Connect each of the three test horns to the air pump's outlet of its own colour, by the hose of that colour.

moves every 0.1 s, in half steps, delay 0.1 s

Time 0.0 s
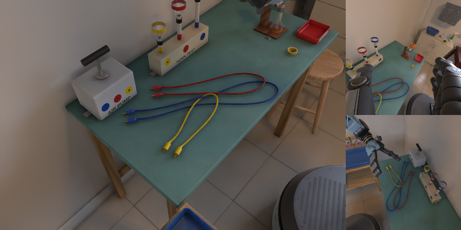C551 R550592427526549583596483480152t500408676i530590678m500590678r470590678e608471373

hold
Ri500503499r500503499
Ri500513494r500513494
Ri500520490r500520490
Ri500528482r500528482
Ri500522485r500522485
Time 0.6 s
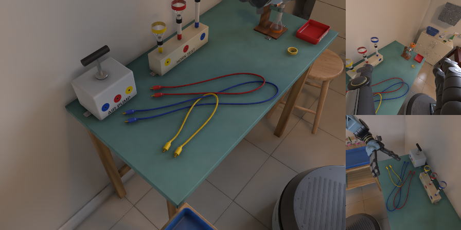C551 R550592427526549583596483480152t500408676i530601674m500590678r470601674e608471373

Ri500515489r500515489
Ri500508494r500508494
hold
hold
R492506498t500504500m500497500
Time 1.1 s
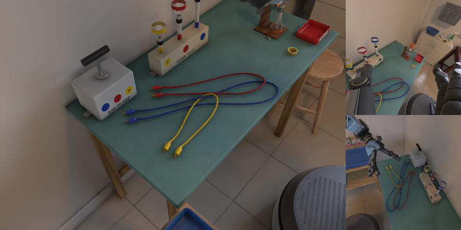C551 R550592427526549583596483480152t500407676i530624657m500590678r470624657e608471373

R480518494500498500500t500507500m500493500
R470528493500494500500t500510500m500490500
R464534490500490500500t500511500m500489500
R459538487497486501500t500510499m500490499
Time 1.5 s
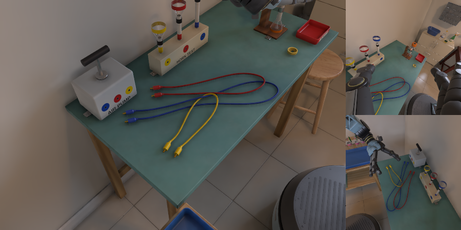C551 R547596426525549583597482481146t500414676i530625657m500583679r470625657e604474373

R455542487497480501500t500508499m500490499
R452544488496476503500t500506499m500490499
R451546485496474503500t500506500m500489500
R449546484496474500500t500507500m500489500
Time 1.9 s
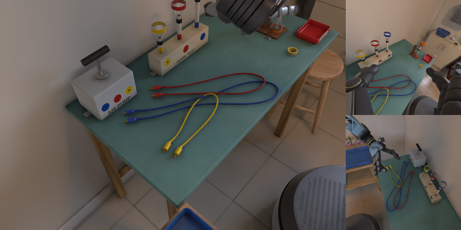C551 R537604424514551585598483494122t500425676i530625657m500570678r470625657e598478373

R449548484496474500500t500508500m500488500
R448548486496474503500t500508500m500488500
R450546487496474503500t500509500m500488500
R448546486496474500500t500509500m500488498
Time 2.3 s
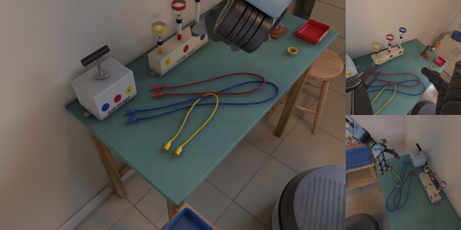C551 R526614421499553585598483512101t500432676i530625657m500556678r470625657e592483372

R448548486496472500500t500509500m500488492
R448548486497472501500t500509500m500488488
R450546487497474501500t500509500m500489485
R448546486496474500500t500509500m500490489
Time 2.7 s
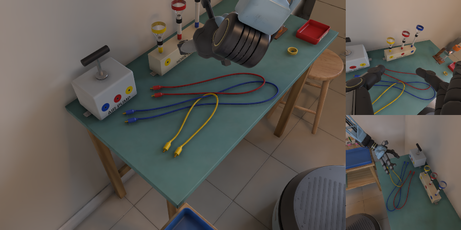C551 R515624418483555582594483530076t500441676i530625657m500540671r470625657e586488372

R448546486496474500500t500510497m500490494
R450546487496472500500t500511491m500490498
R450546487496472500500t500512487m500495500
R449546489496474500500t500511484m500496500
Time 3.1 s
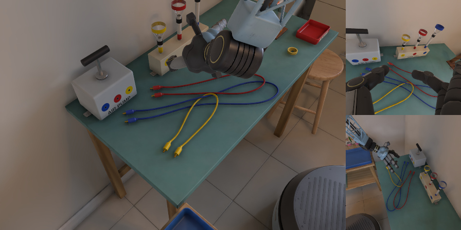C551 R503634415469557576586483547052t500453673i530625657m500528660r470625657e581494373

R448546491496474500500t500510489m500498500
R448546491496474500500t500509494
R449546489497474501500t500507498
R449546489497474501500t500506500
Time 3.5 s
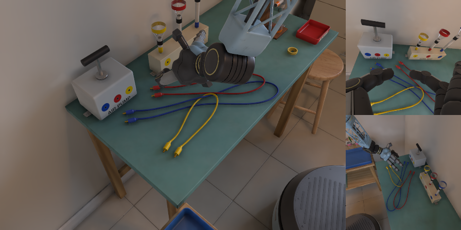C551 R492644412457559568576484563034t500467658i530625657m500524660r470625657e575501375

R449548489496472500500t500505501
R451550490496472498500t500504500i500499501m500497499r500499501
R453550491496474498500t500507498i500496503m500490496r500496503
R455554492496474498500t500501500i500499500m500500501r500499500
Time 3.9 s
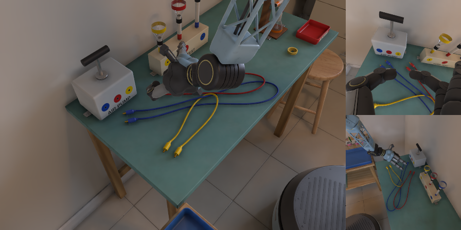C551 R481654409445561558563485576027t500473658i530625657m500524660r470625657e570509378

R456554493496474500500i500501499m500503501r500501499
R461556493497474501500
R461558493498474499500
R465558493498474499500
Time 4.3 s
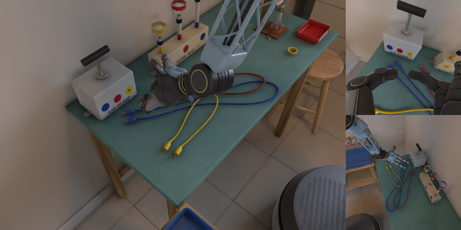C551 R472666407437563546548485586025t500474658i530625657m500523660r470625657e565518384

R471552496496478498500
R476546498497484501500
R480542496497488501500
R483538498498490499500
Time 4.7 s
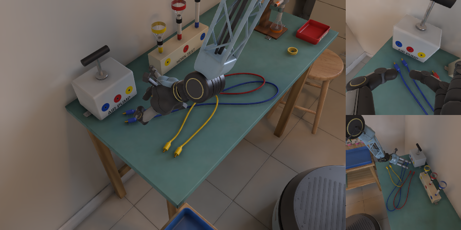C551 R465677405432564535535486593027t500474658i530625657m500524660r470625657e561528390

R487532500
R492522498
hold
hold
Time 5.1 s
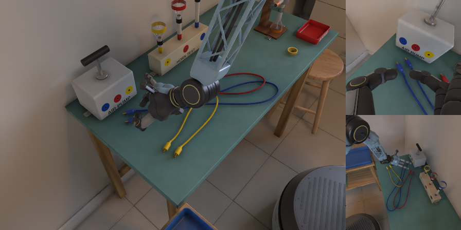C551 R462684405431565532530486594027t500474658i530625657m500524660r470625657e559535392

hold
hold
hold
hold
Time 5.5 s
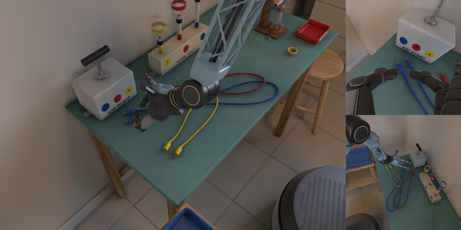C551 R462684405431565532530486594027t500474658i530625657m500524660r470625657e559535393

R492510502501500498500
R481524506501500494500
R471538507504502488500
R468540510506504485500
R469540506505504487500
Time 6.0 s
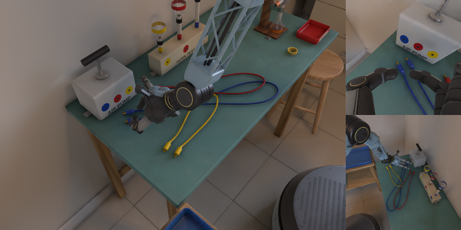C551 R459689406434567533530484594027t500474658i530625657m500524660r470625657e557539389

R477536506503502490500
R486530506501502494500
R491522504
R496514503
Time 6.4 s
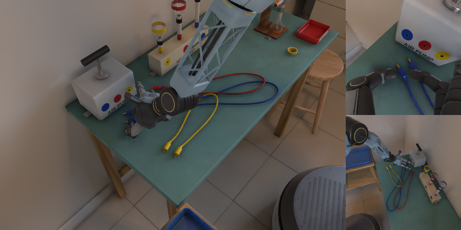C551 R454696407439571535530480593027t500474658i530625657m500524660r470625657e553547381

R500508500
hold
hold
Rt500504501m500497500
Rt500505501m500495500
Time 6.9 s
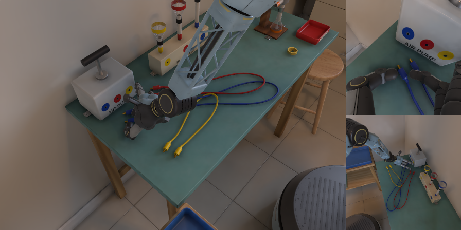C551 R453698407440571535531480593026t500475657i530625657m500524660r470625657e553549381

hold
Rt500504500m500495500
Rt500504500m500495500
Rm500499500
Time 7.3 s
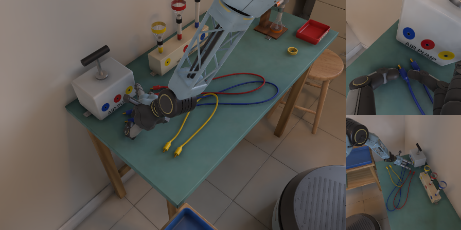C551 R453698407440571535531480593018t500478658i530625657m500519660r470625657e553549381

Rt500499499m500499499
Rt500506495i500496503m500487493r500496503
Rt500514491i500493506m500475484r500493506
Rt500520487i500493506m500469478r500493506
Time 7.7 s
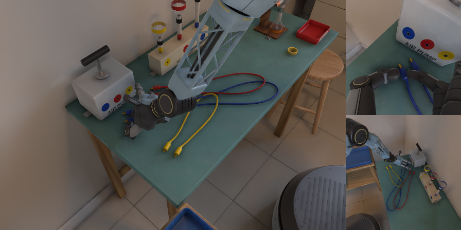C551 R453699407440571535531480593013t500480657i530624657m500516659r470624657e553549381

Ri500492506m500473481r500492506
Rt500522487i500492506m500471480r500492506
Ri500492506m500470480r500492506
Rt500522486i500492505r500492505
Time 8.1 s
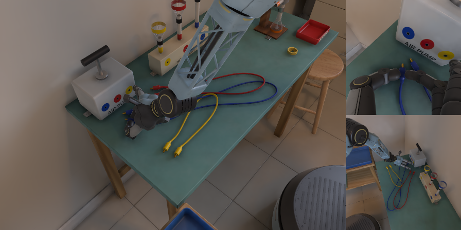C551 R453699407440571536531480593009t500481657i530615665m500513658r470615665e553549381

Ri500492505r500492505
Ri500516487r500516487
Ri500518486r500518486
Ri500517487r500517487
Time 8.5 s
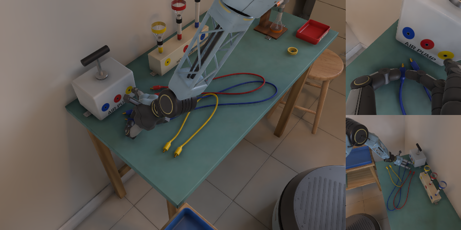C551 R453698407440571536531479593008t500482658i530609669m500513659r470609669e553549380

hold
hold
hold
hold
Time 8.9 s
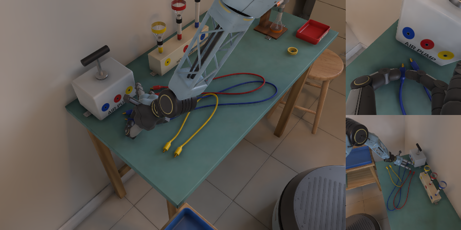C551 R454698407440571536531479593008t500482658i530626656m500513659r470626656e553549380

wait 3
R496484500500502500500
R492466498501508503500
R485456494500518509500
R481466490501528512500
R472474489502534513500
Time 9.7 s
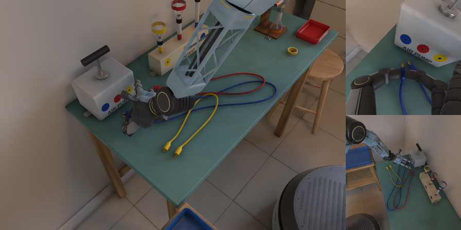C551 R452693407440570539537481591008t500482658i530626656m500513659r470626656e553546377

R467482485502534513500
R467488489502532513500
R470498497503528511500e489546469
R472506506502520508500e490546481
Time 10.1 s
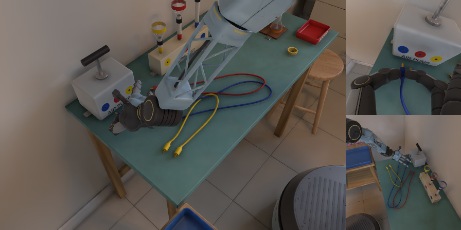C551 R446689405445564553559484580008t500482658i530626656m500513659r470626656e552550367

R479512509502514505500
R486508509
R495502504502502501500
R500498500502500501500
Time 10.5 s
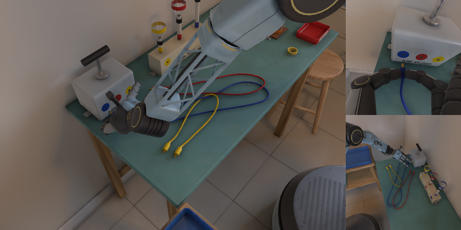C551 R441690406449562560568486572008t500482658i530626656m500513660r470626656e550558365

hold
hold
hold
hold
R493498505505500507500
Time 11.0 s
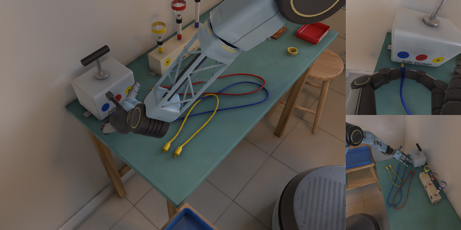C551 R441690406448561560568486572008t500482658i530626656m500513660r470626656e550558365

R484498512510500512500
R483500516510500510500
R483496518507500508500
R489498512504500505500
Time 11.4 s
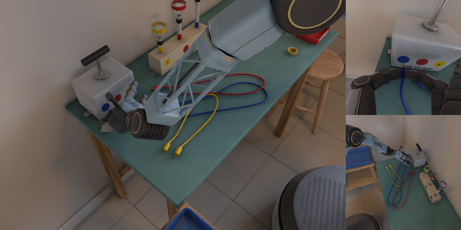C551 R438690409445554564568486571008t500482658i530626656m500513660r470626656e550562363

R494500508
R495500504
R494498506
R494498506
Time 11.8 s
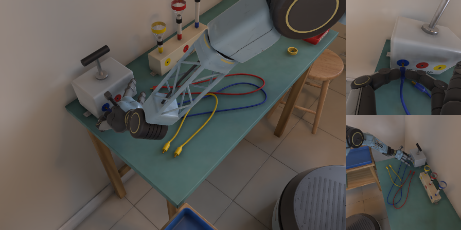C551 R437690410444553564569486571008t500482658i530626656m500513660r470626656e549564363

R495498504
hold
R498498504
hold
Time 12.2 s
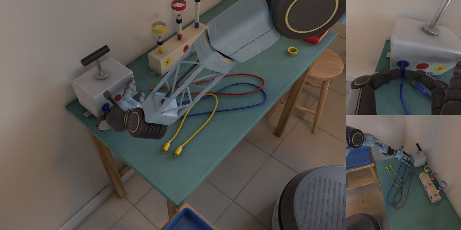C551 R436690410444553564569486571008t500482658i530626656m500514660r470626656e549564363

hold
R498492504507498508500
R497488501511498513500
R496490503510498512500
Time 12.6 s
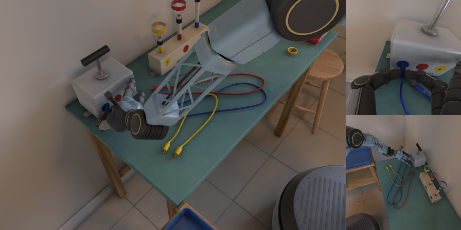C551 R436689411442549565568486572008t500482658i530626656m500513660r470626656e549565362

R494492503
R494496508
R493496510
R493494510
hold
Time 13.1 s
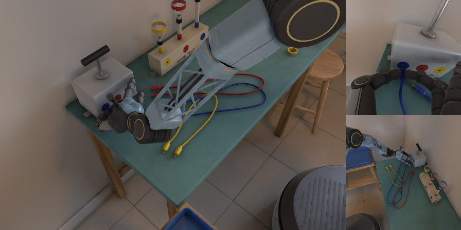C551 R436688410440545566568487572008t500483658i530626656m500514660r470626656e549566360

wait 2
R493496510
hold
R491494509
hold
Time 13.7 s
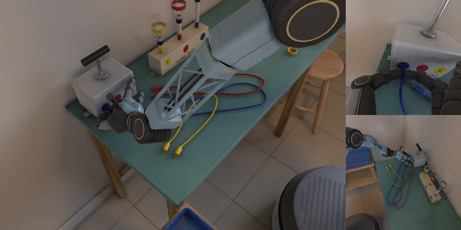C551 R436688410440545566568487572008t500483658i530626656m500514660r470626656e549566360

hold
R496494507t500502499i500498502m500488494r500498502
R498494504i500497502m500499500r500497502
R499496502i500497503r500497503
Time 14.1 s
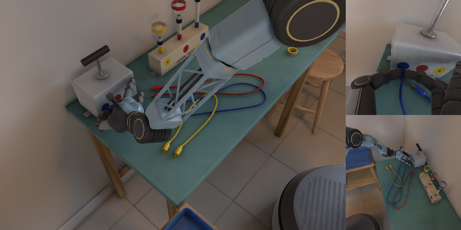C551 R436688411440545566568487572008t500482659i530625656m500513660r470625656e549566360

R503500499
Ri500497502r500497502
R503500499i500499501r500499501
R506504494505500503500t500501500
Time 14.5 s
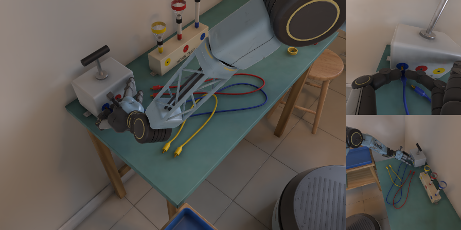C551 R436688411440545566568487572006t500484657i530621660m500513660r470621660e549566360

R514508487508498506500i500505495m500499500r500505495
R518512483510498510500t500504500m500495500
R517510484510498512500i500503497r500503497
R513510489510498510500t500504500m500495500
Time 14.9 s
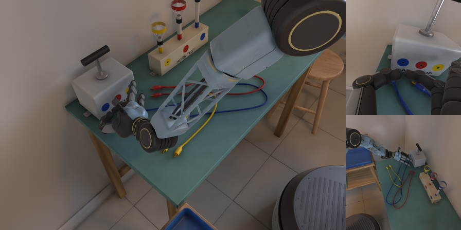C551 R439689408437538567568486572002t500486657i530620661m500511660r470620661e549568357

R508506493510498510500t500504500
Rt500504500
Rt500499500i500503497r500503497
Rt500499500i500502498m500498499r500502498
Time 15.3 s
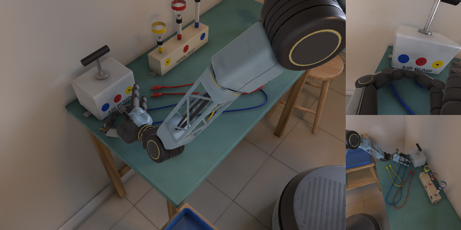C551 R440690407434531569568486572000t500489658i530621660m500509661r470621660e549573353

hold
Rt500501499i500502498m500496498r500502498
Rt500508495i500501499m500487492r500501499
Rt500511493i500496503m500482489r500496503
Rt500507496i500490508m500489493r500490508
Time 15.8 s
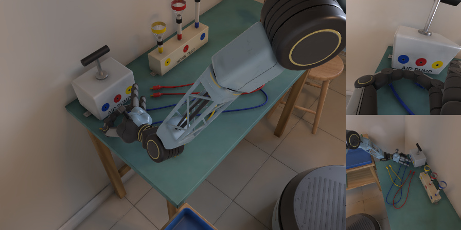C551 R440690407434531569568486572000t500488657i530618663m500506659r470618663e549573353

Rt500502499i500488508m500496498r500488508
Rt500499500i500495504m500499499r500494504
Ri500501499m500499499r500501499
Ri500503498m500499499r500503498
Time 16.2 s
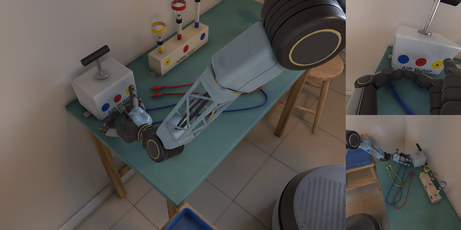C551 R440690407434531569568486572000t500488657i530607671m500507660r470606671e549573353

R501500498i500504497r500503497
Rr500502498
Rr500501499
Ri500500499
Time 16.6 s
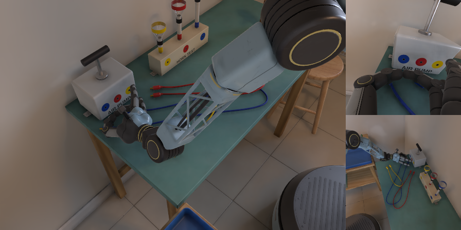C551 R440690406434531569568486572000t500487657i530611668m500508660r470610668e549573352

hold
Ri500499500
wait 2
R503498499m500498499
R504498497
hold
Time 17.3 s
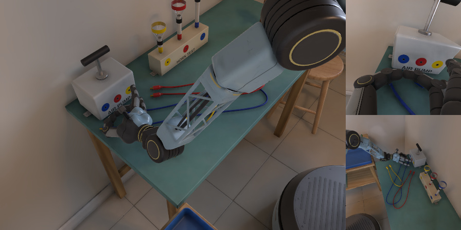C551 R440690406434531569568486572000t500487657i530610668m500508660r470610668e549572352

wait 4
Rt500501500
hold
hold
Ri500502499m500499499r500502499
Rt500495500i500507496m500506500r500507495
Rt500490500i500512491m500512500r500512491
Rt500489500i500512491m500514500r500512490
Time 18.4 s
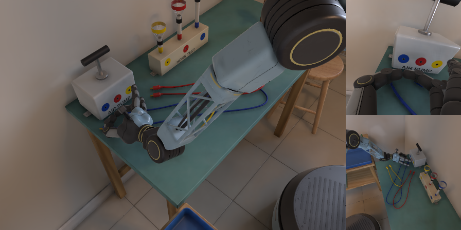C551 R440690406434531569568486572001t500486658i530615665m500510660r470614666e549572352

hold
Rm500505500
R504496497
R508492493
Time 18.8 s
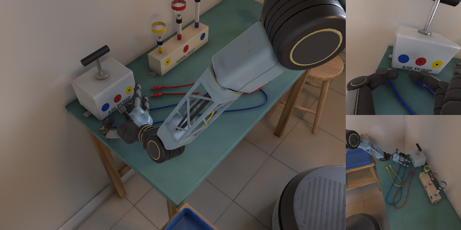C551 R440690406434531569568486572022t500477657i530625657m500522660r470624657e549572352

R510490490
R509490491
R508492493
R506492494e501492489
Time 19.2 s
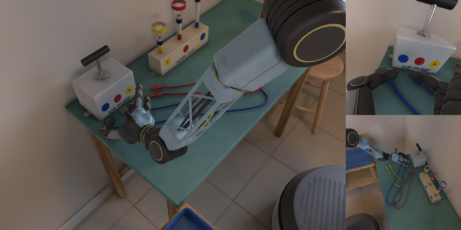C551 R442688404434531569568486572023t500476658i530625657m500522660r470624657e550569351

Re501498485
hold
R502500501
hold
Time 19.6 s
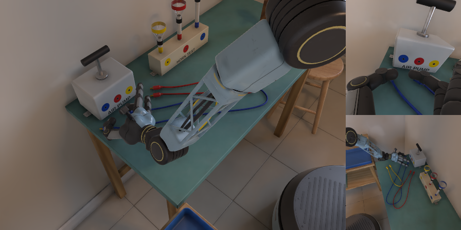C551 R443688403434531568568486572023t500476658i530625657m500522660r470624657e550568349

hold
hold
hold
R508494498496496495500
R514488496490494490500
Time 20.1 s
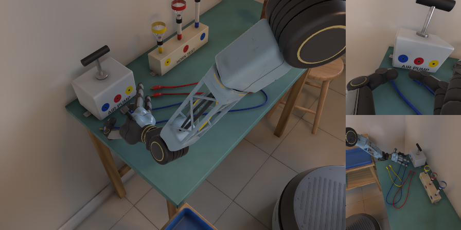C551 R443688403434531568568486572023t500476658i530625657m500522660r470624657e550568349

R518482496483492482500
R520484497479490475500
R521482495477488472500
R521484495477488472500
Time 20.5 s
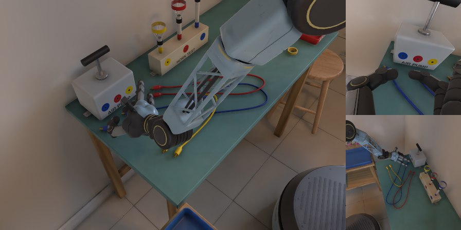C551 R447685402435548559561486578023t500476658i530625657m500522660r470624657e551555353

R521484495478488470500
R521488495478488468500
R519490494481488472500
R518492496483488473500
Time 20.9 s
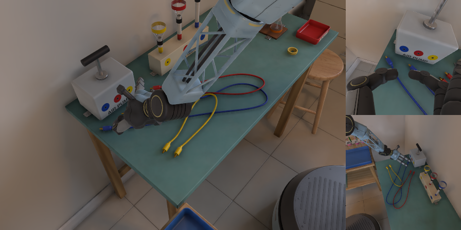C551 R451683401443568545552487585023t500476658i530625657m500522660r470624657e554540361

R518496496485490476500
R512496495488492480500
R512502495490492481500
R510500498490492481500
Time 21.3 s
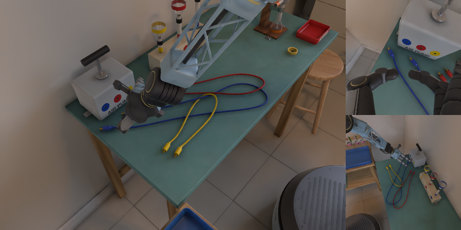C551 R454682399452580535544487589023t500476658i530625657m500522660r470624657e556534364

R509502500490492481500
R507508499489492478500
R508514498490490476500
R504512500490490476500
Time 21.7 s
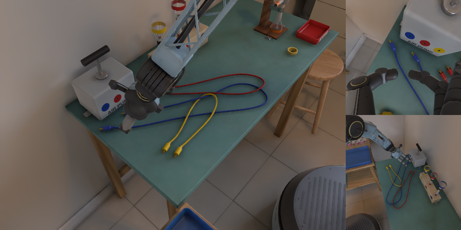C551 R457684399463589527537487592023t500476658i530625657m500522660r470624657e558534384

R502514501489492478500
R499514502492492482500
R499516502493494487500
R500510500497496494500
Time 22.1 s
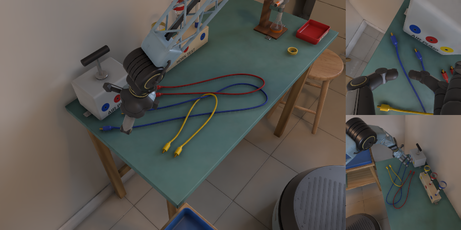C551 R457687399475595520530488595023t500476658i530625657m500522660r470624657e559542400

R501504498
hold
hold
hold
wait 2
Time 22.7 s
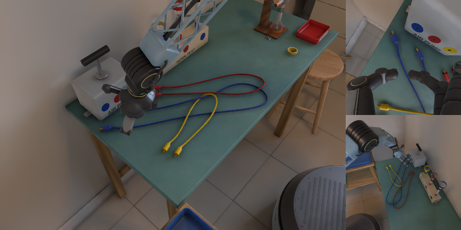C551 R457688399476595519528489595023t500476658i530625657m500522660r470624657e559545402

R496510503
R494522503
R491536504499502497500
R489538503
R489536503
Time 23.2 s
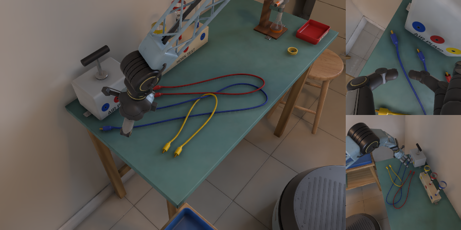C551 R456692399477596519529488595023t500476658i530625657m500522660r470624657e558550403

R492530502
R495524502
R494516503
R497510501
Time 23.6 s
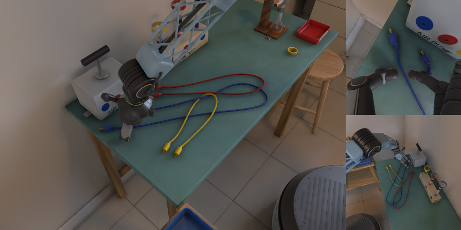C551 R454698400478596518529489595023t500476658i530625657m500522660r470624657e556557402

hold
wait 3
R500500500
R499502502
R499504502
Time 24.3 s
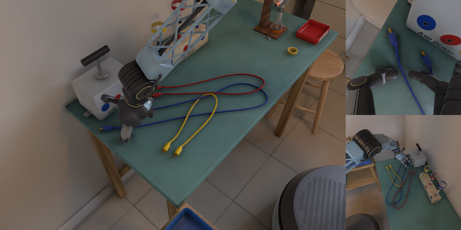C551 R454700400477596519529489595023t500476657i530625657m500522660r470624657e556558402

R499504502
Rt500500501
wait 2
Rt500503501m500497500
Rt500504501m500495501
Rt500504501
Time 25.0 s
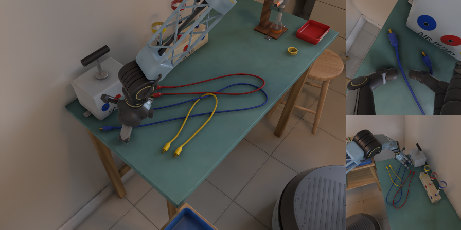C551 R454700400477596518529489595022t500477657i530625657m500522660r470624657e556559403

Rt500503501m500495500
Rt500503501m500494500
Rm500494500
Rt500503500m500495500
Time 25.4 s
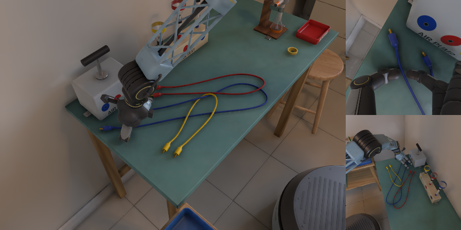C551 R454700400477596518529489595011t500481658i530625657m500515660r470624657e556559403

Rt500504500m500494500
Rt500504500m500495499
Rt500504501m500496500
Rt500504500m500494499
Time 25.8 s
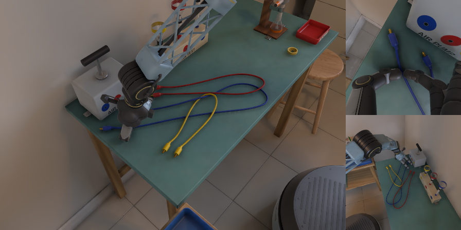C551 R454700400477596518529489595002t500484658i530625657m500509661r470624657e556559403

Rt500504500
Rt500505500m500494499
Rt500502499m500495497r500500501
Rt500506496i500496503m500490493r500496504
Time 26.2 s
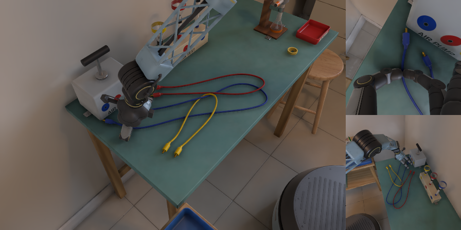C551 R454700400477596518529489595000t500486659i530625657m500508662r470624657e556559403

Rt500509494i500493506m500485490r500493506
Rt500510494i500493506m500484490r500493506
Ri500492506r500492506
Ri500492506r500492506
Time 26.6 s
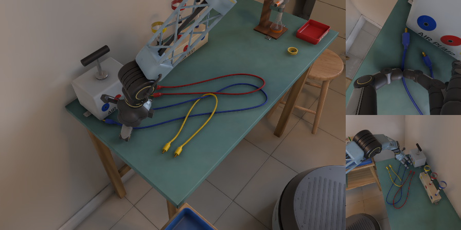C551 R454700400477596518529489595000t500486658i530619662m500508661r470619662e556559403

Ri500492506r500492506
Ri500492505r500492505
R509500500i500492505r500492505
R523492499502500501500i500492505r500492505
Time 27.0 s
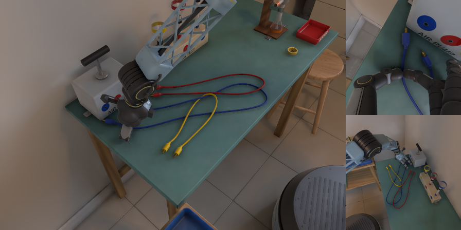C551 R454700400477596518529489595000t500486658i530610668m500508661r470611668e556559403

R545488497503500504500i500492504r500492505
R566492495502500505500r500492505
R578496494503500504500t500508495i500496502m500486491
R582500494504500505500t500506497i500495502m500490494r500496502e507430454
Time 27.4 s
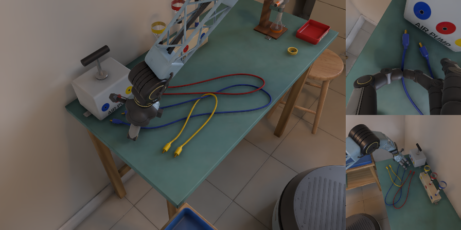C551 R462699400475595520529488595000t500486658i530600674m500508661r470602673e557549401

R578502494504500505500t500507496i500495502m500489493r500498501e504438441
R572500493503500504500m500488493r500499500e502450437
R558502497502500501500t500508496m500487492r500498500e501464446
R542500497t500509495m500485491
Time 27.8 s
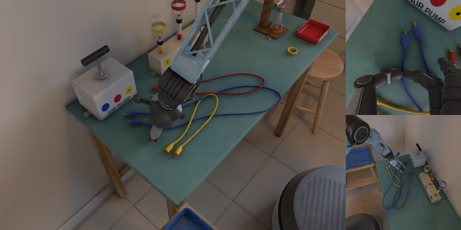C551 R476698398472593522529486595000t500486658i530595676m500508662r470600674e558536390

R526500498m500484490r500496501
R512500499r500496502
R504502502
hold
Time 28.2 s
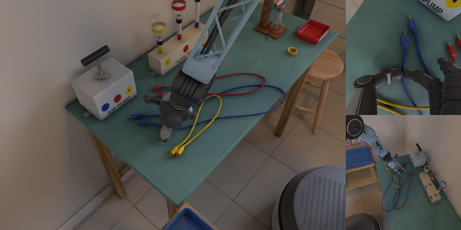C551 R484698398471593523529486595000t500486659i530595676m500508662r470597675e559532384

Rr500498501
Rt500508495i500503499m500487491r500501500
Rt500501497i500514493m500497495r500513493
Rt500493499i500521488m500510498r500517491
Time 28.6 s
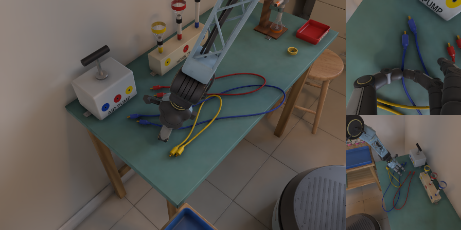C551 R484698398472593523529485595000t500486659i530595676m500508662r470597675e559532384

Rt500490500i500516490m500514499r500516490
Rt500489500i500516489m500515500r500515489
Rt500494501i500513490m500508501r500508494
Rt500497500r500508493
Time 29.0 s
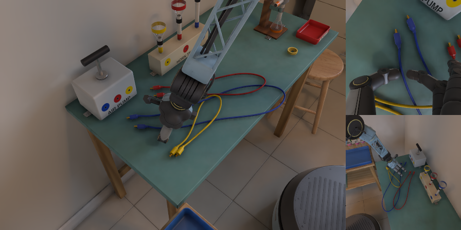C551 R484699398471593523529486595017t500479658i530615664m500519660r470613666e559532384

hold
Rr500506494
Rr500505496
R500490500501500503500
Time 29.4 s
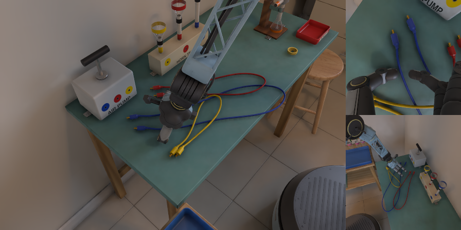C551 R484699398471593523529486595023t500476658i530625657m500522660r470621660e559532384

R503472499502500505500
R502466501502500508500e507470454
R499476502503498511500e503480452
R501492503504498509500e499492454
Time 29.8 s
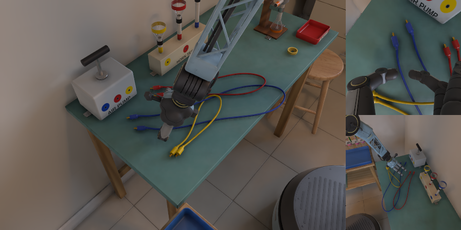C551 R484694398468592523530486595023t500476658i530625657m500522660r470625657e560528379

R503496499504498509500e499494463
R508498498503500506500
R506496501502500508500
R500492500503498511500
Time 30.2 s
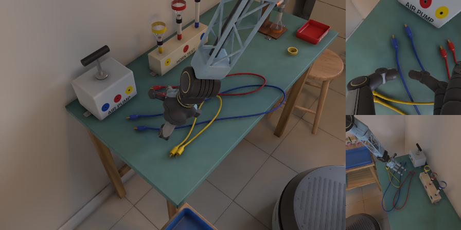C551 R484693398462589525529486595023t500476658i530625657m500522660r470625657e560527373

R499488502505498516500
R501484498506496523500
R501482498506496526500
R500482500506496528500
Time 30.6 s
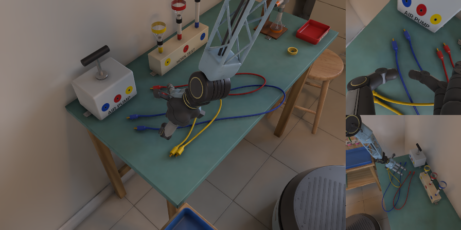C551 R484691398455585528529485594023t500476658i530625657m500522660r470625657e562526388

R501484498506496526500
R503488499506496519500
R502492501502498513500
hold
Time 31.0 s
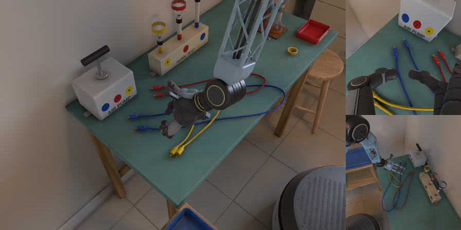C551 R484687398438573530529486595023t500476658i530625657m500522660r470625657e564528398

hold
hold
hold
hold
hold
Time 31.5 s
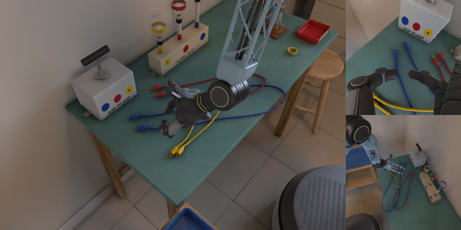C551 R484686398436571530529487595023t500476658i530625657m500522660r470625657e564529400

hold
R486502501502494501500
R468504501503488504500
R452510501503482506500
R442512503502476508500
R444524504502472508500
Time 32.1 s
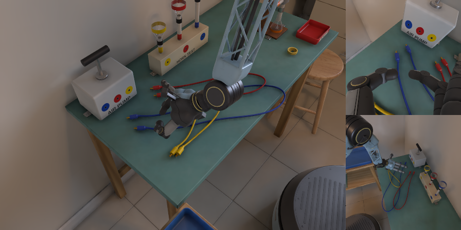C551 R478687398433569526522485596023t500476658i530625657m500522660r470625657e563532401

R448532504502472508500
R458540503501476507500
R470538502500480504500
R481532501500488504500
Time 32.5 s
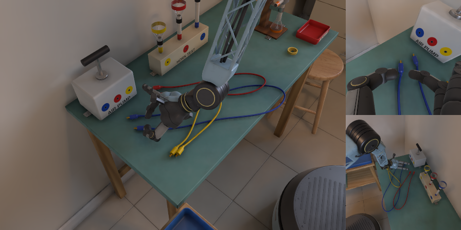C551 R467693398426566514505484599023t500476658i530625657m500522660r470625657e562543409

R488524501
R496516498
R498506499
R502502501
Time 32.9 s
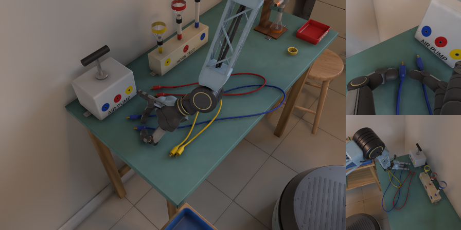C551 R464699398424564511500484599023t500476658i530625657m500522660r470625657e561550413

hold
hold
Rt500502500m500498500
Rt500505500m500495500
Rm500495500
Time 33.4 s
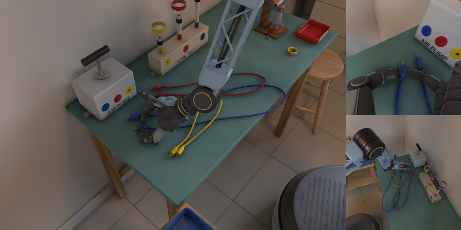C551 R464699398424564510500484599022t500476658i530625657m500521660r470625657e562550413

Rt500504500m500495500
Rt500503500m500495500
Rt500503500m500495500
Rt500503500m500495500
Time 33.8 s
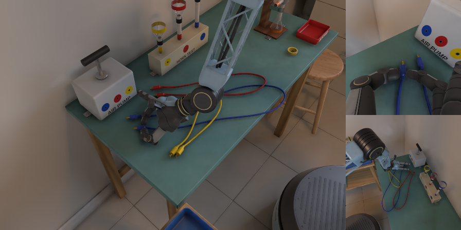C551 R464699398424564510500484599012t500480658i530625657m500515660r470625657e562550413

Rt500499500m500499500
Rt500507496i500498502m500487493r500498502
Rt500514491i500494505m500476484r500494505
Ri500491508m500479486r500491508
Rt500512494i500492507m500482489r500491507
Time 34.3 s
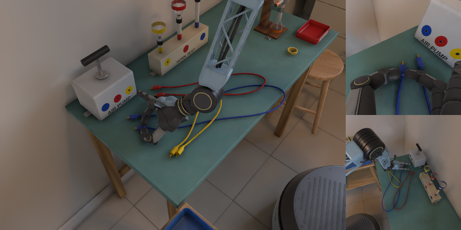C551 R464699399424564510500484599008t500481658i530623659m500513660r470623659e562550413

Rt500511494i500492506m500483490r500492506
Rt500512494i500492506m500481489r500492506
Rt500514492i500493505m500478486r500492506
Rt500517490m500473482
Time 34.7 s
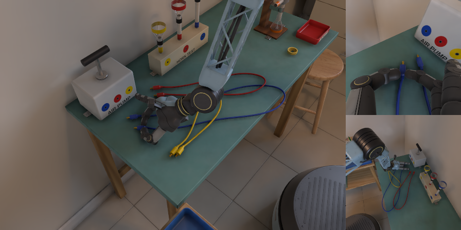C551 R464699399424564511500484599008t500482658i530613667m500513660r470616664e561550413

Rt500519488m500470478r500492506
Rt500521486m500468475r500493505
Rt500522485m500467473r500494504
hold
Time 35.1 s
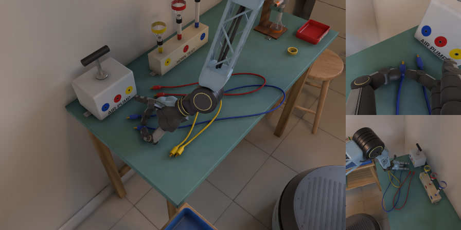C551 R464699399424564511500483599008t500482658i530606671m500513661r470613667e561550412

hold
Ri500508494r500510492
Rr500514489
Rr500514488
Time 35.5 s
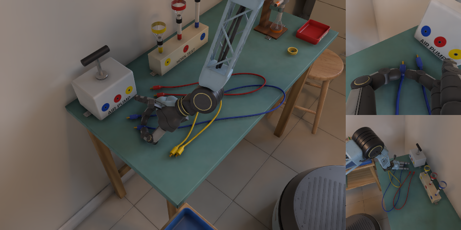C551 R464699399424564512500482598008t500482658i530607671m500513661r470612668e561549411

Ri500508494r500514487
Rr500503497
Ri500508494r500495504
Ri500508494
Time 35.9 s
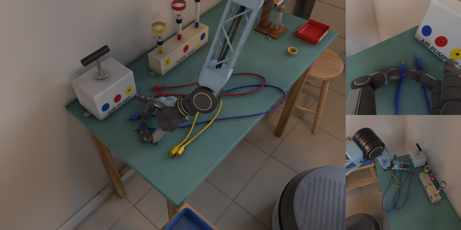C551 R464699398424564511500484599008t500482658i530611668m500513661r470627654e561550413

hold
hold
R497478501500504500500
R494456499500510500500
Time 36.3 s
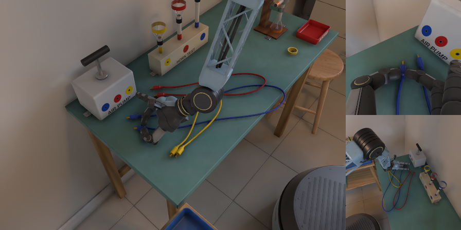C551 R464699398424564510500484599008t500482658i530618663m500513661r470620660e561550413

R486448497500522500500
R481456497499532497500
R469466495499538497500
R459474496501540498500
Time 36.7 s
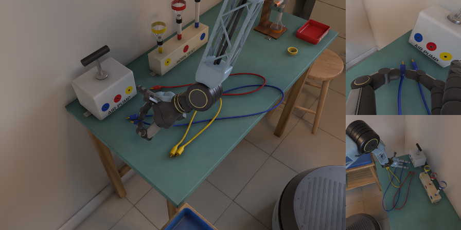C551 R462690399426565520514485598008t500482658i530619662m500513661r470620661e560542404

R451482499500542500500
R449490502500542500500
R451498508500542500500
R453500511501540498500
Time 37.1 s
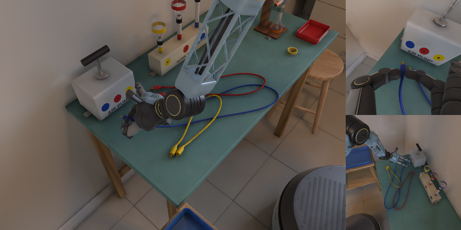C551 R453686399435565539541486590008t500482658i530619662m500513661r470620661e556542386

R458504514501538498500
R464506517500534500500
R469510520500524500500
R474508520500514500500
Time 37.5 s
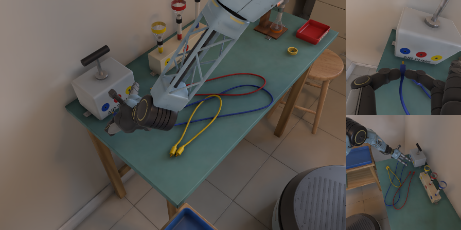C551 R445687403448566555563486576008t500482658i530619662m500513661r470620661e552551377

R484504514
hold
hold
hold
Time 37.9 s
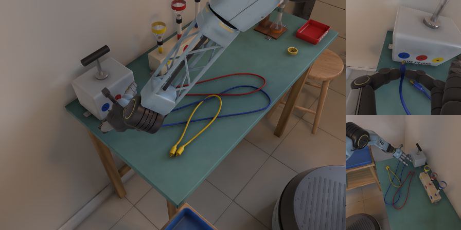C551 R441688405452566558568486572008t500482658i530619662m500513661r470620661e551557378

hold
R500500500500502500500
hold
hold
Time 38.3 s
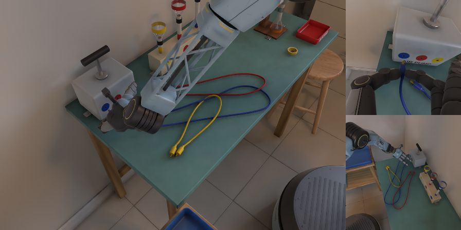C551 R441688405452566558568486572008t500482658i530619662m500513661r470620661e551557378

hold
R496498507498500499500
R491498513
R489498517498502499500
R489500512
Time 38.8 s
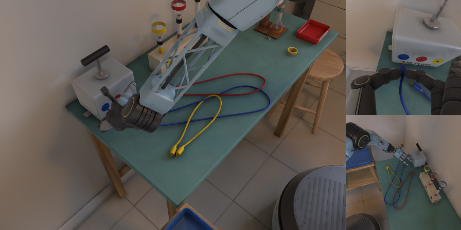C551 R440688407453566558568486572008t500482658i530619662m500513661r470620661e551557379

R491500509498500499500
R494500506
R496500507
R495500504
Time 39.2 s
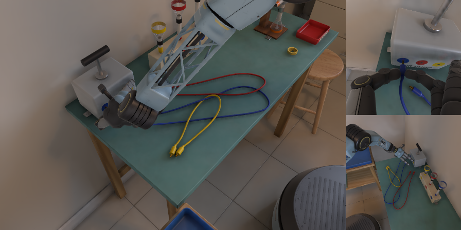C551 R438688409453567557568486572008t500482658i530619662m500513661r470620661e551559380

R495500504
R494498506
hold
hold
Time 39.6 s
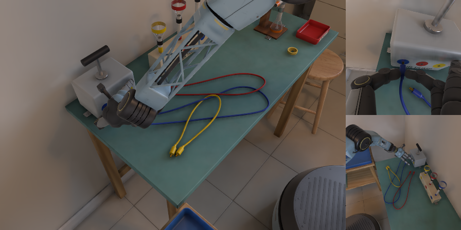C551 R437688409453567557568486572008t500482658i530619662m500513661r470620661e551560381

hold
R497500505512498511500
R499502506522496523500
R501504503526496528500
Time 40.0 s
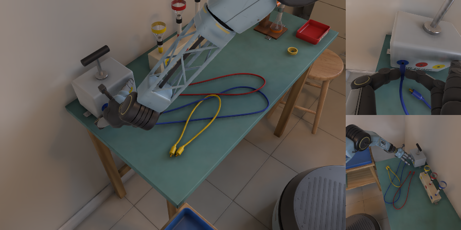C551 R437688410450562560568486572008t500482658i530619662m500513661r470620661e551560379

R498500504524496527500
R497498505517498518500
hold
R494494508
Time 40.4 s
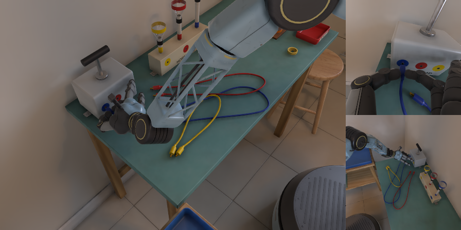C551 R437689410440545566568486572008t500482658i530619662m500513661r470620661e549565370

R493494510
hold
R494498508
hold
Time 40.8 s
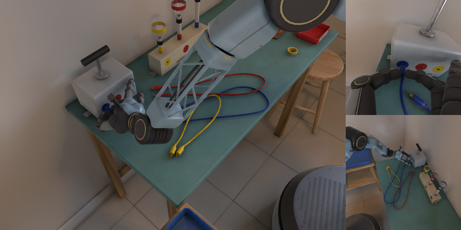C551 R437688410440545566569486571008t500482658i530619662m500513661r470620661e549566370

hold
R497498505t500502499i500505495m500498499r500503497
R498498504i500504496r500502499
hold
R499498502i500503497m500497499r500499501
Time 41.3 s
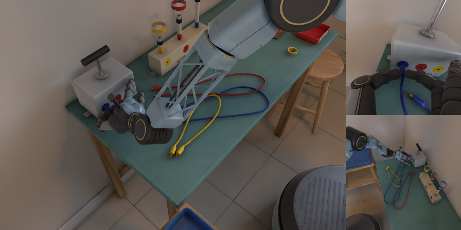C551 R437688410440545566569486571008t500482658i530619662m500514661r470623659e549566370

R502500501
Rr500500499
R506504497504498505500r500499500
R512508490507498508500
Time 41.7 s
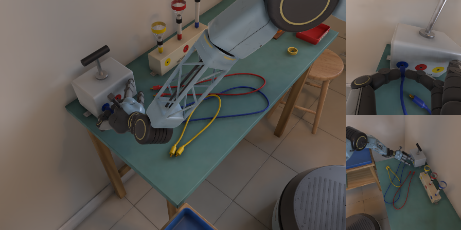C551 R437688410440544566569486571008t500482658i530617663m500513661r470621660e549566370

R516512488510498510500
R514510487510498510500
R510508490510498510500
R506502494510498510500i500505496
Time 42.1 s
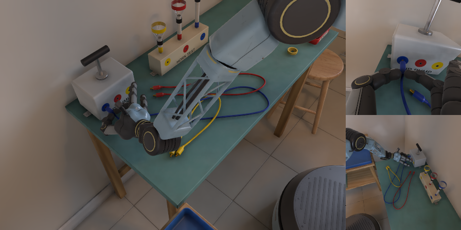C551 R439690408436535568568486572005t500483658i530617663m500512660r470620660e549569366

hold
R502502496
hold
hold
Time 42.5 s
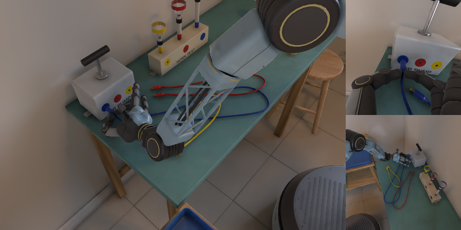C551 R440690407434531569568486572004t500483658i530622660m500511660r470620660e549572364

Rt500503499m500497498
Ri500499500m500495498r500499501
Rt500504498i500498501m500495497
Rt500504498i500498502m500494497r500498502
Ri500493506m500493496r500496503
Rt500505498i500492506m500492496r500495504
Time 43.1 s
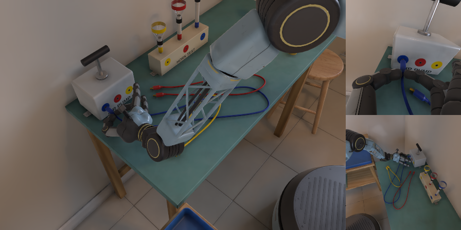C551 R440690407434531569568486572003t500485657i530620661m500511660r470619661e549572363

Ri500495504m500491496r500494504
Rt500505497i500497502m500491495r500495504
Rt500506497i500496503m500490495r500494504
Ri500496503m500489494r500495504
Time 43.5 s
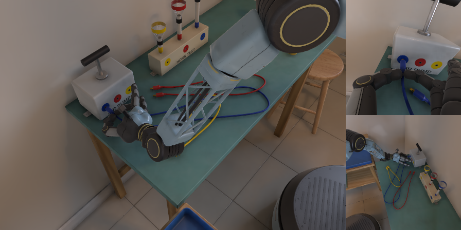C551 R440690407434531569568486572002t500486657i530614666m500510660r470613666e549572363

Rt500507496i500496503m500488493r500493504
Rt500507496m500487493r500493504
Rr500494504
Rt500508496m500486492r500495503
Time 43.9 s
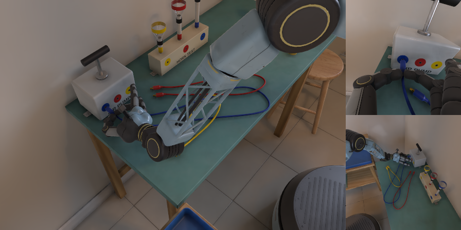C551 R440690407434531569568486572001t500486657i530610669m500510660r470606670e549572363

Rt500509495i500499501m500485491r500496502
Rm500484491r500498501
R498496499t500509494m500483490r500498501
R496492498t500510494i500500499r500497501
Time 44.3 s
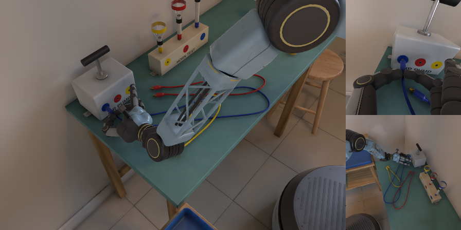C551 R440690407434531569568486572001t500486657i530609670m500510660r470600673e549572363

R496490500499500502500i500501499m500482489
R496492503t500511494m500481489r500499501
R494494506t500511493i500497502m500481488r500502499
R491496509t500512493i500497502m500480487r500503499
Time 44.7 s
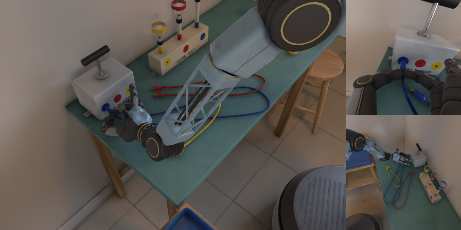C551 R440689407434531569569487571001t500486657i530609669m500510660r470598675e549571363

R486498513i500498501m500479487r500504498
R485498515i500501499r500504498
Rt500513492i500501499m500478486r500503498
Ri500499500m500477485
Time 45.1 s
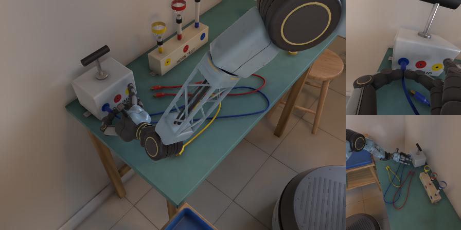C551 R439689407434531569569487572001t500486657i530606671m500511660r470602673e549571364

Rt500514492m500476485
Rt500514491i500497501m500476484
R491496513
R490496515t500515491i500498501m500474483r500499501
R488496518
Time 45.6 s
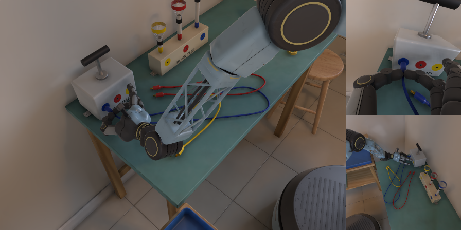C551 R439688407434531569568487572001t500487657i530604671m500511660r470604672e549571364

R485496519t500516490i500498501m500473482
R482496522
R480494525i500498501m500472481r500498501
R479494527
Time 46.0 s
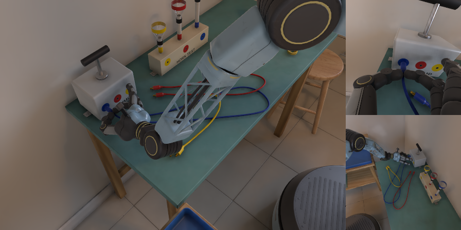C551 R438688408434531569568487572001t500487657i530602672m500511660r470603673e549571364

R484496521t500517489i500498501m500471480r500497501
Rt500518489i500498501m500470479
hold
Rt500519488i500498502m500469478r500499501
R488496518
R491498513i500497502m500468477r500498501
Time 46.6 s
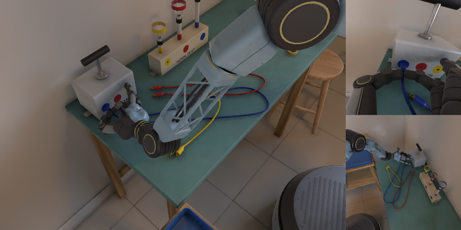C551 R438688409434531569568487572002t500486657i530600674m500511660r470599674e549572365

R496498507
R502498501t500520486m500467475r500497501
R507500495
R507500495t500521485i500498501m500466473r500498501
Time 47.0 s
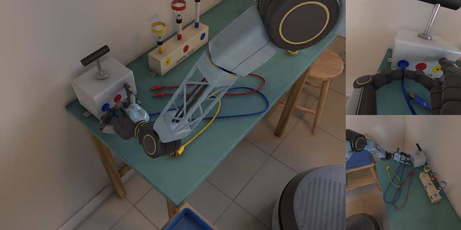C551 R438688408434531569569487572001t500486657i530597675m500511660r470597675e549571365

R505500496
R500500496t500520487i500497501m500469476r500498501
Rr500498501
Rt500520486m500468475
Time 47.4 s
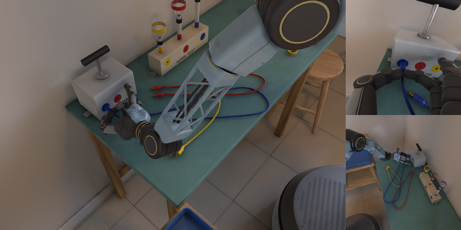C551 R439688408434530569569487571000t500487658i530596676m500510661r470595676e549571364

Rt500522484m500465472
Rr500501500
R500500500t500515489i500508496m500474480r500508496
Rt500500497i500517491m500494493r500520489
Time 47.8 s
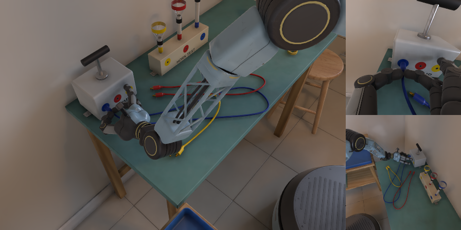C551 R438688408434530569569487571000t500487659i530594677m500511662r470594676e549571364

R500500500t500490499i500527483m500509498r500522486
R503496499t500488500i500522485m500512499r500519487
R522484489t500488500i500515488m500514501r500514489
R539472482t500494500i500507494m500507501
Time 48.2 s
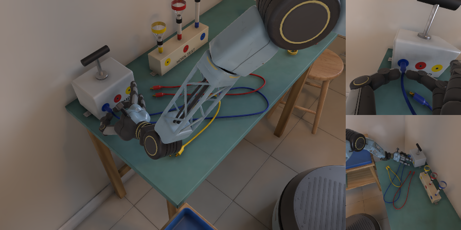C551 R439688407434530569569487572016t500479658i530620661m500518660r470617663e549571364

R553470485492494494500t500498500m500502500
R556476496485488485500t500501500m500499500e514402516
R554482509481484476500r500501499e519398537
R549488510478480473500e523404551
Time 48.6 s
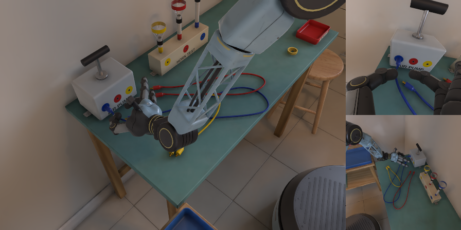C551 R450683405432539562563487576024t500475658i530625657m500522660r470624657e550556365

R543492514479480471500e526412557
R543492516480480469500
R541494517480478469500
R540496519481478467500
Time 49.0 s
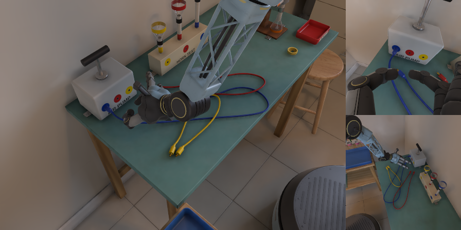C551 R459681407435560546549487586023t500476658i530625657m500522660r470624657e555538375

R540498519484478466500
R539498516486478467500
R538500518487478466500
R539504521487480464500
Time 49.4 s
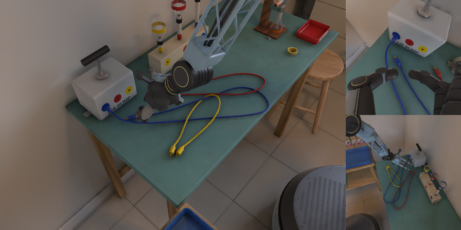C551 R467682410445578529532488594023t500476658i530625657m500522660r470624657e561527384

R536504517489480465500
R535506514493480467500
R528510515495482470500
R523514512496484473500
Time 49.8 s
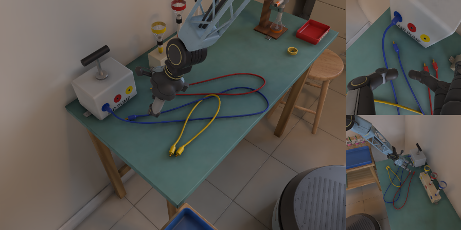C551 R474683413459590518517488598023t500476658i530625657m500522660r470624657e561524376

R514520508497488480500
R509522505499492486500
R507516504
hold
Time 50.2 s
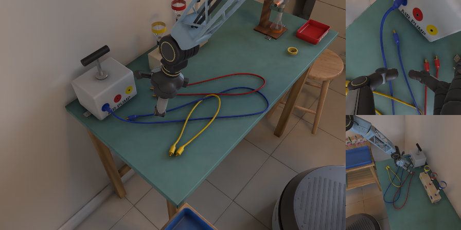C551 R478688414473595512505489599023t500476658i530625657m500522660r470624657e558529369

hold
hold
hold
hold
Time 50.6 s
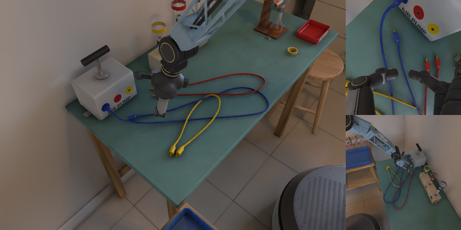C551 R478688414473595512505489599023t500476658i530625657m500522660r470624657e558530368

hold
R496512500
R491524500500502500500
R488534501500504500500
R488536501500504500500
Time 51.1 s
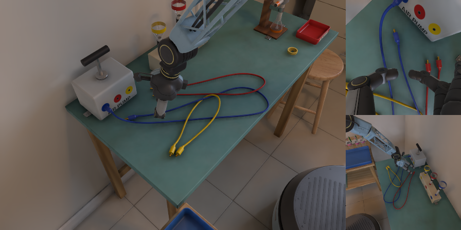C551 R477690414473595512506489599023t500476658i530625657m500522660r470624657e557533368

R488534501
R490532502500502500500
R492524502
R496518500
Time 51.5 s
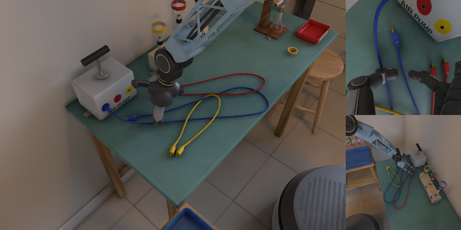C551 R475696414473596513508489599023t500476658i530625657m500522660r470624657e554540368

R497508501
R500504500
hold
hold
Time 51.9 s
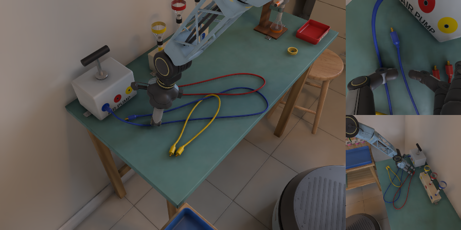C551 R474699414473596513508489599023t500476658i530625657m500522660r470624657e554542368

hold
hold
R500504500
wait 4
Rt500503500m500496500
Rt500504500m500495500
Rt500504500m500495500
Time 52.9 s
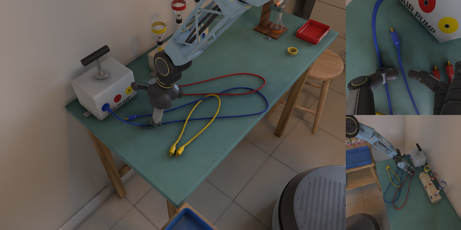C551 R474699414473596512508490599020t500477658i530625657m500520660r470624657e554542369

Rt500504500m500495500
Rt500504500m500495500
Rt500504500m500495500
Rt500504500m500495500
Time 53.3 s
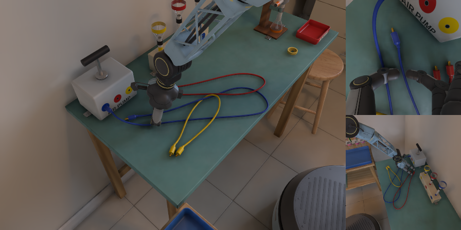C551 R474699414473596512508490599012t500480658i530625657m500514660r470624657e554542368

Rt500505500m500495500
Rt500505499m500495500
Rt500505499m500495500
Rt500505499m500495500
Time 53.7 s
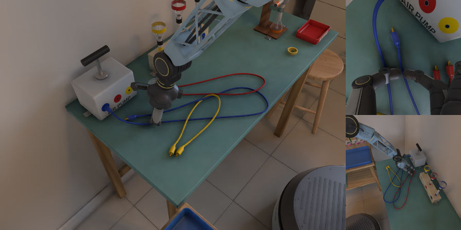C551 R474699414473596512508489599002t500483658i530625657m500509660r470624657e554542368

Rt500505500m500495500
Rt500505500
Rt500502499m500497498
Rt500506496i500495504m500491494r500497503
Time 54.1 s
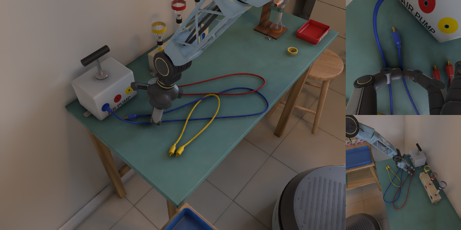C551 R474699414473595513508489599000t500486659i530625657m500506661r470624657e554542368

Rt500509494i500493506m500486491r500494505
Rt500510494i500493506m500485491r500493506
Ri500492506r500492506
Ri500492506r500492506
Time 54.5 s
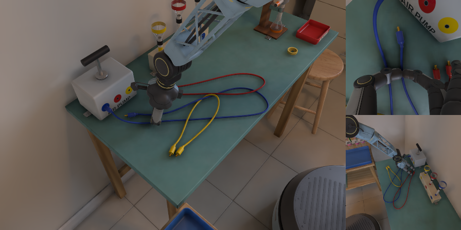C551 R474699414473595513508489599000t500486659i530618662m500506661r470619662e554542368

Ri500492506r500492506
Ri500492505r500492505
R508500502i500492505r500492505
R520494506502498501500i500492505r500492505
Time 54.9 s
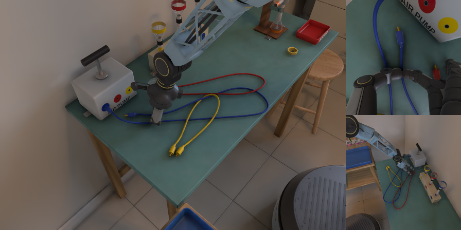C551 R474699414473595513508489599000t500486659i530608669m500506661r470609668e554542368

R537490511502494501500i500492505m500485490r500492505
R552492517503490504500i500492504r500492505
R562496519503488504500r500492504
R568498521503488504500
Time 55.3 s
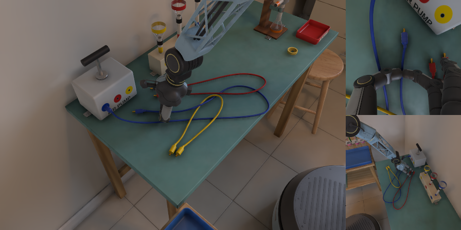C551 R483698417471595513503487599000t500486659i530599675m500506661r470600674e556536375

R568498518501488503500i500497501
R568500518500488504500r500497501
R559500518500488504500i500498501
R551500516500490504500
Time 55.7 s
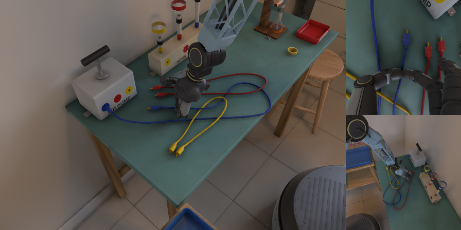C551 R496698421467594512495485599000t500486659i530595676m500506661r470595676e563528396

R540498510499492502500
R530500507
R520500506
hold
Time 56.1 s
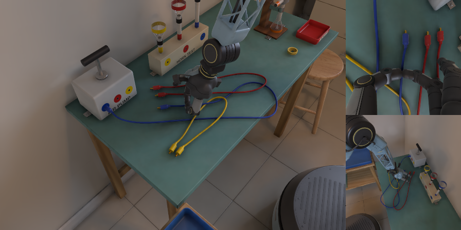C551 R504698423465593511491485598000t500486659i530595676m500506661r470594676e570525411

hold
hold
hold
Rt500509494i500501499m500486491r500502499
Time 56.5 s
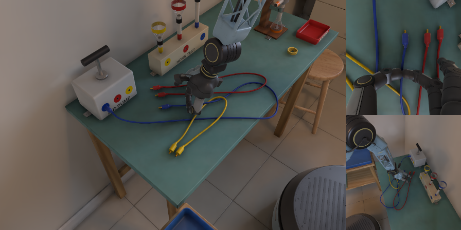C551 R505698423465593511491485599000t500486659i530595676m500506661r470594676e570525412

Rt500503496i500511494m500496495r500512494
Rt500494498i500523486m500509498r500520489
Rt500490499i500522487m500516499r500523486
Rt500489500i500516489m500517500r500519487
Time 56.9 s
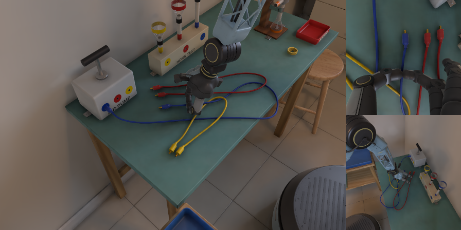C551 R505698423465593511491486599001t500484657i530609668m500509659r470608669e570525412

Rt500493501i500511492m500510501r500513490
Rt500497500i500507494
Ri500505496
hold
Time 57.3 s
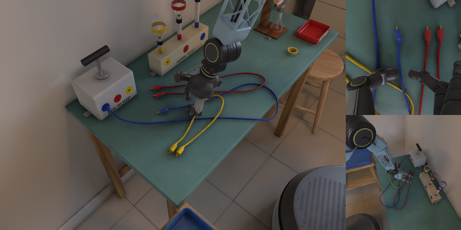C551 R505698423465593510491486599023t500476658i530623658m500522660r470624658e570525412

hold
R500492500501500503500
R502476501500498504500
R504468502500498509500
R504472502499498515500
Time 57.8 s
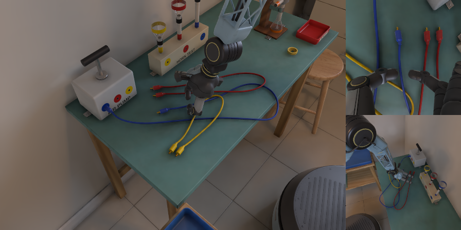C551 R505696423464593510491485598023t500476658i530625657m500522660r470624657e572524414

R503482499496498520500e554510599
R503486504496496525500e557520605
R501484503496496529500e563530608
R502480501495496531500e567538608
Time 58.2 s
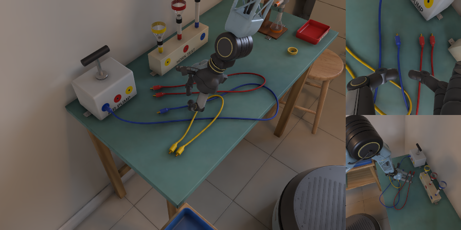C551 R505692423454589509491485599023t500476658i530625657m500522660r470625657e581524430

R502482501495496531500e566544601
R502482501497496528500e561546589
R503488499497496523500e550542572
R502490501498496517500e540532553
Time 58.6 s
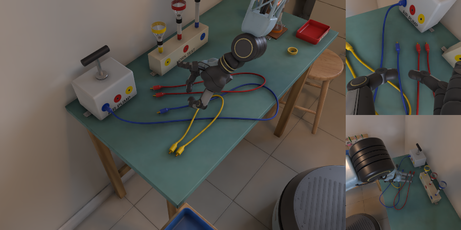C551 R505687423436576506491485599023t500476658i530625657m500522660r470625657e593531449

R500494500497498510500
hold
hold
hold
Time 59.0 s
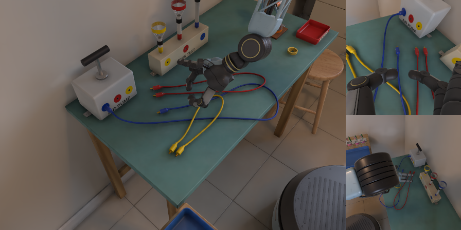C551 R505685423430571504491486599023t500476658i530625657m500522660r470625657e598535455

hold
hold
hold
R488502496501500498500
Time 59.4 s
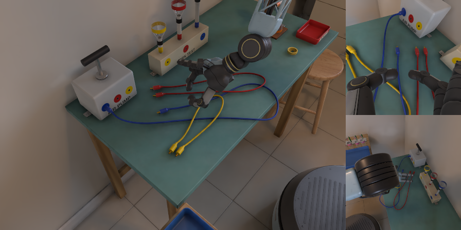C551 R505686423430571503491486599023t500476658i530625657m500522660r470625657e598536456

R473504490500500496500
R458506485501502494500
R451506481500502491500
R445510480501502489500
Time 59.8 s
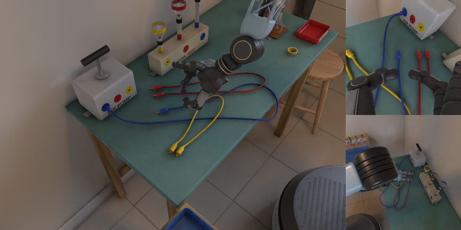C551 R499687421432573504491486599023t500476658i530625657m500522660r470625657e594535451

R443516483501502489500
R448526486501504489500
R458532494501504489500
R469536495502502492500
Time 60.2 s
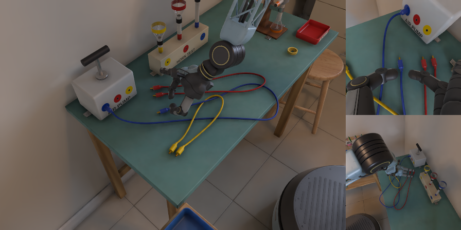C551 R488691418438578505492487599023t500476658i530625657m500522660r470625657e582535439

R476534498
R487528500501500498500
R492520498
R496512498
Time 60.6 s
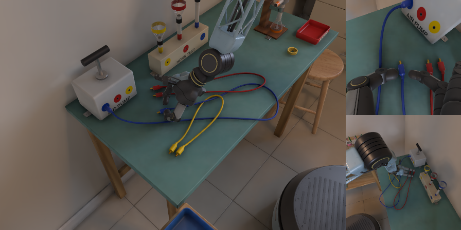C551 R484698418440580506492487599023t500476658i530625657m500522660r470625657e576540433

R499506502
hold
hold
hold
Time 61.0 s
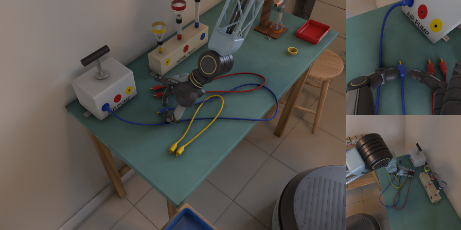C551 R483699418440580506492487599023t500476658i530625657m500522660r470625657e575541433

Rt500502500m500499500
Rt500505500m500495500
hold
Rt500504500m500495500
Rt500503500m500495500
Rt500503500m500495500
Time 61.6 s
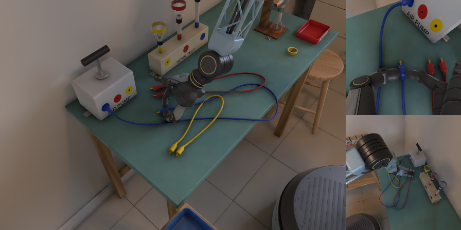C551 R483699418440580506492487599015t500479658i530625657m500518660r470625657e575541433

Rt500503500m500495500
Rt500503498i500499501m500494497
Rt500512493i500496503m500481488r500497503
Rt500520487i500493506m500470478r500493506
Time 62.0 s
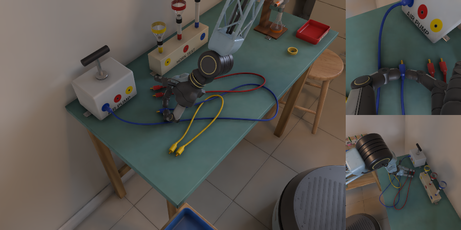C551 R483699418440580506492487599009t500481658i530625657m500513660r470625657e575541433

Rt500522485i500492507m500467475r500491508
Rt500523485i500492506r500492507
Ri500492506m500467475r500492506
Rt500524484i500492506r500490507
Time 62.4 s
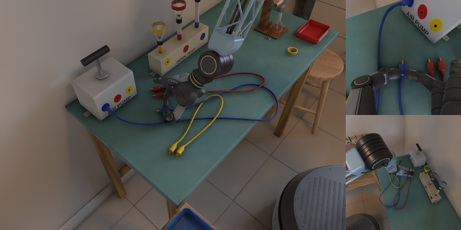C551 R483699418440580506492486599008t500481659i530617664m500512660r470619662e575541433

R499502497t500524483i500492505
Ri500492505m500466474
Ri500508494r500507494
Ri500517487r500512490
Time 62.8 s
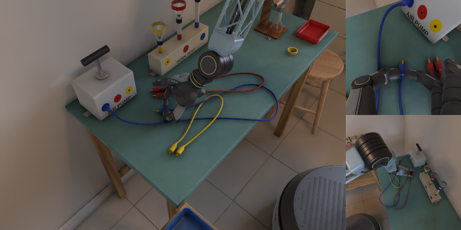C551 R483699418440580507492486599008t500482659i530606671m500513660r470615665e575541432

hold
Ri500512490
hold
hold
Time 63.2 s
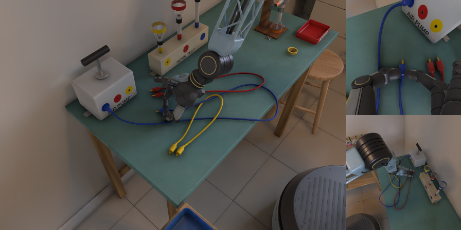C551 R483699418440580506492486599008t500482659i530623659m500513660r470626656e575541433

hold
hold
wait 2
R504478505500502500500
R511454513500504500500
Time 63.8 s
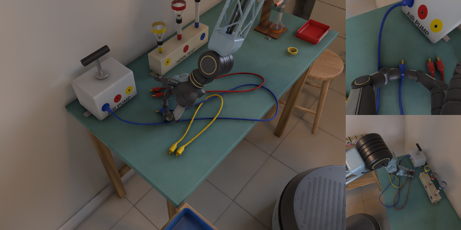C551 R483699418440580506492487599008t500482659i530626655m500513660r470626656e575541433

R526440536500510500500
R544448557500516500500
R556462573500522500500
R563472581499526502500
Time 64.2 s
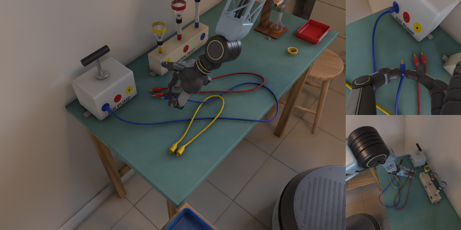C551 R488689424441580510499487599008t500482659i530626655m500513660r470626656e581531435

R564482584501528503500
R565488587502526501500
R565490587502526501500
R565492587502528501500
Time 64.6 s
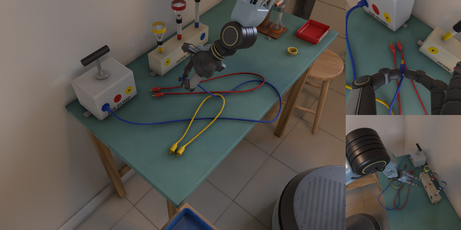C551 R503684444443579523520487597007t500482659i530626655m500513660r470626656e590525442

R566496585502528501500
R566498585500526500500
R565500587502526501500
R565502587502528501500
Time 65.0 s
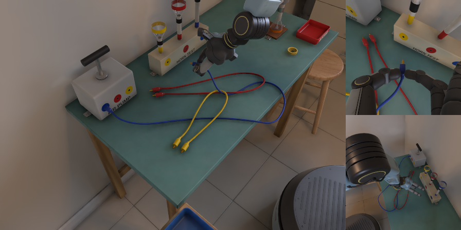C551 R517683463448578534539487591007t500482659i530626655m500513660r470626656e598523448

R564506584502528501500
R563506586502526501500
R559508588502526501500
R550510590502526501500
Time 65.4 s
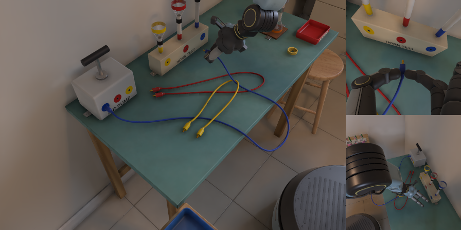C551 R531684481454577544556486582007t500482659i530626655m500513660r470626656e605523454

R531512587502524501500
R511514578503518499500
R492514557501510498500
R481512540
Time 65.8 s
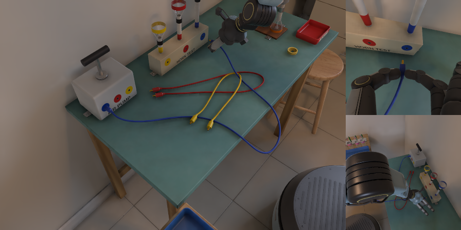C551 R537687498461577551568486572007t500482659i530626655m500513660r470626656e607526458

R485506519
hold
hold
hold
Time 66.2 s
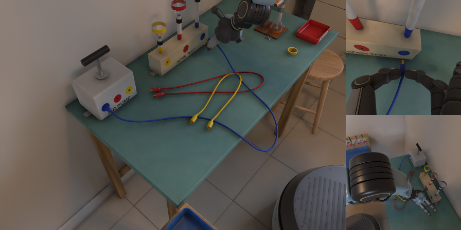C551 R534688502462577551568486572007t500482659i530626655m500513660r470626656e606529458

hold
hold
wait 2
R494500508496502498500
R487500516494502494500
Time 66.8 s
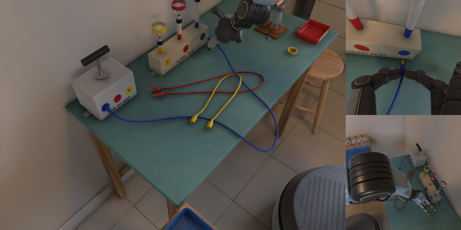C551 R534688502462577551568486572007t500482659i530626655m500513660r470626656e605529458

R483498518494502494500
R485498515
R492498511
R496500507
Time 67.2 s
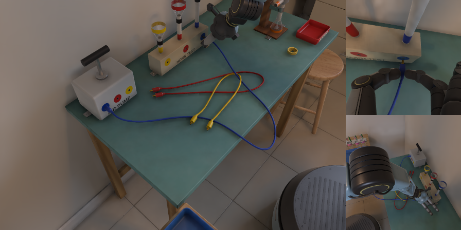C551 R531688506465580549569486572007t500482659i530626655m500513660r470626656e602528455

R495500504
R494500503
R494498503
R495498504
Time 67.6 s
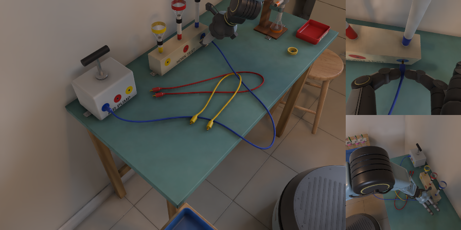C551 R530688507465580549568486572008t500482659i530626655m500513660r470626656e601528454

R495498504
hold
hold
R498502504509498509500
R498502504517498518500
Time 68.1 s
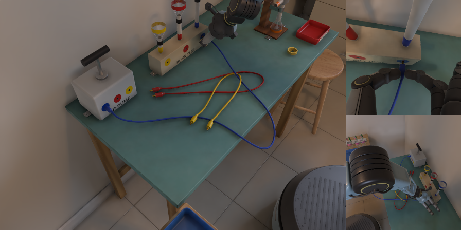C551 R530688507465580549568486572008t500482659i530626655m500513660r470626656e601528454

R501502503522496523500
R499498502523496526500
R499498502524496527500
R499500502524494527500
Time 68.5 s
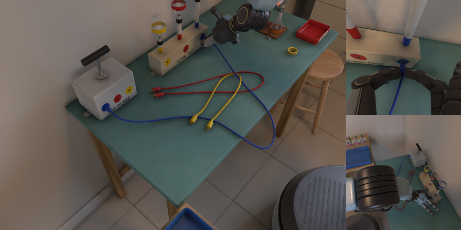C551 R530688507454567558569486571007t500482659i530626655m500513660r470626656e609536464

R498500504523494526500
R498498504521496525500
R497496505514498516500
R494498506
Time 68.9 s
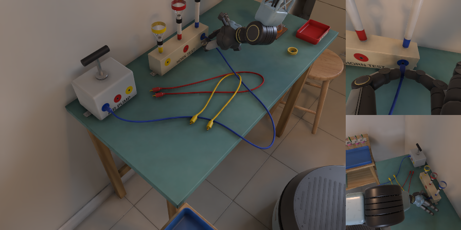C551 R530688507443551564568486572007t500482659i530626655m500513660r470626656e614548471

R494496508503500504500
R494498508
R494498508
hold
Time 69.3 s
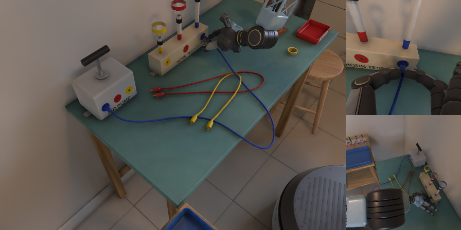C551 R530688507440545566569486572007t500482659i530626655m500513660r470626656e614550472

hold
R497496505t500504498i500497502m500498499r500498502
R498496504i500497503r500497503
R499498502
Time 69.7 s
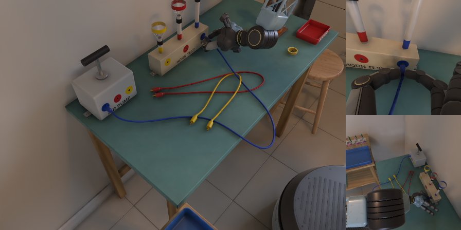C551 R530688507440545566569487571007t500482659i530626656m500513661r470626656e614550472

Rt500503499i500497503r500497502
Ri500498502
R500500500
R504504497504500505500r500499501
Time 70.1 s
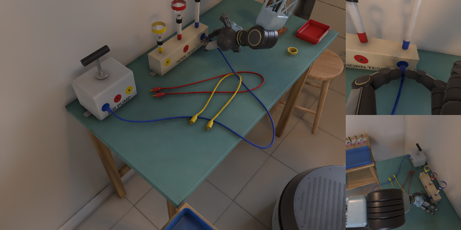C551 R530688507440545566569487571008t500483659i530622659m500514661r470622659e614550472

R508508493510498507500
R512512490510498510500
R513510489510498510500
R510508490510498512500
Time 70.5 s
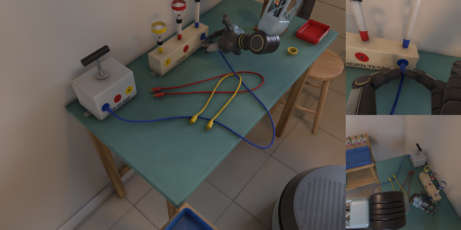C551 R531689506437539568569486571008t500483659i530622659m500514661r470621660e614555473

R506504494508498511500t500502499
R504504497505498507500
hold
hold
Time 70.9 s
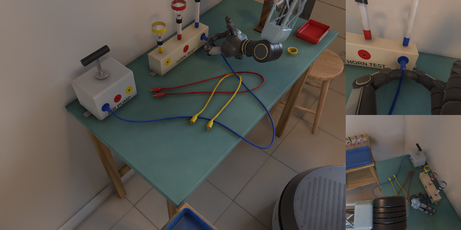C551 R532690505434531569569487571004t500484658i530622659m500512660r470621660e615561474

Rt500503498m500496498
Rt500504498i500499501m500495498r500498501
Rr500498502
Rm500495498r500498502
Rt500504497i500499501m500494497r500498502
Rt500505497m500493497r500499500
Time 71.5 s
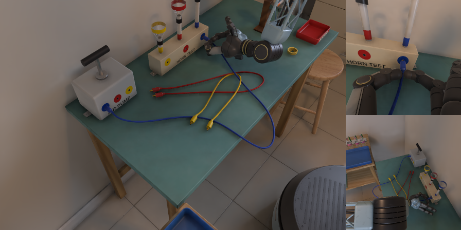C551 R532690505434530569569487572002t500485658i530621660m500511660r470619662e615561474

Ri500498501m500493496
R501500498t500506497i500498501m500492496r500499501
Ri500499501m500491496r500497502
Rt500507496i500495503m500490495r500496503
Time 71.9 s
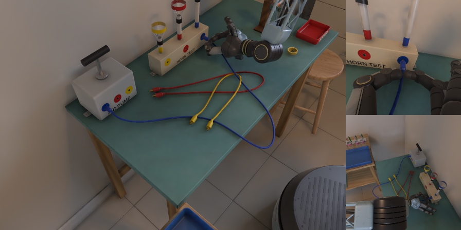C551 R532690505434530569569487572002t500486658i530619662m500510660r470618662e615561474

Ri500494504m500489494r500498502
Rt500508496i500497502r500498501
Rt500508495i500498502m500488493r500497502
Ri500498502m500487493r500501499
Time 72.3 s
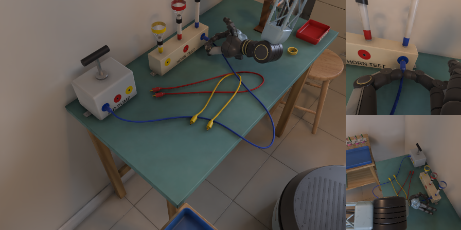C551 R532690505434530569569487572001t500486658i530614665m500510660r470616664e615561474

Rt500509495m500486492
Rm500485492
R499496497501500498500t500510494m500485491r500505496
R497494496i500499501m500484491
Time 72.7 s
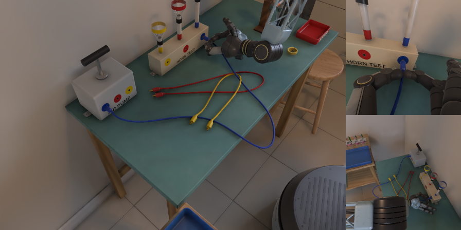C551 R532690505434530569569487571001t500486658i530612667m500510660r470613666e615561474

R496492498t500511493i500498501m500483490r500502498
R497492501i500497502m500482489r500501499
R495494504t500512493i500496503r500499500
R492496507t500512492i500494504m500481488r500499500
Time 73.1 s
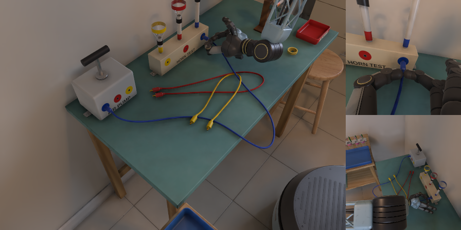C551 R532689504435531569569486571001t500486658i530610668m500510660r470610669e615560474

R488496510t500513492i500496503m500480488r500501499
R487496511i500499500m500479487r500504497
R487496511r500506496
Rt500514491i500503498m500478486r500507495
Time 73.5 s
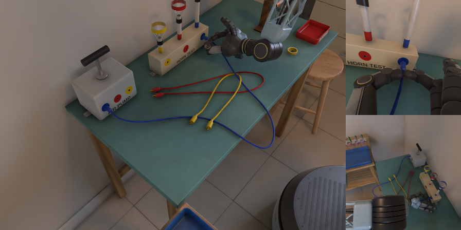C551 R532689505435531569569486571001t500486658i530606671m500511660r470606672e615560474

Ri500499500
Rt500515491m500477485
Ri500498501m500476485
R487496511t500515490i500498501m500475484
R484494514
R481494515t500516490i500497501m500474483
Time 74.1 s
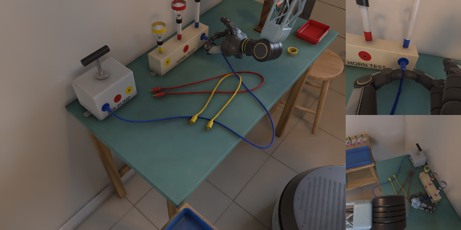C551 R532689505435531569569486571001t500486658i530605671m500511660r470608670e615559474

R479494518
R481498519t500517489i500498501m500473481r500504497
R480496521
Ri500498501m500471480
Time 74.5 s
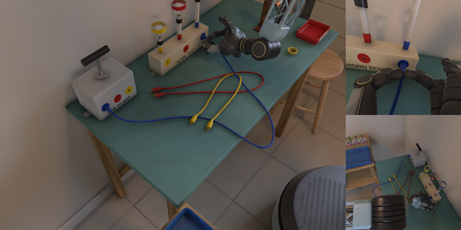C551 R530688506434531569568486571002t500487657i530602672m500511660r470608670e614559474

Rt500518489i500498501m500471480r500503498
Rt500518488i500498501m500470479
hold
Rt500519488i500498501m500469478
R490498510500500500500
R495500504t500520487i500498501m500468477r500501499
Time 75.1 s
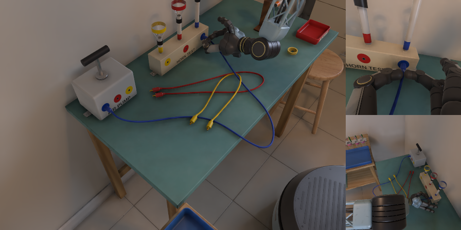C551 R530688506435531569568486572001t500487657i530600674m500511660r470609670e614559473

R501500498t500520486i500498501m500467476
R506500492
R506500492t500521484i500497501m500466473r500502499
Rt500523483i500497501m500465471
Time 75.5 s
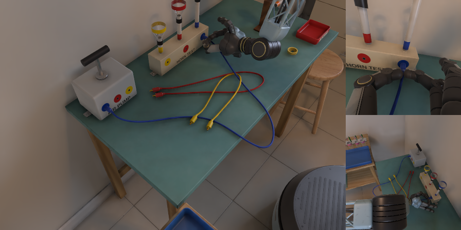C551 R531688505435531569569486571000t500487659i530598675m500510661r470606672e614559474

hold
hold
Rt500520485i500502499m500469475r500502499
R501500498t500507493i500514493m500485487r500507495
R500500500t500493498i500519489m500505497r500511492
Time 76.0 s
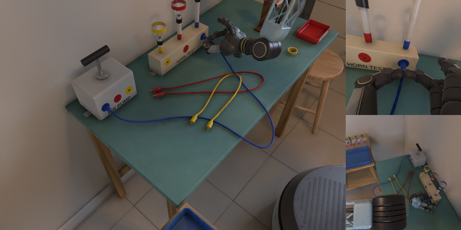C551 R531688505435531569569486571000t500487659i530595675m500510662r470609670e614559474

R502498496t500487500i500523486m500513499r500509493
R510484481t500485501i500518487m500516500
R516470461501500498500t500489500m500512501r500505496
R502466437499498497500t500496500i500504496m500504501r500505496
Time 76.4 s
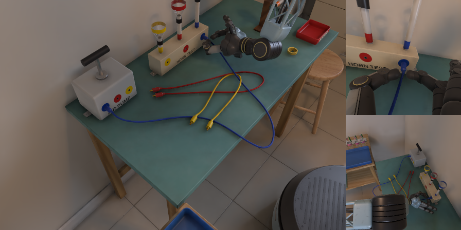C551 R531687504434531569568486572019t500478658i530620661m500520660r470616664e615558473

R478470418496494495500r500505496
R453478409493490492500t500501500i500503497m500499500r500505495
R443486411490486488500r500504496
R434494411489484487500i500503497r500504496
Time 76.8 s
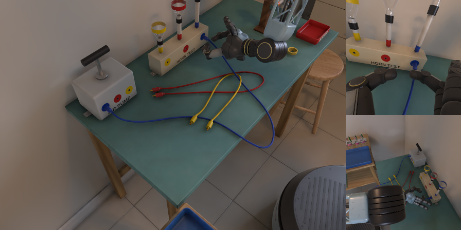C551 R528681488433535565565485574027t500474658i530620661m500524660r470621660e610550469

R433496412489484487500i500503497
R432500411490484485500i500506495
R433502412490484485500
R433504412491484486500
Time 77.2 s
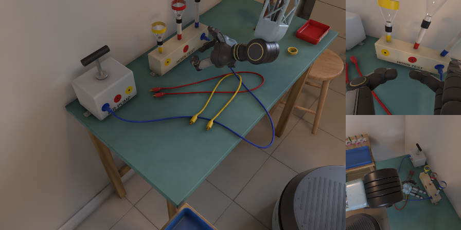C551 R514681469430546555555486582026t500474658i530618663m500524660r470621660e601544461

R433506412491486486500
R433510412492486485500r500505496
R434514415492484485500
R441516423492486485500
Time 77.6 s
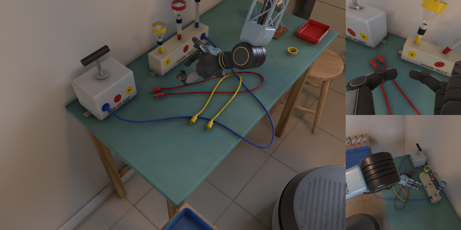C551 R500683451430556545545485588026t500474658i530624657m500524660r470622660e591541451

R449518434493488487500r500501499
R458516446496492491500
R469516461
R484508478498498499500
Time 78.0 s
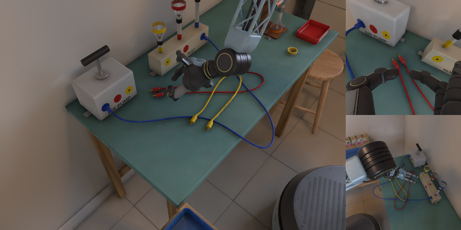C551 R489687437432564536536486592026t500474658i530624657m500524660r470625657e582541442

R495504493500498500500
hold
hold
hold
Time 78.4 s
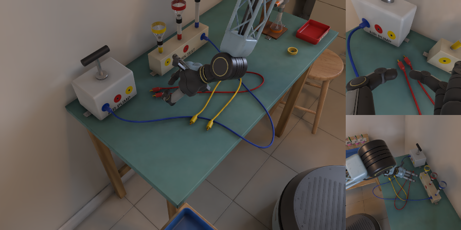C551 R487688434432564535535486593026t500474658i530624657m500524660r470625657e580542440

hold
hold
R491508504
R482516508501500503500
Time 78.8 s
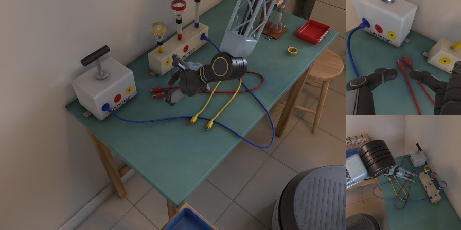C551 R487688434432564535535486593026t500474658i530624657m500524660r470625657e580542440

R474526511503500504500
R468530513503502506500
R472532510503500506500
R478530511504500505500
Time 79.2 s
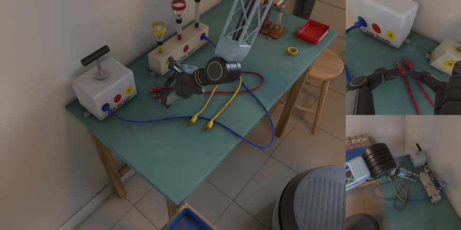C551 R481693436431562536535485592026t500474658i530624657m500524660r470625657e578549440

R486524509
R492520502
R497512501
R499506502
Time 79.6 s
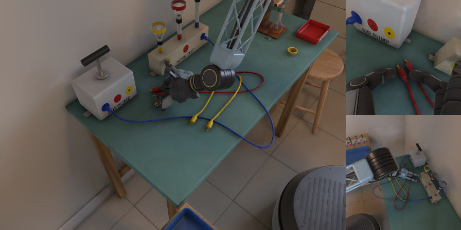C551 R478698437430560538536484592026t500474658i530624657m500524660r470625657e576556440

hold
hold
hold
Rt500503500m500497500
Rt500505500m500495500
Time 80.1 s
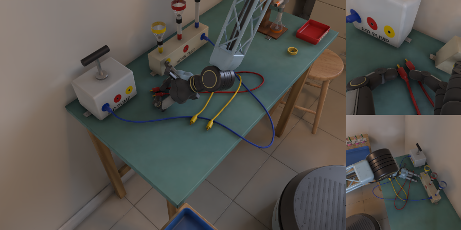C551 R478699437429560537536484592026t500474658i530624657m500524660r470625657e576557440

hold
Rt500504500m500495500
Rt500503500m500495500
Rt500503500m500495500
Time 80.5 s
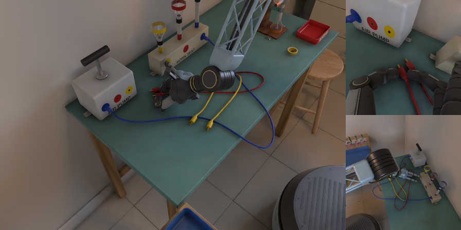C551 R478699437429560537536484592017t500478658i530624657m500518660r470625657e576557440

Rt500502498m500494497r500499501
Rt500510493i500497503m500483489r500495504
Rt500517488i500493506m500473480r500493506
Rt500515491i500491508m500478486r500493506
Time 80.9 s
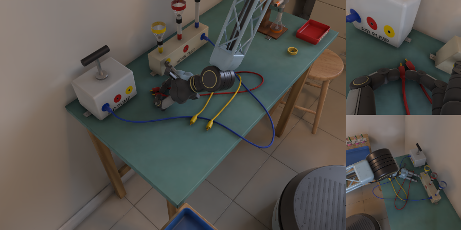C551 R478699437430560538536484592010t500480657i530623658m500513658r470622659e576557440

Rt500514493i500492507m500481490r500492506
Rt500511495i500492506m500486494r500492506
Rt500513493i500491506m500483491r500492506
Rt500515491m500479488r500492506
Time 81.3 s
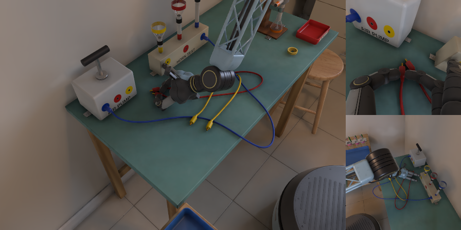C551 R478699437430560538536484592009t500481658i530613667m500513659r470616664e576556440

Rt500517489i500493504m500476484
Rt500520486i500493504m500472480r500492505
Ri500493504m500471478r500492505
Rt500523485i500492504m500468478r500492505
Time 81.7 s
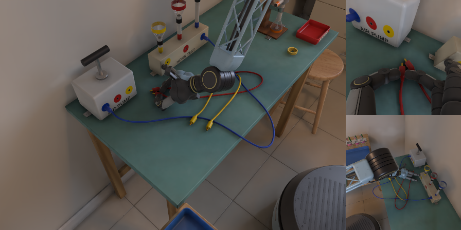C551 R478699438430560539536483592008t500481658i530607670m500513659r470613666e575556439

Ri500492504r500492505
Rt500523484i500492504r500492505
Ri500492504m500468477r500492505
hold
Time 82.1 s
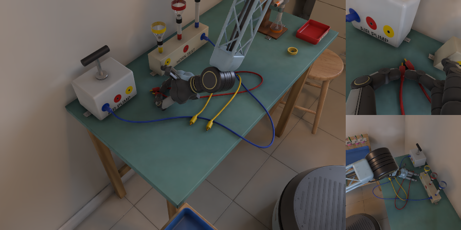C551 R478698438430560539536483591008t500482659i530602673m500513660r470612667e575556439

hold
Rt500523483i500515490r500514489
Ri500520487r500518485
Ri500520487r500518484
Ri500518485r500512489
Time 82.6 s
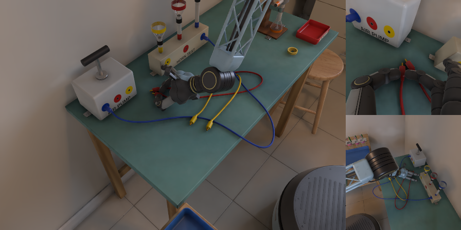C551 R478699437430560539536483592008t500482659i530611667m500513660r470621660e575556439

Ri500511491r500502498
Ri500506495r500498503
Ri500501499r500496504
hold
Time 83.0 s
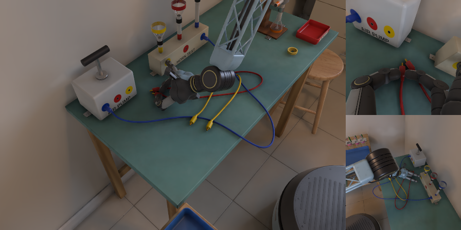C551 R478699437430560538536484592008t500482659i530628654m500513660r470629652e576556440

hold
R496482498
R494458494497504501500
R480438482493512501500e499450481
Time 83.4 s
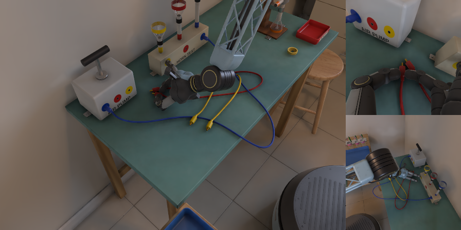C551 R478698437430560538536484592008t500482659i530626655m500513660r470622659e576555440

R467436469488522498500e487450464
R444448452485528499500
R431466438485530499500
R425484433484530500500
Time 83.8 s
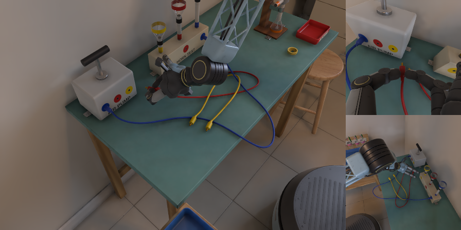C551 R471685432435563542548491587008t500482659i530627655m500513660r470622659e574546434

R428496435484528500500
R436508446486524501500
R443512458490520502500
R457520479493514501500
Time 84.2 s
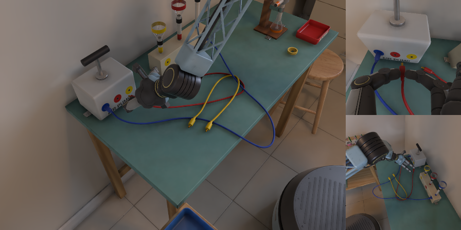C551 R457684419443568547564501577008t500482659i530627655m500513660r470622659e565550420

R469520495
R485514503
R495504502
hold
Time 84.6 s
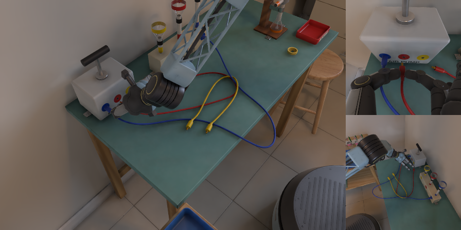C551 R450688416446569548569504572008t500482659i530627655m500513660r470622659e561557416

hold
hold
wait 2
R497500505504506505500
R494500511509510509500
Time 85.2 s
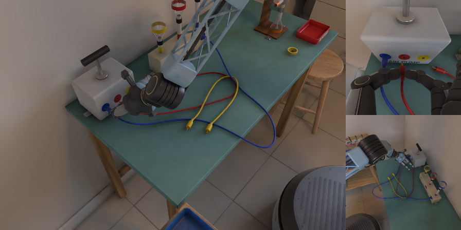C551 R450688416446569548569504573008t500482659i530627655m500513660r470622659e561557416

R492502511509510509500
R492500514506506506500
R493500512
R494500508502502501500
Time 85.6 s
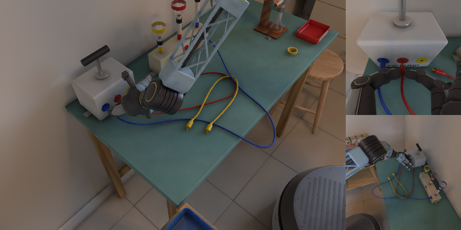C551 R448688419445564554573504569008t500482659i530627655m500513660r470622659e560560413

R495500504
R496500503
R495500504500498500500
R494500506500496500500
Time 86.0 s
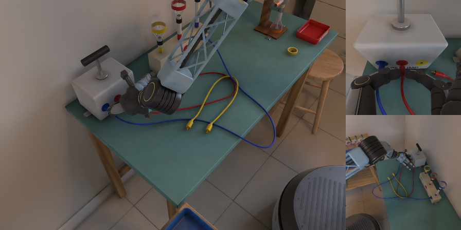C551 R447688420445563555573504568008t500482659i530627655m500513660r470622659e559561413

hold
hold
hold
R495502504509500509500
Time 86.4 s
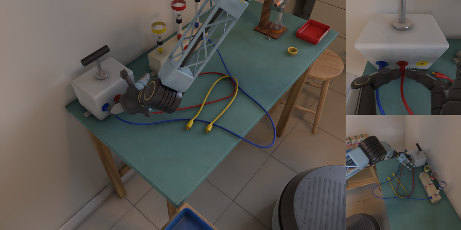C551 R447688420444563554572503570008t500482659i530627655m500513660r470622659e560561413

R495502504516500517500
R496504503521500520500
R499500502521500520500
R496498503513500514500
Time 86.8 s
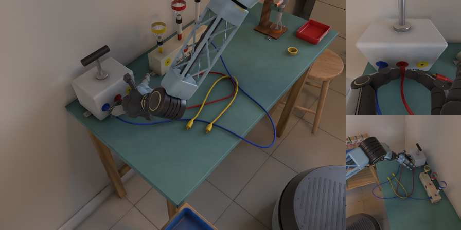C551 R446689421439553559571504570008t500482659i530627655m500513660r470622659e558565410

R495498504
R494496506
R494496508
hold
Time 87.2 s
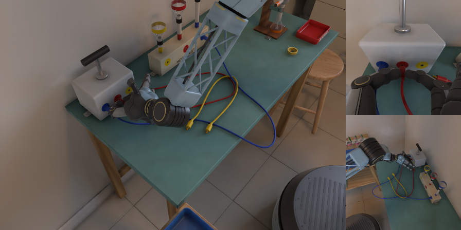C551 R446689421436546562571504570008t500482659i530627655m500513660r470622659e557567409

R494496508
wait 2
R495496504t500503499i500497503m500498499r500502498
R498496504r500501499
R499498502i500496504
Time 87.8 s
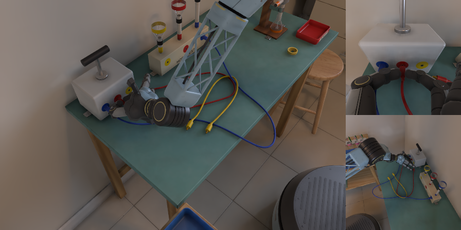C551 R446688421436546562571504570008t500482658i530626656m500514661r470622660e557567409

Ri500496504r500501499
hold
R503500499502500501500
R507504495504500505500i500500499
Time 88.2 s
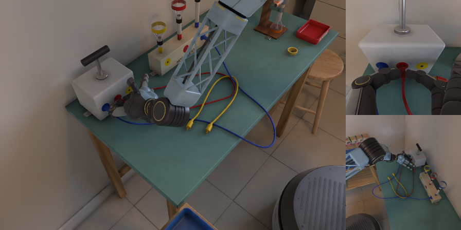C551 R446688421436546562571504570008t500483659i530622660m500514661r470620661e557567409

R513508489507500508500
R515510485510498510500
R515510485510498510500
R511510488510498510500
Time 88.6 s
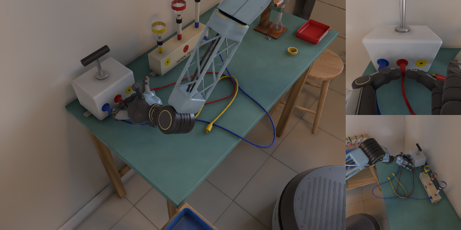C551 R448689419433538564570504571008t500483659i530617663m500514661r470620662e556569407

R509506491510500510500i500505496
hold
R501502498503500504500
Rm500499500
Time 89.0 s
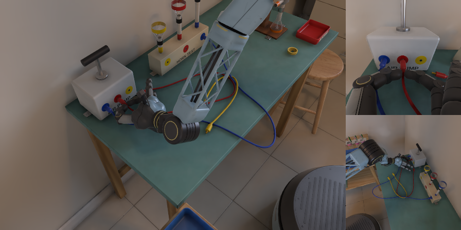C551 R450690417431531565570504572004t500485658i530621661m500512660r470620662e555573404

hold
hold
Rt500501499m500498499
Rt500503499i500499501m500495498r500501499
Ri500498501
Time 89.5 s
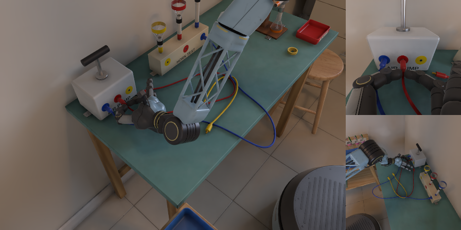C551 R450690417431531565569504572003t500485657i530622660m500512660r470620662e555574404

Ri500497502m500494498r500500499
Rt500503498i500497502m500494497r500500499
Rt500504498i500493505m500493497r500500499
Ri500492506m500492496r500501499
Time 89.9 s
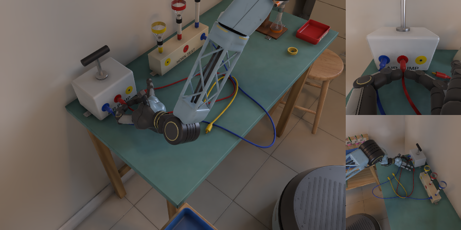C551 R450690417431531565569504572002t500486658i530619662m500511660r470614666e555574404

Rt500505497i500493505
Ri500494504m500491495r500503498
Rt500506497i500495503m500490495r500502498
Ri500495503m500489494
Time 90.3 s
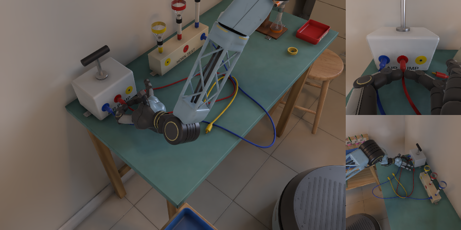C551 R450690417431531565569504572001t500486657i530610668m500511660r470613667e555574404

Rt500507497i500495503r500500499
Rt500507496i500496503m500488493r500495503
Ri500496502m500487493r500492505
Rt500508495i500496502m500486492r500492505
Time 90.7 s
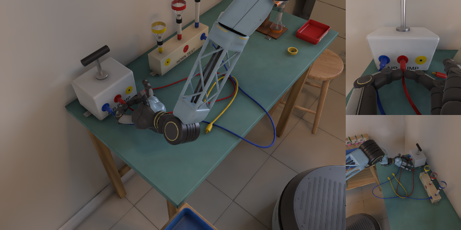C551 R450690417431531565570504572001t500487657i530605671m500511660r470611667e555574404

Ri500496502m500485492r500492505
R498496499501498498500t500509495i500496502m500485491r500492504
R496492498i500496502m500484491r500493504
R496492500501498498500t500510494m500483490
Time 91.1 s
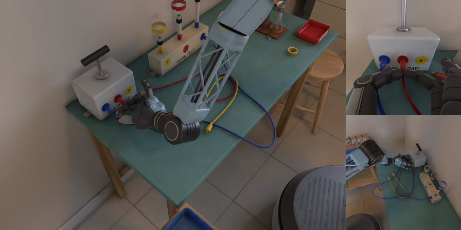C551 R450690417431531565569503572001t500487658i530600674m500511660r470601673e555573404

R496494503i500499500r500499501
R494494506t500511494i500502499m500482489r500501499
R491496509t500511493i500504498m500481488r500503498
R487496511i500505498m500480488r500504498
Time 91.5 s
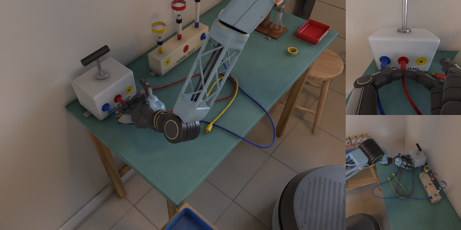C551 R449689417430531565569503573001t500487657i530599674m500511660r470599674e555572404

R484496514t500512493i500504498r500505498
Ri500503498m500479487r500504498
Rt500513492m500478486
Rm500477486
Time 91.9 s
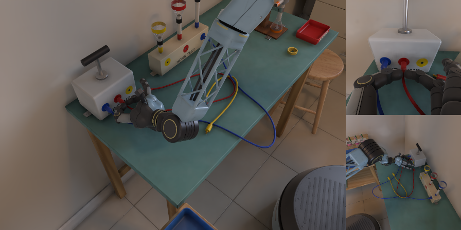C551 R448689417430531565569503573001t500487657i530604671m500512660r470605672e555572404

hold
Rt500514492m500476485r500499500
R488496514t500514491i500499501m500475484
R487494516
R483492518t500515490i500498501m500474483r500499501
R482494520
R479494523t500516490i500498501m500473482r500498501
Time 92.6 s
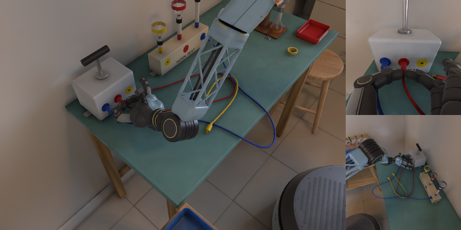C551 R448689418430532564569503573001t500487657i530603672m500512660r470604672e555572404

R482494520
R482494520t500517490i500498501m500471481r500498501
hold
Rt500517489i500498501m500470480r500498501
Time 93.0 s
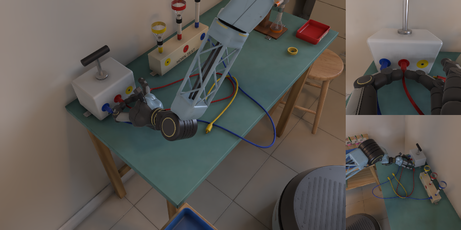C551 R447689418430532564568503573002t500487657i530601673m500512659r470601673e555572404

hold
R483494518t500518488i500498501m500469479r500497501
R488494514500500500500
R494496508t500519488i500498501m500468478r500498501
R502498501t500519487i500498501m500468477r500498501
R507500495i500497502m500467476
R507500495t500521485m500467474r500498501
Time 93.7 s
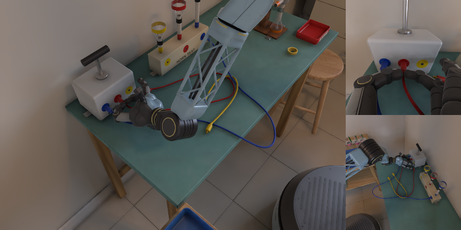C551 R448689418430532564569503573001t500487658i530598674m500511660r470598675e555572404

hold
R500500496501498498500t500521486i500497501m500468475r500497501
Rt500521485r500498501
Rt500522484m500466472
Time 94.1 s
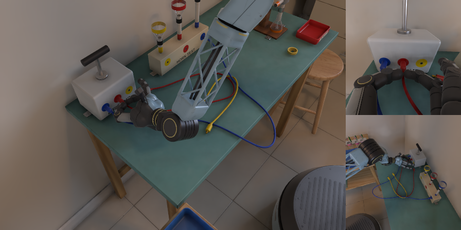C551 R448689418430532564569502573000t500487658i530596676m500511661r470596675e555572404

Rm500465472
R501500498i500501500
R500500500t500514489i500509496m500474481r500508496
Rt500500497i500517491m500494493r500517491
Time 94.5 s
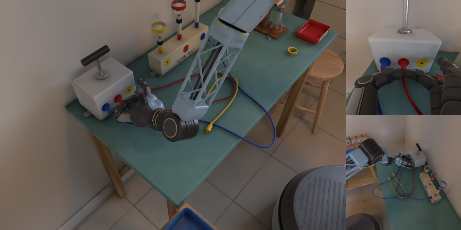C551 R448689418430532564568502573000t500488659i530595676m500511661r470595676e555572404

R500500500t500490499i500522487m500509498r500525484
R503496499t500488500i500519487m500512499r500517489
R517484489t500488500i500515488m500513501r500514490
R532470483501500498500t500493500i500510492m500507501r500508494
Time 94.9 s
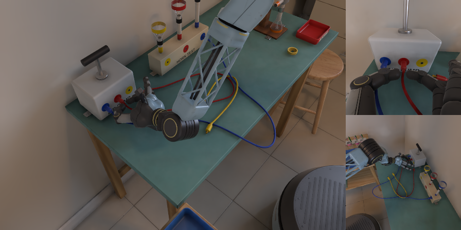C551 R449688417430532564568502573016t500480658i530617663m500519659r470617663e555571404

R548462491498506492500t500498500i500506495m500501501r500506495
R559462509494512486500m500499500r500502498e518438530
R559472529488516480500r500503497e523442542
R555486545486520475500i500502498e524450540
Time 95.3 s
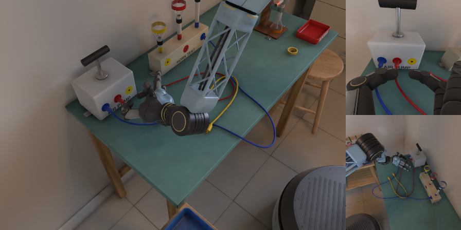C551 R459681417436538566572499570023t500475658i530623659m500522660r470622659e557561407

R550498551485522474500
R550508551483524473500
R548512550482524474500
R546514549481524476500
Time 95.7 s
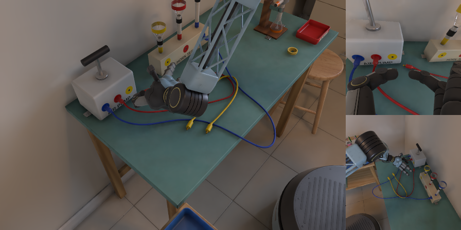C551 R471682427455556570581493558023t500476658i530623659m500522660r470622659e562552415

R542516545484522480500
R535516537484520483500
R530514532490514485500
R524512527492510489500
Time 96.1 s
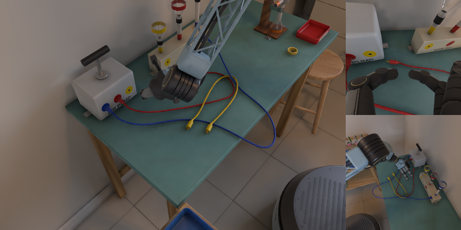C551 R479686436473569568587487547023t500476658i530623659m500522660r470622659e566551422

R516508517
hold
hold
hold
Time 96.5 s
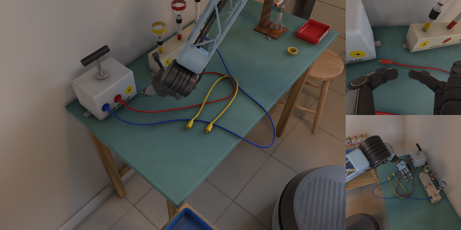C551 R482687439478571567588485545023t500476658i530623659m500522660r470622659e567551425

hold
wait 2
R493502512498500499500
R488504527497500496500
R481508540497502494500
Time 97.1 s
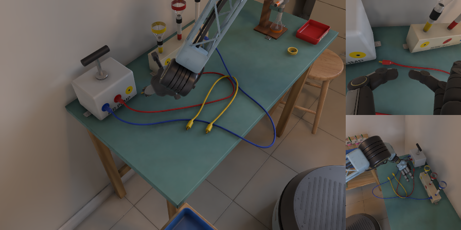C551 R481687440478572566588485545023t500476658i530623659m500522660r470622659e567552425

R478514545498502492500
R477522547498502490500
R477528547498502490500
R481530535499500493500
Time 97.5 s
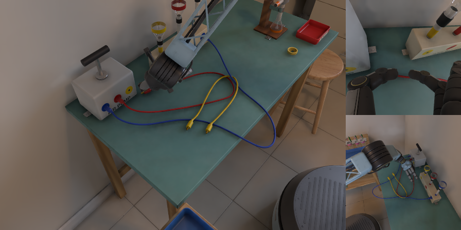C551 R477691450484574566588480544023t500476658i530623659m500522660r470622659e567557427

R487530525499500497500
R492526514499500497500
R495520509
R505512498
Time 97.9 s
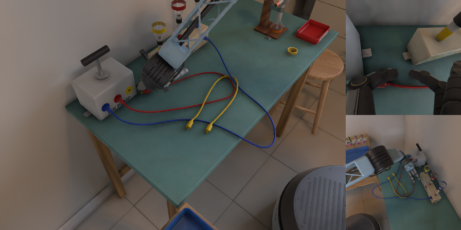C551 R474697455487575565587477543023t500476658i530623659m500522660r470622659e566565427

R514504491
R525500484
R532502478
R536502474
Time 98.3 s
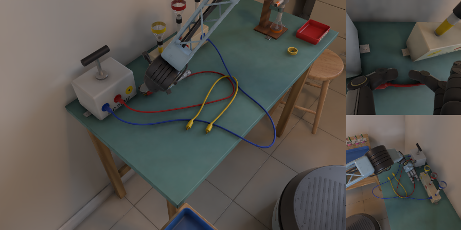C551 R477698452487575565587478543023t500476658i530623659m500522660r470622659e566565427

R539500473
R539500473500500500500
R539500473t500501500e506482506
R534498475e505490507
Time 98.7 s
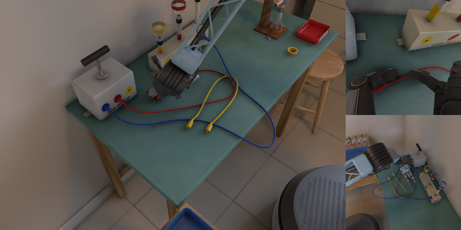C551 R485698447486575565587478544023t500476658i530623659m500522660r470622659e567560428

R529498479e503492504
R522500484e501490498
R516500486e499494497
R511500492
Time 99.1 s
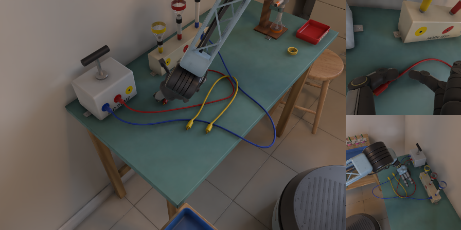C551 R491698443486575565587478544022t500476658i530623659m500522660r470622659e568558429

hold
hold
hold
hold
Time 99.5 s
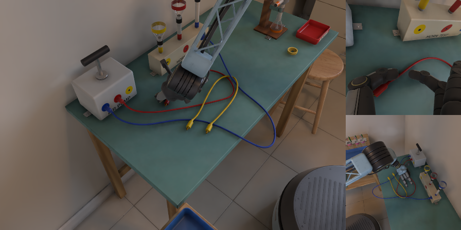C551 R492698442487575565587478544022t500476658i530623659m500522660r470622659e568557429

hold
R504476497
R510456494500498500500
R523448483500486500500
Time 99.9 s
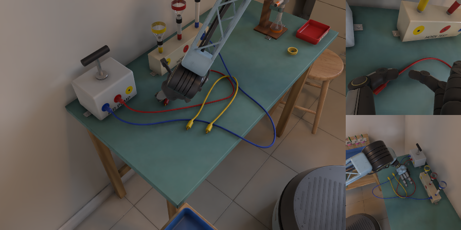C551 R492695442487575565587478544022t500477658i530623659m500522660r470622659e568556429

R533460472502474501500
R537468470501468503500
R536476471501464503500
R534480475499462502500
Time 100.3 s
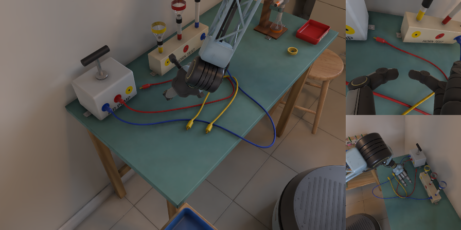C551 R499687436474574562578479559022t500477658i530623659m500522660r470622659e573543430

R533484472499462502500
R531484471499464502500
R531484471499464502500t500499500
R533484472498462504500
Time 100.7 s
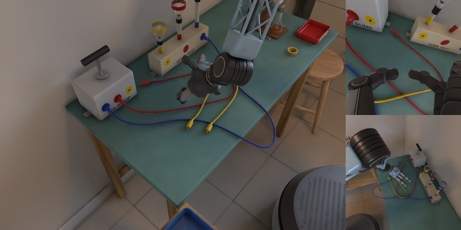C551 R505683430457574552559479578022t500477658i530623659m500522660r470622659e578534434

R532484474498462504500
R532486474499462502500
R530486473499462502500
R532484474498462504500
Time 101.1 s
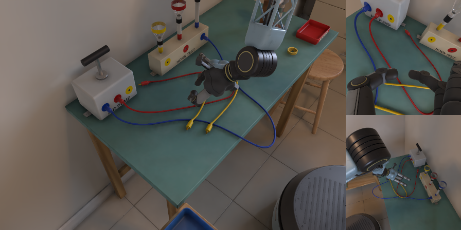C551 R511680424443573538536480591023t500476658i530623658m500522660r470622659e585528439

R533484472498462504500e547490543
R531486471496462503500
R523486474496462503500
R505492491496462503500
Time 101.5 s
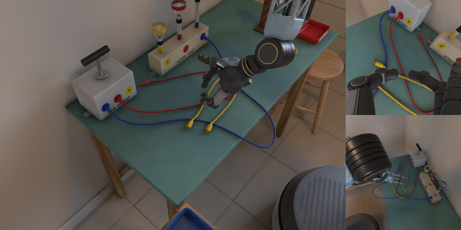C551 R517677417434572520510482598023t500476658i530623658m500522660r470622659e594525446

R484500509496462503500
R470508522496462503500
R466510530496462503500
R464512533496462503500
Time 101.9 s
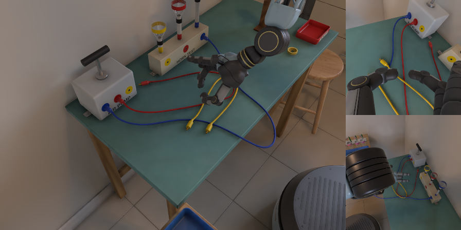C551 R514677418430572500483483597023t500476658i530623658m500522660r470622659e604526455

R465514536496462503500
R463514535496462503500
R463514535496462503500
R464514533496462503500
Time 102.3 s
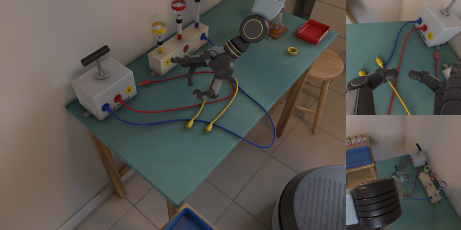C551 R507680424433571480457485589023t500476658i530623658m500522660r470622659e615537468

R464514533496464503500
R465516531497466501500
R468516526497470501500
R476520515497478501500
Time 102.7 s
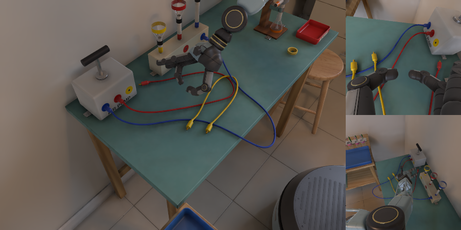C551 R501683429439571464438486577023t500476658i530623658m500522660r470622659e627558479

R484524505497486501500
R491516500499494502500
R496506498
hold
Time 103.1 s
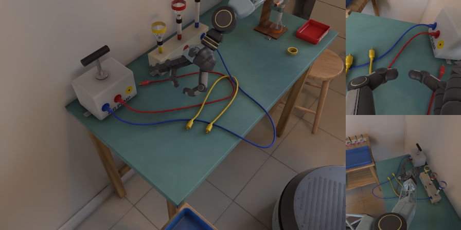C551 R498687431444570456429486569023t500476658i530623658m500522660r470622659e629572482

hold
hold
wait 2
R516482495t500497500m500503500
R532468495500502500500t500496500m500504500
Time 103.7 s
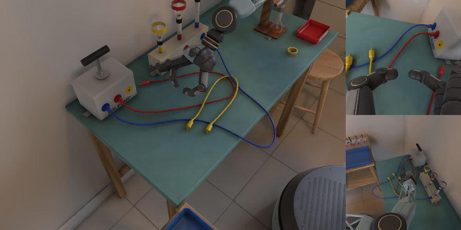C551 R498687431443570456430486570023t500476658i530623658m500522660r470622659e629572482

R533466511501512498500t500497500
R523480528503524495500
R513492534504532493500
R507496529504536493500
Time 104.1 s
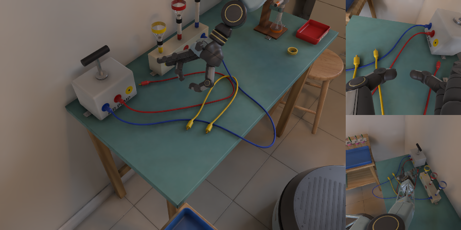C551 R503682432441570460434486574030t500473658i530623658m500526660r470622659e632560481

R504498527505538491500
R502500526505540491500
R502500526505540491500
R503500529503538490500
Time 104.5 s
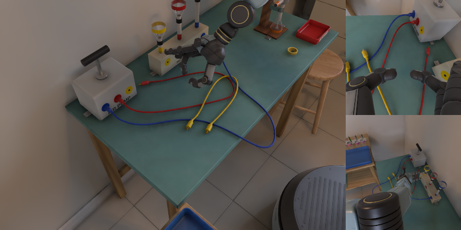C551 R504681440436575481458487590030t500472658i530623658m500526660r470622659e620541472

R501500528503538490500
R501502528503540490500
R499502527503540490500
R499502527501540489500
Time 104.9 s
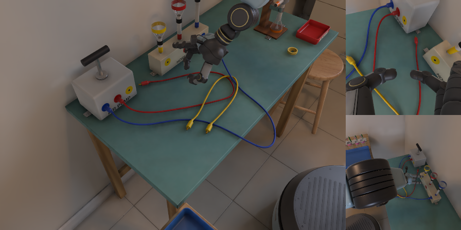C551 R505681446438579499484488598030t500472658i530623658m500526660r470622659e607528458

R499502527501540489500
R499504527501538489500
R499506527501538489500
R499508527499540488500
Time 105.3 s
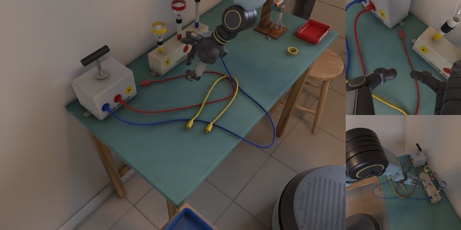C551 R505682453445582515511489599030t500472658i530623658m500526660r470622659e594521443

R498510524498540490500
R498510521498538490500
R499514520498534490500
R497514514498528492500
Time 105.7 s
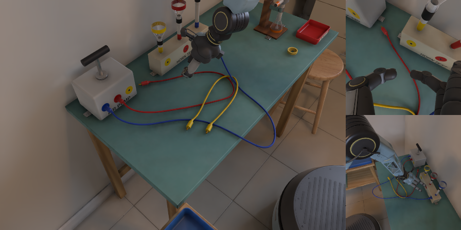C551 R506684459456586527537489592030t500472658i530623658m500526660r470622659e582519426

R498520508498522495500
R500520504500516496500
R499514502
R499506497
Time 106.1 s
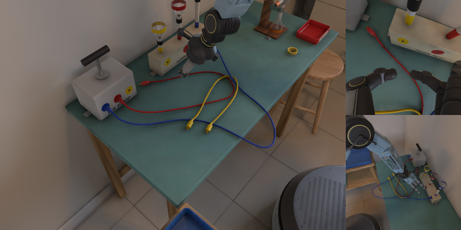C551 R506687461465588532551489585030t500472658i530623658m500526660r470622659e573522414

hold
hold
hold
hold
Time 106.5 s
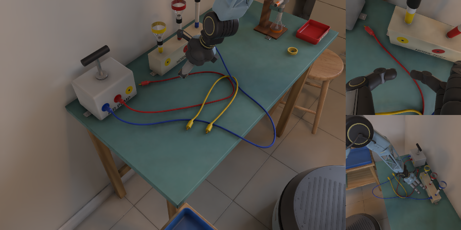C551 R505688461465588533552489585030t500472658i530623658m500526660r470622659e572522412

hold
R496512503
R494524506
R493534510500502500500
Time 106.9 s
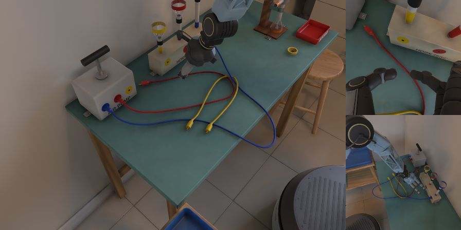C551 R505689461466588533552488585030t500472658i530623658m500526660r470622659e571523412

R491536509
R490536506
R492532507
R494524506499500502500
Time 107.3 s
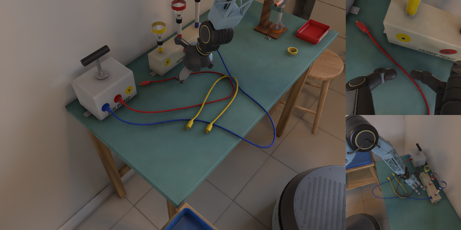C551 R503697463466588533553488584030t500472658i530623658m500526660r470622659e569530414

R496518503
R497510501
R498506499
Rt500499501
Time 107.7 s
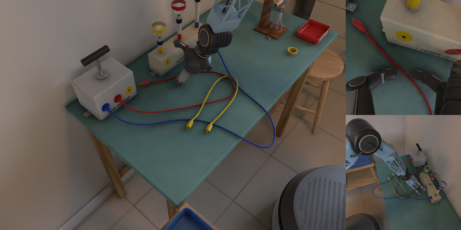C551 R502700464465588533553489584029t500473657i530623658m500526660r470622659e568534416

hold
Rt500498502
Rt500497502
Rt500500502i500502498m500498500r500502498
Rt500504502m500495500
Rt500504501
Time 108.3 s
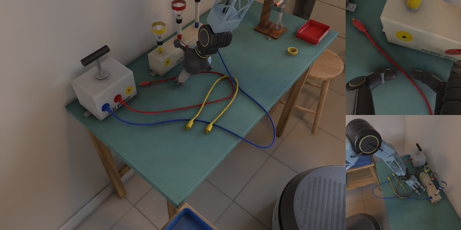C551 R502700463465588533553490584029t500473657i530623658m500526660r470622659e568534417

R501504503i500502498m500495500r500503497
Rt500503501m500495500
Rt500502501m500495500
Rt500502501m500495500
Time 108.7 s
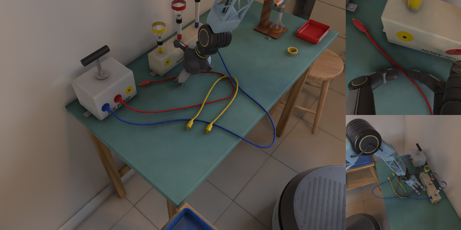C551 R502700463465588533553490584021t500477657i530622659m500521660r470621660e568534417

Rt500503501m500495500
Rt500503501m500495500
Rt500504501m500495500
Rt500504500m500495500
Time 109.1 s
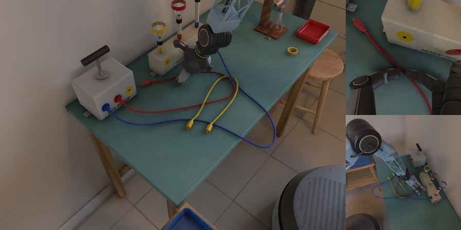C551 R502700463465588533553490584011t500480658i530622660m500514660r470621660e568534416

Rt500504500m500495500
Rt500504500m500495500
Rt500504500m500495500
Rt500504500m500500499
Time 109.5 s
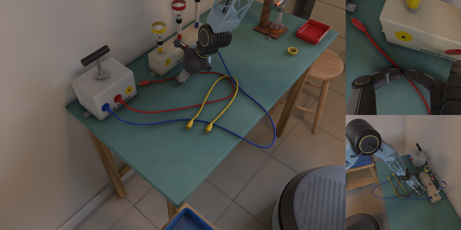C551 R502700464465588533553489584003t500484658i530622660m500510660r470621660e568534416

Rt500505500
Rt500502499i500502498m500496498r500503497
Rt500504497i500499500m500490495r500500499
Rt500506496i500495504m500485493r500496503
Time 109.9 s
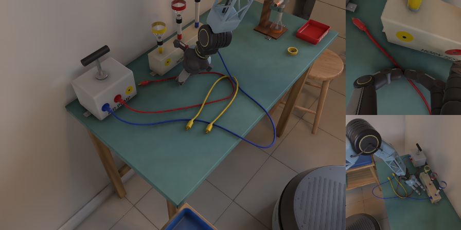C551 R502700463465588533553489584002t500486658i530622660m500511660r470621660e568534416

Rt500507496i500493506m500486493r500494505
Ri500494505m500487493r500493505
Rt500508496i500495503r500493505
Ri500496503m500487493r500492506
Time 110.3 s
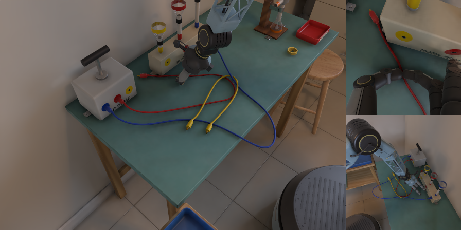C551 R502700464466588533553489584000t500486658i530613666m500507659r470617664e568534415

Ri500498502
Rr500492506
R503504499t500509495m500487492
R513498498i500498501
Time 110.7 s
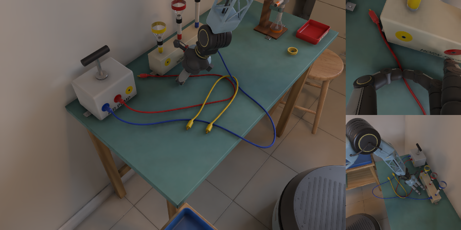C551 R502700464466588534553488584000t500486658i530608670m500507660r470615665e567534415

R528492499i500496502
R548492499499494502500m500486492
R564496500499488502500i500496502e553478578
R566500499500478504500i500495502e566484594
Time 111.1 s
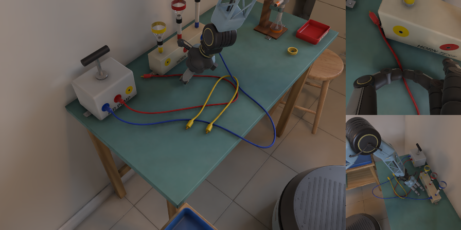C551 R508698463465588534551488585000t500486658i530604672m500507660r470609670e571531419

R565500496502470505500i500495502
R566500492502466505500i500495502
R563500488500464504500t500510494i500495502
R560500485500464504500
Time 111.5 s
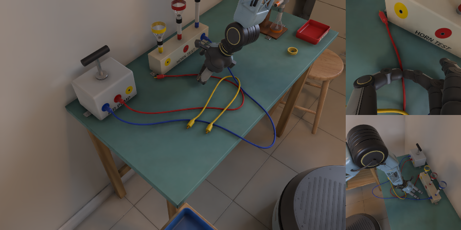C551 R519698463459586529537487592000t500486658i530599674m500506660r470608670e585528437

R557502483500466504500
R550502483500472504500
R542500486500476504500m500486491
R532500487500482504500
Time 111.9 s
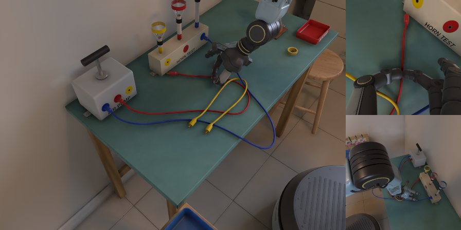C551 R533698459450585518512486598000t500486659i530595676m500507660r470608670e599529453

R528502490499490502500
hold
R505500498
hold
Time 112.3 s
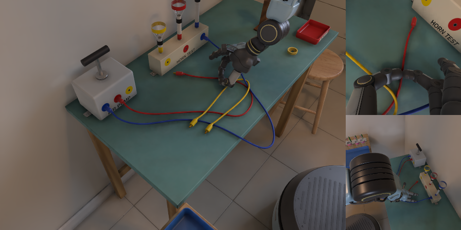C551 R538698457447584514504486599000t500486659i530595676m500507660r470608670e605529458

hold
hold
Rr500502499
Rt500505496i500507497m500493494
Rt500496498i500517491m500505498r500507494
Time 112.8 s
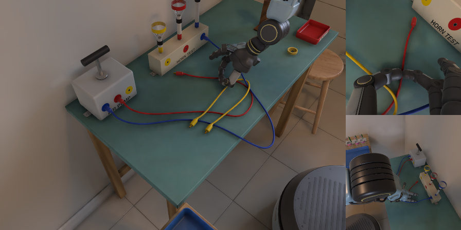C551 R538698457447584514504486599000t500486659i530595676m500507660r470608670e605529458

Rt500490499i500522487m500514499r500514489
Rt500489500m500516501r500515488
Ri500515489m500512502
Rt500496501m500505501r500512489
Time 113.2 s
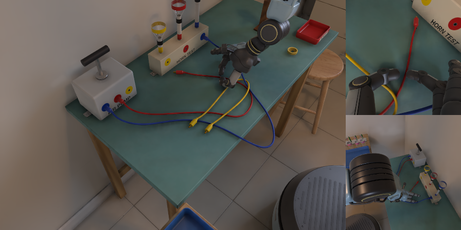C551 R538698457447584514504486599018t500478657i530617664m500519660r470618663e606529458

Rt500499500r500509491
Rr500510490
Ri500501499
Rr500507492
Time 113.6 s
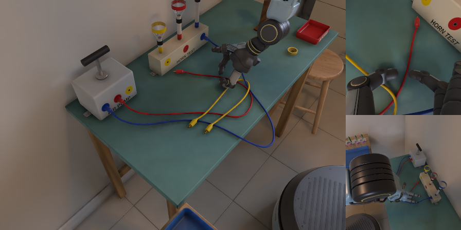C551 R538698457447584514504486599022t500476657i530624658m500522660r470624657e606529458

Rr500506493
R500496500r500505494
R500482500499498502500r500505493
R502468501500498504500r500504493
R504462502501498512500r500504493
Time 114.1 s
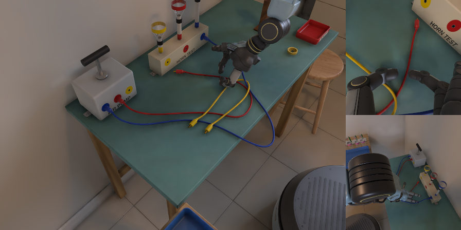C551 R538696457446583513503487599022t500476658i530624657m500522660r470626656e607528458

R502466501501498519500r500505492
R503470499501498523500r500506491
R502474501500498521500r500507490
R503478499500498516500r500508489
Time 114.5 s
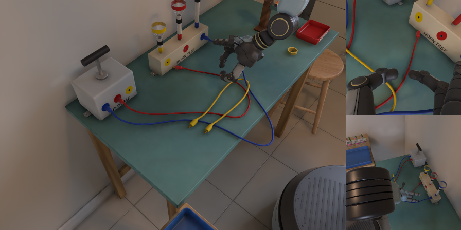C551 R538689457436576513504486599022t500476658i530624657m500522660r470626655e616527464

R501484498501498512500r500508488
R500490500501500507500r500508488
R500496500r500508489
Rr500507489
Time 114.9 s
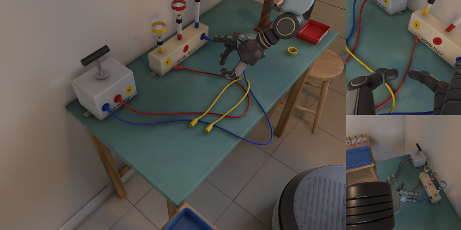C551 R538686457431571512503486599022t500476658i530624657m500522660r470630652e623529468

Rr500507490
Rr500506490
Rr500506491
Rr500505491
Rr500505491
Rr500505492
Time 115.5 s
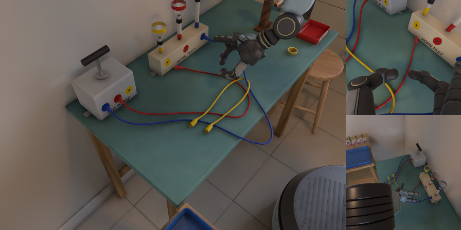C551 R538686457431571512503487599022t500476658i530624657m500522660r470632650e623529469

Rr500505492
R499498497r500505492
R483500484r500504492
R464500474500502500500r500504492
R444502477500508496500r500504492
R437502491500518491500r500504493
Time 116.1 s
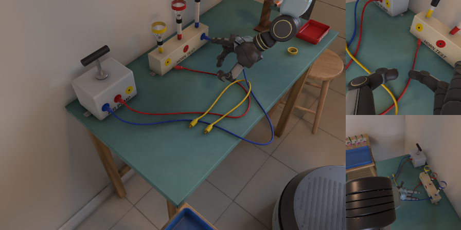C551 R535686454431571512504487599022t500476658i530624657m500522660r470632649e620529467

R439502508499526486500r500496503
R448502517497530485500r500494507
R454502527496532482500r500494506
R458502532496534482500r500499501
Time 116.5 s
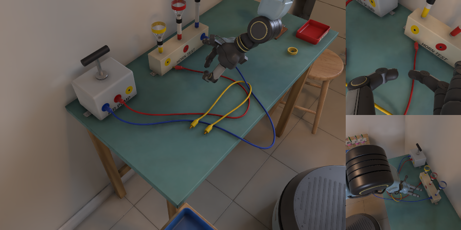C551 R521687456441578522521488597022t500476658i530624657m500522660r470626655e603526454

R460500533495534484500r500499501
R466500534495532484500
R476500537496528486500
R482500534495524488500
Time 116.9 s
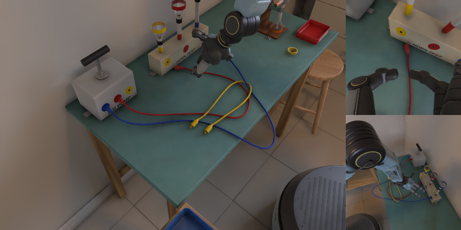C551 R514688463456585530541489590022t500476658i530624657m500522660r470625657e588522437

R493500530496518491500
R498498526498512495500
R503498515500506496500
R502500505
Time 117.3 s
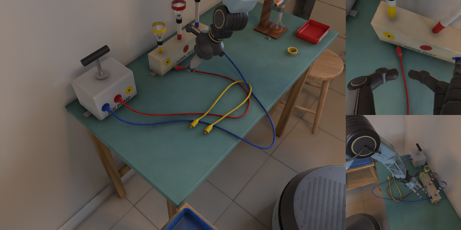C551 R512688469464587532551489585022t500476658i530624657m500522660r470625657e580521426

hold
hold
hold
hold
hold
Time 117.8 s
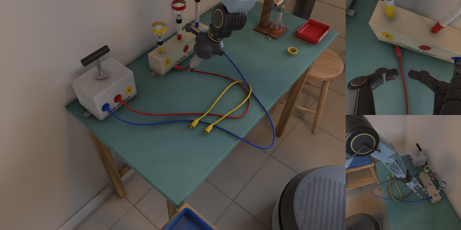C551 R513688469465588533551489585022t500476658i530624657m500522660r470625657e579521424

R497510501
R494522503
R491534504
R490538506
R493536505
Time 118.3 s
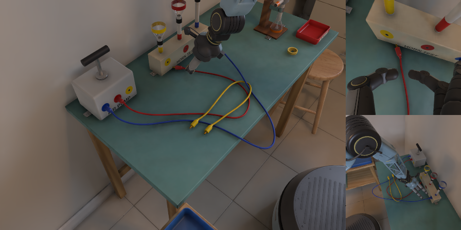C551 R512691470465588533551489585022t500476658i530624657m500522660r470625657e577525425

R493530505
R493524505
R495518502
R497510501
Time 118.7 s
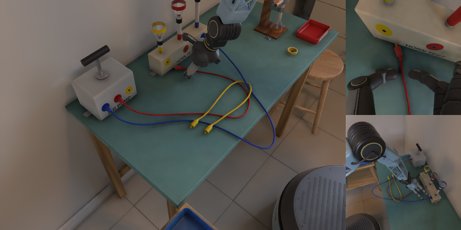C551 R510699471465588533551489585022t500476658i530624657m500522660r470625657e575532427

R500506500
hold
R500504500500502500500
Rt500499501
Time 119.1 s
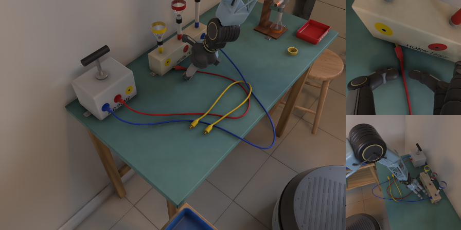C551 R509700471465588533551489585022t500477657i530624657m500522660r470625657e575533428

Rt500499502
Rt500500502m500498500
Rt500504501m500495500
Rm500495500
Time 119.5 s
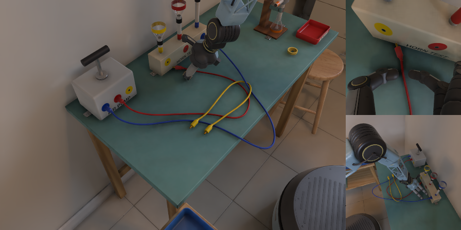C551 R509700471465588533552489585020t500477657i530624657m500521660r470625657e575533428

R501504503t500504501m500495500
Rt500503501m500495500
Rt500503501m500495500
Rt500503501m500495500
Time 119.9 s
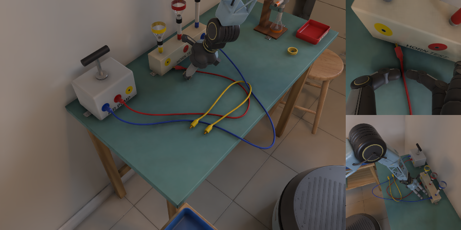C551 R509700471465588533552489585010t500482657i530624657m500515660r470625657e575533428

Rt500503501m500495500
Rt500504500m500495500
Rt500504500m500495500
Rt500504500m500495500
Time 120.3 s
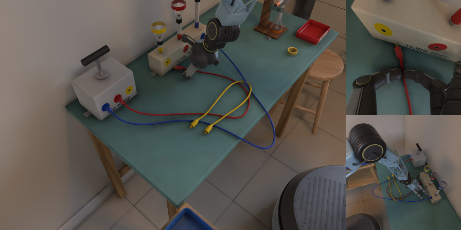C551 R509700471465588533552489585001t500485658i530624657m500509660r470625657e575533427

Rt500504500m500494499
Rt500505500
Rt500502499m500496498
Rt500505497i500496504m500491494r500497503
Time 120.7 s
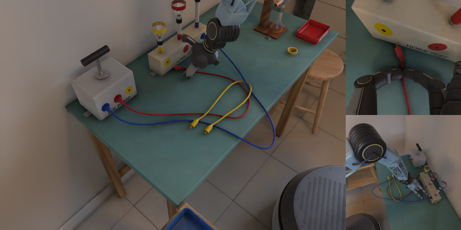C551 R509700471465588533552489585000t500487659i530624657m500508662r470625657e575533427

R503504499t500508495i500493506m500486491r500493506
R511496488t500509495i500493506m500484490r500492507
R521490473i500492506r500492506
R531490455502496501500t500508495i500492506m500486491r500492506
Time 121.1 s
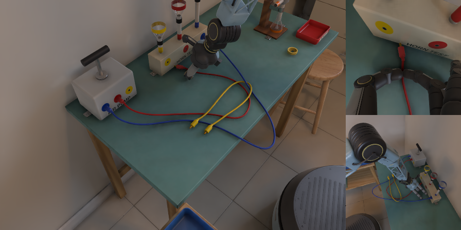C551 R511699469465588533552489585000t500487658i530618663m500507662r470618663e575532427

R542496443504492502500t500505497i500492506m500490494r500492506
R547500437505488503500i500492505m500491494r500492505
R545500436506486506500t500506497i500492505m500489494r500492505
R540500442504486505500t500507496i500494504m500488493r500496503
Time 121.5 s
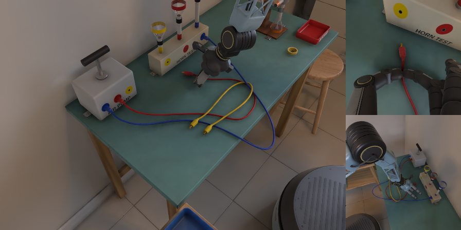C551 R519698458462586533547487588000t500487658i530608670m500507662r470608670e579528430

R533500450504488505500i500493504m500487492r500494503e513498518
R527500462503490504500t500509495m500486491r500496502e508500511
R520502472501494503500t500509494i500497501m500484489r500501499e503500506
R512502486i500498501
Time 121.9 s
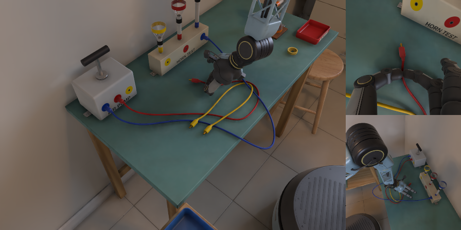C551 R525698448456584533540485591000t500487659i530601674m500507662r470602674e582528434

Ri500497501
Ri500496502m500484490
hold
Ri500498501m500485490r500503498
Rt500505496i500506497m500491493r500508494
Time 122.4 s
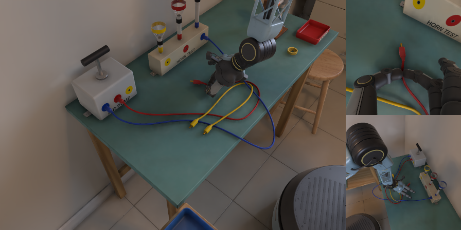C551 R526698447456584533539485591000t500487658i530597676m500507662r470604673e582528434

Rt500496498i500517490m500504496r500515490
Rt500490499i500526482m500513498r500520485
Rt500489500i500520486m500515499
Rt500491501i500514489m500513501r500510492
Rt500496501m500506501r500505496
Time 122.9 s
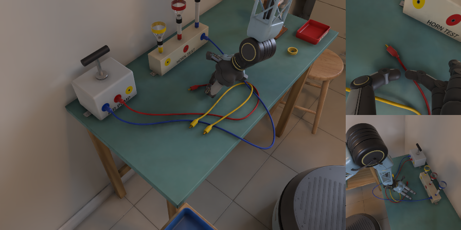C551 R526698447456584532539485591013t500480657i530619662m500516659r470620661e582528434

hold
hold
Rm500499500r500502498
R500498500
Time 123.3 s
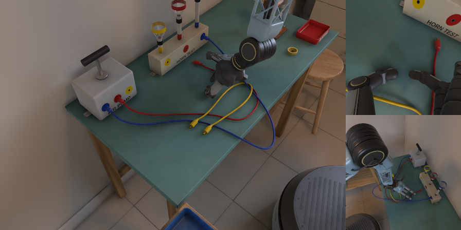C551 R526698447456584532539486591023t500476658i530625657m500522660r470623659e582528434

R500482500
R500466500503498504500
R502460501505498512500
R503466499506498519500
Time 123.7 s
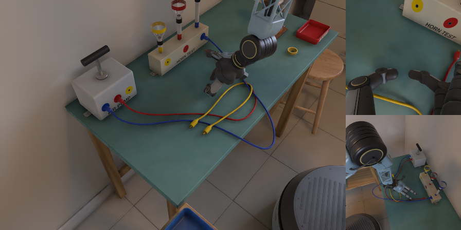C551 R526695447455583533539485591023t500476658i530625657m500522660r470623659e584525434

R502472501507496522500
R503476499506496519500
R501480498506498514500
R501484498503498511500
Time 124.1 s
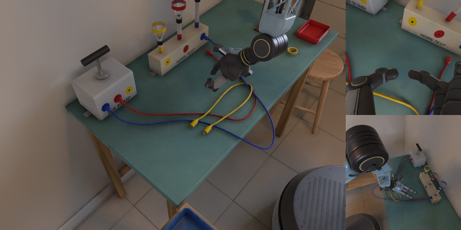C551 R527688447444575535539486591023t500476658i530625657m500522660r470623659e589524440

R500492500501500507500
R502496501
R500500500
hold
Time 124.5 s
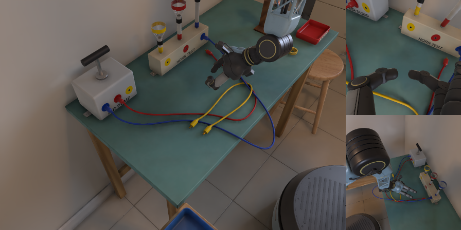C551 R527686447440572536540487591023t500476658i530625657m500522660r470623659e591525442

hold
hold
hold
R502494517502504501500m500501500
R505488534502512501500
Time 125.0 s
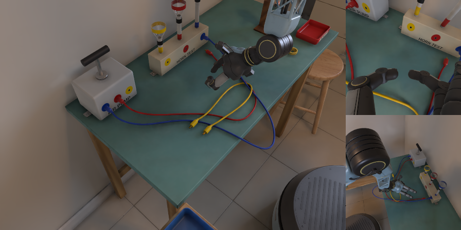C551 R527686447440572536540487591023t500476658i530625657m500522660r470623659e591525443

R505484541502522501500
R504482539502530501500
R503482540504534502500
R503484545504536502500
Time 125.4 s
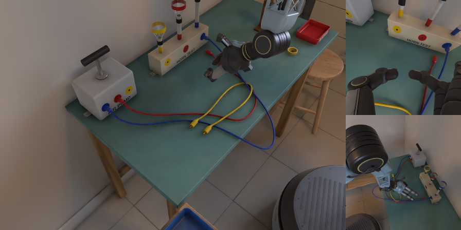C551 R528683456446571546554487583023t500476658i530625657m500522660r470623659e591523441

R502490547504538502500
R503498545504538502500
R503504545504538502500
R504510548504538502500
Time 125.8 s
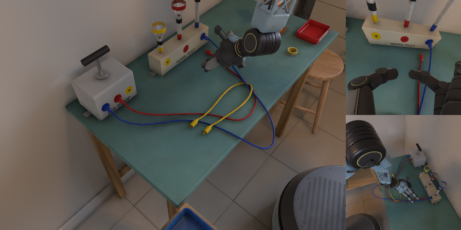C551 R529681466459569560575487565023t500476658i530625657m500522660r470623659e587522437

R504512548504536502500
R502514547503536499500
R501514546503536499500
R502512544504536500500
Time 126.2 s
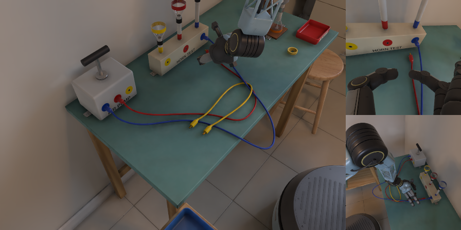C551 R530684476476567570589486543023t500476658i530625657m500522660r470623659e583527435

R503512540504534500500
R504510536503528499500
R503510533502520501500
R502510530502514501500
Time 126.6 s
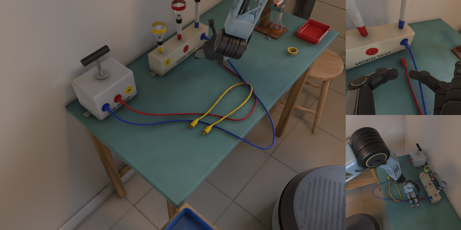C551 R531686484492566575596486522023t500476658i530625657m500522660r470623659e580533434

R500506521502508501500
R501502507
hold
hold
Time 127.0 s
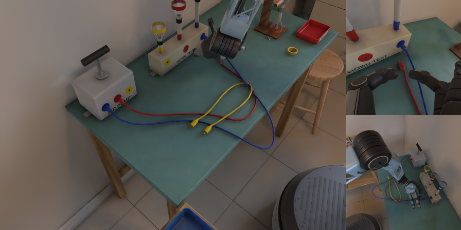C551 R531687488496565576598486517023t500476658i530625657m500522660r470623659e579535435

hold
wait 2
R500508509501500498500
R499518520503500499500
R498528529505500498500
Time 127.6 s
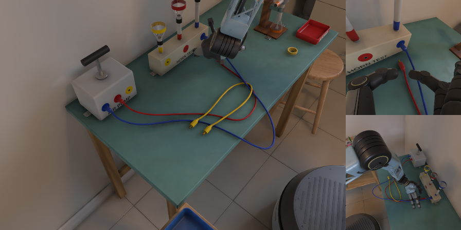C551 R531688488496565576597486517023t500476658i530625657m500522660r470623659e579536435

R499532531507500499500
R498534526507500499500
R498530521
R499524515503500499500
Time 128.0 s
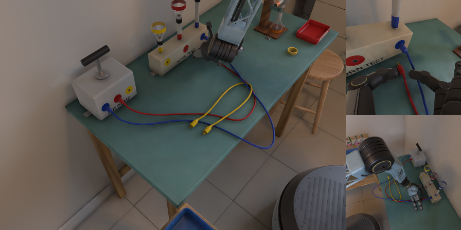C551 R531694494497562579597484516023t500476658i530625657m500522660r470623659e577544437

R499518511
R500514504
R499508502m500500501
hold
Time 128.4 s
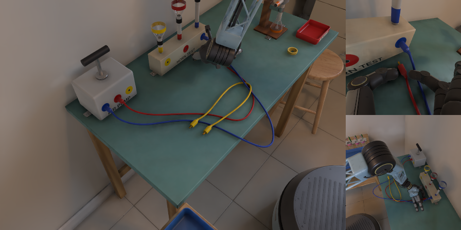C551 R531698496497561579597484516023t500476658i530625657m500522659r470623659e576549437

hold
R500490500
R502478501
R500474504501498503500
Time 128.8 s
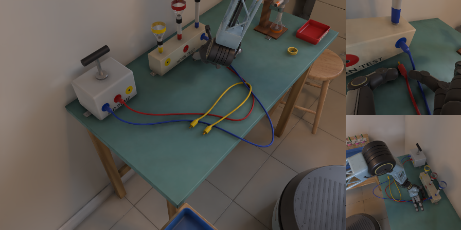C551 R531697496497561579597484516023t500476658i530625657m500522660r470623659e576548437

R500484509501496503500
R500504509502494501500
R500520509
R496526507
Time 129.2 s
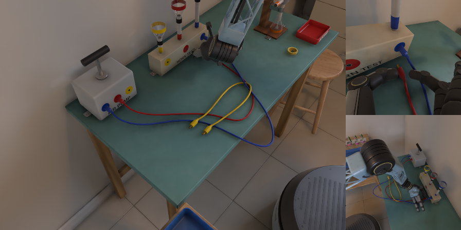C551 R531696498494560580597484519023t500476658i530625657m500523660r470623659e577546438

R499522506
R501514503
R502508501
R502508501
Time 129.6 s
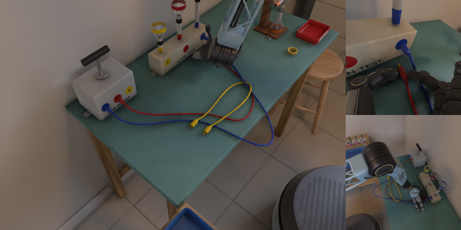C551 R530699498494560580597484519022t500476658i530625657m500521659r470623659e576549438

R502508501m500502502
Rt500499500
hold
Rt500501500m500499501r500502498
Rt500505500m500495500
hold
Rt500505500m500495500
Rt500504500m500495500
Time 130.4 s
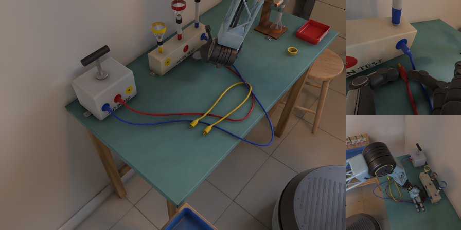C551 R530699498494560580597485519017t500478658i530625657m500518660r470622659e576549438

Rt500499500m500499500
Rt500502498i500498502m500495498r500501499
Rt500503498i500496504r500500499
Ri500495504r500499500
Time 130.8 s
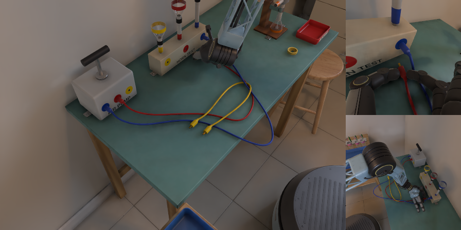C551 R531699498494560580597485519014t500479658i530625657m500516660r470622659e576550438

Ri500497502
Rr500501499
Ri500498501
Ri500498502m500496499
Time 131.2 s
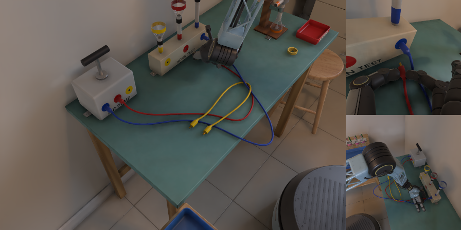C551 R531699498494560580597484519011t500480657i530620661m500515659r470619662e576550438

hold
hold
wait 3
Ri500508493r500506494
Rr500509492
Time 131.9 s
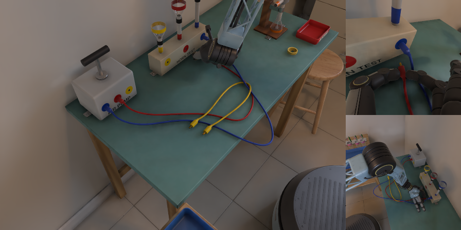C551 R531699498494560580597484519011t500481657i530618663m500515659r470619662e576550438

Rr500512489
Rr500513488
Rr500502498
Rr500496504
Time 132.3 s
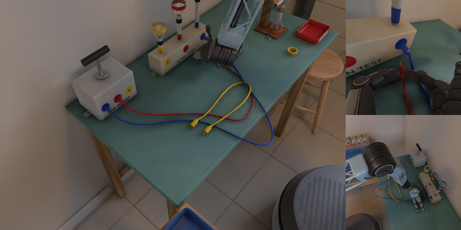C551 R531699498494560580597485519011t500481657i530626656m500515659r470629653e576550438

hold
hold
hold
R500504500t500503499i500497503r500498501
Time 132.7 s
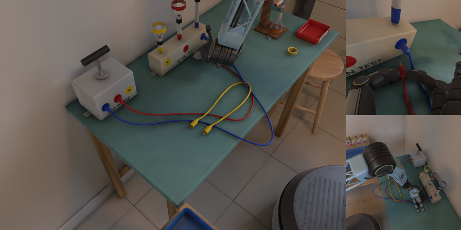C551 R531699498494560580597485519011t500481657i530626656m500515659r470625657e576550438

R500502500i500495505r500497502
Rr500498502
R499502502t500503499r500496504
Rt500503499m500495498r500495504
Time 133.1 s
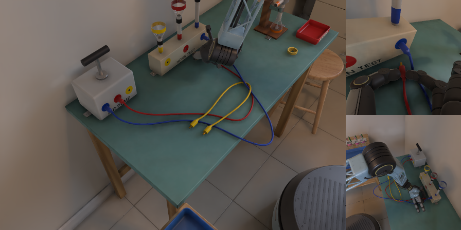C551 R531699498494560580597485519010t500481657i530622660m500515659r470622659e576549438

Rt500504499i500499501m500494498r500497502
hold
Rt500505498i500498501m500493497r500496503
Rm500492497r500495504
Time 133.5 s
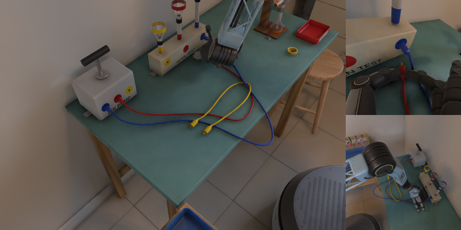C551 R531699498494560580597484519010t500482657i530621661m500515659r470619662e576549438

Rt500506497i500499501m500491496
R499502502i500495504m500490496r500495503
hold
Rt500507497i500498502m500488495r500495503
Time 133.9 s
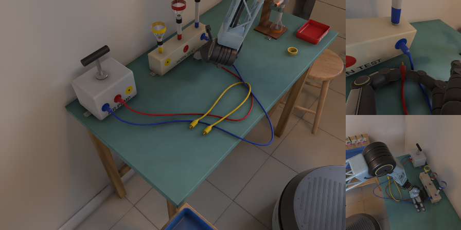C551 R531699498494560580597484519009t500482657i530619662m500515659r470617663e576549438

Rt500508496i500499501m500488494r500496503
Rm500487493r500497503
Rt500509496i500500499m500486493
Rt500509495i500501499m500485492r500495504
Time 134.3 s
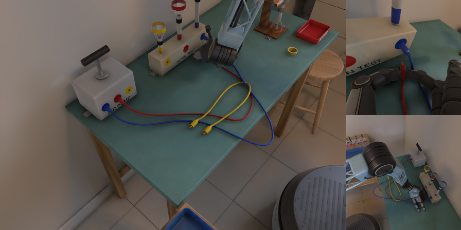C551 R531699498495560580597484519009t500483658i530616665m500515659r470616664e576549438

hold
Rt500510494i500496503m500483491
hold
Rt500511494i500496503m500482490r500495504
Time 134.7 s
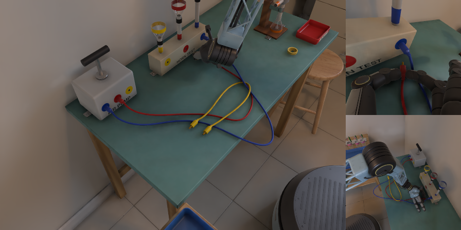C551 R531699498495560580597483519008t500483658i530616665m500515660r470615665e576549438

hold
Rt500512493i500499501m500480489
R499502502498498504500m500479488r500498502
Rt500513492i500499500
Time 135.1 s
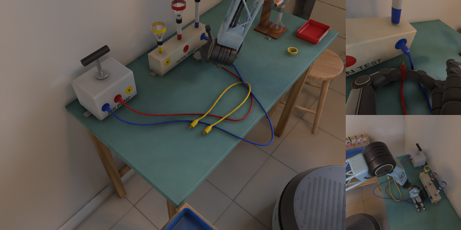C551 R531699498495560580597483519008t500483658i530612667m500515660r470615665e576549438

Rt500514492i500501499m500478487r500499501
hold
Rt500515491i500497502m500476485r500499501
hold
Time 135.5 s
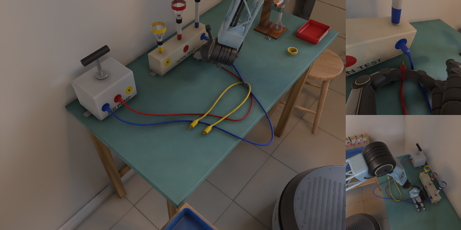C551 R531698498494560580597484519008t500483658i530611668m500515660r470615665e576549438

Rt500515490m500475484r500497502
hold
Rt500516490i500498501m500473483
hold
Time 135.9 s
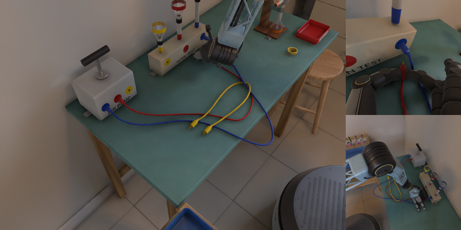C551 R531698498494560580597484519008t500483658i530608670m500515660r470614666e576549438

Rt500517489i500497501m500472482r500498502
R497500501t500518489i500497502m500471481
R496494500t500519488i500496502m500471480
R494490494i500495502m500470479r500497502
R493486487
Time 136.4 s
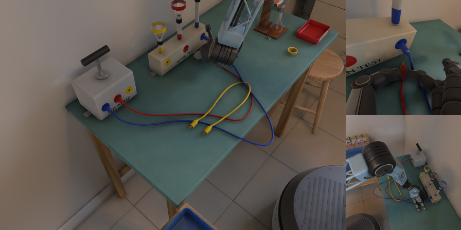C551 R531698498494560580597484519008t500483658i530605672m500514661r470614666e576548438

R492488485t500520487i500497501m500469478r500497502
R495492484t500521486m500468477r500496502
R496496486i500498501r500496503
R497498489t500518488i500495503m500472481r500494504
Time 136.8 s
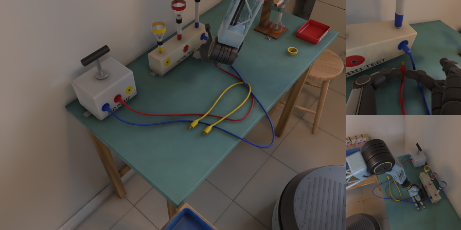C551 R530696495493560580597485520008t500484659i530599674m500514661r470610669e576546437

Rt500515490i500493503m500476485r500492505
Rt500512492i500493503m500481489r500497502
Ri500497501r500499500
hold
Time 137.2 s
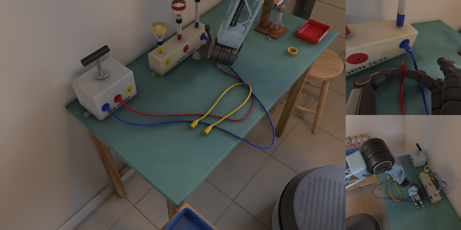C551 R529696494493560579597485520008t500484659i530593677m500514661r470603673e576546436

hold
Ri500502500r500498501
Rr500496502
hold
hold
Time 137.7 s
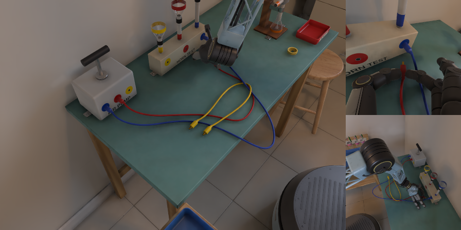C551 R529696494493560579597485520008t500484659i530594677m500514661r470602673e576546436

Rr500497501
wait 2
Ri500513493r500513493
Ri500520488r500520488
Ri500520488r500520487
Ri500519486r500517487
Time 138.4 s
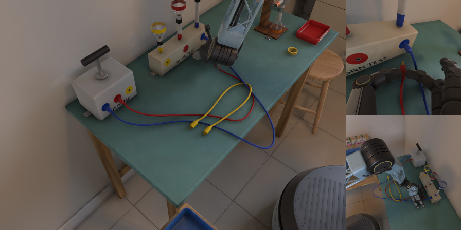C551 R529696494493560579597485520008t500484659i530604672m500514661r470608670e576546436

Ri500515488r500512490
hold
Ri500506495
hold
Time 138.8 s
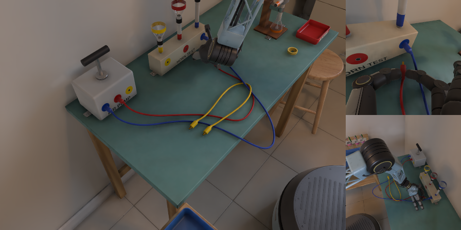C551 R529696494493560579597485520008t500484659i530624657m500514661r470625657e576546436

hold
R499476497500496500500
R497454496499490502500
R494442494495480504500
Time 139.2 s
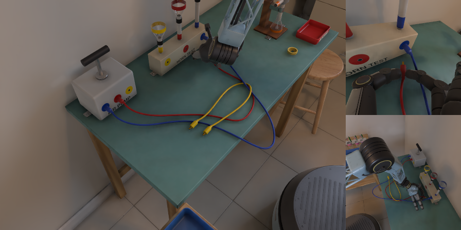C551 R529694494493560579597485521008t500484659i530627655m500514661r470626656e576545436

R491450491493470505500
R481462481491464504500
R472476472491462504500
R466490466489462503500
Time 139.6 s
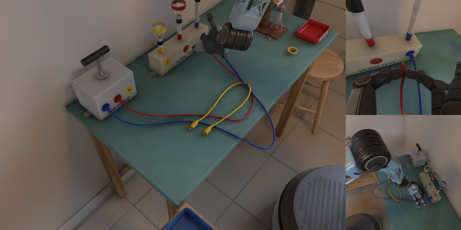C551 R525683491473564572590489543008t500484659i530627655m500514661r470626656e583532437

R465502468490462502500
R467510473490464502500
R468514479492468502500
R473520490494476503500
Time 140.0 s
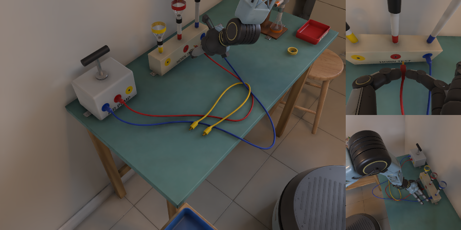C551 R518684484456568559576494565008t500484659i530626655m500514661r470626656e588528442

R478524499495486502500
R485518503497492501500
hold
hold
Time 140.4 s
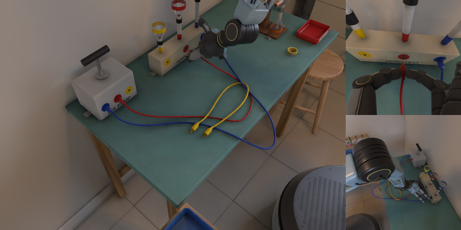C551 R514688483450569553569496572008t500484659i530626655m500514661r470626656e590532446

hold
hold
hold
hold
R495502504505502498500
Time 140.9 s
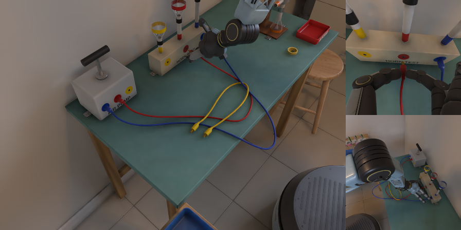C551 R514688483450569553569496572008t500484659i530626655m500515661r470626656e591532447

R492502507511504497500
R489502508511504497500
R489500508
R494500508503502499500
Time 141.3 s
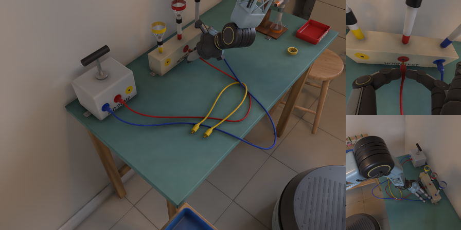C551 R512688485452566557571491570008t500484659i530626655m500515661r470626656e587534444

R495500504
R494500503
R493500505
R494500506500498500500
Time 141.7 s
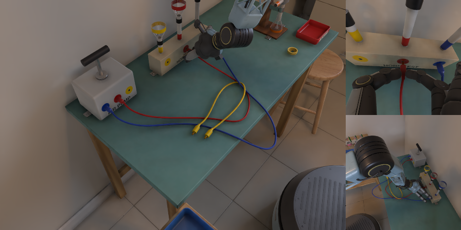C551 R511688486452566558571490570008t500484659i530626655m500515661r470626656e586534443

R495498504
hold
hold
hold
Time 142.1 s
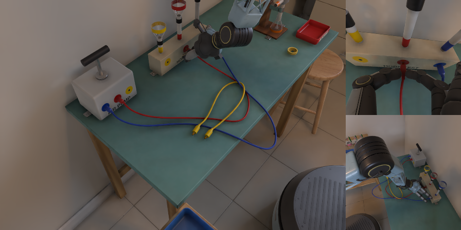C551 R511688486452566558570490570008t500484659i530626655m500515661r470626656e586535443

R497500505510498510500
R497502505521496520500
R498506504525496525500
R499502502524496524500
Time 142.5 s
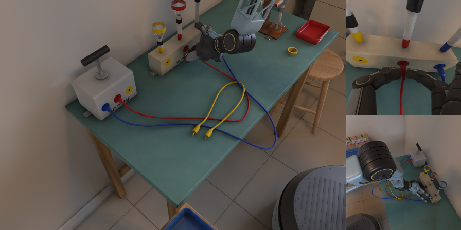C551 R510688487446556562570490571008t500484659i530626655m500515661r470626656e586538445

R497500501516498517500
R498500504
R495498504
R494498508
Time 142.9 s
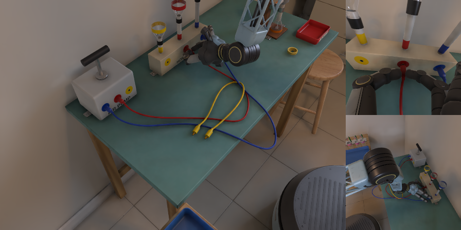C551 R510688487440545566570490571008t500484659i530626655m500515661r470626656e585546447

hold
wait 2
Rt500502499i500498502m500497498r500498502
Ri500496504r500497503
R499500502i500495504r500496503
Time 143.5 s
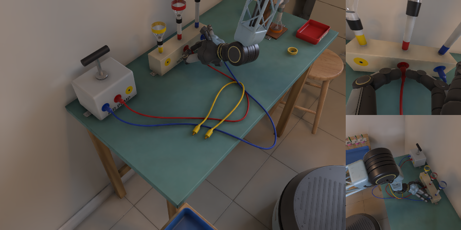C551 R509688487440545566570490570008t500484659i530626655m500515661r470627655e585546447

Rr500496503
hold
R500500500i500499501r500497503
R504502497504498505500
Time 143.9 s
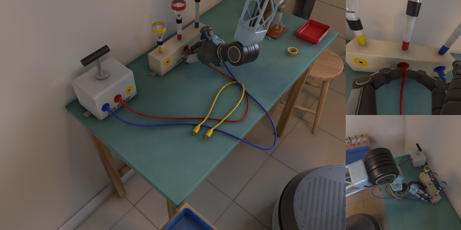C551 R509688487440545566570490570008t500484659i530621660m500515661r470623658e585546447

R508504493508498506500
R511506492510496510500
R512504490510496512500r500499501
R510506490510498512500
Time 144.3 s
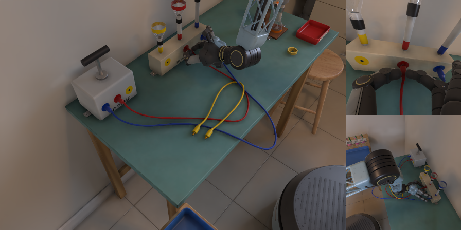C551 R510688487437539567569489571008t500484659i530620661m500515661r470622659e584549448

R506506492508498511500
R505504496505498507500
hold
hold
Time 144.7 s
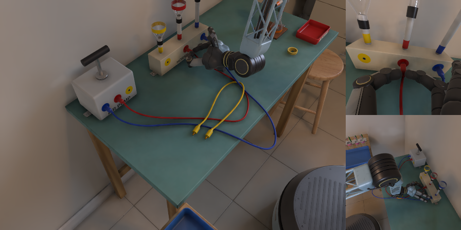C551 R512689485434531568569489572005t500485658i530620661m500513660r470623659e583554448

hold
Rt500502499m500497499
Rt500503498i500499501m500496498
Ri500498502r500498501
Rm500496498
hold
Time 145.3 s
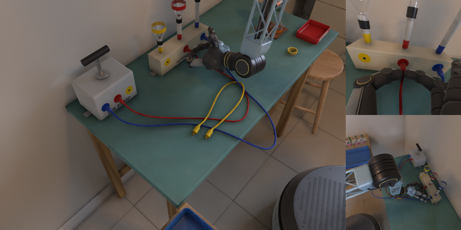C551 R512689485434531568569489572002t500486657i530620661m500512659r470621660e583555448

Ri500501499m500495498r500497503
Rt500503499r500496503
R501500498i500501499m500494497r500495504
R501500498t500504498i500498501m500493496r500497502
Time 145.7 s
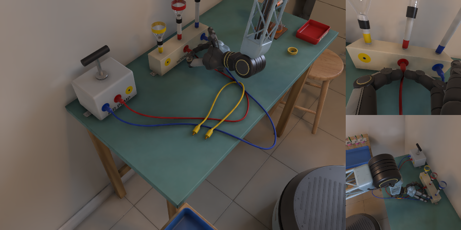C551 R512689485434531568569489572002t500486657i530620661m500511660r470619662e583555448

Rt500505498i500497502m500492496r500496503
Ri500496503m500491495
Rt500506497i500496503m500490495r500496503
Rm500489494r500496503
Rt500507496i500497502r500496503
Rm500488493r500495503
Rt500508495i500498502m500487492r500495504
Ri500496502m500486492r500494504
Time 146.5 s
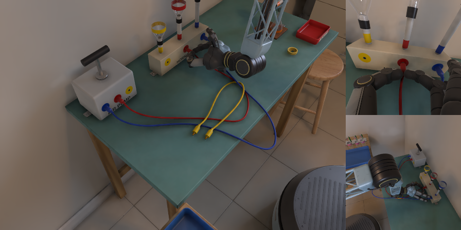C551 R512689485434531568569489572001t500487658i530613666m500511660r470615664e583555448

Rt500509495i500494504m500485491r500493505
Rt500508496i500493504m500487493r500492505
Rt500506497i500492505m500490495r500492505
Rt500505498i500492505m500492496r500492505
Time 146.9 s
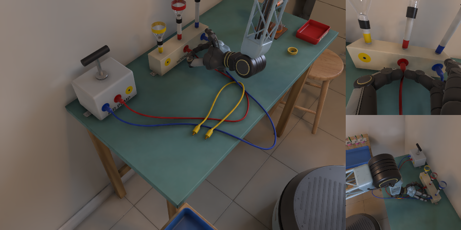C551 R512689485434531568569489572001t500487658i530607670m500511660r470613666e583555448

R499502497t500504498i500492504m500494497r500492505
R499506497t500503498i500496502m500495497r500492505
R501510498t500503499i500501499m500496498
Rt500502499i500507496m500497498r500494504
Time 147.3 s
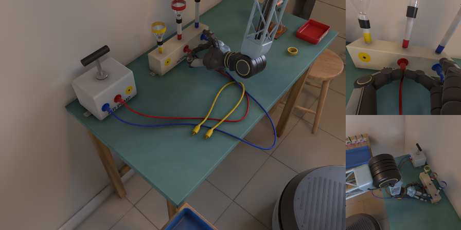C551 R512689485434531568568489572001t500487658i530599674m500511661r470611667e583555448

Ri500510495r500498502
R499502497i500510494r500501500
Ri500509494r500502499
Ri500507495m500498499r500502498
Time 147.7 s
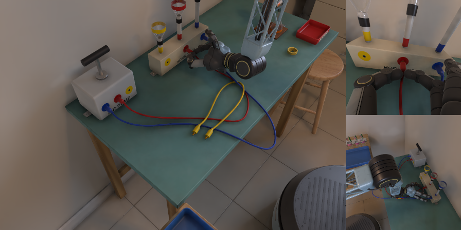C551 R513690485434531568569489572001t500487658i530609669m500511661r470614666e583556448

Ri500506496r500502498
Rt500501499i500505497r500502498
Rt500502499i500504497m500496498r500502499
Rt500509495i500500499m500486492r500499501
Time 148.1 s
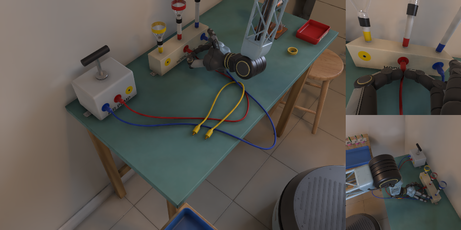C551 R513690485434531568569489572001t500487658i530617663m500511661r470618662e583556448

Rt500516490i500498501m500475483r500494505
Rt500517489i500493505m500474481r500492506
Rt500517488i500493505m500473480r500492506
Rt500518487i500492505m500472479r500492505
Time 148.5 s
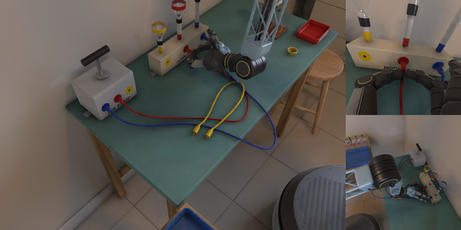C551 R513690485434531568569489572001t500488658i530614666m500511661r470615665e583556448

Ri500492505m500471479r500492505
Ri500492505m500470478r500492505
Rt500519486i500493504m500470477r500492505
R498498499i500494503m500469476r500492505
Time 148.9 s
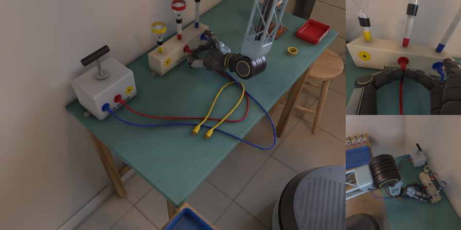C551 R513690485434531568568489572001t500487658i530604672m500511661r470611667e583556448

R496492498
R495490497500502504500t500520485i500497502m500468475r500492505
R494490499
R491494504499500502500t500521485i500497501m500467474r500492505
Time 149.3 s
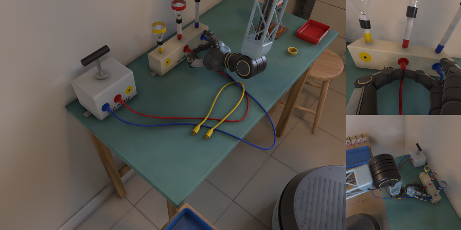C551 R513689485434531568569490572000t500487658i530599674m500511661r470609669e583555448

R486494509
R483494511t500522484i500498501m500466473r500492505
R481494515
R481494515i500498501m500465472r500492505
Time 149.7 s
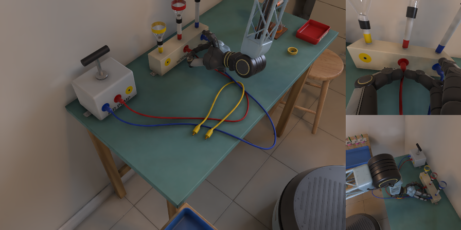C551 R512689485434532568569490572001t500488658i530597675m500512661r470608669e583554448

hold
hold
hold
R480492512
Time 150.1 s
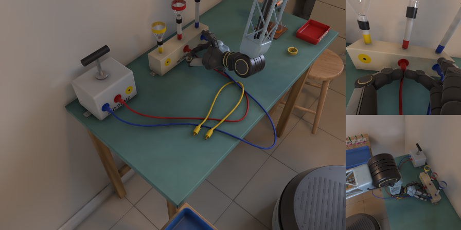C551 R512688485435532569570490571001t500488658i530594676m500511661r470608670e583554448

R477490513
R476488515
R478490516
hold
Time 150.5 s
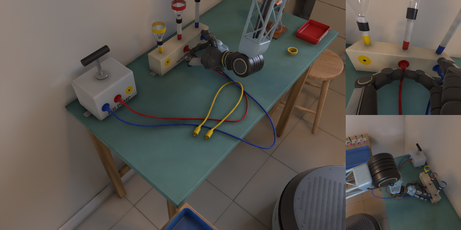C551 R511688485435532569570490570001t500488658i530594676m500512661r470609669e583554448

hold
R485494510501498503500
R493496505499500502500
R501498498
R506500492
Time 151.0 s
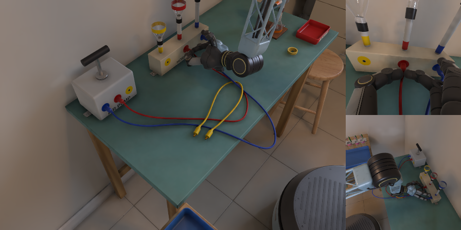C551 R511688485436533570571491569000t500488659i530594676m500511661r470609669e583553448

R506500492502498501500t500523483m500465471r500492504
hold
R501500494t500524481m500465470r500493504
Rr500492505
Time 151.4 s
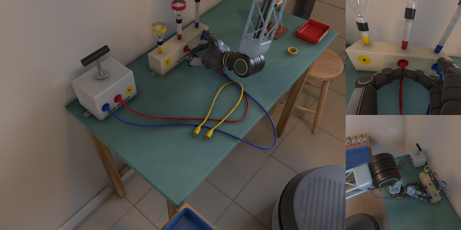C551 R512688485436532570571491570000t500487660i530594676m500510662r470607670e583554448

hold
hold
R500500496t500522484i500503499m500468474r500494503
R501500498t500509492i500514493m500483486r500504497
R500502500499500502500t500494497i500521488m500504496r500513490
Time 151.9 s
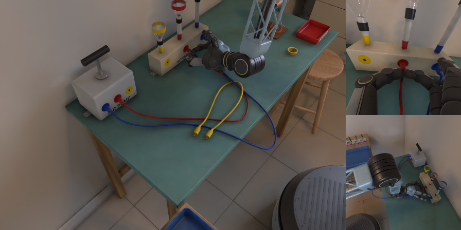C551 R512688485435532569571491570000t500488660i530596676m500510662r470608670e583554448

R502498496t500489499i500516490m500512498r500515488
R514486482t500487499i500516489m500514499r500514489
R524472468t500490500i500513490m500511501r500509492
R528468447499492497500t500496500m500504501r500503497
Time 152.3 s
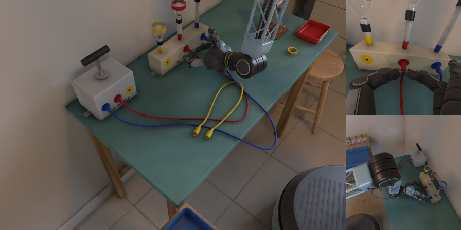C551 R514686482435532569571492570020t500478658i530618663m500521659r470625657e584553448

R523470431497482494500r500498501
R515478429495474493500m500499500
R508486434494468490500m500499500r500503497
R503492438495464488500r500503497
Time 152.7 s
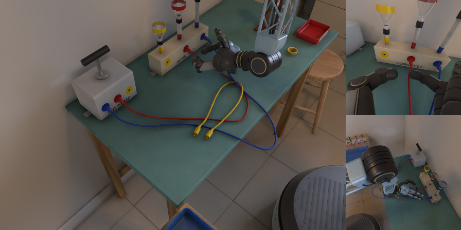C551 R518681469428537559560491579024t500475658i530625657m500522660r470620661e585544446

R502494437495464488500r500503497
R501496435495464488500
R498498436496462486500r500503497
R497498437496462486500r500506494
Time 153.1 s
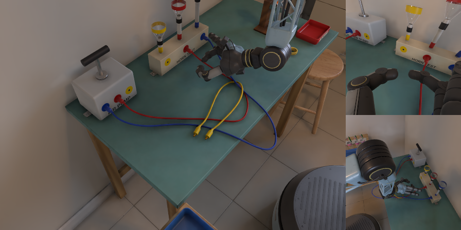C551 R518680455419545538538489592023t500475658i530625657m500522660r470618663e587536445

R498500436496462486500
R498502436499464486500
R498504436499464486500e501472485
R498504436499462486500e499474481
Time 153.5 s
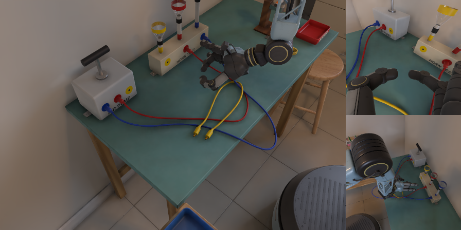C551 R518681441417554516512488599023t500475658i530625657m500522660r470619662e588530443

R498504436500462487500e500478484
R498506436503464486500e499482486
R496508435503464486500e497484485
R495510436503464486500
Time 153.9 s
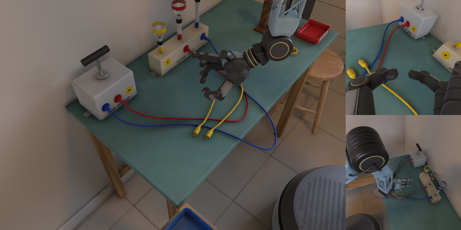C551 R517682428420560498488487598023t500475658i530625657m500522660r470619662e588526440

R497512437505464487500
R496512444504468488500
R498512449505472491500
R498514453504480493500
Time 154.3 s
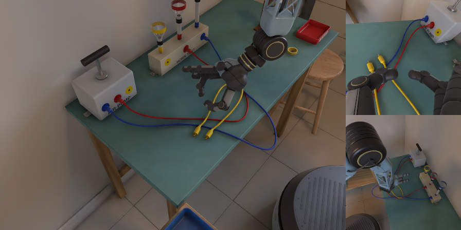C551 R517685414430568480461486591023t500475658i530625657m500522660r470619662e586524436

R498514456503486495500
R499510472
hold
hold
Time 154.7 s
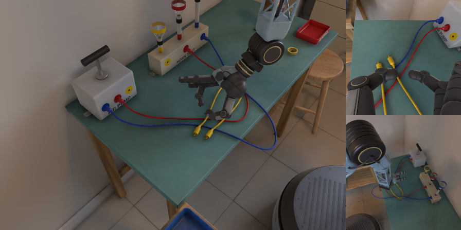C551 R517687406434571476453485587023t500475658i530625657m500522660r470619662e583525433

hold
hold
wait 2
R511502488500496500500
R520504475499492502500
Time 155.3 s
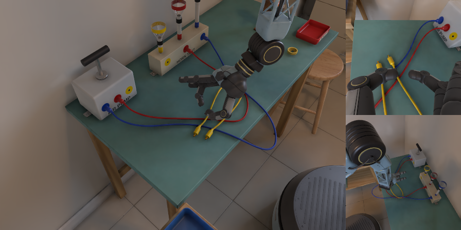C551 R517687407434571476453486587023t500475658i530625657m500522660r470619662e583525433

R531506462501488503500e490504493
R537508456501484503500e489508492
R527514449501482503500
R512524452501482503500
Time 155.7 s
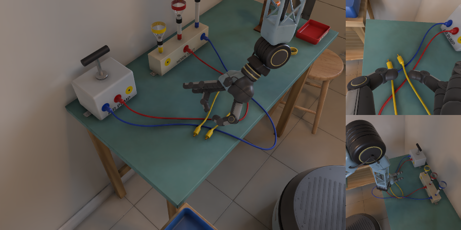C551 R522688399435570471446484583023t500475658i530625657m500522660r470619662e582526432

R493530462501484503500
R483532473499488502500
R483528484
R491524491500498500500
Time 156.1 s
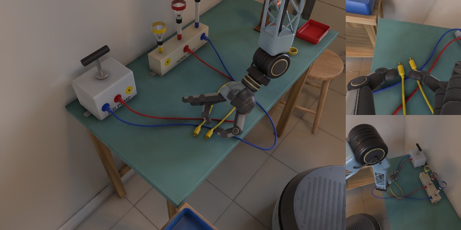C551 R522694391437569464438483576023t500475658i530625657m500522660r470619662e578532431

R504512493
R516504491
R528500486
R534500482
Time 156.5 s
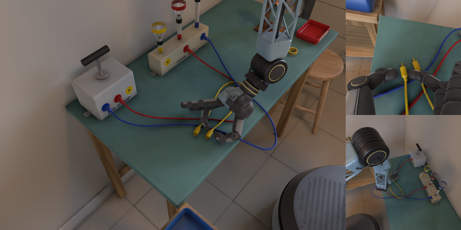C551 R522697389438569463437483576023t500475658i530625657m500522660r470619662e576536431

R538500479
R534500482
R529500484
R520496488e496496491
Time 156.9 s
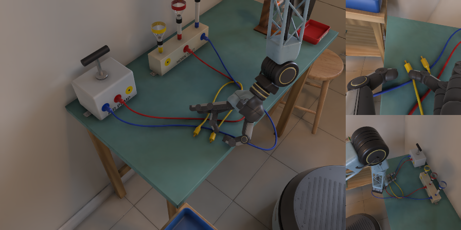C551 R530697385437569464437483576023t500475658i530625657m500522660r470619662e575536430

R510478494
R495458504500498500500
R473454529499494497500
R456466549498488495500
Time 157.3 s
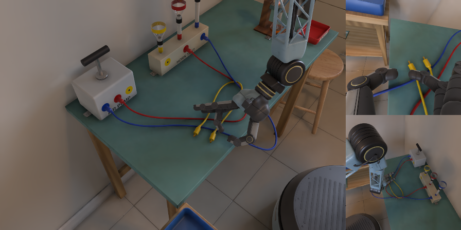C551 R532693384437569463437483576023t500475658i530625657m500522660r470619662e576531428

R447480560498486495500e538480539
R452486556499486497500
R461490547499490497500
R471494537499494497500
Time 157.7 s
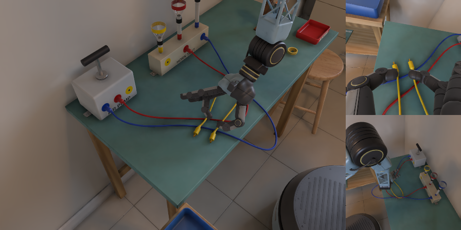C551 R522688394443570457430485570023t500475658i530625657m500522660r470619662e584526435

R483496518
R493498505
Rr500503497
hold
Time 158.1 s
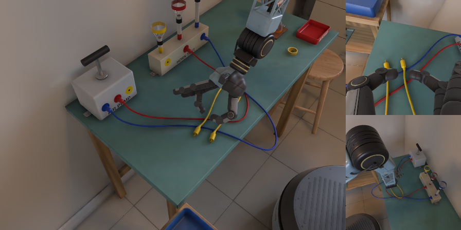C551 R519687399445571456428487568023t500475658i530625657m500522660r470619662e586526438

Rr500506495
hold
hold
R496504498503492499500
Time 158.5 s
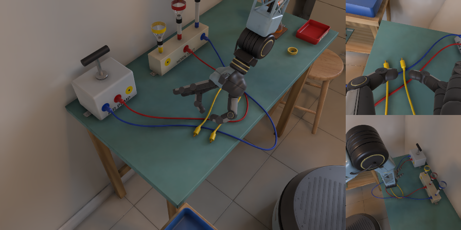C551 R518687399445571456428487568023t500475658i530625657m500522660r470623659e586526438

R491508495504484497500
R485512494505476496500
R482512495506472494500
R482514495506468492500
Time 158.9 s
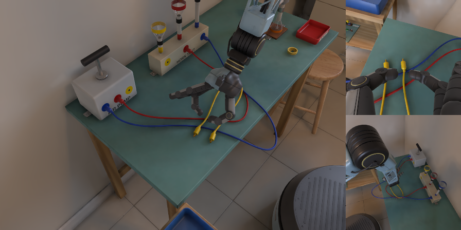C551 R517689398453573451419487558023t500475658i530625657m500522660r470624657e584527436

R481514492508468493500
R482514491508466493500
R484514492508466493500
R486516492509468496500
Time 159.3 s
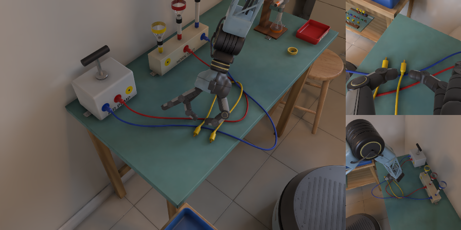C551 R513692397469578445407488536023t500475658i530625657m500522660r470624657e576529426

R486516492509470496500
R489516492508474498500
R491516491506480497500
R495518493504488497500e487518486
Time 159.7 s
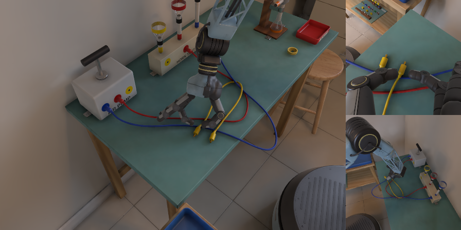C551 R511695395483582445402489516023t500475658i530625657m500522660r470625657e568533415

R496516495e495516502
R499514497e497512505
R501508498e499506502
Re500502500
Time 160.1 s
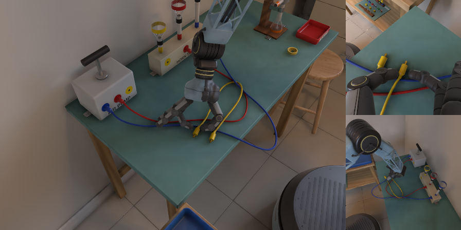C551 R510699394485582445401490512023t500475658i530625657m500522660r470625657e566536413

R500500500
hold
hold
R497500496r500499500
R496500495r500498500
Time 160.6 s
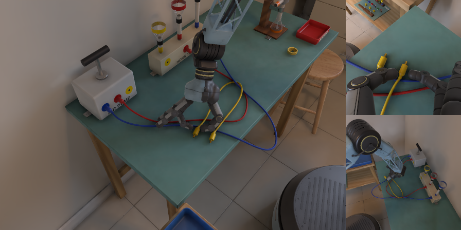C551 R510699394485582445401490512023t500475658i530625657m500522660r470625656e566537413

R496502495r500499500
R499502497500500500500r500501498
Rr500502497
Rr500502496
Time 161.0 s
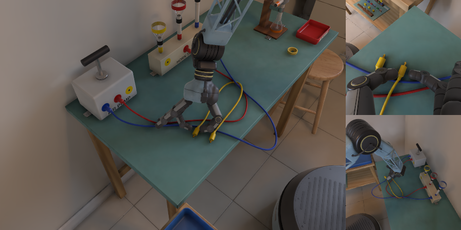C551 R510699393484582446401489512023t500475658i530625657m500522660r470622659e566537413

Rt500502500m500498500
Rt500505500m500495500
Rr500502498
Rt500504500m500495500
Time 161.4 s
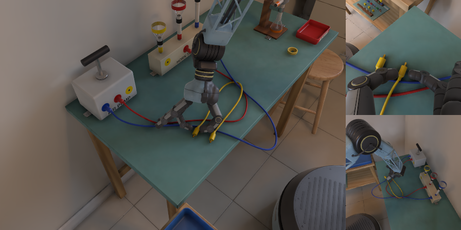C551 R510699393484582446401489512020t500477658i530625657m500520660r470622659e566537413

Rt500504500m500495500
Rm500499500
Rt500502498i500499501m500495497r500501499
Rt500502498i500498502m500494497r500499500
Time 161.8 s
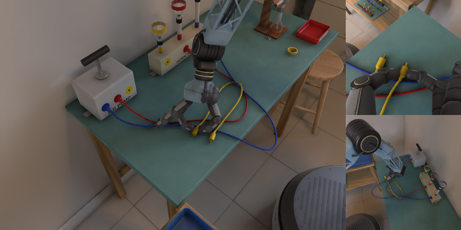C551 R510699393484582446401489512012t500481659i530625657m500516661r470622659e566537413

Rt500502498i500497503
Rr500499501
Rt500503498i500497502m500495498r500499501
Rt500504498m500494497r500499501
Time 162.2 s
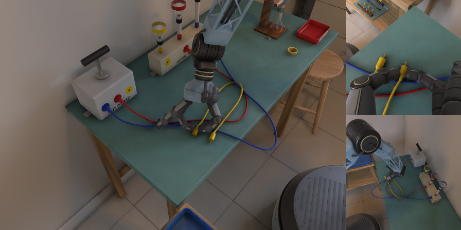C551 R509699393484582446401489512010t500481658i530622659m500514659r470621660e566537413

Ri500498502m500493497r500498502
Rt500505498i500495504m500492497
Rm500492496r500497503
Rt500506497i500497502m500491496
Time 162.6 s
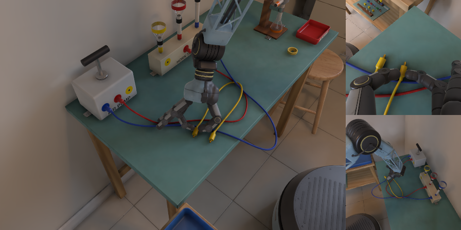C551 R510699393484582446401489512009t500481658i530620661m500514659r470622659e566537413

Ri500498502m500490495
Rt500507497i500498502m500489495r500496503
hold
Rt500509496i500502499m500488494r500496503
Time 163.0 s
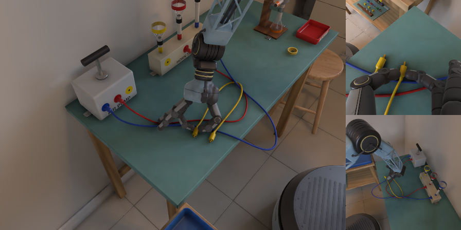C551 R509699393484582446401489512009t500481658i530616665m500513659r470621660e566537413

hold
Rt500510494i500502498m500486493r500497502
hold
hold
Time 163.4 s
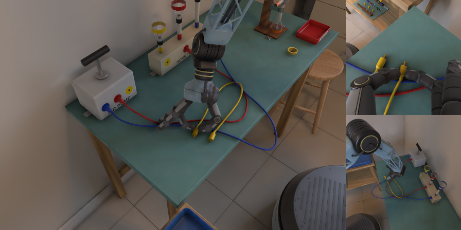C551 R509698393484582446401489512008t500481659i530615665m500513659r470619662e566536413

Rt500512493i500503498m500484491r500497502
hold
Rt500513493i500503497m500483491r500497503
Rt500513492m500482490
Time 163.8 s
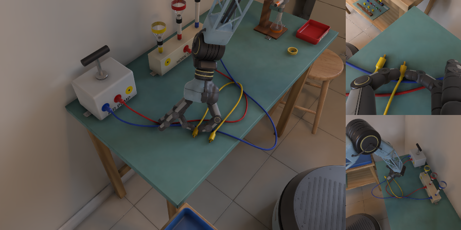C551 R509698393484582446401489512008t500481659i530614666m500513659r470619662e566536413

hold
Rt500514492i500503498m500480489r500496503
hold
Rt500515491i500504497m500479488r500495504
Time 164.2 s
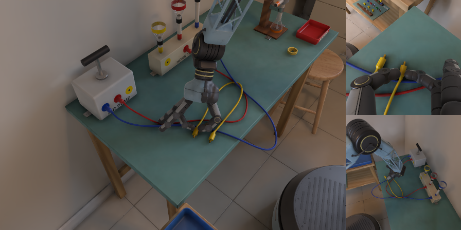C551 R509698393484582446401489512008t500481659i530610669m500513659r470619662e566536413

Rt500516490m500478487r500495504
hold
Rt500517489i500498501m500477485r500495504
hold
Rt500518489i500496503m500476485r500494504
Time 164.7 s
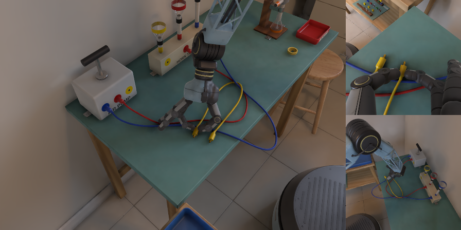C551 R509698393484582446401489512008t500481659i530613667m500512659r470618662e566536413

Rt500519488i500495503m500475484
hold
Ri500508493m500474483r500508494
Ri500517486
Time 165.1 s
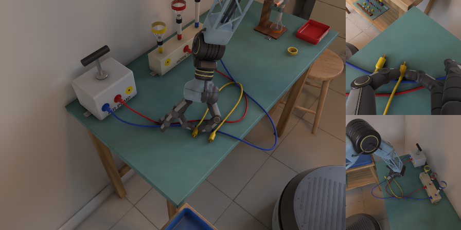C551 R509698393484582446401488512008t500481660i530607670m500512659r470617663e566536413

Ri500517487
Rt500519487i500510492r500505495
Ri500505496
Ri500501499
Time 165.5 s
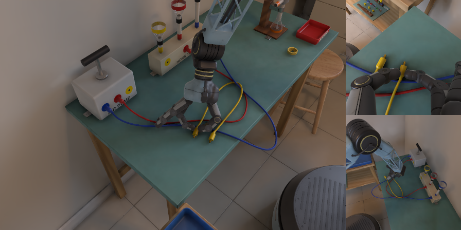C551 R509698393484582446401489512008t500481660i530625656m500512659r470623658e566536413

Rr500504496
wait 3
R501478503500504500500
R500454509500508500500
R499448520498520499500
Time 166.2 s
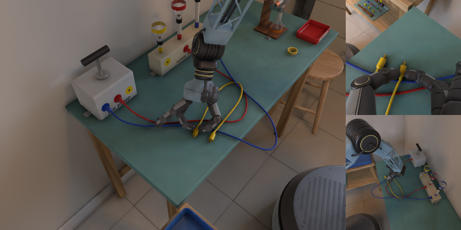C551 R510697393484582446401490513008t500481660i530626656m500512660r470623658e566535413

R500460530498532499500
R498472538497538501500
R500476538497538501500e536472544
R499482540497540501500
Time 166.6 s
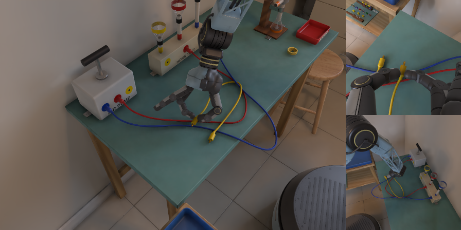C551 R509688399474582449406490533007t500481660i530626656m500512660r470623658e572526416

R498486542497540501500
R498490542497540501500
R498490542497540501500
R498492542497540501500
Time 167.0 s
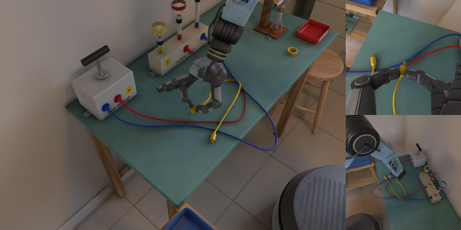C551 R508685408460581457419491558007t500481660i530626655m500512660r470624658e578522424

R497494544499540502500
R499496540499538502500
R498496542499540502500
R498498542499540502500
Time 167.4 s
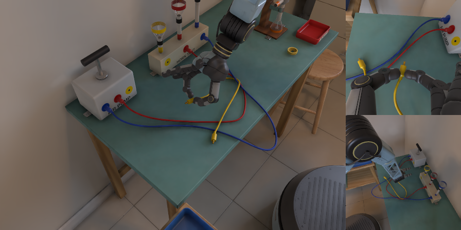C551 R507684417448580469440491579007t500481660i530626655m500512660r470624658e584520431

R496498541499540502500
R496498541499540502500
R495498543499540502500
R495500543499540502500
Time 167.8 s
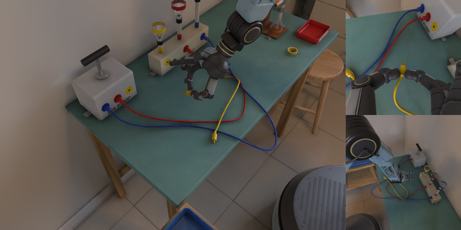C551 R507683426441579485465492593007t500481660i530626655m500512660r470624658e583519428

R495502543501540503500
R496502541501540503500
R496504541501542503500
R496504541501542503500e464506440
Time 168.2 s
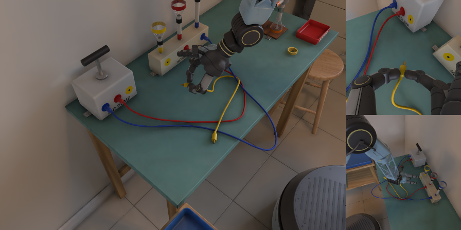C551 R506684435437578501493493599007t500481660i530626655m500512660r470624658e579518421

R495504540501540503500
R491504538501540503500
R491506543502542501500
R488506539502540501500
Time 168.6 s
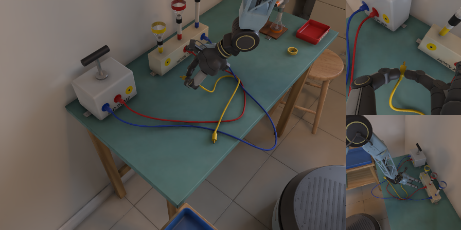C551 R505684445439577519522493597007t500481660i530626655m500512660r470624658e573520412

R485506537504540502500
R485508537504540502500
R480510537504540502500
R479508534502538501500
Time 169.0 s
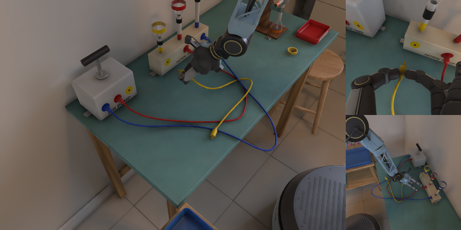C551 R502686453446576536549493587007t500481660i530626655m500512660r470624658e566524400

R477508531502532501500
R471508530502522501500
R470512527502514501500
R481508519
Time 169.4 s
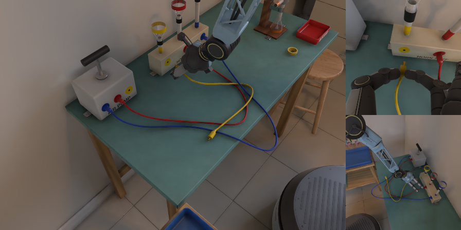C551 R498688461455575548567494574007t500481660i530626655m500512660r470624658e560531390

hold
hold
hold
hold
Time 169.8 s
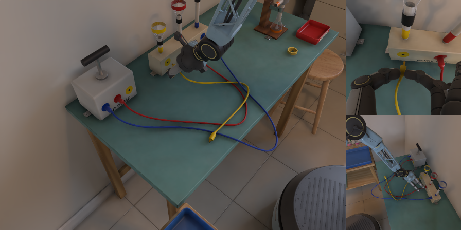C551 R495688463456575549569494572007t500481660i530626655m500512660r470624658e559533388

hold
hold
hold
R496502503503492506500e501504514
R494502506507484513500
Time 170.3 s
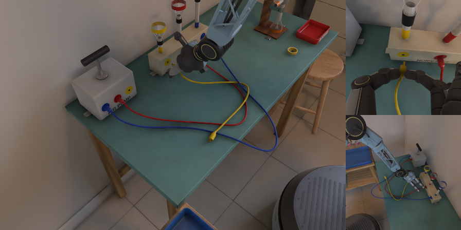C551 R495688463455574549569494572007t500481660i530626655m500512660r470624658e559533388

R495504509508482515500
R494504506506484514500
hold
R497500501501496503500
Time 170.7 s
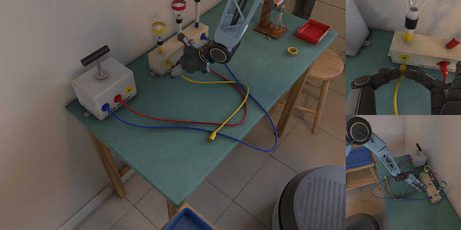C551 R494689464443567547561496579007t500481660i530626655m500512660r470624658e560535396

hold
R499500502
hold
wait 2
R494502506499498502500
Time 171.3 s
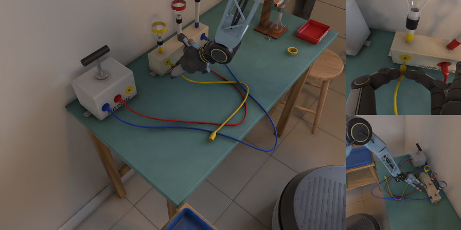C551 R494689464443567547560496580007t500481660i530626655m500512660r470624657e560535397

R492502511
R492502511
R494500508
R492500507
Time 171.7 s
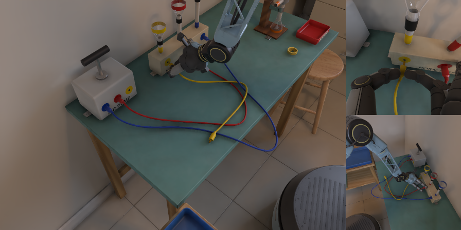C551 R493689466442567547561496580007t500481660i530626655m500512660r470625657e561536399

R491500509
R491500509i500499501
R491498509i500498502
R492500507497496501500i500496504
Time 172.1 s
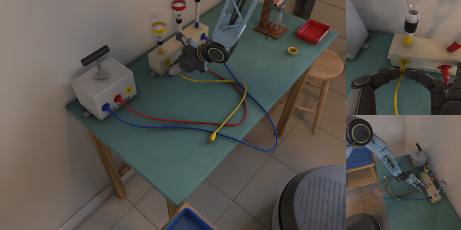C551 R492689466443567548562496579007t500481660i530628654m500512660r470625656e560537398

R494500506i500494506
hold
hold
R497498505507500513500
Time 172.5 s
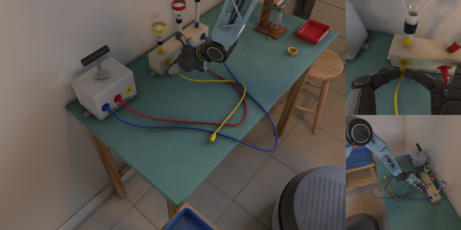C551 R491689466443567548562496578007t500481660i530627654m500512660r470626656e560536398

R499494506516504525500i500502498
R500496504522502530500i500505495
R501498503522500527500
R499500506515498519500i500500499
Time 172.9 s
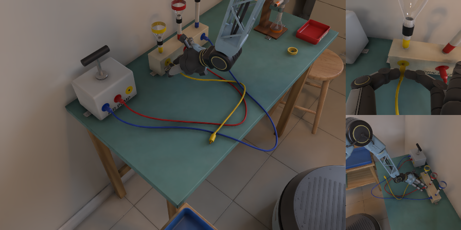C551 R491688467437554556564496576007t500481660i530627655m500512660r470626656e557542394

R496500507i500497502
R493498510i500497503
R492500511
hold
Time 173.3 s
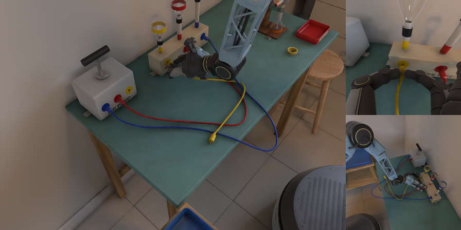C551 R492688467433546559564496576007t500481660i530627655m500512660r470626656e556546393

hold
hold
R496500507t500504498i500498502m500494497r500498501
R498500504i500497503m500499500r500497502
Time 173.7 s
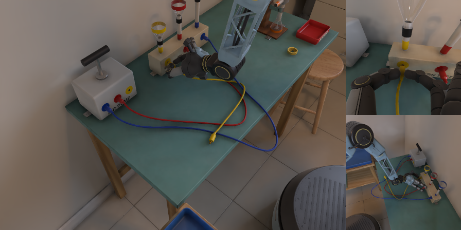C551 R491688467434546559565496576007t500481660i530626655m500512660r470626656e556547393

R499500502r500497503
R499500502i500497502
hold
R499502502
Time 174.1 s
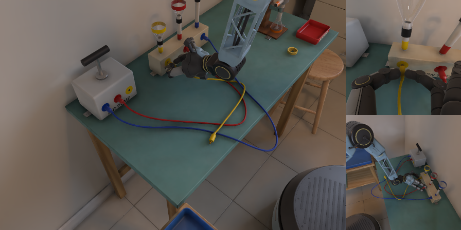C551 R492687467434546559565496576008t500482659i530623659m500513661r470624658e556546393

R504506497503500506500i500499501
R508510493508502511500e490530485
R512514490510502512500e487540482
R513516489509504514500
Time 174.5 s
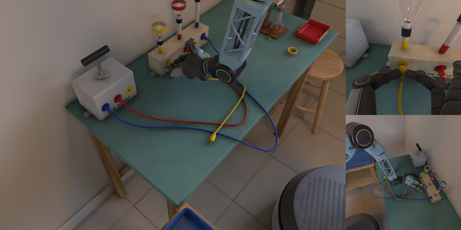C551 R492688467433542561566496575008t500482659i530622659m500513661r470624657e555549391

R511514488509504514500
R507510490507504513500i500499501r500498502
R505506496505504507500t500502499
hold
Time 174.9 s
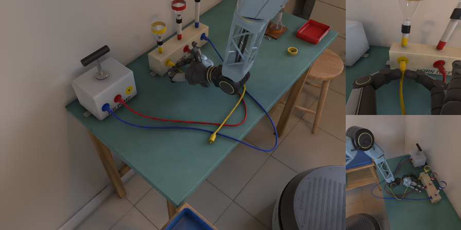C551 R494690465431533565568496574005t500484659i530621660m500512661r470624658e553556388

hold
Rt500503498m500496498
R501502498499500502500t500504498i500499501m500495497r500498502
hold
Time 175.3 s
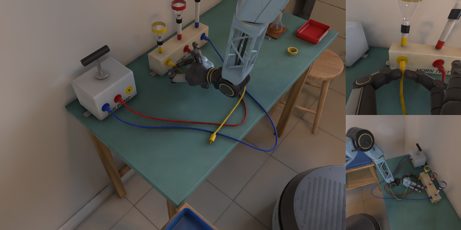C551 R494690465432531566568496573004t500484658i530620661m500511660r470623658e552557388

hold
Ri500501499
R504502497m500495498
hold
R505502496i500499501
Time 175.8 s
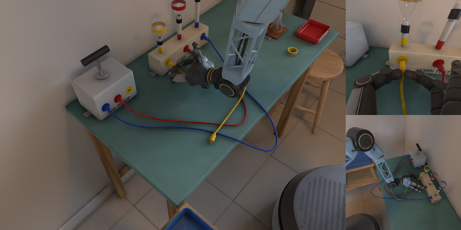C551 R494690465431531566568496573003t500485658i530620661m500511660r470623659e552558388

Rt500504498i500498502
R502502496i500498501
Ri500501499
hold
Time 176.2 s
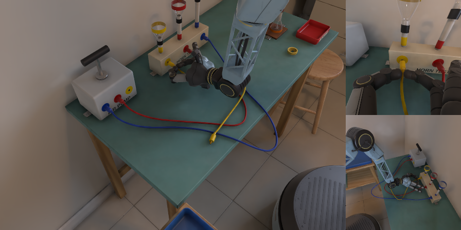C551 R494690465431531566568496573002t500485659i530618663m500510660r470622659e552558388

hold
hold
R502502496
R503502495
hold
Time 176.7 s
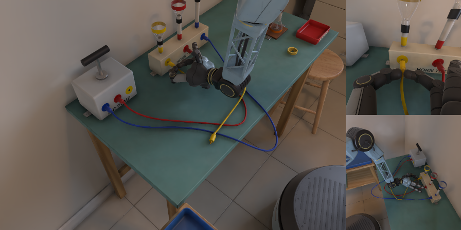C551 R495690464431531566568496573002t500485659i530618663m500511660r470622659e552558388

hold
R500500500
hold
hold
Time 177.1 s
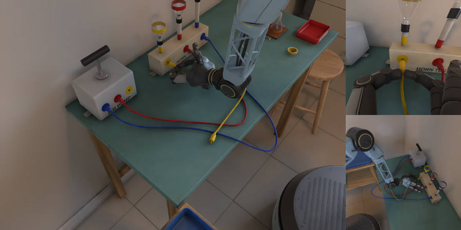C551 R495690464431531566568496573002t500485659i530618663m500510660r470622659e552558387

Rr500498501
hold
hold
Rr500497502
hold
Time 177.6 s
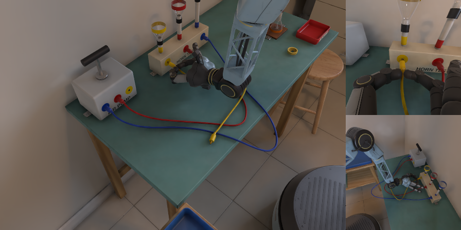C551 R495690464431531566568496573002t500485659i530618663m500510660r470620660e552558387

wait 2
Rt500503498i500504496m500496498r500500501
Rt500498499i500505496m500502499r500502499
Rt500493499m500509500r500505496
Rt500491499i500503497m500511500
Ri500505496r500505495
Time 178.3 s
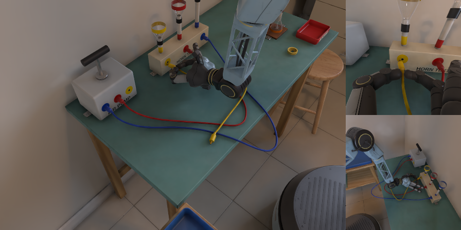C551 R495690464431531566568497573006t500483658i530620661m500513659r470621660e552558387

R500498500i500505496r500506494
R502496496t500498500i500505496r500506494
R505492491i500504496
R507490488
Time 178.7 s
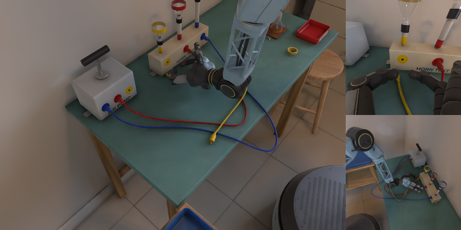C551 R495690464431531566569497573022t500476657i530623658m500522660r470623658e552557387

R509488487499502502500r500505495
R508490489i500504496r500504494
R505494491r500504494
R502498496r500503495
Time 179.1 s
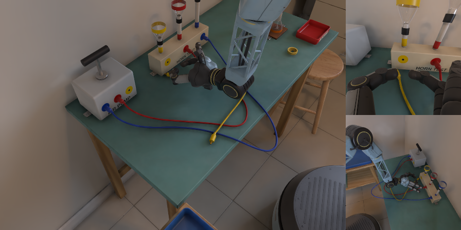C551 R497687461432531566569497572023t500476658i530621660m500522660r470625657e553555386

Rr500502497
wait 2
Rr500504495
Rr500505494
Rr500506493
Rr500506492
Rr500506491
Rr500507490
R499500497501500498500r500503497
R493500492498500495500i500504496r500501499
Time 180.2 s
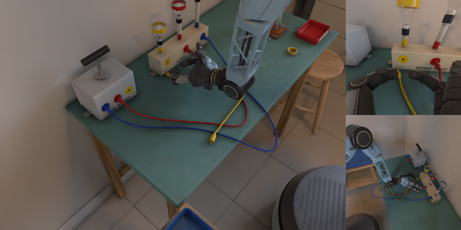C551 R497687461432531566569497572023t500476658i530622659m500522660r470624657e553554386

R482502486495500488500
R473502479491502479500r500501499e503466477
R467504473490502472500r500503497
R463506471488504467500r500504496
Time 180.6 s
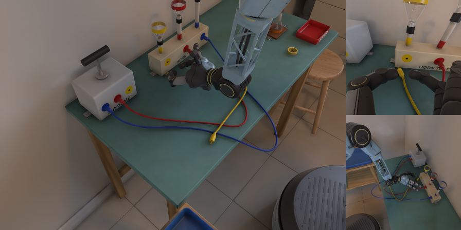C551 R494688458435538566569494572023t500476658i530622659m500522660r470623658e553551383

R466514479487504466500
R470522497487506466500r500503496
R481528515487506468500r500501498
R495522527490504476500
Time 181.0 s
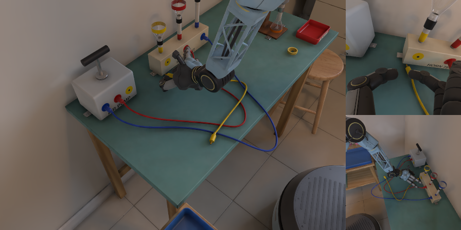C551 R487692455448557563568483571023t500476658i530622659m500522660r470626656e553545377

R508512536494502486500r500501498
R513508539r500502496
R513510536r500504494
R507514529r500505493
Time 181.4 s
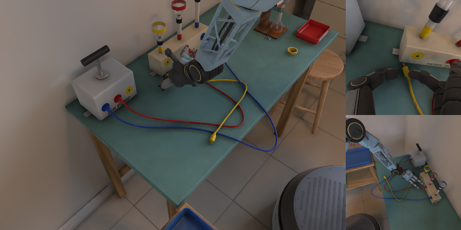C551 R488695460457566562569479570023t500476658i530622659m500522660r470621660e553547377

R501512519r500507491
R499508511r500509489
R498506508r500510488
Rr500510487
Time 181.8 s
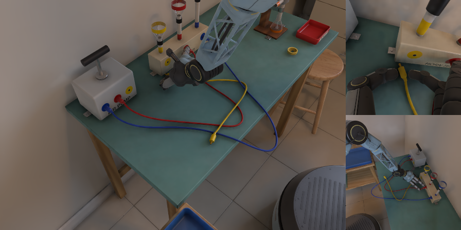C551 R489698463458566562569479569023t500476658i530622659m500522660r470624658e553549380

Rr500510487
Rr500509488
Rt500500501r500508489
Rr500507490
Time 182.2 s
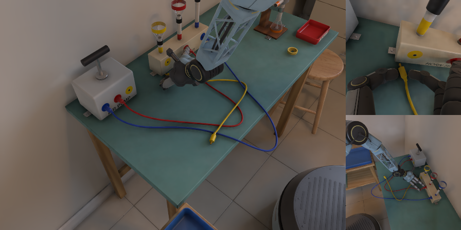C551 R489698463457566562569480570022t500476657i530622659m500522660r470629652e553549381

Rr500506490
Rr500505491
Rr500504492
Rr500504493
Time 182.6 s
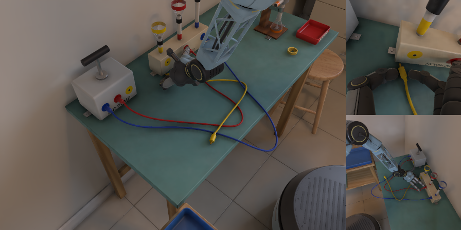C551 R489698463457566561569480570023t500476658i530622659m500522660r470633649e553549382

Rr500503493
Rt500503500i500503497m500497500r500496504
Rt500505500m500495500r500493507
Rr500493507
Rt500504500i500503497m500495500
Rt500504500m500495500
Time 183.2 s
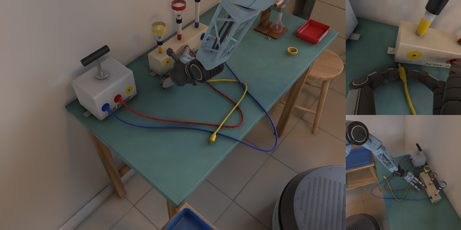C551 R489698463457566562569480570016t500479658i530621660m500518660r470626656e553549381

Rm500495500
Rt500502499m500496498
Rt500510494i500501499m500482490r500497503
Rt500518488i500497502m500471480r500494506
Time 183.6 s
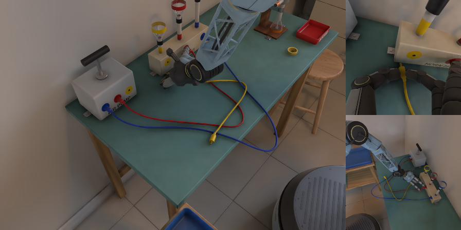C551 R489698463458566562569479569010t500481658i530621661m500515660r470624657e553549380

Rt500522485i500494505m500467475r500490508
Ri500493505
Rt500523484i500495503m500467475r500492506
Ri500496503r500492506
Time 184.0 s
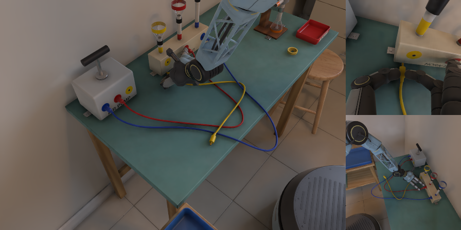C551 R489698463458566562569478569008t500482659i530613667m500513659r470621660e553550380

R498502504499496502500t500524484i500493504
Ri500493504m500467475e502498513
Rt500524483i500496502
Ri500494503m500466474r500492506
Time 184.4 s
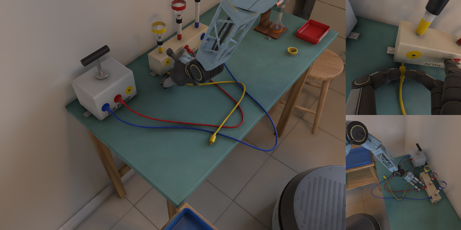C551 R489698463458566562569478569008t500482659i530607670m500513660r470620661e553550379

Rt500524483i500493504
hold
Ri500513492r500506494
Ri500519486
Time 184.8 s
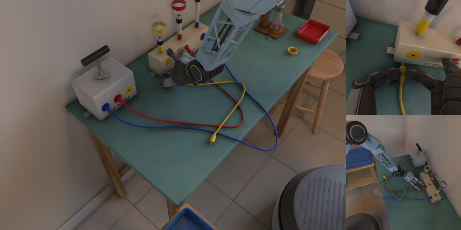C551 R489698463458566563569478569007t500482659i530604672m500513660r470620661e552550378

Ri500519486
Ri500511490
Rr500501500
hold
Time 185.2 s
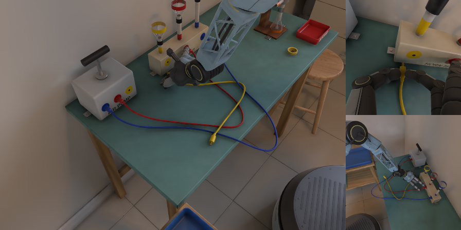C551 R489698463457566562569479570007t500482659i530621661m500513660r470626655e553550380

Ri500504496
hold
hold
hold
R496498491
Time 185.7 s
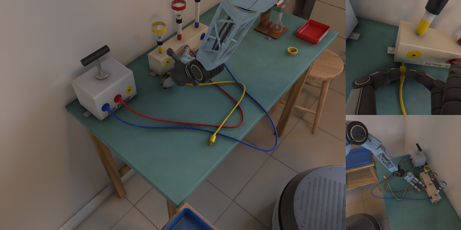C551 R489698463457566562569479570008t500482659i530621660m500513660r470627655e553549380

R496490478
R498474470497496501500
R503458472495498502500
R511450488486498504500
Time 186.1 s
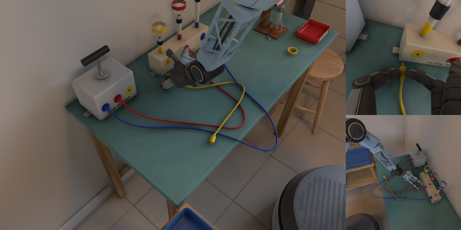C551 R489695458456567560568480571007t500482660i530621660m500513660r470627655e553546378

R517452502481500506500
R521468525479500505500
R520490535482498504500
R515504535487498502500
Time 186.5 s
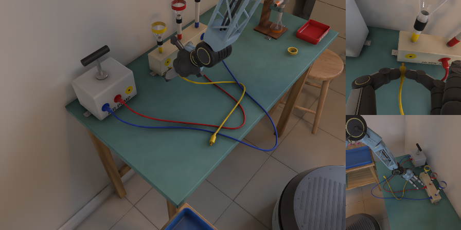C551 R492687460454572552568491572007t500482660i530621660m500513660r470627655e559533389

R513506527490498502500
R507502513
R503500506497500501500
hold
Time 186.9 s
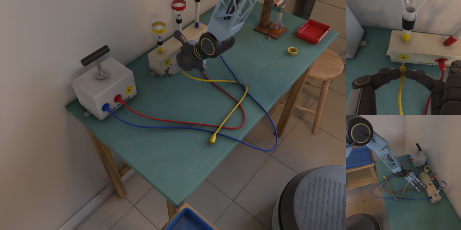C551 R494688464453574548568496574007t500482660i530621660m500513660r470627655e564531403

hold
hold
hold
hold
R498500504503502504500
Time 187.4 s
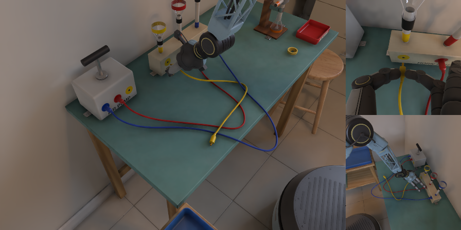C551 R494688464453574548568496573007t500482660i530621660m500513660r470627655e564531403

R494500508505502507500
R491500509505502507500
R491500509504502505500
R494500508503500504500
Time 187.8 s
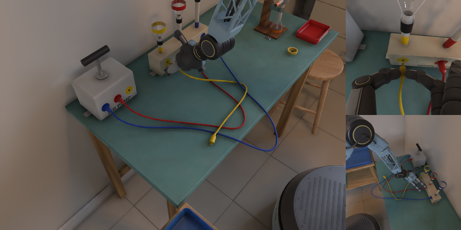C551 R493688466450571550569497572007t500482660i530621660m500513660r470627655e564532404

R494500506
R496500507
R495500504
R494500503
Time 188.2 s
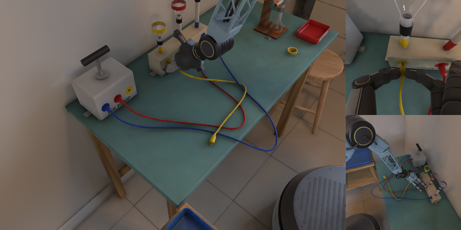C551 R492688467450570551569497573007t500482660i530621660m500513660r470627655e564533405

R494498506
R495498504
hold
hold
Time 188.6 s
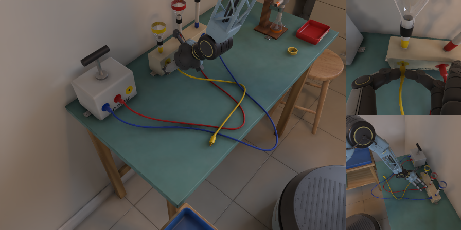C551 R491688467450570551569497572007t500482660i530621660m500513660r470627655e564533405

R498500504507500508500i500507493
R497502505517500516500e488526496
R498504504519498519500
R499500502520498522500i500506495
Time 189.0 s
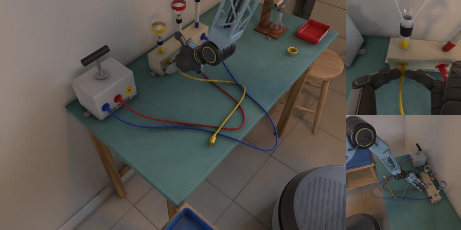C551 R491688467445563555569496572007t500482660i530623659m500513660r470627655e562536404

R501500503520500522500i500503497
R501500503519500519500i500501499
R499498502513500514500
R498498504
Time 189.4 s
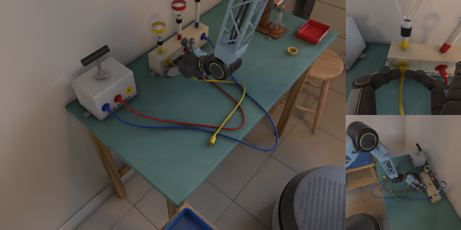C551 R491688468438547562569496572007t500482660i530626656m500513661r470627655e560544404

R494498506
R494498508
hold
hold
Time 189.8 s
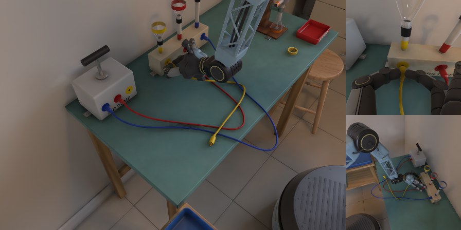C551 R491688468437546563569496572007t500482660i530625657m500513661r470627655e559545403

R494496508505498507500
R492496507511498513500e490528493
R492498507512498516500e488536489
R492498507513500514500e489538492
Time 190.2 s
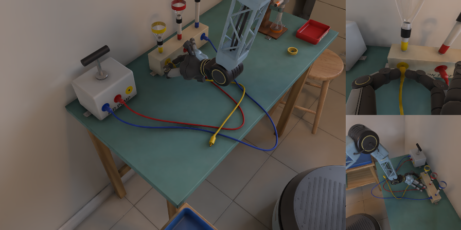C551 R490688468435540564569496572007t500482660i530625657m500513660r470628654e558548403

R493498510509498509500
R492498511503498506500
hold
hold
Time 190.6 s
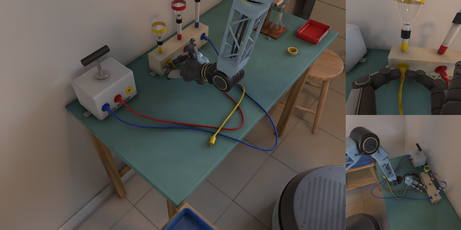C551 R490688468433534566569496572007t500482659i530625657m500513660r470628654e557552401

R494498506t500504498i500498501m500498499r500496504
R498498504501498503500i500497503r500495505
R499498502i500497503
R500500500r500495504
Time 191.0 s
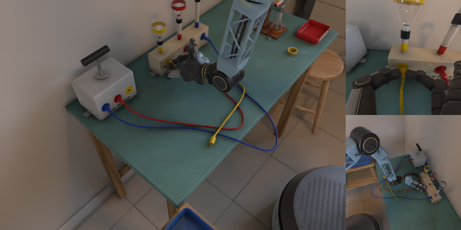C551 R490688468433533567570496572008t500483659i530623658m500514661r470627655e557552401

hold
hold
R507504495r500495504
R513508489502498501500
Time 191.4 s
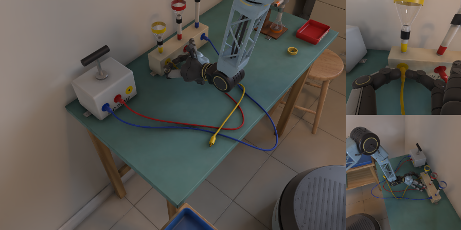C551 R490687468433533567570497572008t500483659i530622660m500514661r470625657e557553401

R516512483i500501499r500497503
R516514483
R512510486499500502500r500498502
R509506491501500503500i500501499
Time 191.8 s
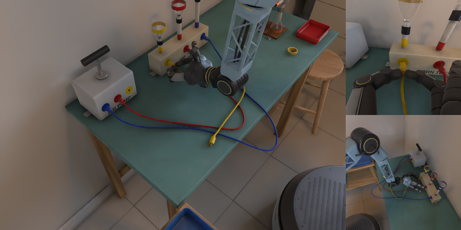C551 R493690465432532566569496572004t500485658i530621661m500512660r470622659e556554400

hold
hold
hold
Rt500504498i500502498m500493497r500499501
Ri500501499m500492496r500497503
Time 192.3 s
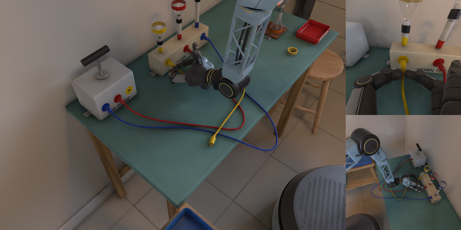C551 R494690464432531566569497572003t500486658i530620662m500512660r470620661e556555400

Rt500505497i500500499m500492496r500496503
Rt500505497i500500499m500491495
Rt500506497i500500499m500490495
Ri500501500r500494504
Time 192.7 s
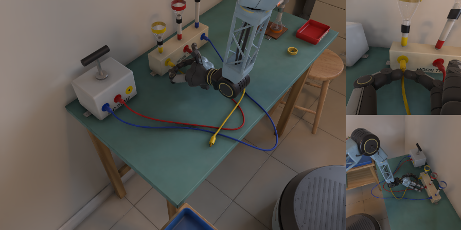C551 R494690464432531567569497572001t500487658i530616665m500511660r470617663e556555400

Rt500507496i500501499m500489494r500492505
Ri500500499m500488493r500492505
Rt500508496i500497502m500487493r500492505
Rt500508495i500494504m500486492
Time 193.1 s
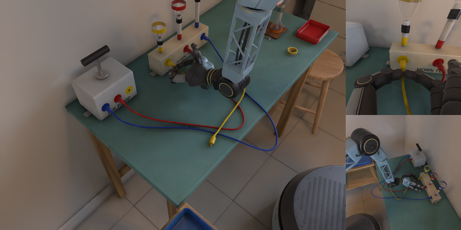C551 R494690464432531567569496572001t500487658i530614666m500511660r470612667e556555400

Rt500509495i500493504
Ri500496502m500485491r500497502
Rt500510494i500498501m500484490r500498501
Ri500501500m500483490r500499501
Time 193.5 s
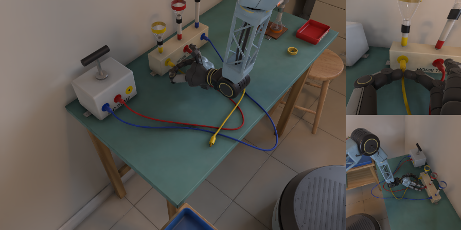C551 R494690464432531567569496572000t500487658i530608670m500511660r470610668e556555400

hold
Rt500511493m500482489
R496498498m500481488
R496494495t500512493m500480488r500497502
R495492497t500512492m500480487
R496494500t500513492m500479487r500496502
R493496505m500478486r500496503
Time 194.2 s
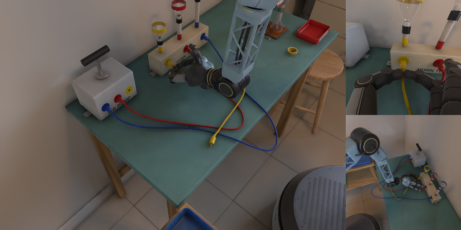C551 R494689464432531567569496572000t500487658i530608670m500511660r470610668e556554400

R488496510t500514491i500499500
R486496513m500477485r500496503
R484494514i500498501m500476484r500496502
R484494514t500515490i500497502r500497502
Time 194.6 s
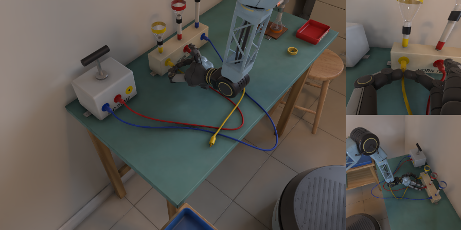C551 R494689464432531567569496572000t500487658i530607670m500511660r470609669e556554400

Rm500475483r500496502
Rt500516490i500497502m500474483r500495503
hold
Rt500517489i500498501m500473482r500494503
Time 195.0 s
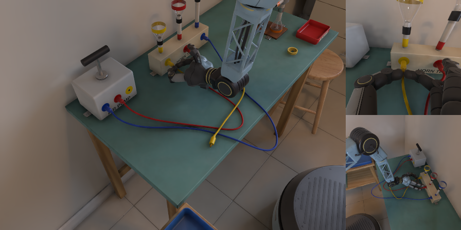C551 R493689464433532567569497572000t500487658i530604672m500511660r470608670e556554400

R486494518
R485492519m500472480r500494503
R482492520499498502500t500518488i500498501m500471480r500494503
R483490518
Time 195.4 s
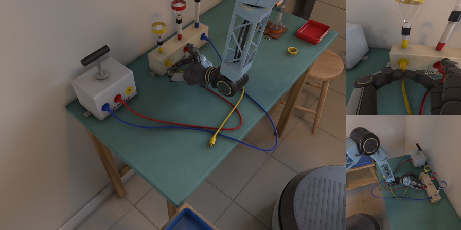C551 R493689465433532567570497572000t500487658i530602673m500511660r470604671e556554400

R482492520t500519487i500497501m500470478r500495503
R479492523
hold
Rt500520487i500499501m500468477r500494503
hold
Rt500521486i500498501m500467476r500493504
hold
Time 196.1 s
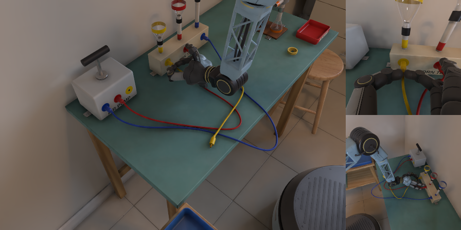C551 R493689465433532566569497572001t500487658i530597675m500511660r470603672e556553401

R480492521t500521485i500497501m500466474
R485494515r500492504
R492496507499500502500e499500497
R500498500
R506500492
R506502492500498500500
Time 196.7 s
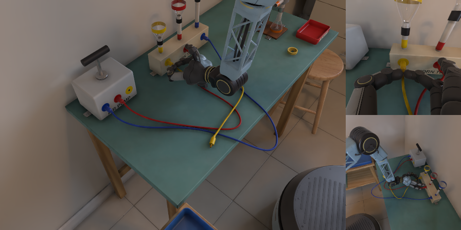C551 R493688465433533567570498571000t500487658i530596676m500511660r470602673e556553400

Rt500523483i500499500m500466472
R501500494t500522485m500468475
Rt500520487i500501500m500471478r500495503
Rt500519487i500503499m500472479r500496502
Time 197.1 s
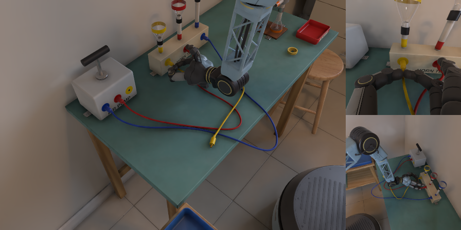C551 R494689464433533567570498571000t500488658i530595676m500509660r470601673e556553400

R500500496t500519486i500503499m500470477r500497502
Ri500502499m500470477
R499500497t500512490i500508496m500479484r500503498
Rt500499496i500518489m500497494r500514491
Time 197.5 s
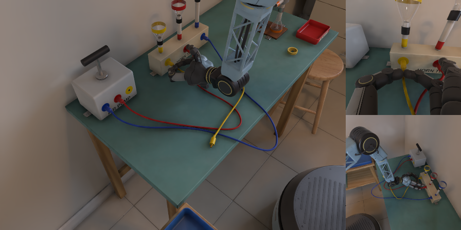C551 R494689464433533567570498572000t500488659i530597675m500510661r470603672e556553400

Rt500489499i500523485m500510498r500516489
R504498497t500488499i500518487m500513499r500517488
R517484484500500500500t500487500i500512491m500514501r500514488
R529472470500498500500t500494500i500506495m500507501r500508493
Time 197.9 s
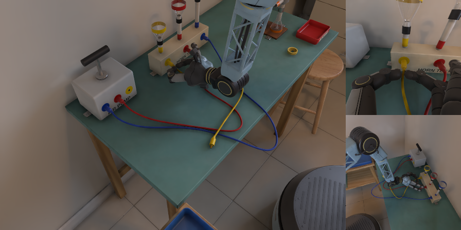C551 R494689463433533566570498572011t500481657i530619662m500516659r470619662e556553400

R536468453499490497500t500498500m500502500r500502498
R540474446498478495500m500499500
R533480450497470494500i500502498e510462498
R529486459497464494500e511470508
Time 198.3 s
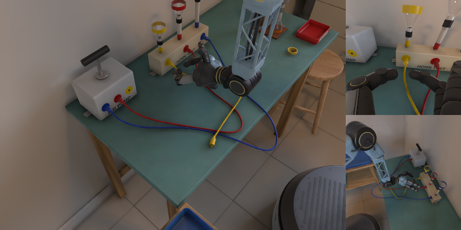C551 R500683454429534561564497577024t500475657i530622659m500523660r470624658e558545398

R522490462498462492500e514472516
R521494464498460492500e513476518
R520494463498460492500
R521496461498460490500
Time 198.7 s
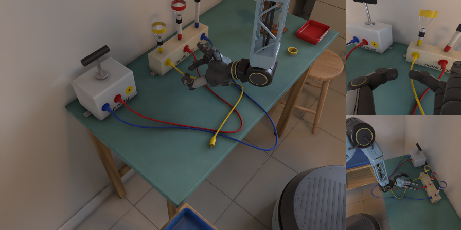C551 R505681445418540540542496591023t500476658i530623659m500522660r470624658e560539400

R519496460498460490500
R518496462498460490500
R520498463500460491500e507486508
R518500462500460491500
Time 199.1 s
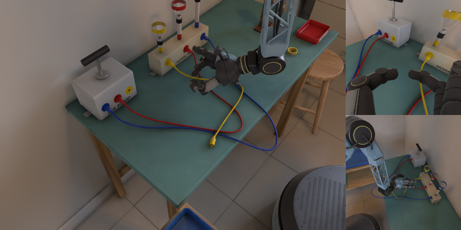C551 R509680436413546516515494599023t500476658i530623659m500522660r470624658e562535403

R517500459503460490500
R518500462503462490500
R516500461503462490500
R516500461503460490500e500494491
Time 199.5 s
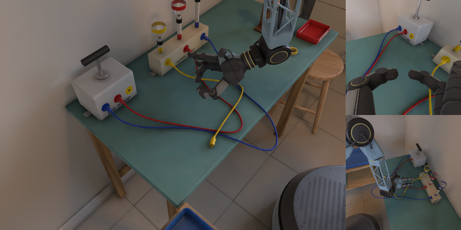C551 R513680427415552493487492599023t500476658i530623659m500522660r470624658e563533403

R516502461505460491500
R517504459506460494500
R517504459506462494500
R516504461506462492500
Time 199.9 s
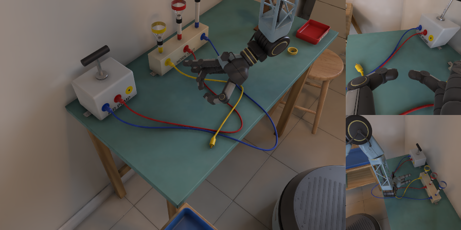C551 R517681418423557472460490591023t500476658i530623659m500522660r470624658e563532401

R514504460506462492500e493500476
R515506458506460492500e490504472
R515508458507460495500
R515508458507462495500
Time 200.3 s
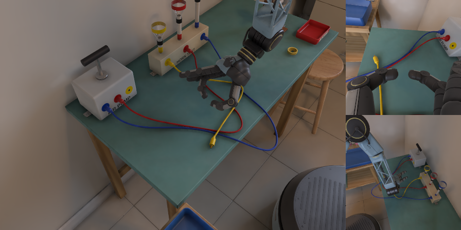C551 R521682409436563456436489576023t500476658i530623659m500522660r470624658e562531396

R517508459509462496500
R515508458509462496500
R512510461508466498500
R513512464506470497500
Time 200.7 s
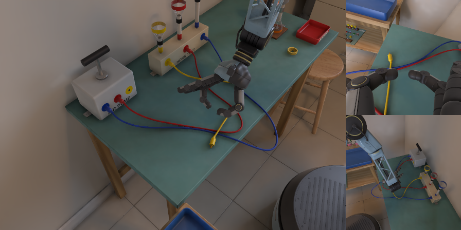C551 R524684400452568444417487555023t500476658i530623659m500522660r470624658e560532390

R514512465505478498500e491508466
R513512466503484499500
R509508475503492499500
hold
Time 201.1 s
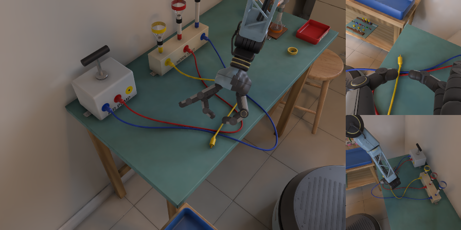C551 R528687393463571440409486539023t500476658i530623659m500522660r470624658e558534384

hold
hold
hold
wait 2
R495508493500498500500
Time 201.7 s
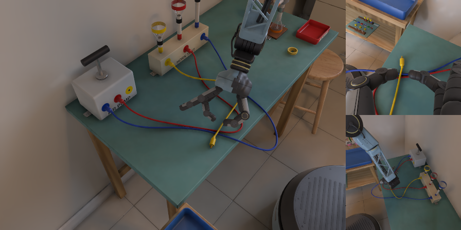C551 R528687391464571440409486538023t500476658i530623659m500522660r470624658e558534383

R489518483
R486528472500496500500
R485534469501494503500
R485534474501494503500
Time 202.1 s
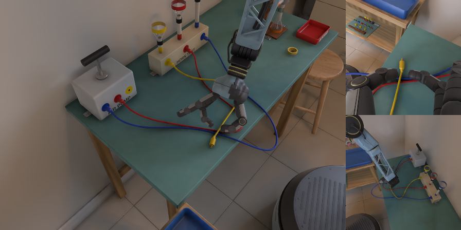C551 R525691387465571439408486536023t500476658i530623659m500522660r470624658e557536382

R486532479502496501500
R492526485
R496520491
R499512497
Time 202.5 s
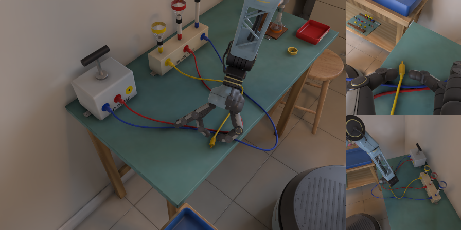C551 R523698383466571438407485533023t500476658i530623659m500522660r470624658e555542380

R502508501
hold
hold
Rr500502498
hold
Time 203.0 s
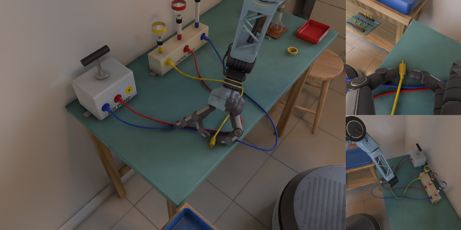C551 R523699383466571439407484534023t500476658i530623659m500522660r470624658e554544380

Rt500501500i500502498m500499500r500501499
Rt500505500m500496500
hold
Rm500496500
Rt500503500m500496500
Rt500503500m500496500
Rt500503500m500496500
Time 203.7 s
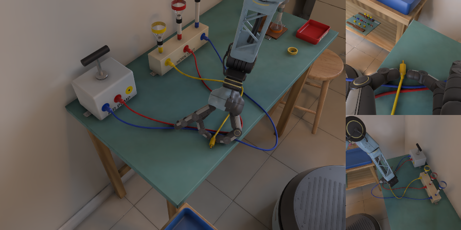C551 R523699383466571439407484534014t500480658i530622660m500517660r470624658e554544380

Rt500504500m500496500
Rt500502498m500495498r500500499
Rt500503498i500501499r500499501
Rm500494497r500498501
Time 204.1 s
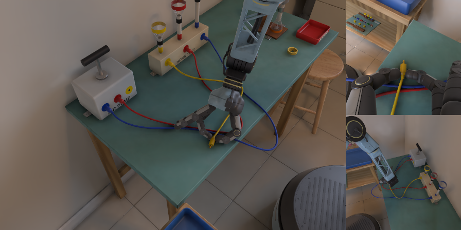C551 R523699383466571439407484534009t500482658i530622660m500515660r470624658e554543380

R501500498i500499500r500498501
Rt500504498m500493497r500497502
Ri500500499r500494505
Rt500505498i500502498m500492496r500495504
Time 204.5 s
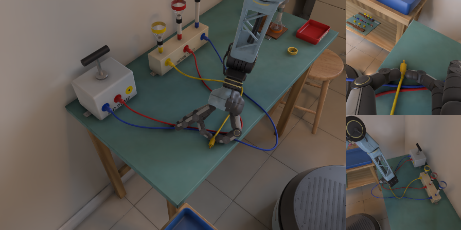C551 R523699383466571439407484534008t500482658i530617663m500514660r470623658e554543380

hold
Rt500506497i500504497m500490495r500494505
hold
Rt500507496i500503497m500488494r500494505
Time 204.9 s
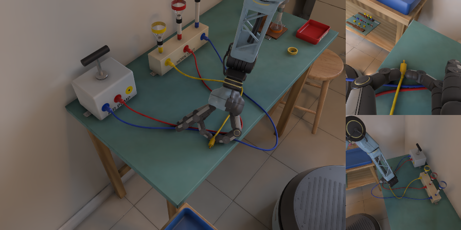C551 R523699383466571439407484534008t500482658i530615665m500514660r470621660e554543380

Rt500508496r500492506
Rm500487493
Rt500509495i500496503m500486492
Ri500494504m500485492r500492506
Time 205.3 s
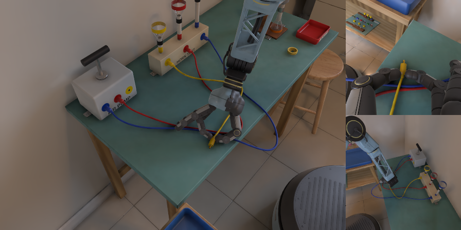C551 R523699383466571439407484534008t500482658i530617663m500514660r470620661e554543380

hold
Rt500510494i500496503m500484491
Rt500511494i500498502m500483490
hold
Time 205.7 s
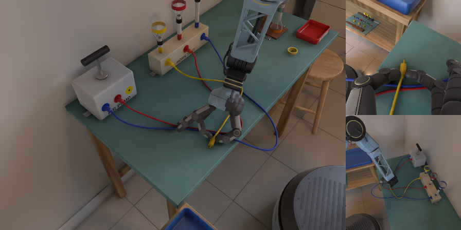C551 R523699383465571439407484534008t500482658i530611667m500514661r470620661e554543380

Rt500512493i500498501m500481489
hold
Rt500513493m500480488
Rt500514492i500498501m500479487
hold
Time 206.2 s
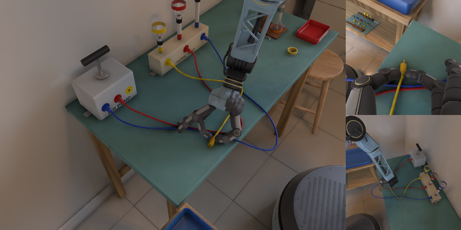C551 R523699383465571439407484534008t500483658i530609669m500514661r470619661e554543380

Rt500515491i500498502m500478486
Ri500498501m500477485
hold
Rt500516490i500498501m500475484
hold
Rt500517490i500498501m500474483
hold
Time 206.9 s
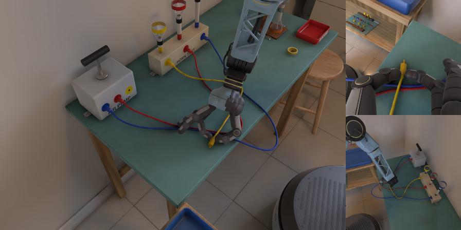C551 R523699383465571439407484534008t500483659i530605671m500514661r470619661e554543380

Rt500518489i500497501m500473482
Rt500518488i500498501m500472481
Rt500519488m500471480
Rt500519487i500508496r500507494
Ri500518488
Ri500519486
Ri500517487
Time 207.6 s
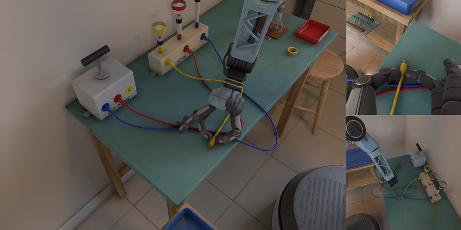C551 R523699383466571439407484534008t500483659i530610668m500514661r470623658e554543380

hold
hold
hold
hold
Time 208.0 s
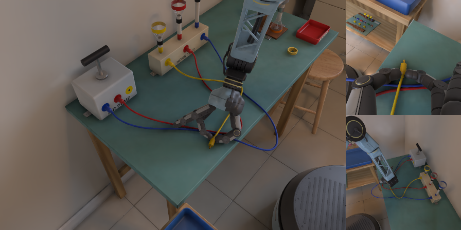C551 R523699383466571439407485534008t500483659i530626656m500514661r470626656e554543380

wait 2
R496476503500502500500
R490454506500506500500e511462492
R482446513498518499500e514452491
R475456516496530498500
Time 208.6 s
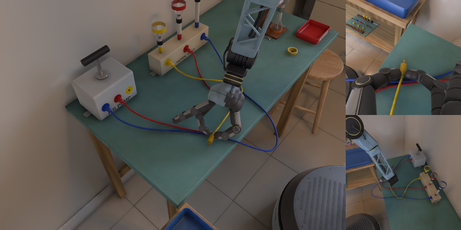C551 R522693384464571440408485537007t500483659i530626656m500514661r470626656e555539379

R468468522497536496500
R464476524497538496500
R463482523496540498500
R463486523496540498500
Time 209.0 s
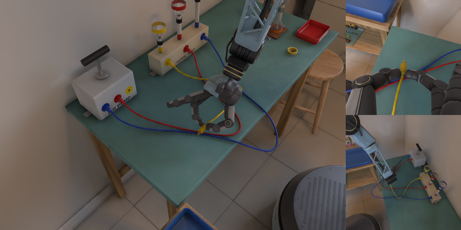C551 R516687388453571448419488557007t500483659i530626656m500514661r470626656e558531379

R462490525498538499500
R460490524498538499500e504488488
R461492522496540498500e503490486
R461494522496540498500e502492483
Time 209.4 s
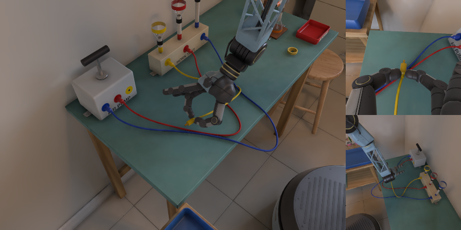C551 R506684394440570463440491580007t500483659i530626656m500514661r470626656e560528379

R460496524498538499500
R460496524497538501500
R460496524497540501500
R460498524497540501500
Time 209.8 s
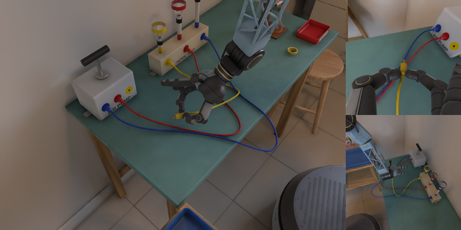C551 R498683400432570479465494593007t500483659i530626656m500514661r470626656e560527377

R458500523498538499500e496502469
R458502523498540499500
R456500522499540502500
R458502523499540502500
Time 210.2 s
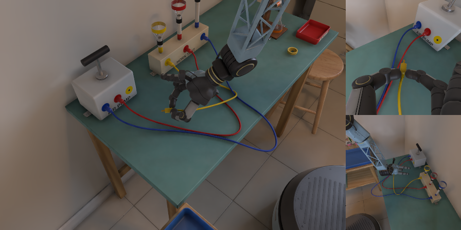C551 R489683405429570497492497600007t500483659i530626656m500514661r470626656e560527372

R457504525497540501500
R457506525497540501500e490520454
R458506523499538502500e489526444
R458506523499538502500e489532440
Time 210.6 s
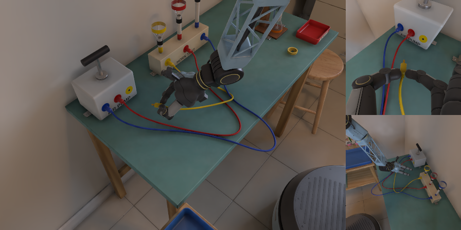C551 R480684411430570515520499598007t500483659i530626656m500514661r470626656e558529366

R457506525499540502500e490534438
R456508527499540502500e490542434
R456506527500540504500e490548429
R459508526501540503500e491558423
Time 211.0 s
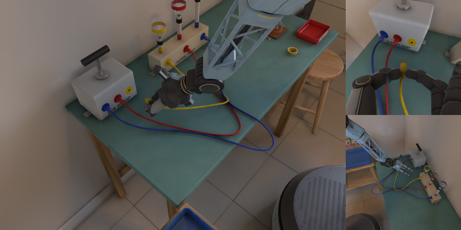C551 R472686417436569532547502588007t500483659i530626656m500514662r470626656e556536355

R460508524501536503500e493562424
R463510523499530502500e494566431
R464510526501520503500e492562455
R468508526502512501500
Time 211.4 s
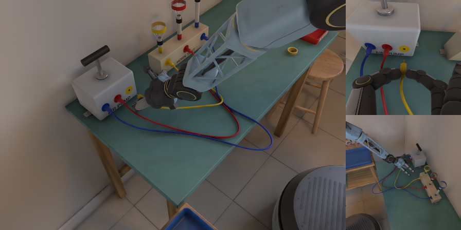C551 R464688422444569546566504575007t500484659i530626656m500514662r470626656e554547343

R481506519
R492500507
hold
hold
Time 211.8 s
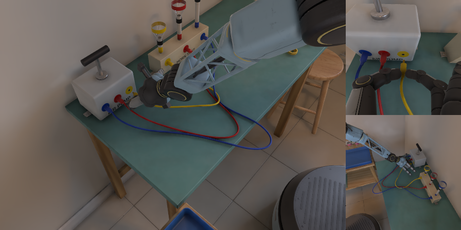C551 R460689425445569548569504573007t500484659i530626656m500514662r470626656e553553341

hold
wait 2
R494498503
R487496507498500499500
R485496510
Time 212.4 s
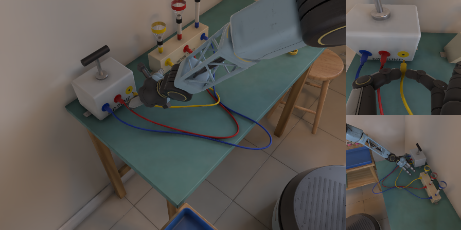C551 R460689425445568548568504573007t500484659i530626656m500514662r470626656e553553341

R488498510498502499500
R492498507
R493498505
R494498506
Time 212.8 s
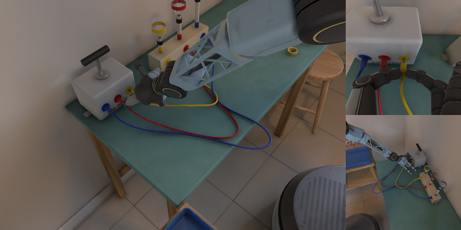C551 R457688427446569548569504572007t500484659i530626656m500514662r470626656e553554343

R494500506
R495500504
R494500506
hold
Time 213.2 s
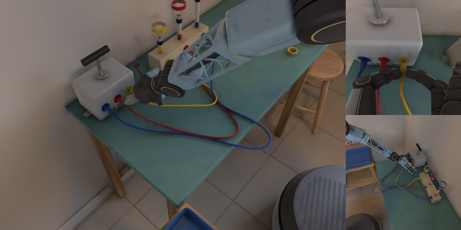C551 R457688428446569548569504572007t500484659i530626656m500514662r470626656e553554344

hold
hold
R498500504508500506500
R498502504515500515500
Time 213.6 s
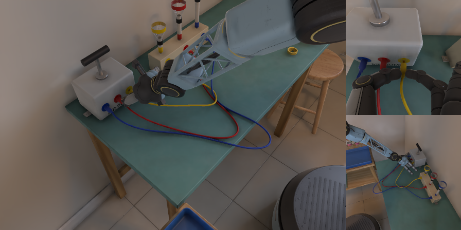C551 R456688428446569548569504572007t500484659i530626656m500514662r470626656e553554344

R499502502519502519500
R498500504520502522500
R498500504522502523500e518596415
R498500504521502520500e520600420
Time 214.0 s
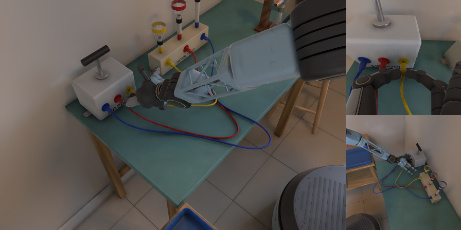C551 R457688428439557555569504572007t500484659i530626656m500515662r470626656e554566331

R495498504513502514500e515570447
R492496507
R491496509
R494500508
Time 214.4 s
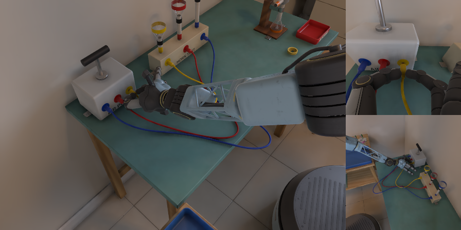C551 R456688428434546560569504572007t500484659i530626656m500515662r470626656e557579321

hold
hold
hold
R494500503507500508500
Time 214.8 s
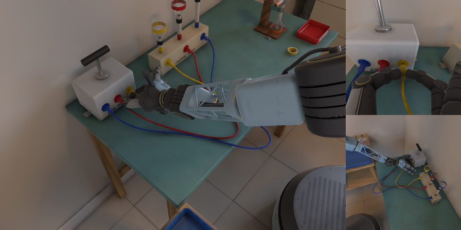C551 R456688429435545560569504572007t500484658i530626656m500515662r470626656e557579321

R495500502515500515500
R495500502518500517500e532602449
R494498503516500517500
R494500503511500513500
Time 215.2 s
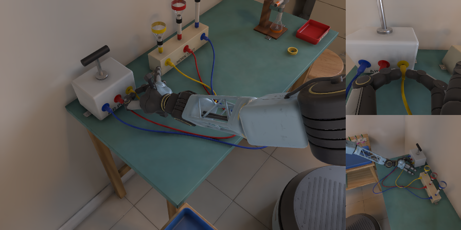C551 R456688429431536563569503572007t500484658i530626656m500515662r470626656e560591314

R494500503
hold
R493498505
hold
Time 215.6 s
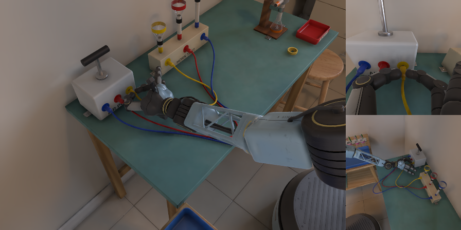C551 R455688429430529565569503573007t500484658i530626656m500515662r470626656e563599311

hold
R495498502t500502499i500498502m500496498r500497503
R497498501i500497502r500496504
Ri500497503r500495504
R500500500r500498502
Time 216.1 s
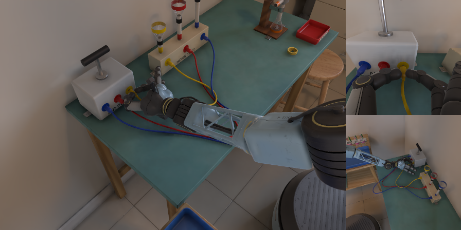C551 R455688429430529565569504573008t500484658i530624658m500515662r470625657e563599311

Ri500498502
Ri500499501r500499501
R505504496r500499500
R510506490498500499500
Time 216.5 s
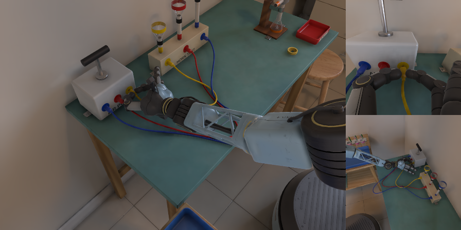C551 R455688429430529565569504573008t500484658i530622660m500515662r470622659e563599311

R512508486r500499500
R510508485498500499500
R508508489
R506504492498500499500
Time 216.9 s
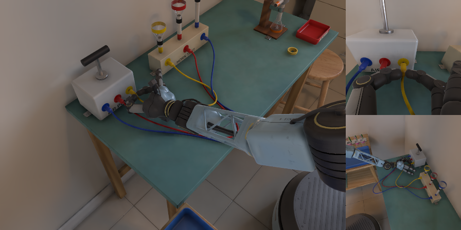C551 R457689427430530565569504573005t500485658i530622659m500513661r470620660e563599310

hold
hold
hold
Rt500503498i500499500m500492496r500499501
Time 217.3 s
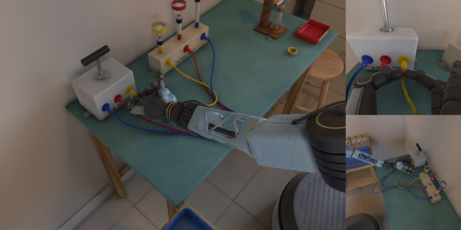C551 R458690426430531564569504573004t500486658i530622659m500513661r470620660e564598309

Rt500504498i500498501r500498502
Ri500498502m500491495r500497502
Rt500504498i500495504m500491495r500496503
Rt500505497i500494505m500490494r500496503
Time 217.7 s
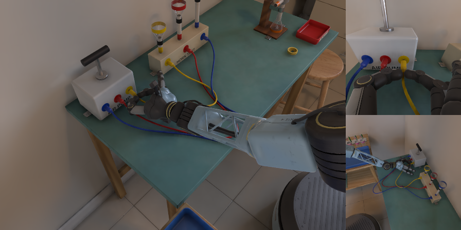C551 R458690426430531565569504573002t500487657i530621661m500512660r470618662e564598309

Ri500496503m500489494
Rt500506497i500497502r500497502
Ri500498502m500488493r500498502
Rt500506497i500497502m500487493r500498502
Rt500507496m500486492r500498502
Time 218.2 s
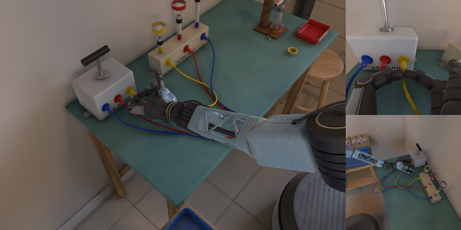C551 R458690426430531565569504573001t500487657i530615665m500511660r470614665e564598309

Ri500501499m500485491
Rt500508496i500499500r500498501
Ri500498501m500484490r500498501
Rt500509495i500496502m500483490r500498501
Rm500482489r500498501
Rt500510494i500498501
R498496499501500498500i500499501m500480488r500498501
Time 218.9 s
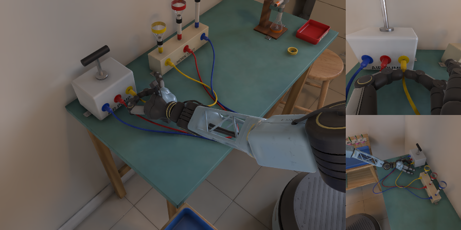C551 R458690426430531565569504573000t500488657i530609668m500512661r470610668e564598309

R498492499i500499501e505500491
R497490501t500511494i500498501m500479487r500499501e504498493
R496490503t500511493i500498501m500478486r500499501e497494501
R492492507500500500500t500512493i500498501r500498501
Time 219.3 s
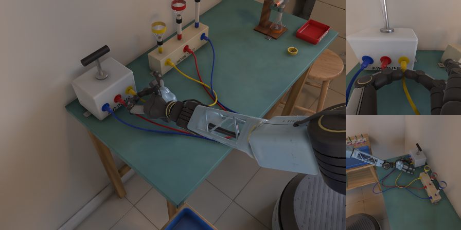C551 R458689425430531565569503572000t500488657i530608669m500512661r470608669e564598308

R488496510t500512492i500499501m500477485r500498502
R486496513t500513492i500498501m500476484r500498501
R485496515i500498502r500498501
Rm500475484
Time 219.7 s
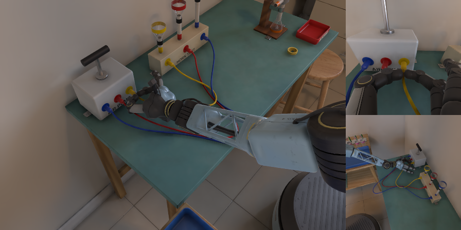C551 R458688426431531565569503572001t500488657i530606670m500512660r470606671e564597309

Rt500514491i500498501m500474483r500498501
hold
Rt500515491i500498501m500473482r500498501
Rt500515490i500498501m500472481r500498501
R490498510
R487498511t500516490i500498501m500471480r500498501
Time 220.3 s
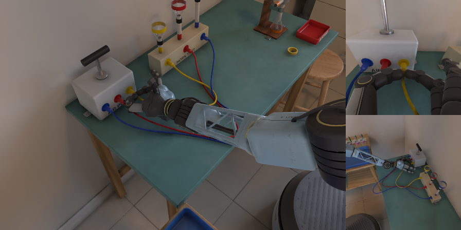C551 R457688427431531565569503572001t500488657i530602672m500512661r470603672e563597310

R485498515
R484498517t500517489i500498501m500470479r500498501
R481498519i500498501m500469478r500498501
R480498521
R484500517t500518488i500498501m500468477r500498502
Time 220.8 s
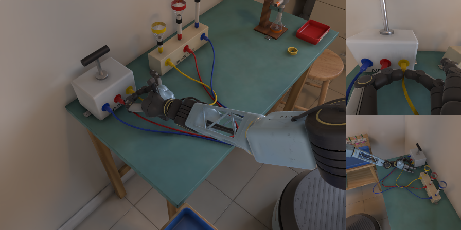C551 R456688427431531565569503572001t500488657i530601673m500512661r470601673e563597310

hold
Rt500519487i500497501m500467476r500497501
hold
Rt500520486i500498501m500466474r500498501
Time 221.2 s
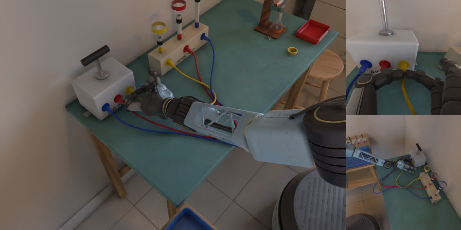C551 R456688428431531565569503572001t500488657i530597675m500513660r470597675e562597311

R491500509500500500500
R496500503i500498501m500465473r500498501
R501500498
R506500494
R506500494
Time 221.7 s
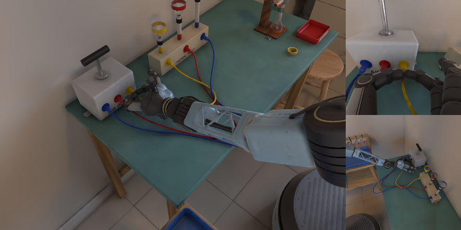C551 R456688428431532565569503572001t500488657i530596675m500512661r470595676e562596311

Rt500521484i500499501m500465471
R504500493
hold
hold
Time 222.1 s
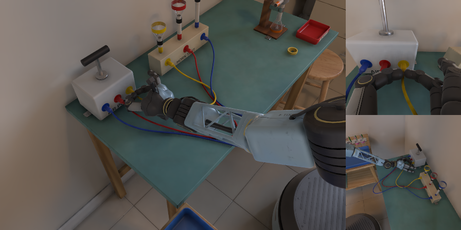C551 R457688427431532565569503572000t500488658i530595676m500511662r470595676e563596310

Rt500522484m500464471
R501500498m500465471e506506492
Rt500513490i500508496m500475480r500507497e506508494
R500500500t500497496i500518490m500496492r500520489
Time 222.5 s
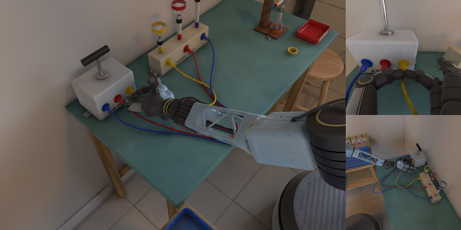C551 R457688427431531565569503572000t500488659i530595676m500512662r470595676e563597310

R498500499501500498500t500484499i500521487m500513498r500522487
R502496496t500482500i500519487m500517499r500523484
R515484485500500500500t500483501i500515489m500519502
R529468475498500499500t500491501i500510492m500509501
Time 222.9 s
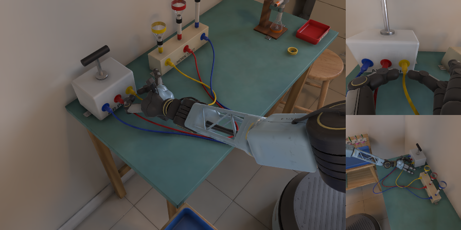C551 R457687426431532565569502572024t500475658i530617663m500523660r470620661e564597309

R538454463495500488500t500497500m500502500e514422457
R543444457492500477500t500501500m500498500
R546440456488500471500i500503497
R544440460486502470500e517368482
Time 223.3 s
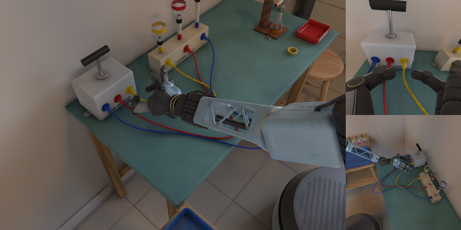C551 R464679419433539564569499572035t500470658i530621660m500528660r470624657e565582302

R540444463486502470500e521382486
R539448462488502471500e518378505
R535448469487504473500e513376523
R533456472486504475500i500504496
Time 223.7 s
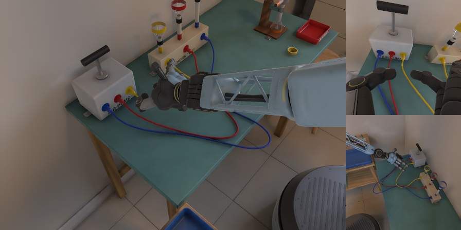C551 R473667410445558560569491572032t500471658i530622659m500527660r470624657e569555301

R529458470490502476500
R524464476492502482500i500503497
R518474483495502488500
R511486492
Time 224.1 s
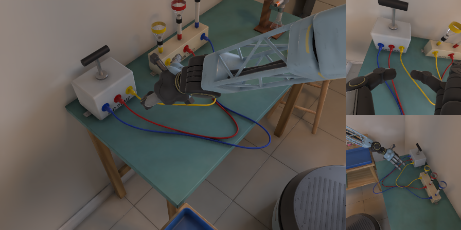C551 R479660405454568556568487572032t500471658i530622660m500527660r470624657e572536305

Ri500503497
hold
hold
hold
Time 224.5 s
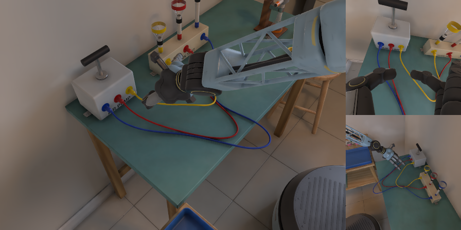C551 R480658404456570556568486572032t500471658i530621661m500527660r470624657e573533305

Ri500503497
hold
hold
Ri500503497
hold
Ri500503497
Ri500506494
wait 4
Ri500506495
Ri500503497
Ri500503497
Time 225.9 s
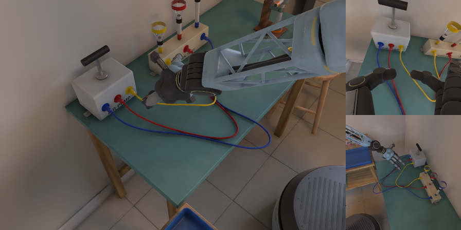C551 R480658404456570556568486572032t500471658i530620661m500527660r470624657e573533305

Ri500503497
hold
hold
hold
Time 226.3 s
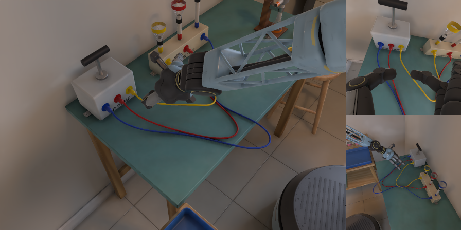C551 R480658404456570556568486572032t500471658i530622660m500527660r470624657e573533305

done
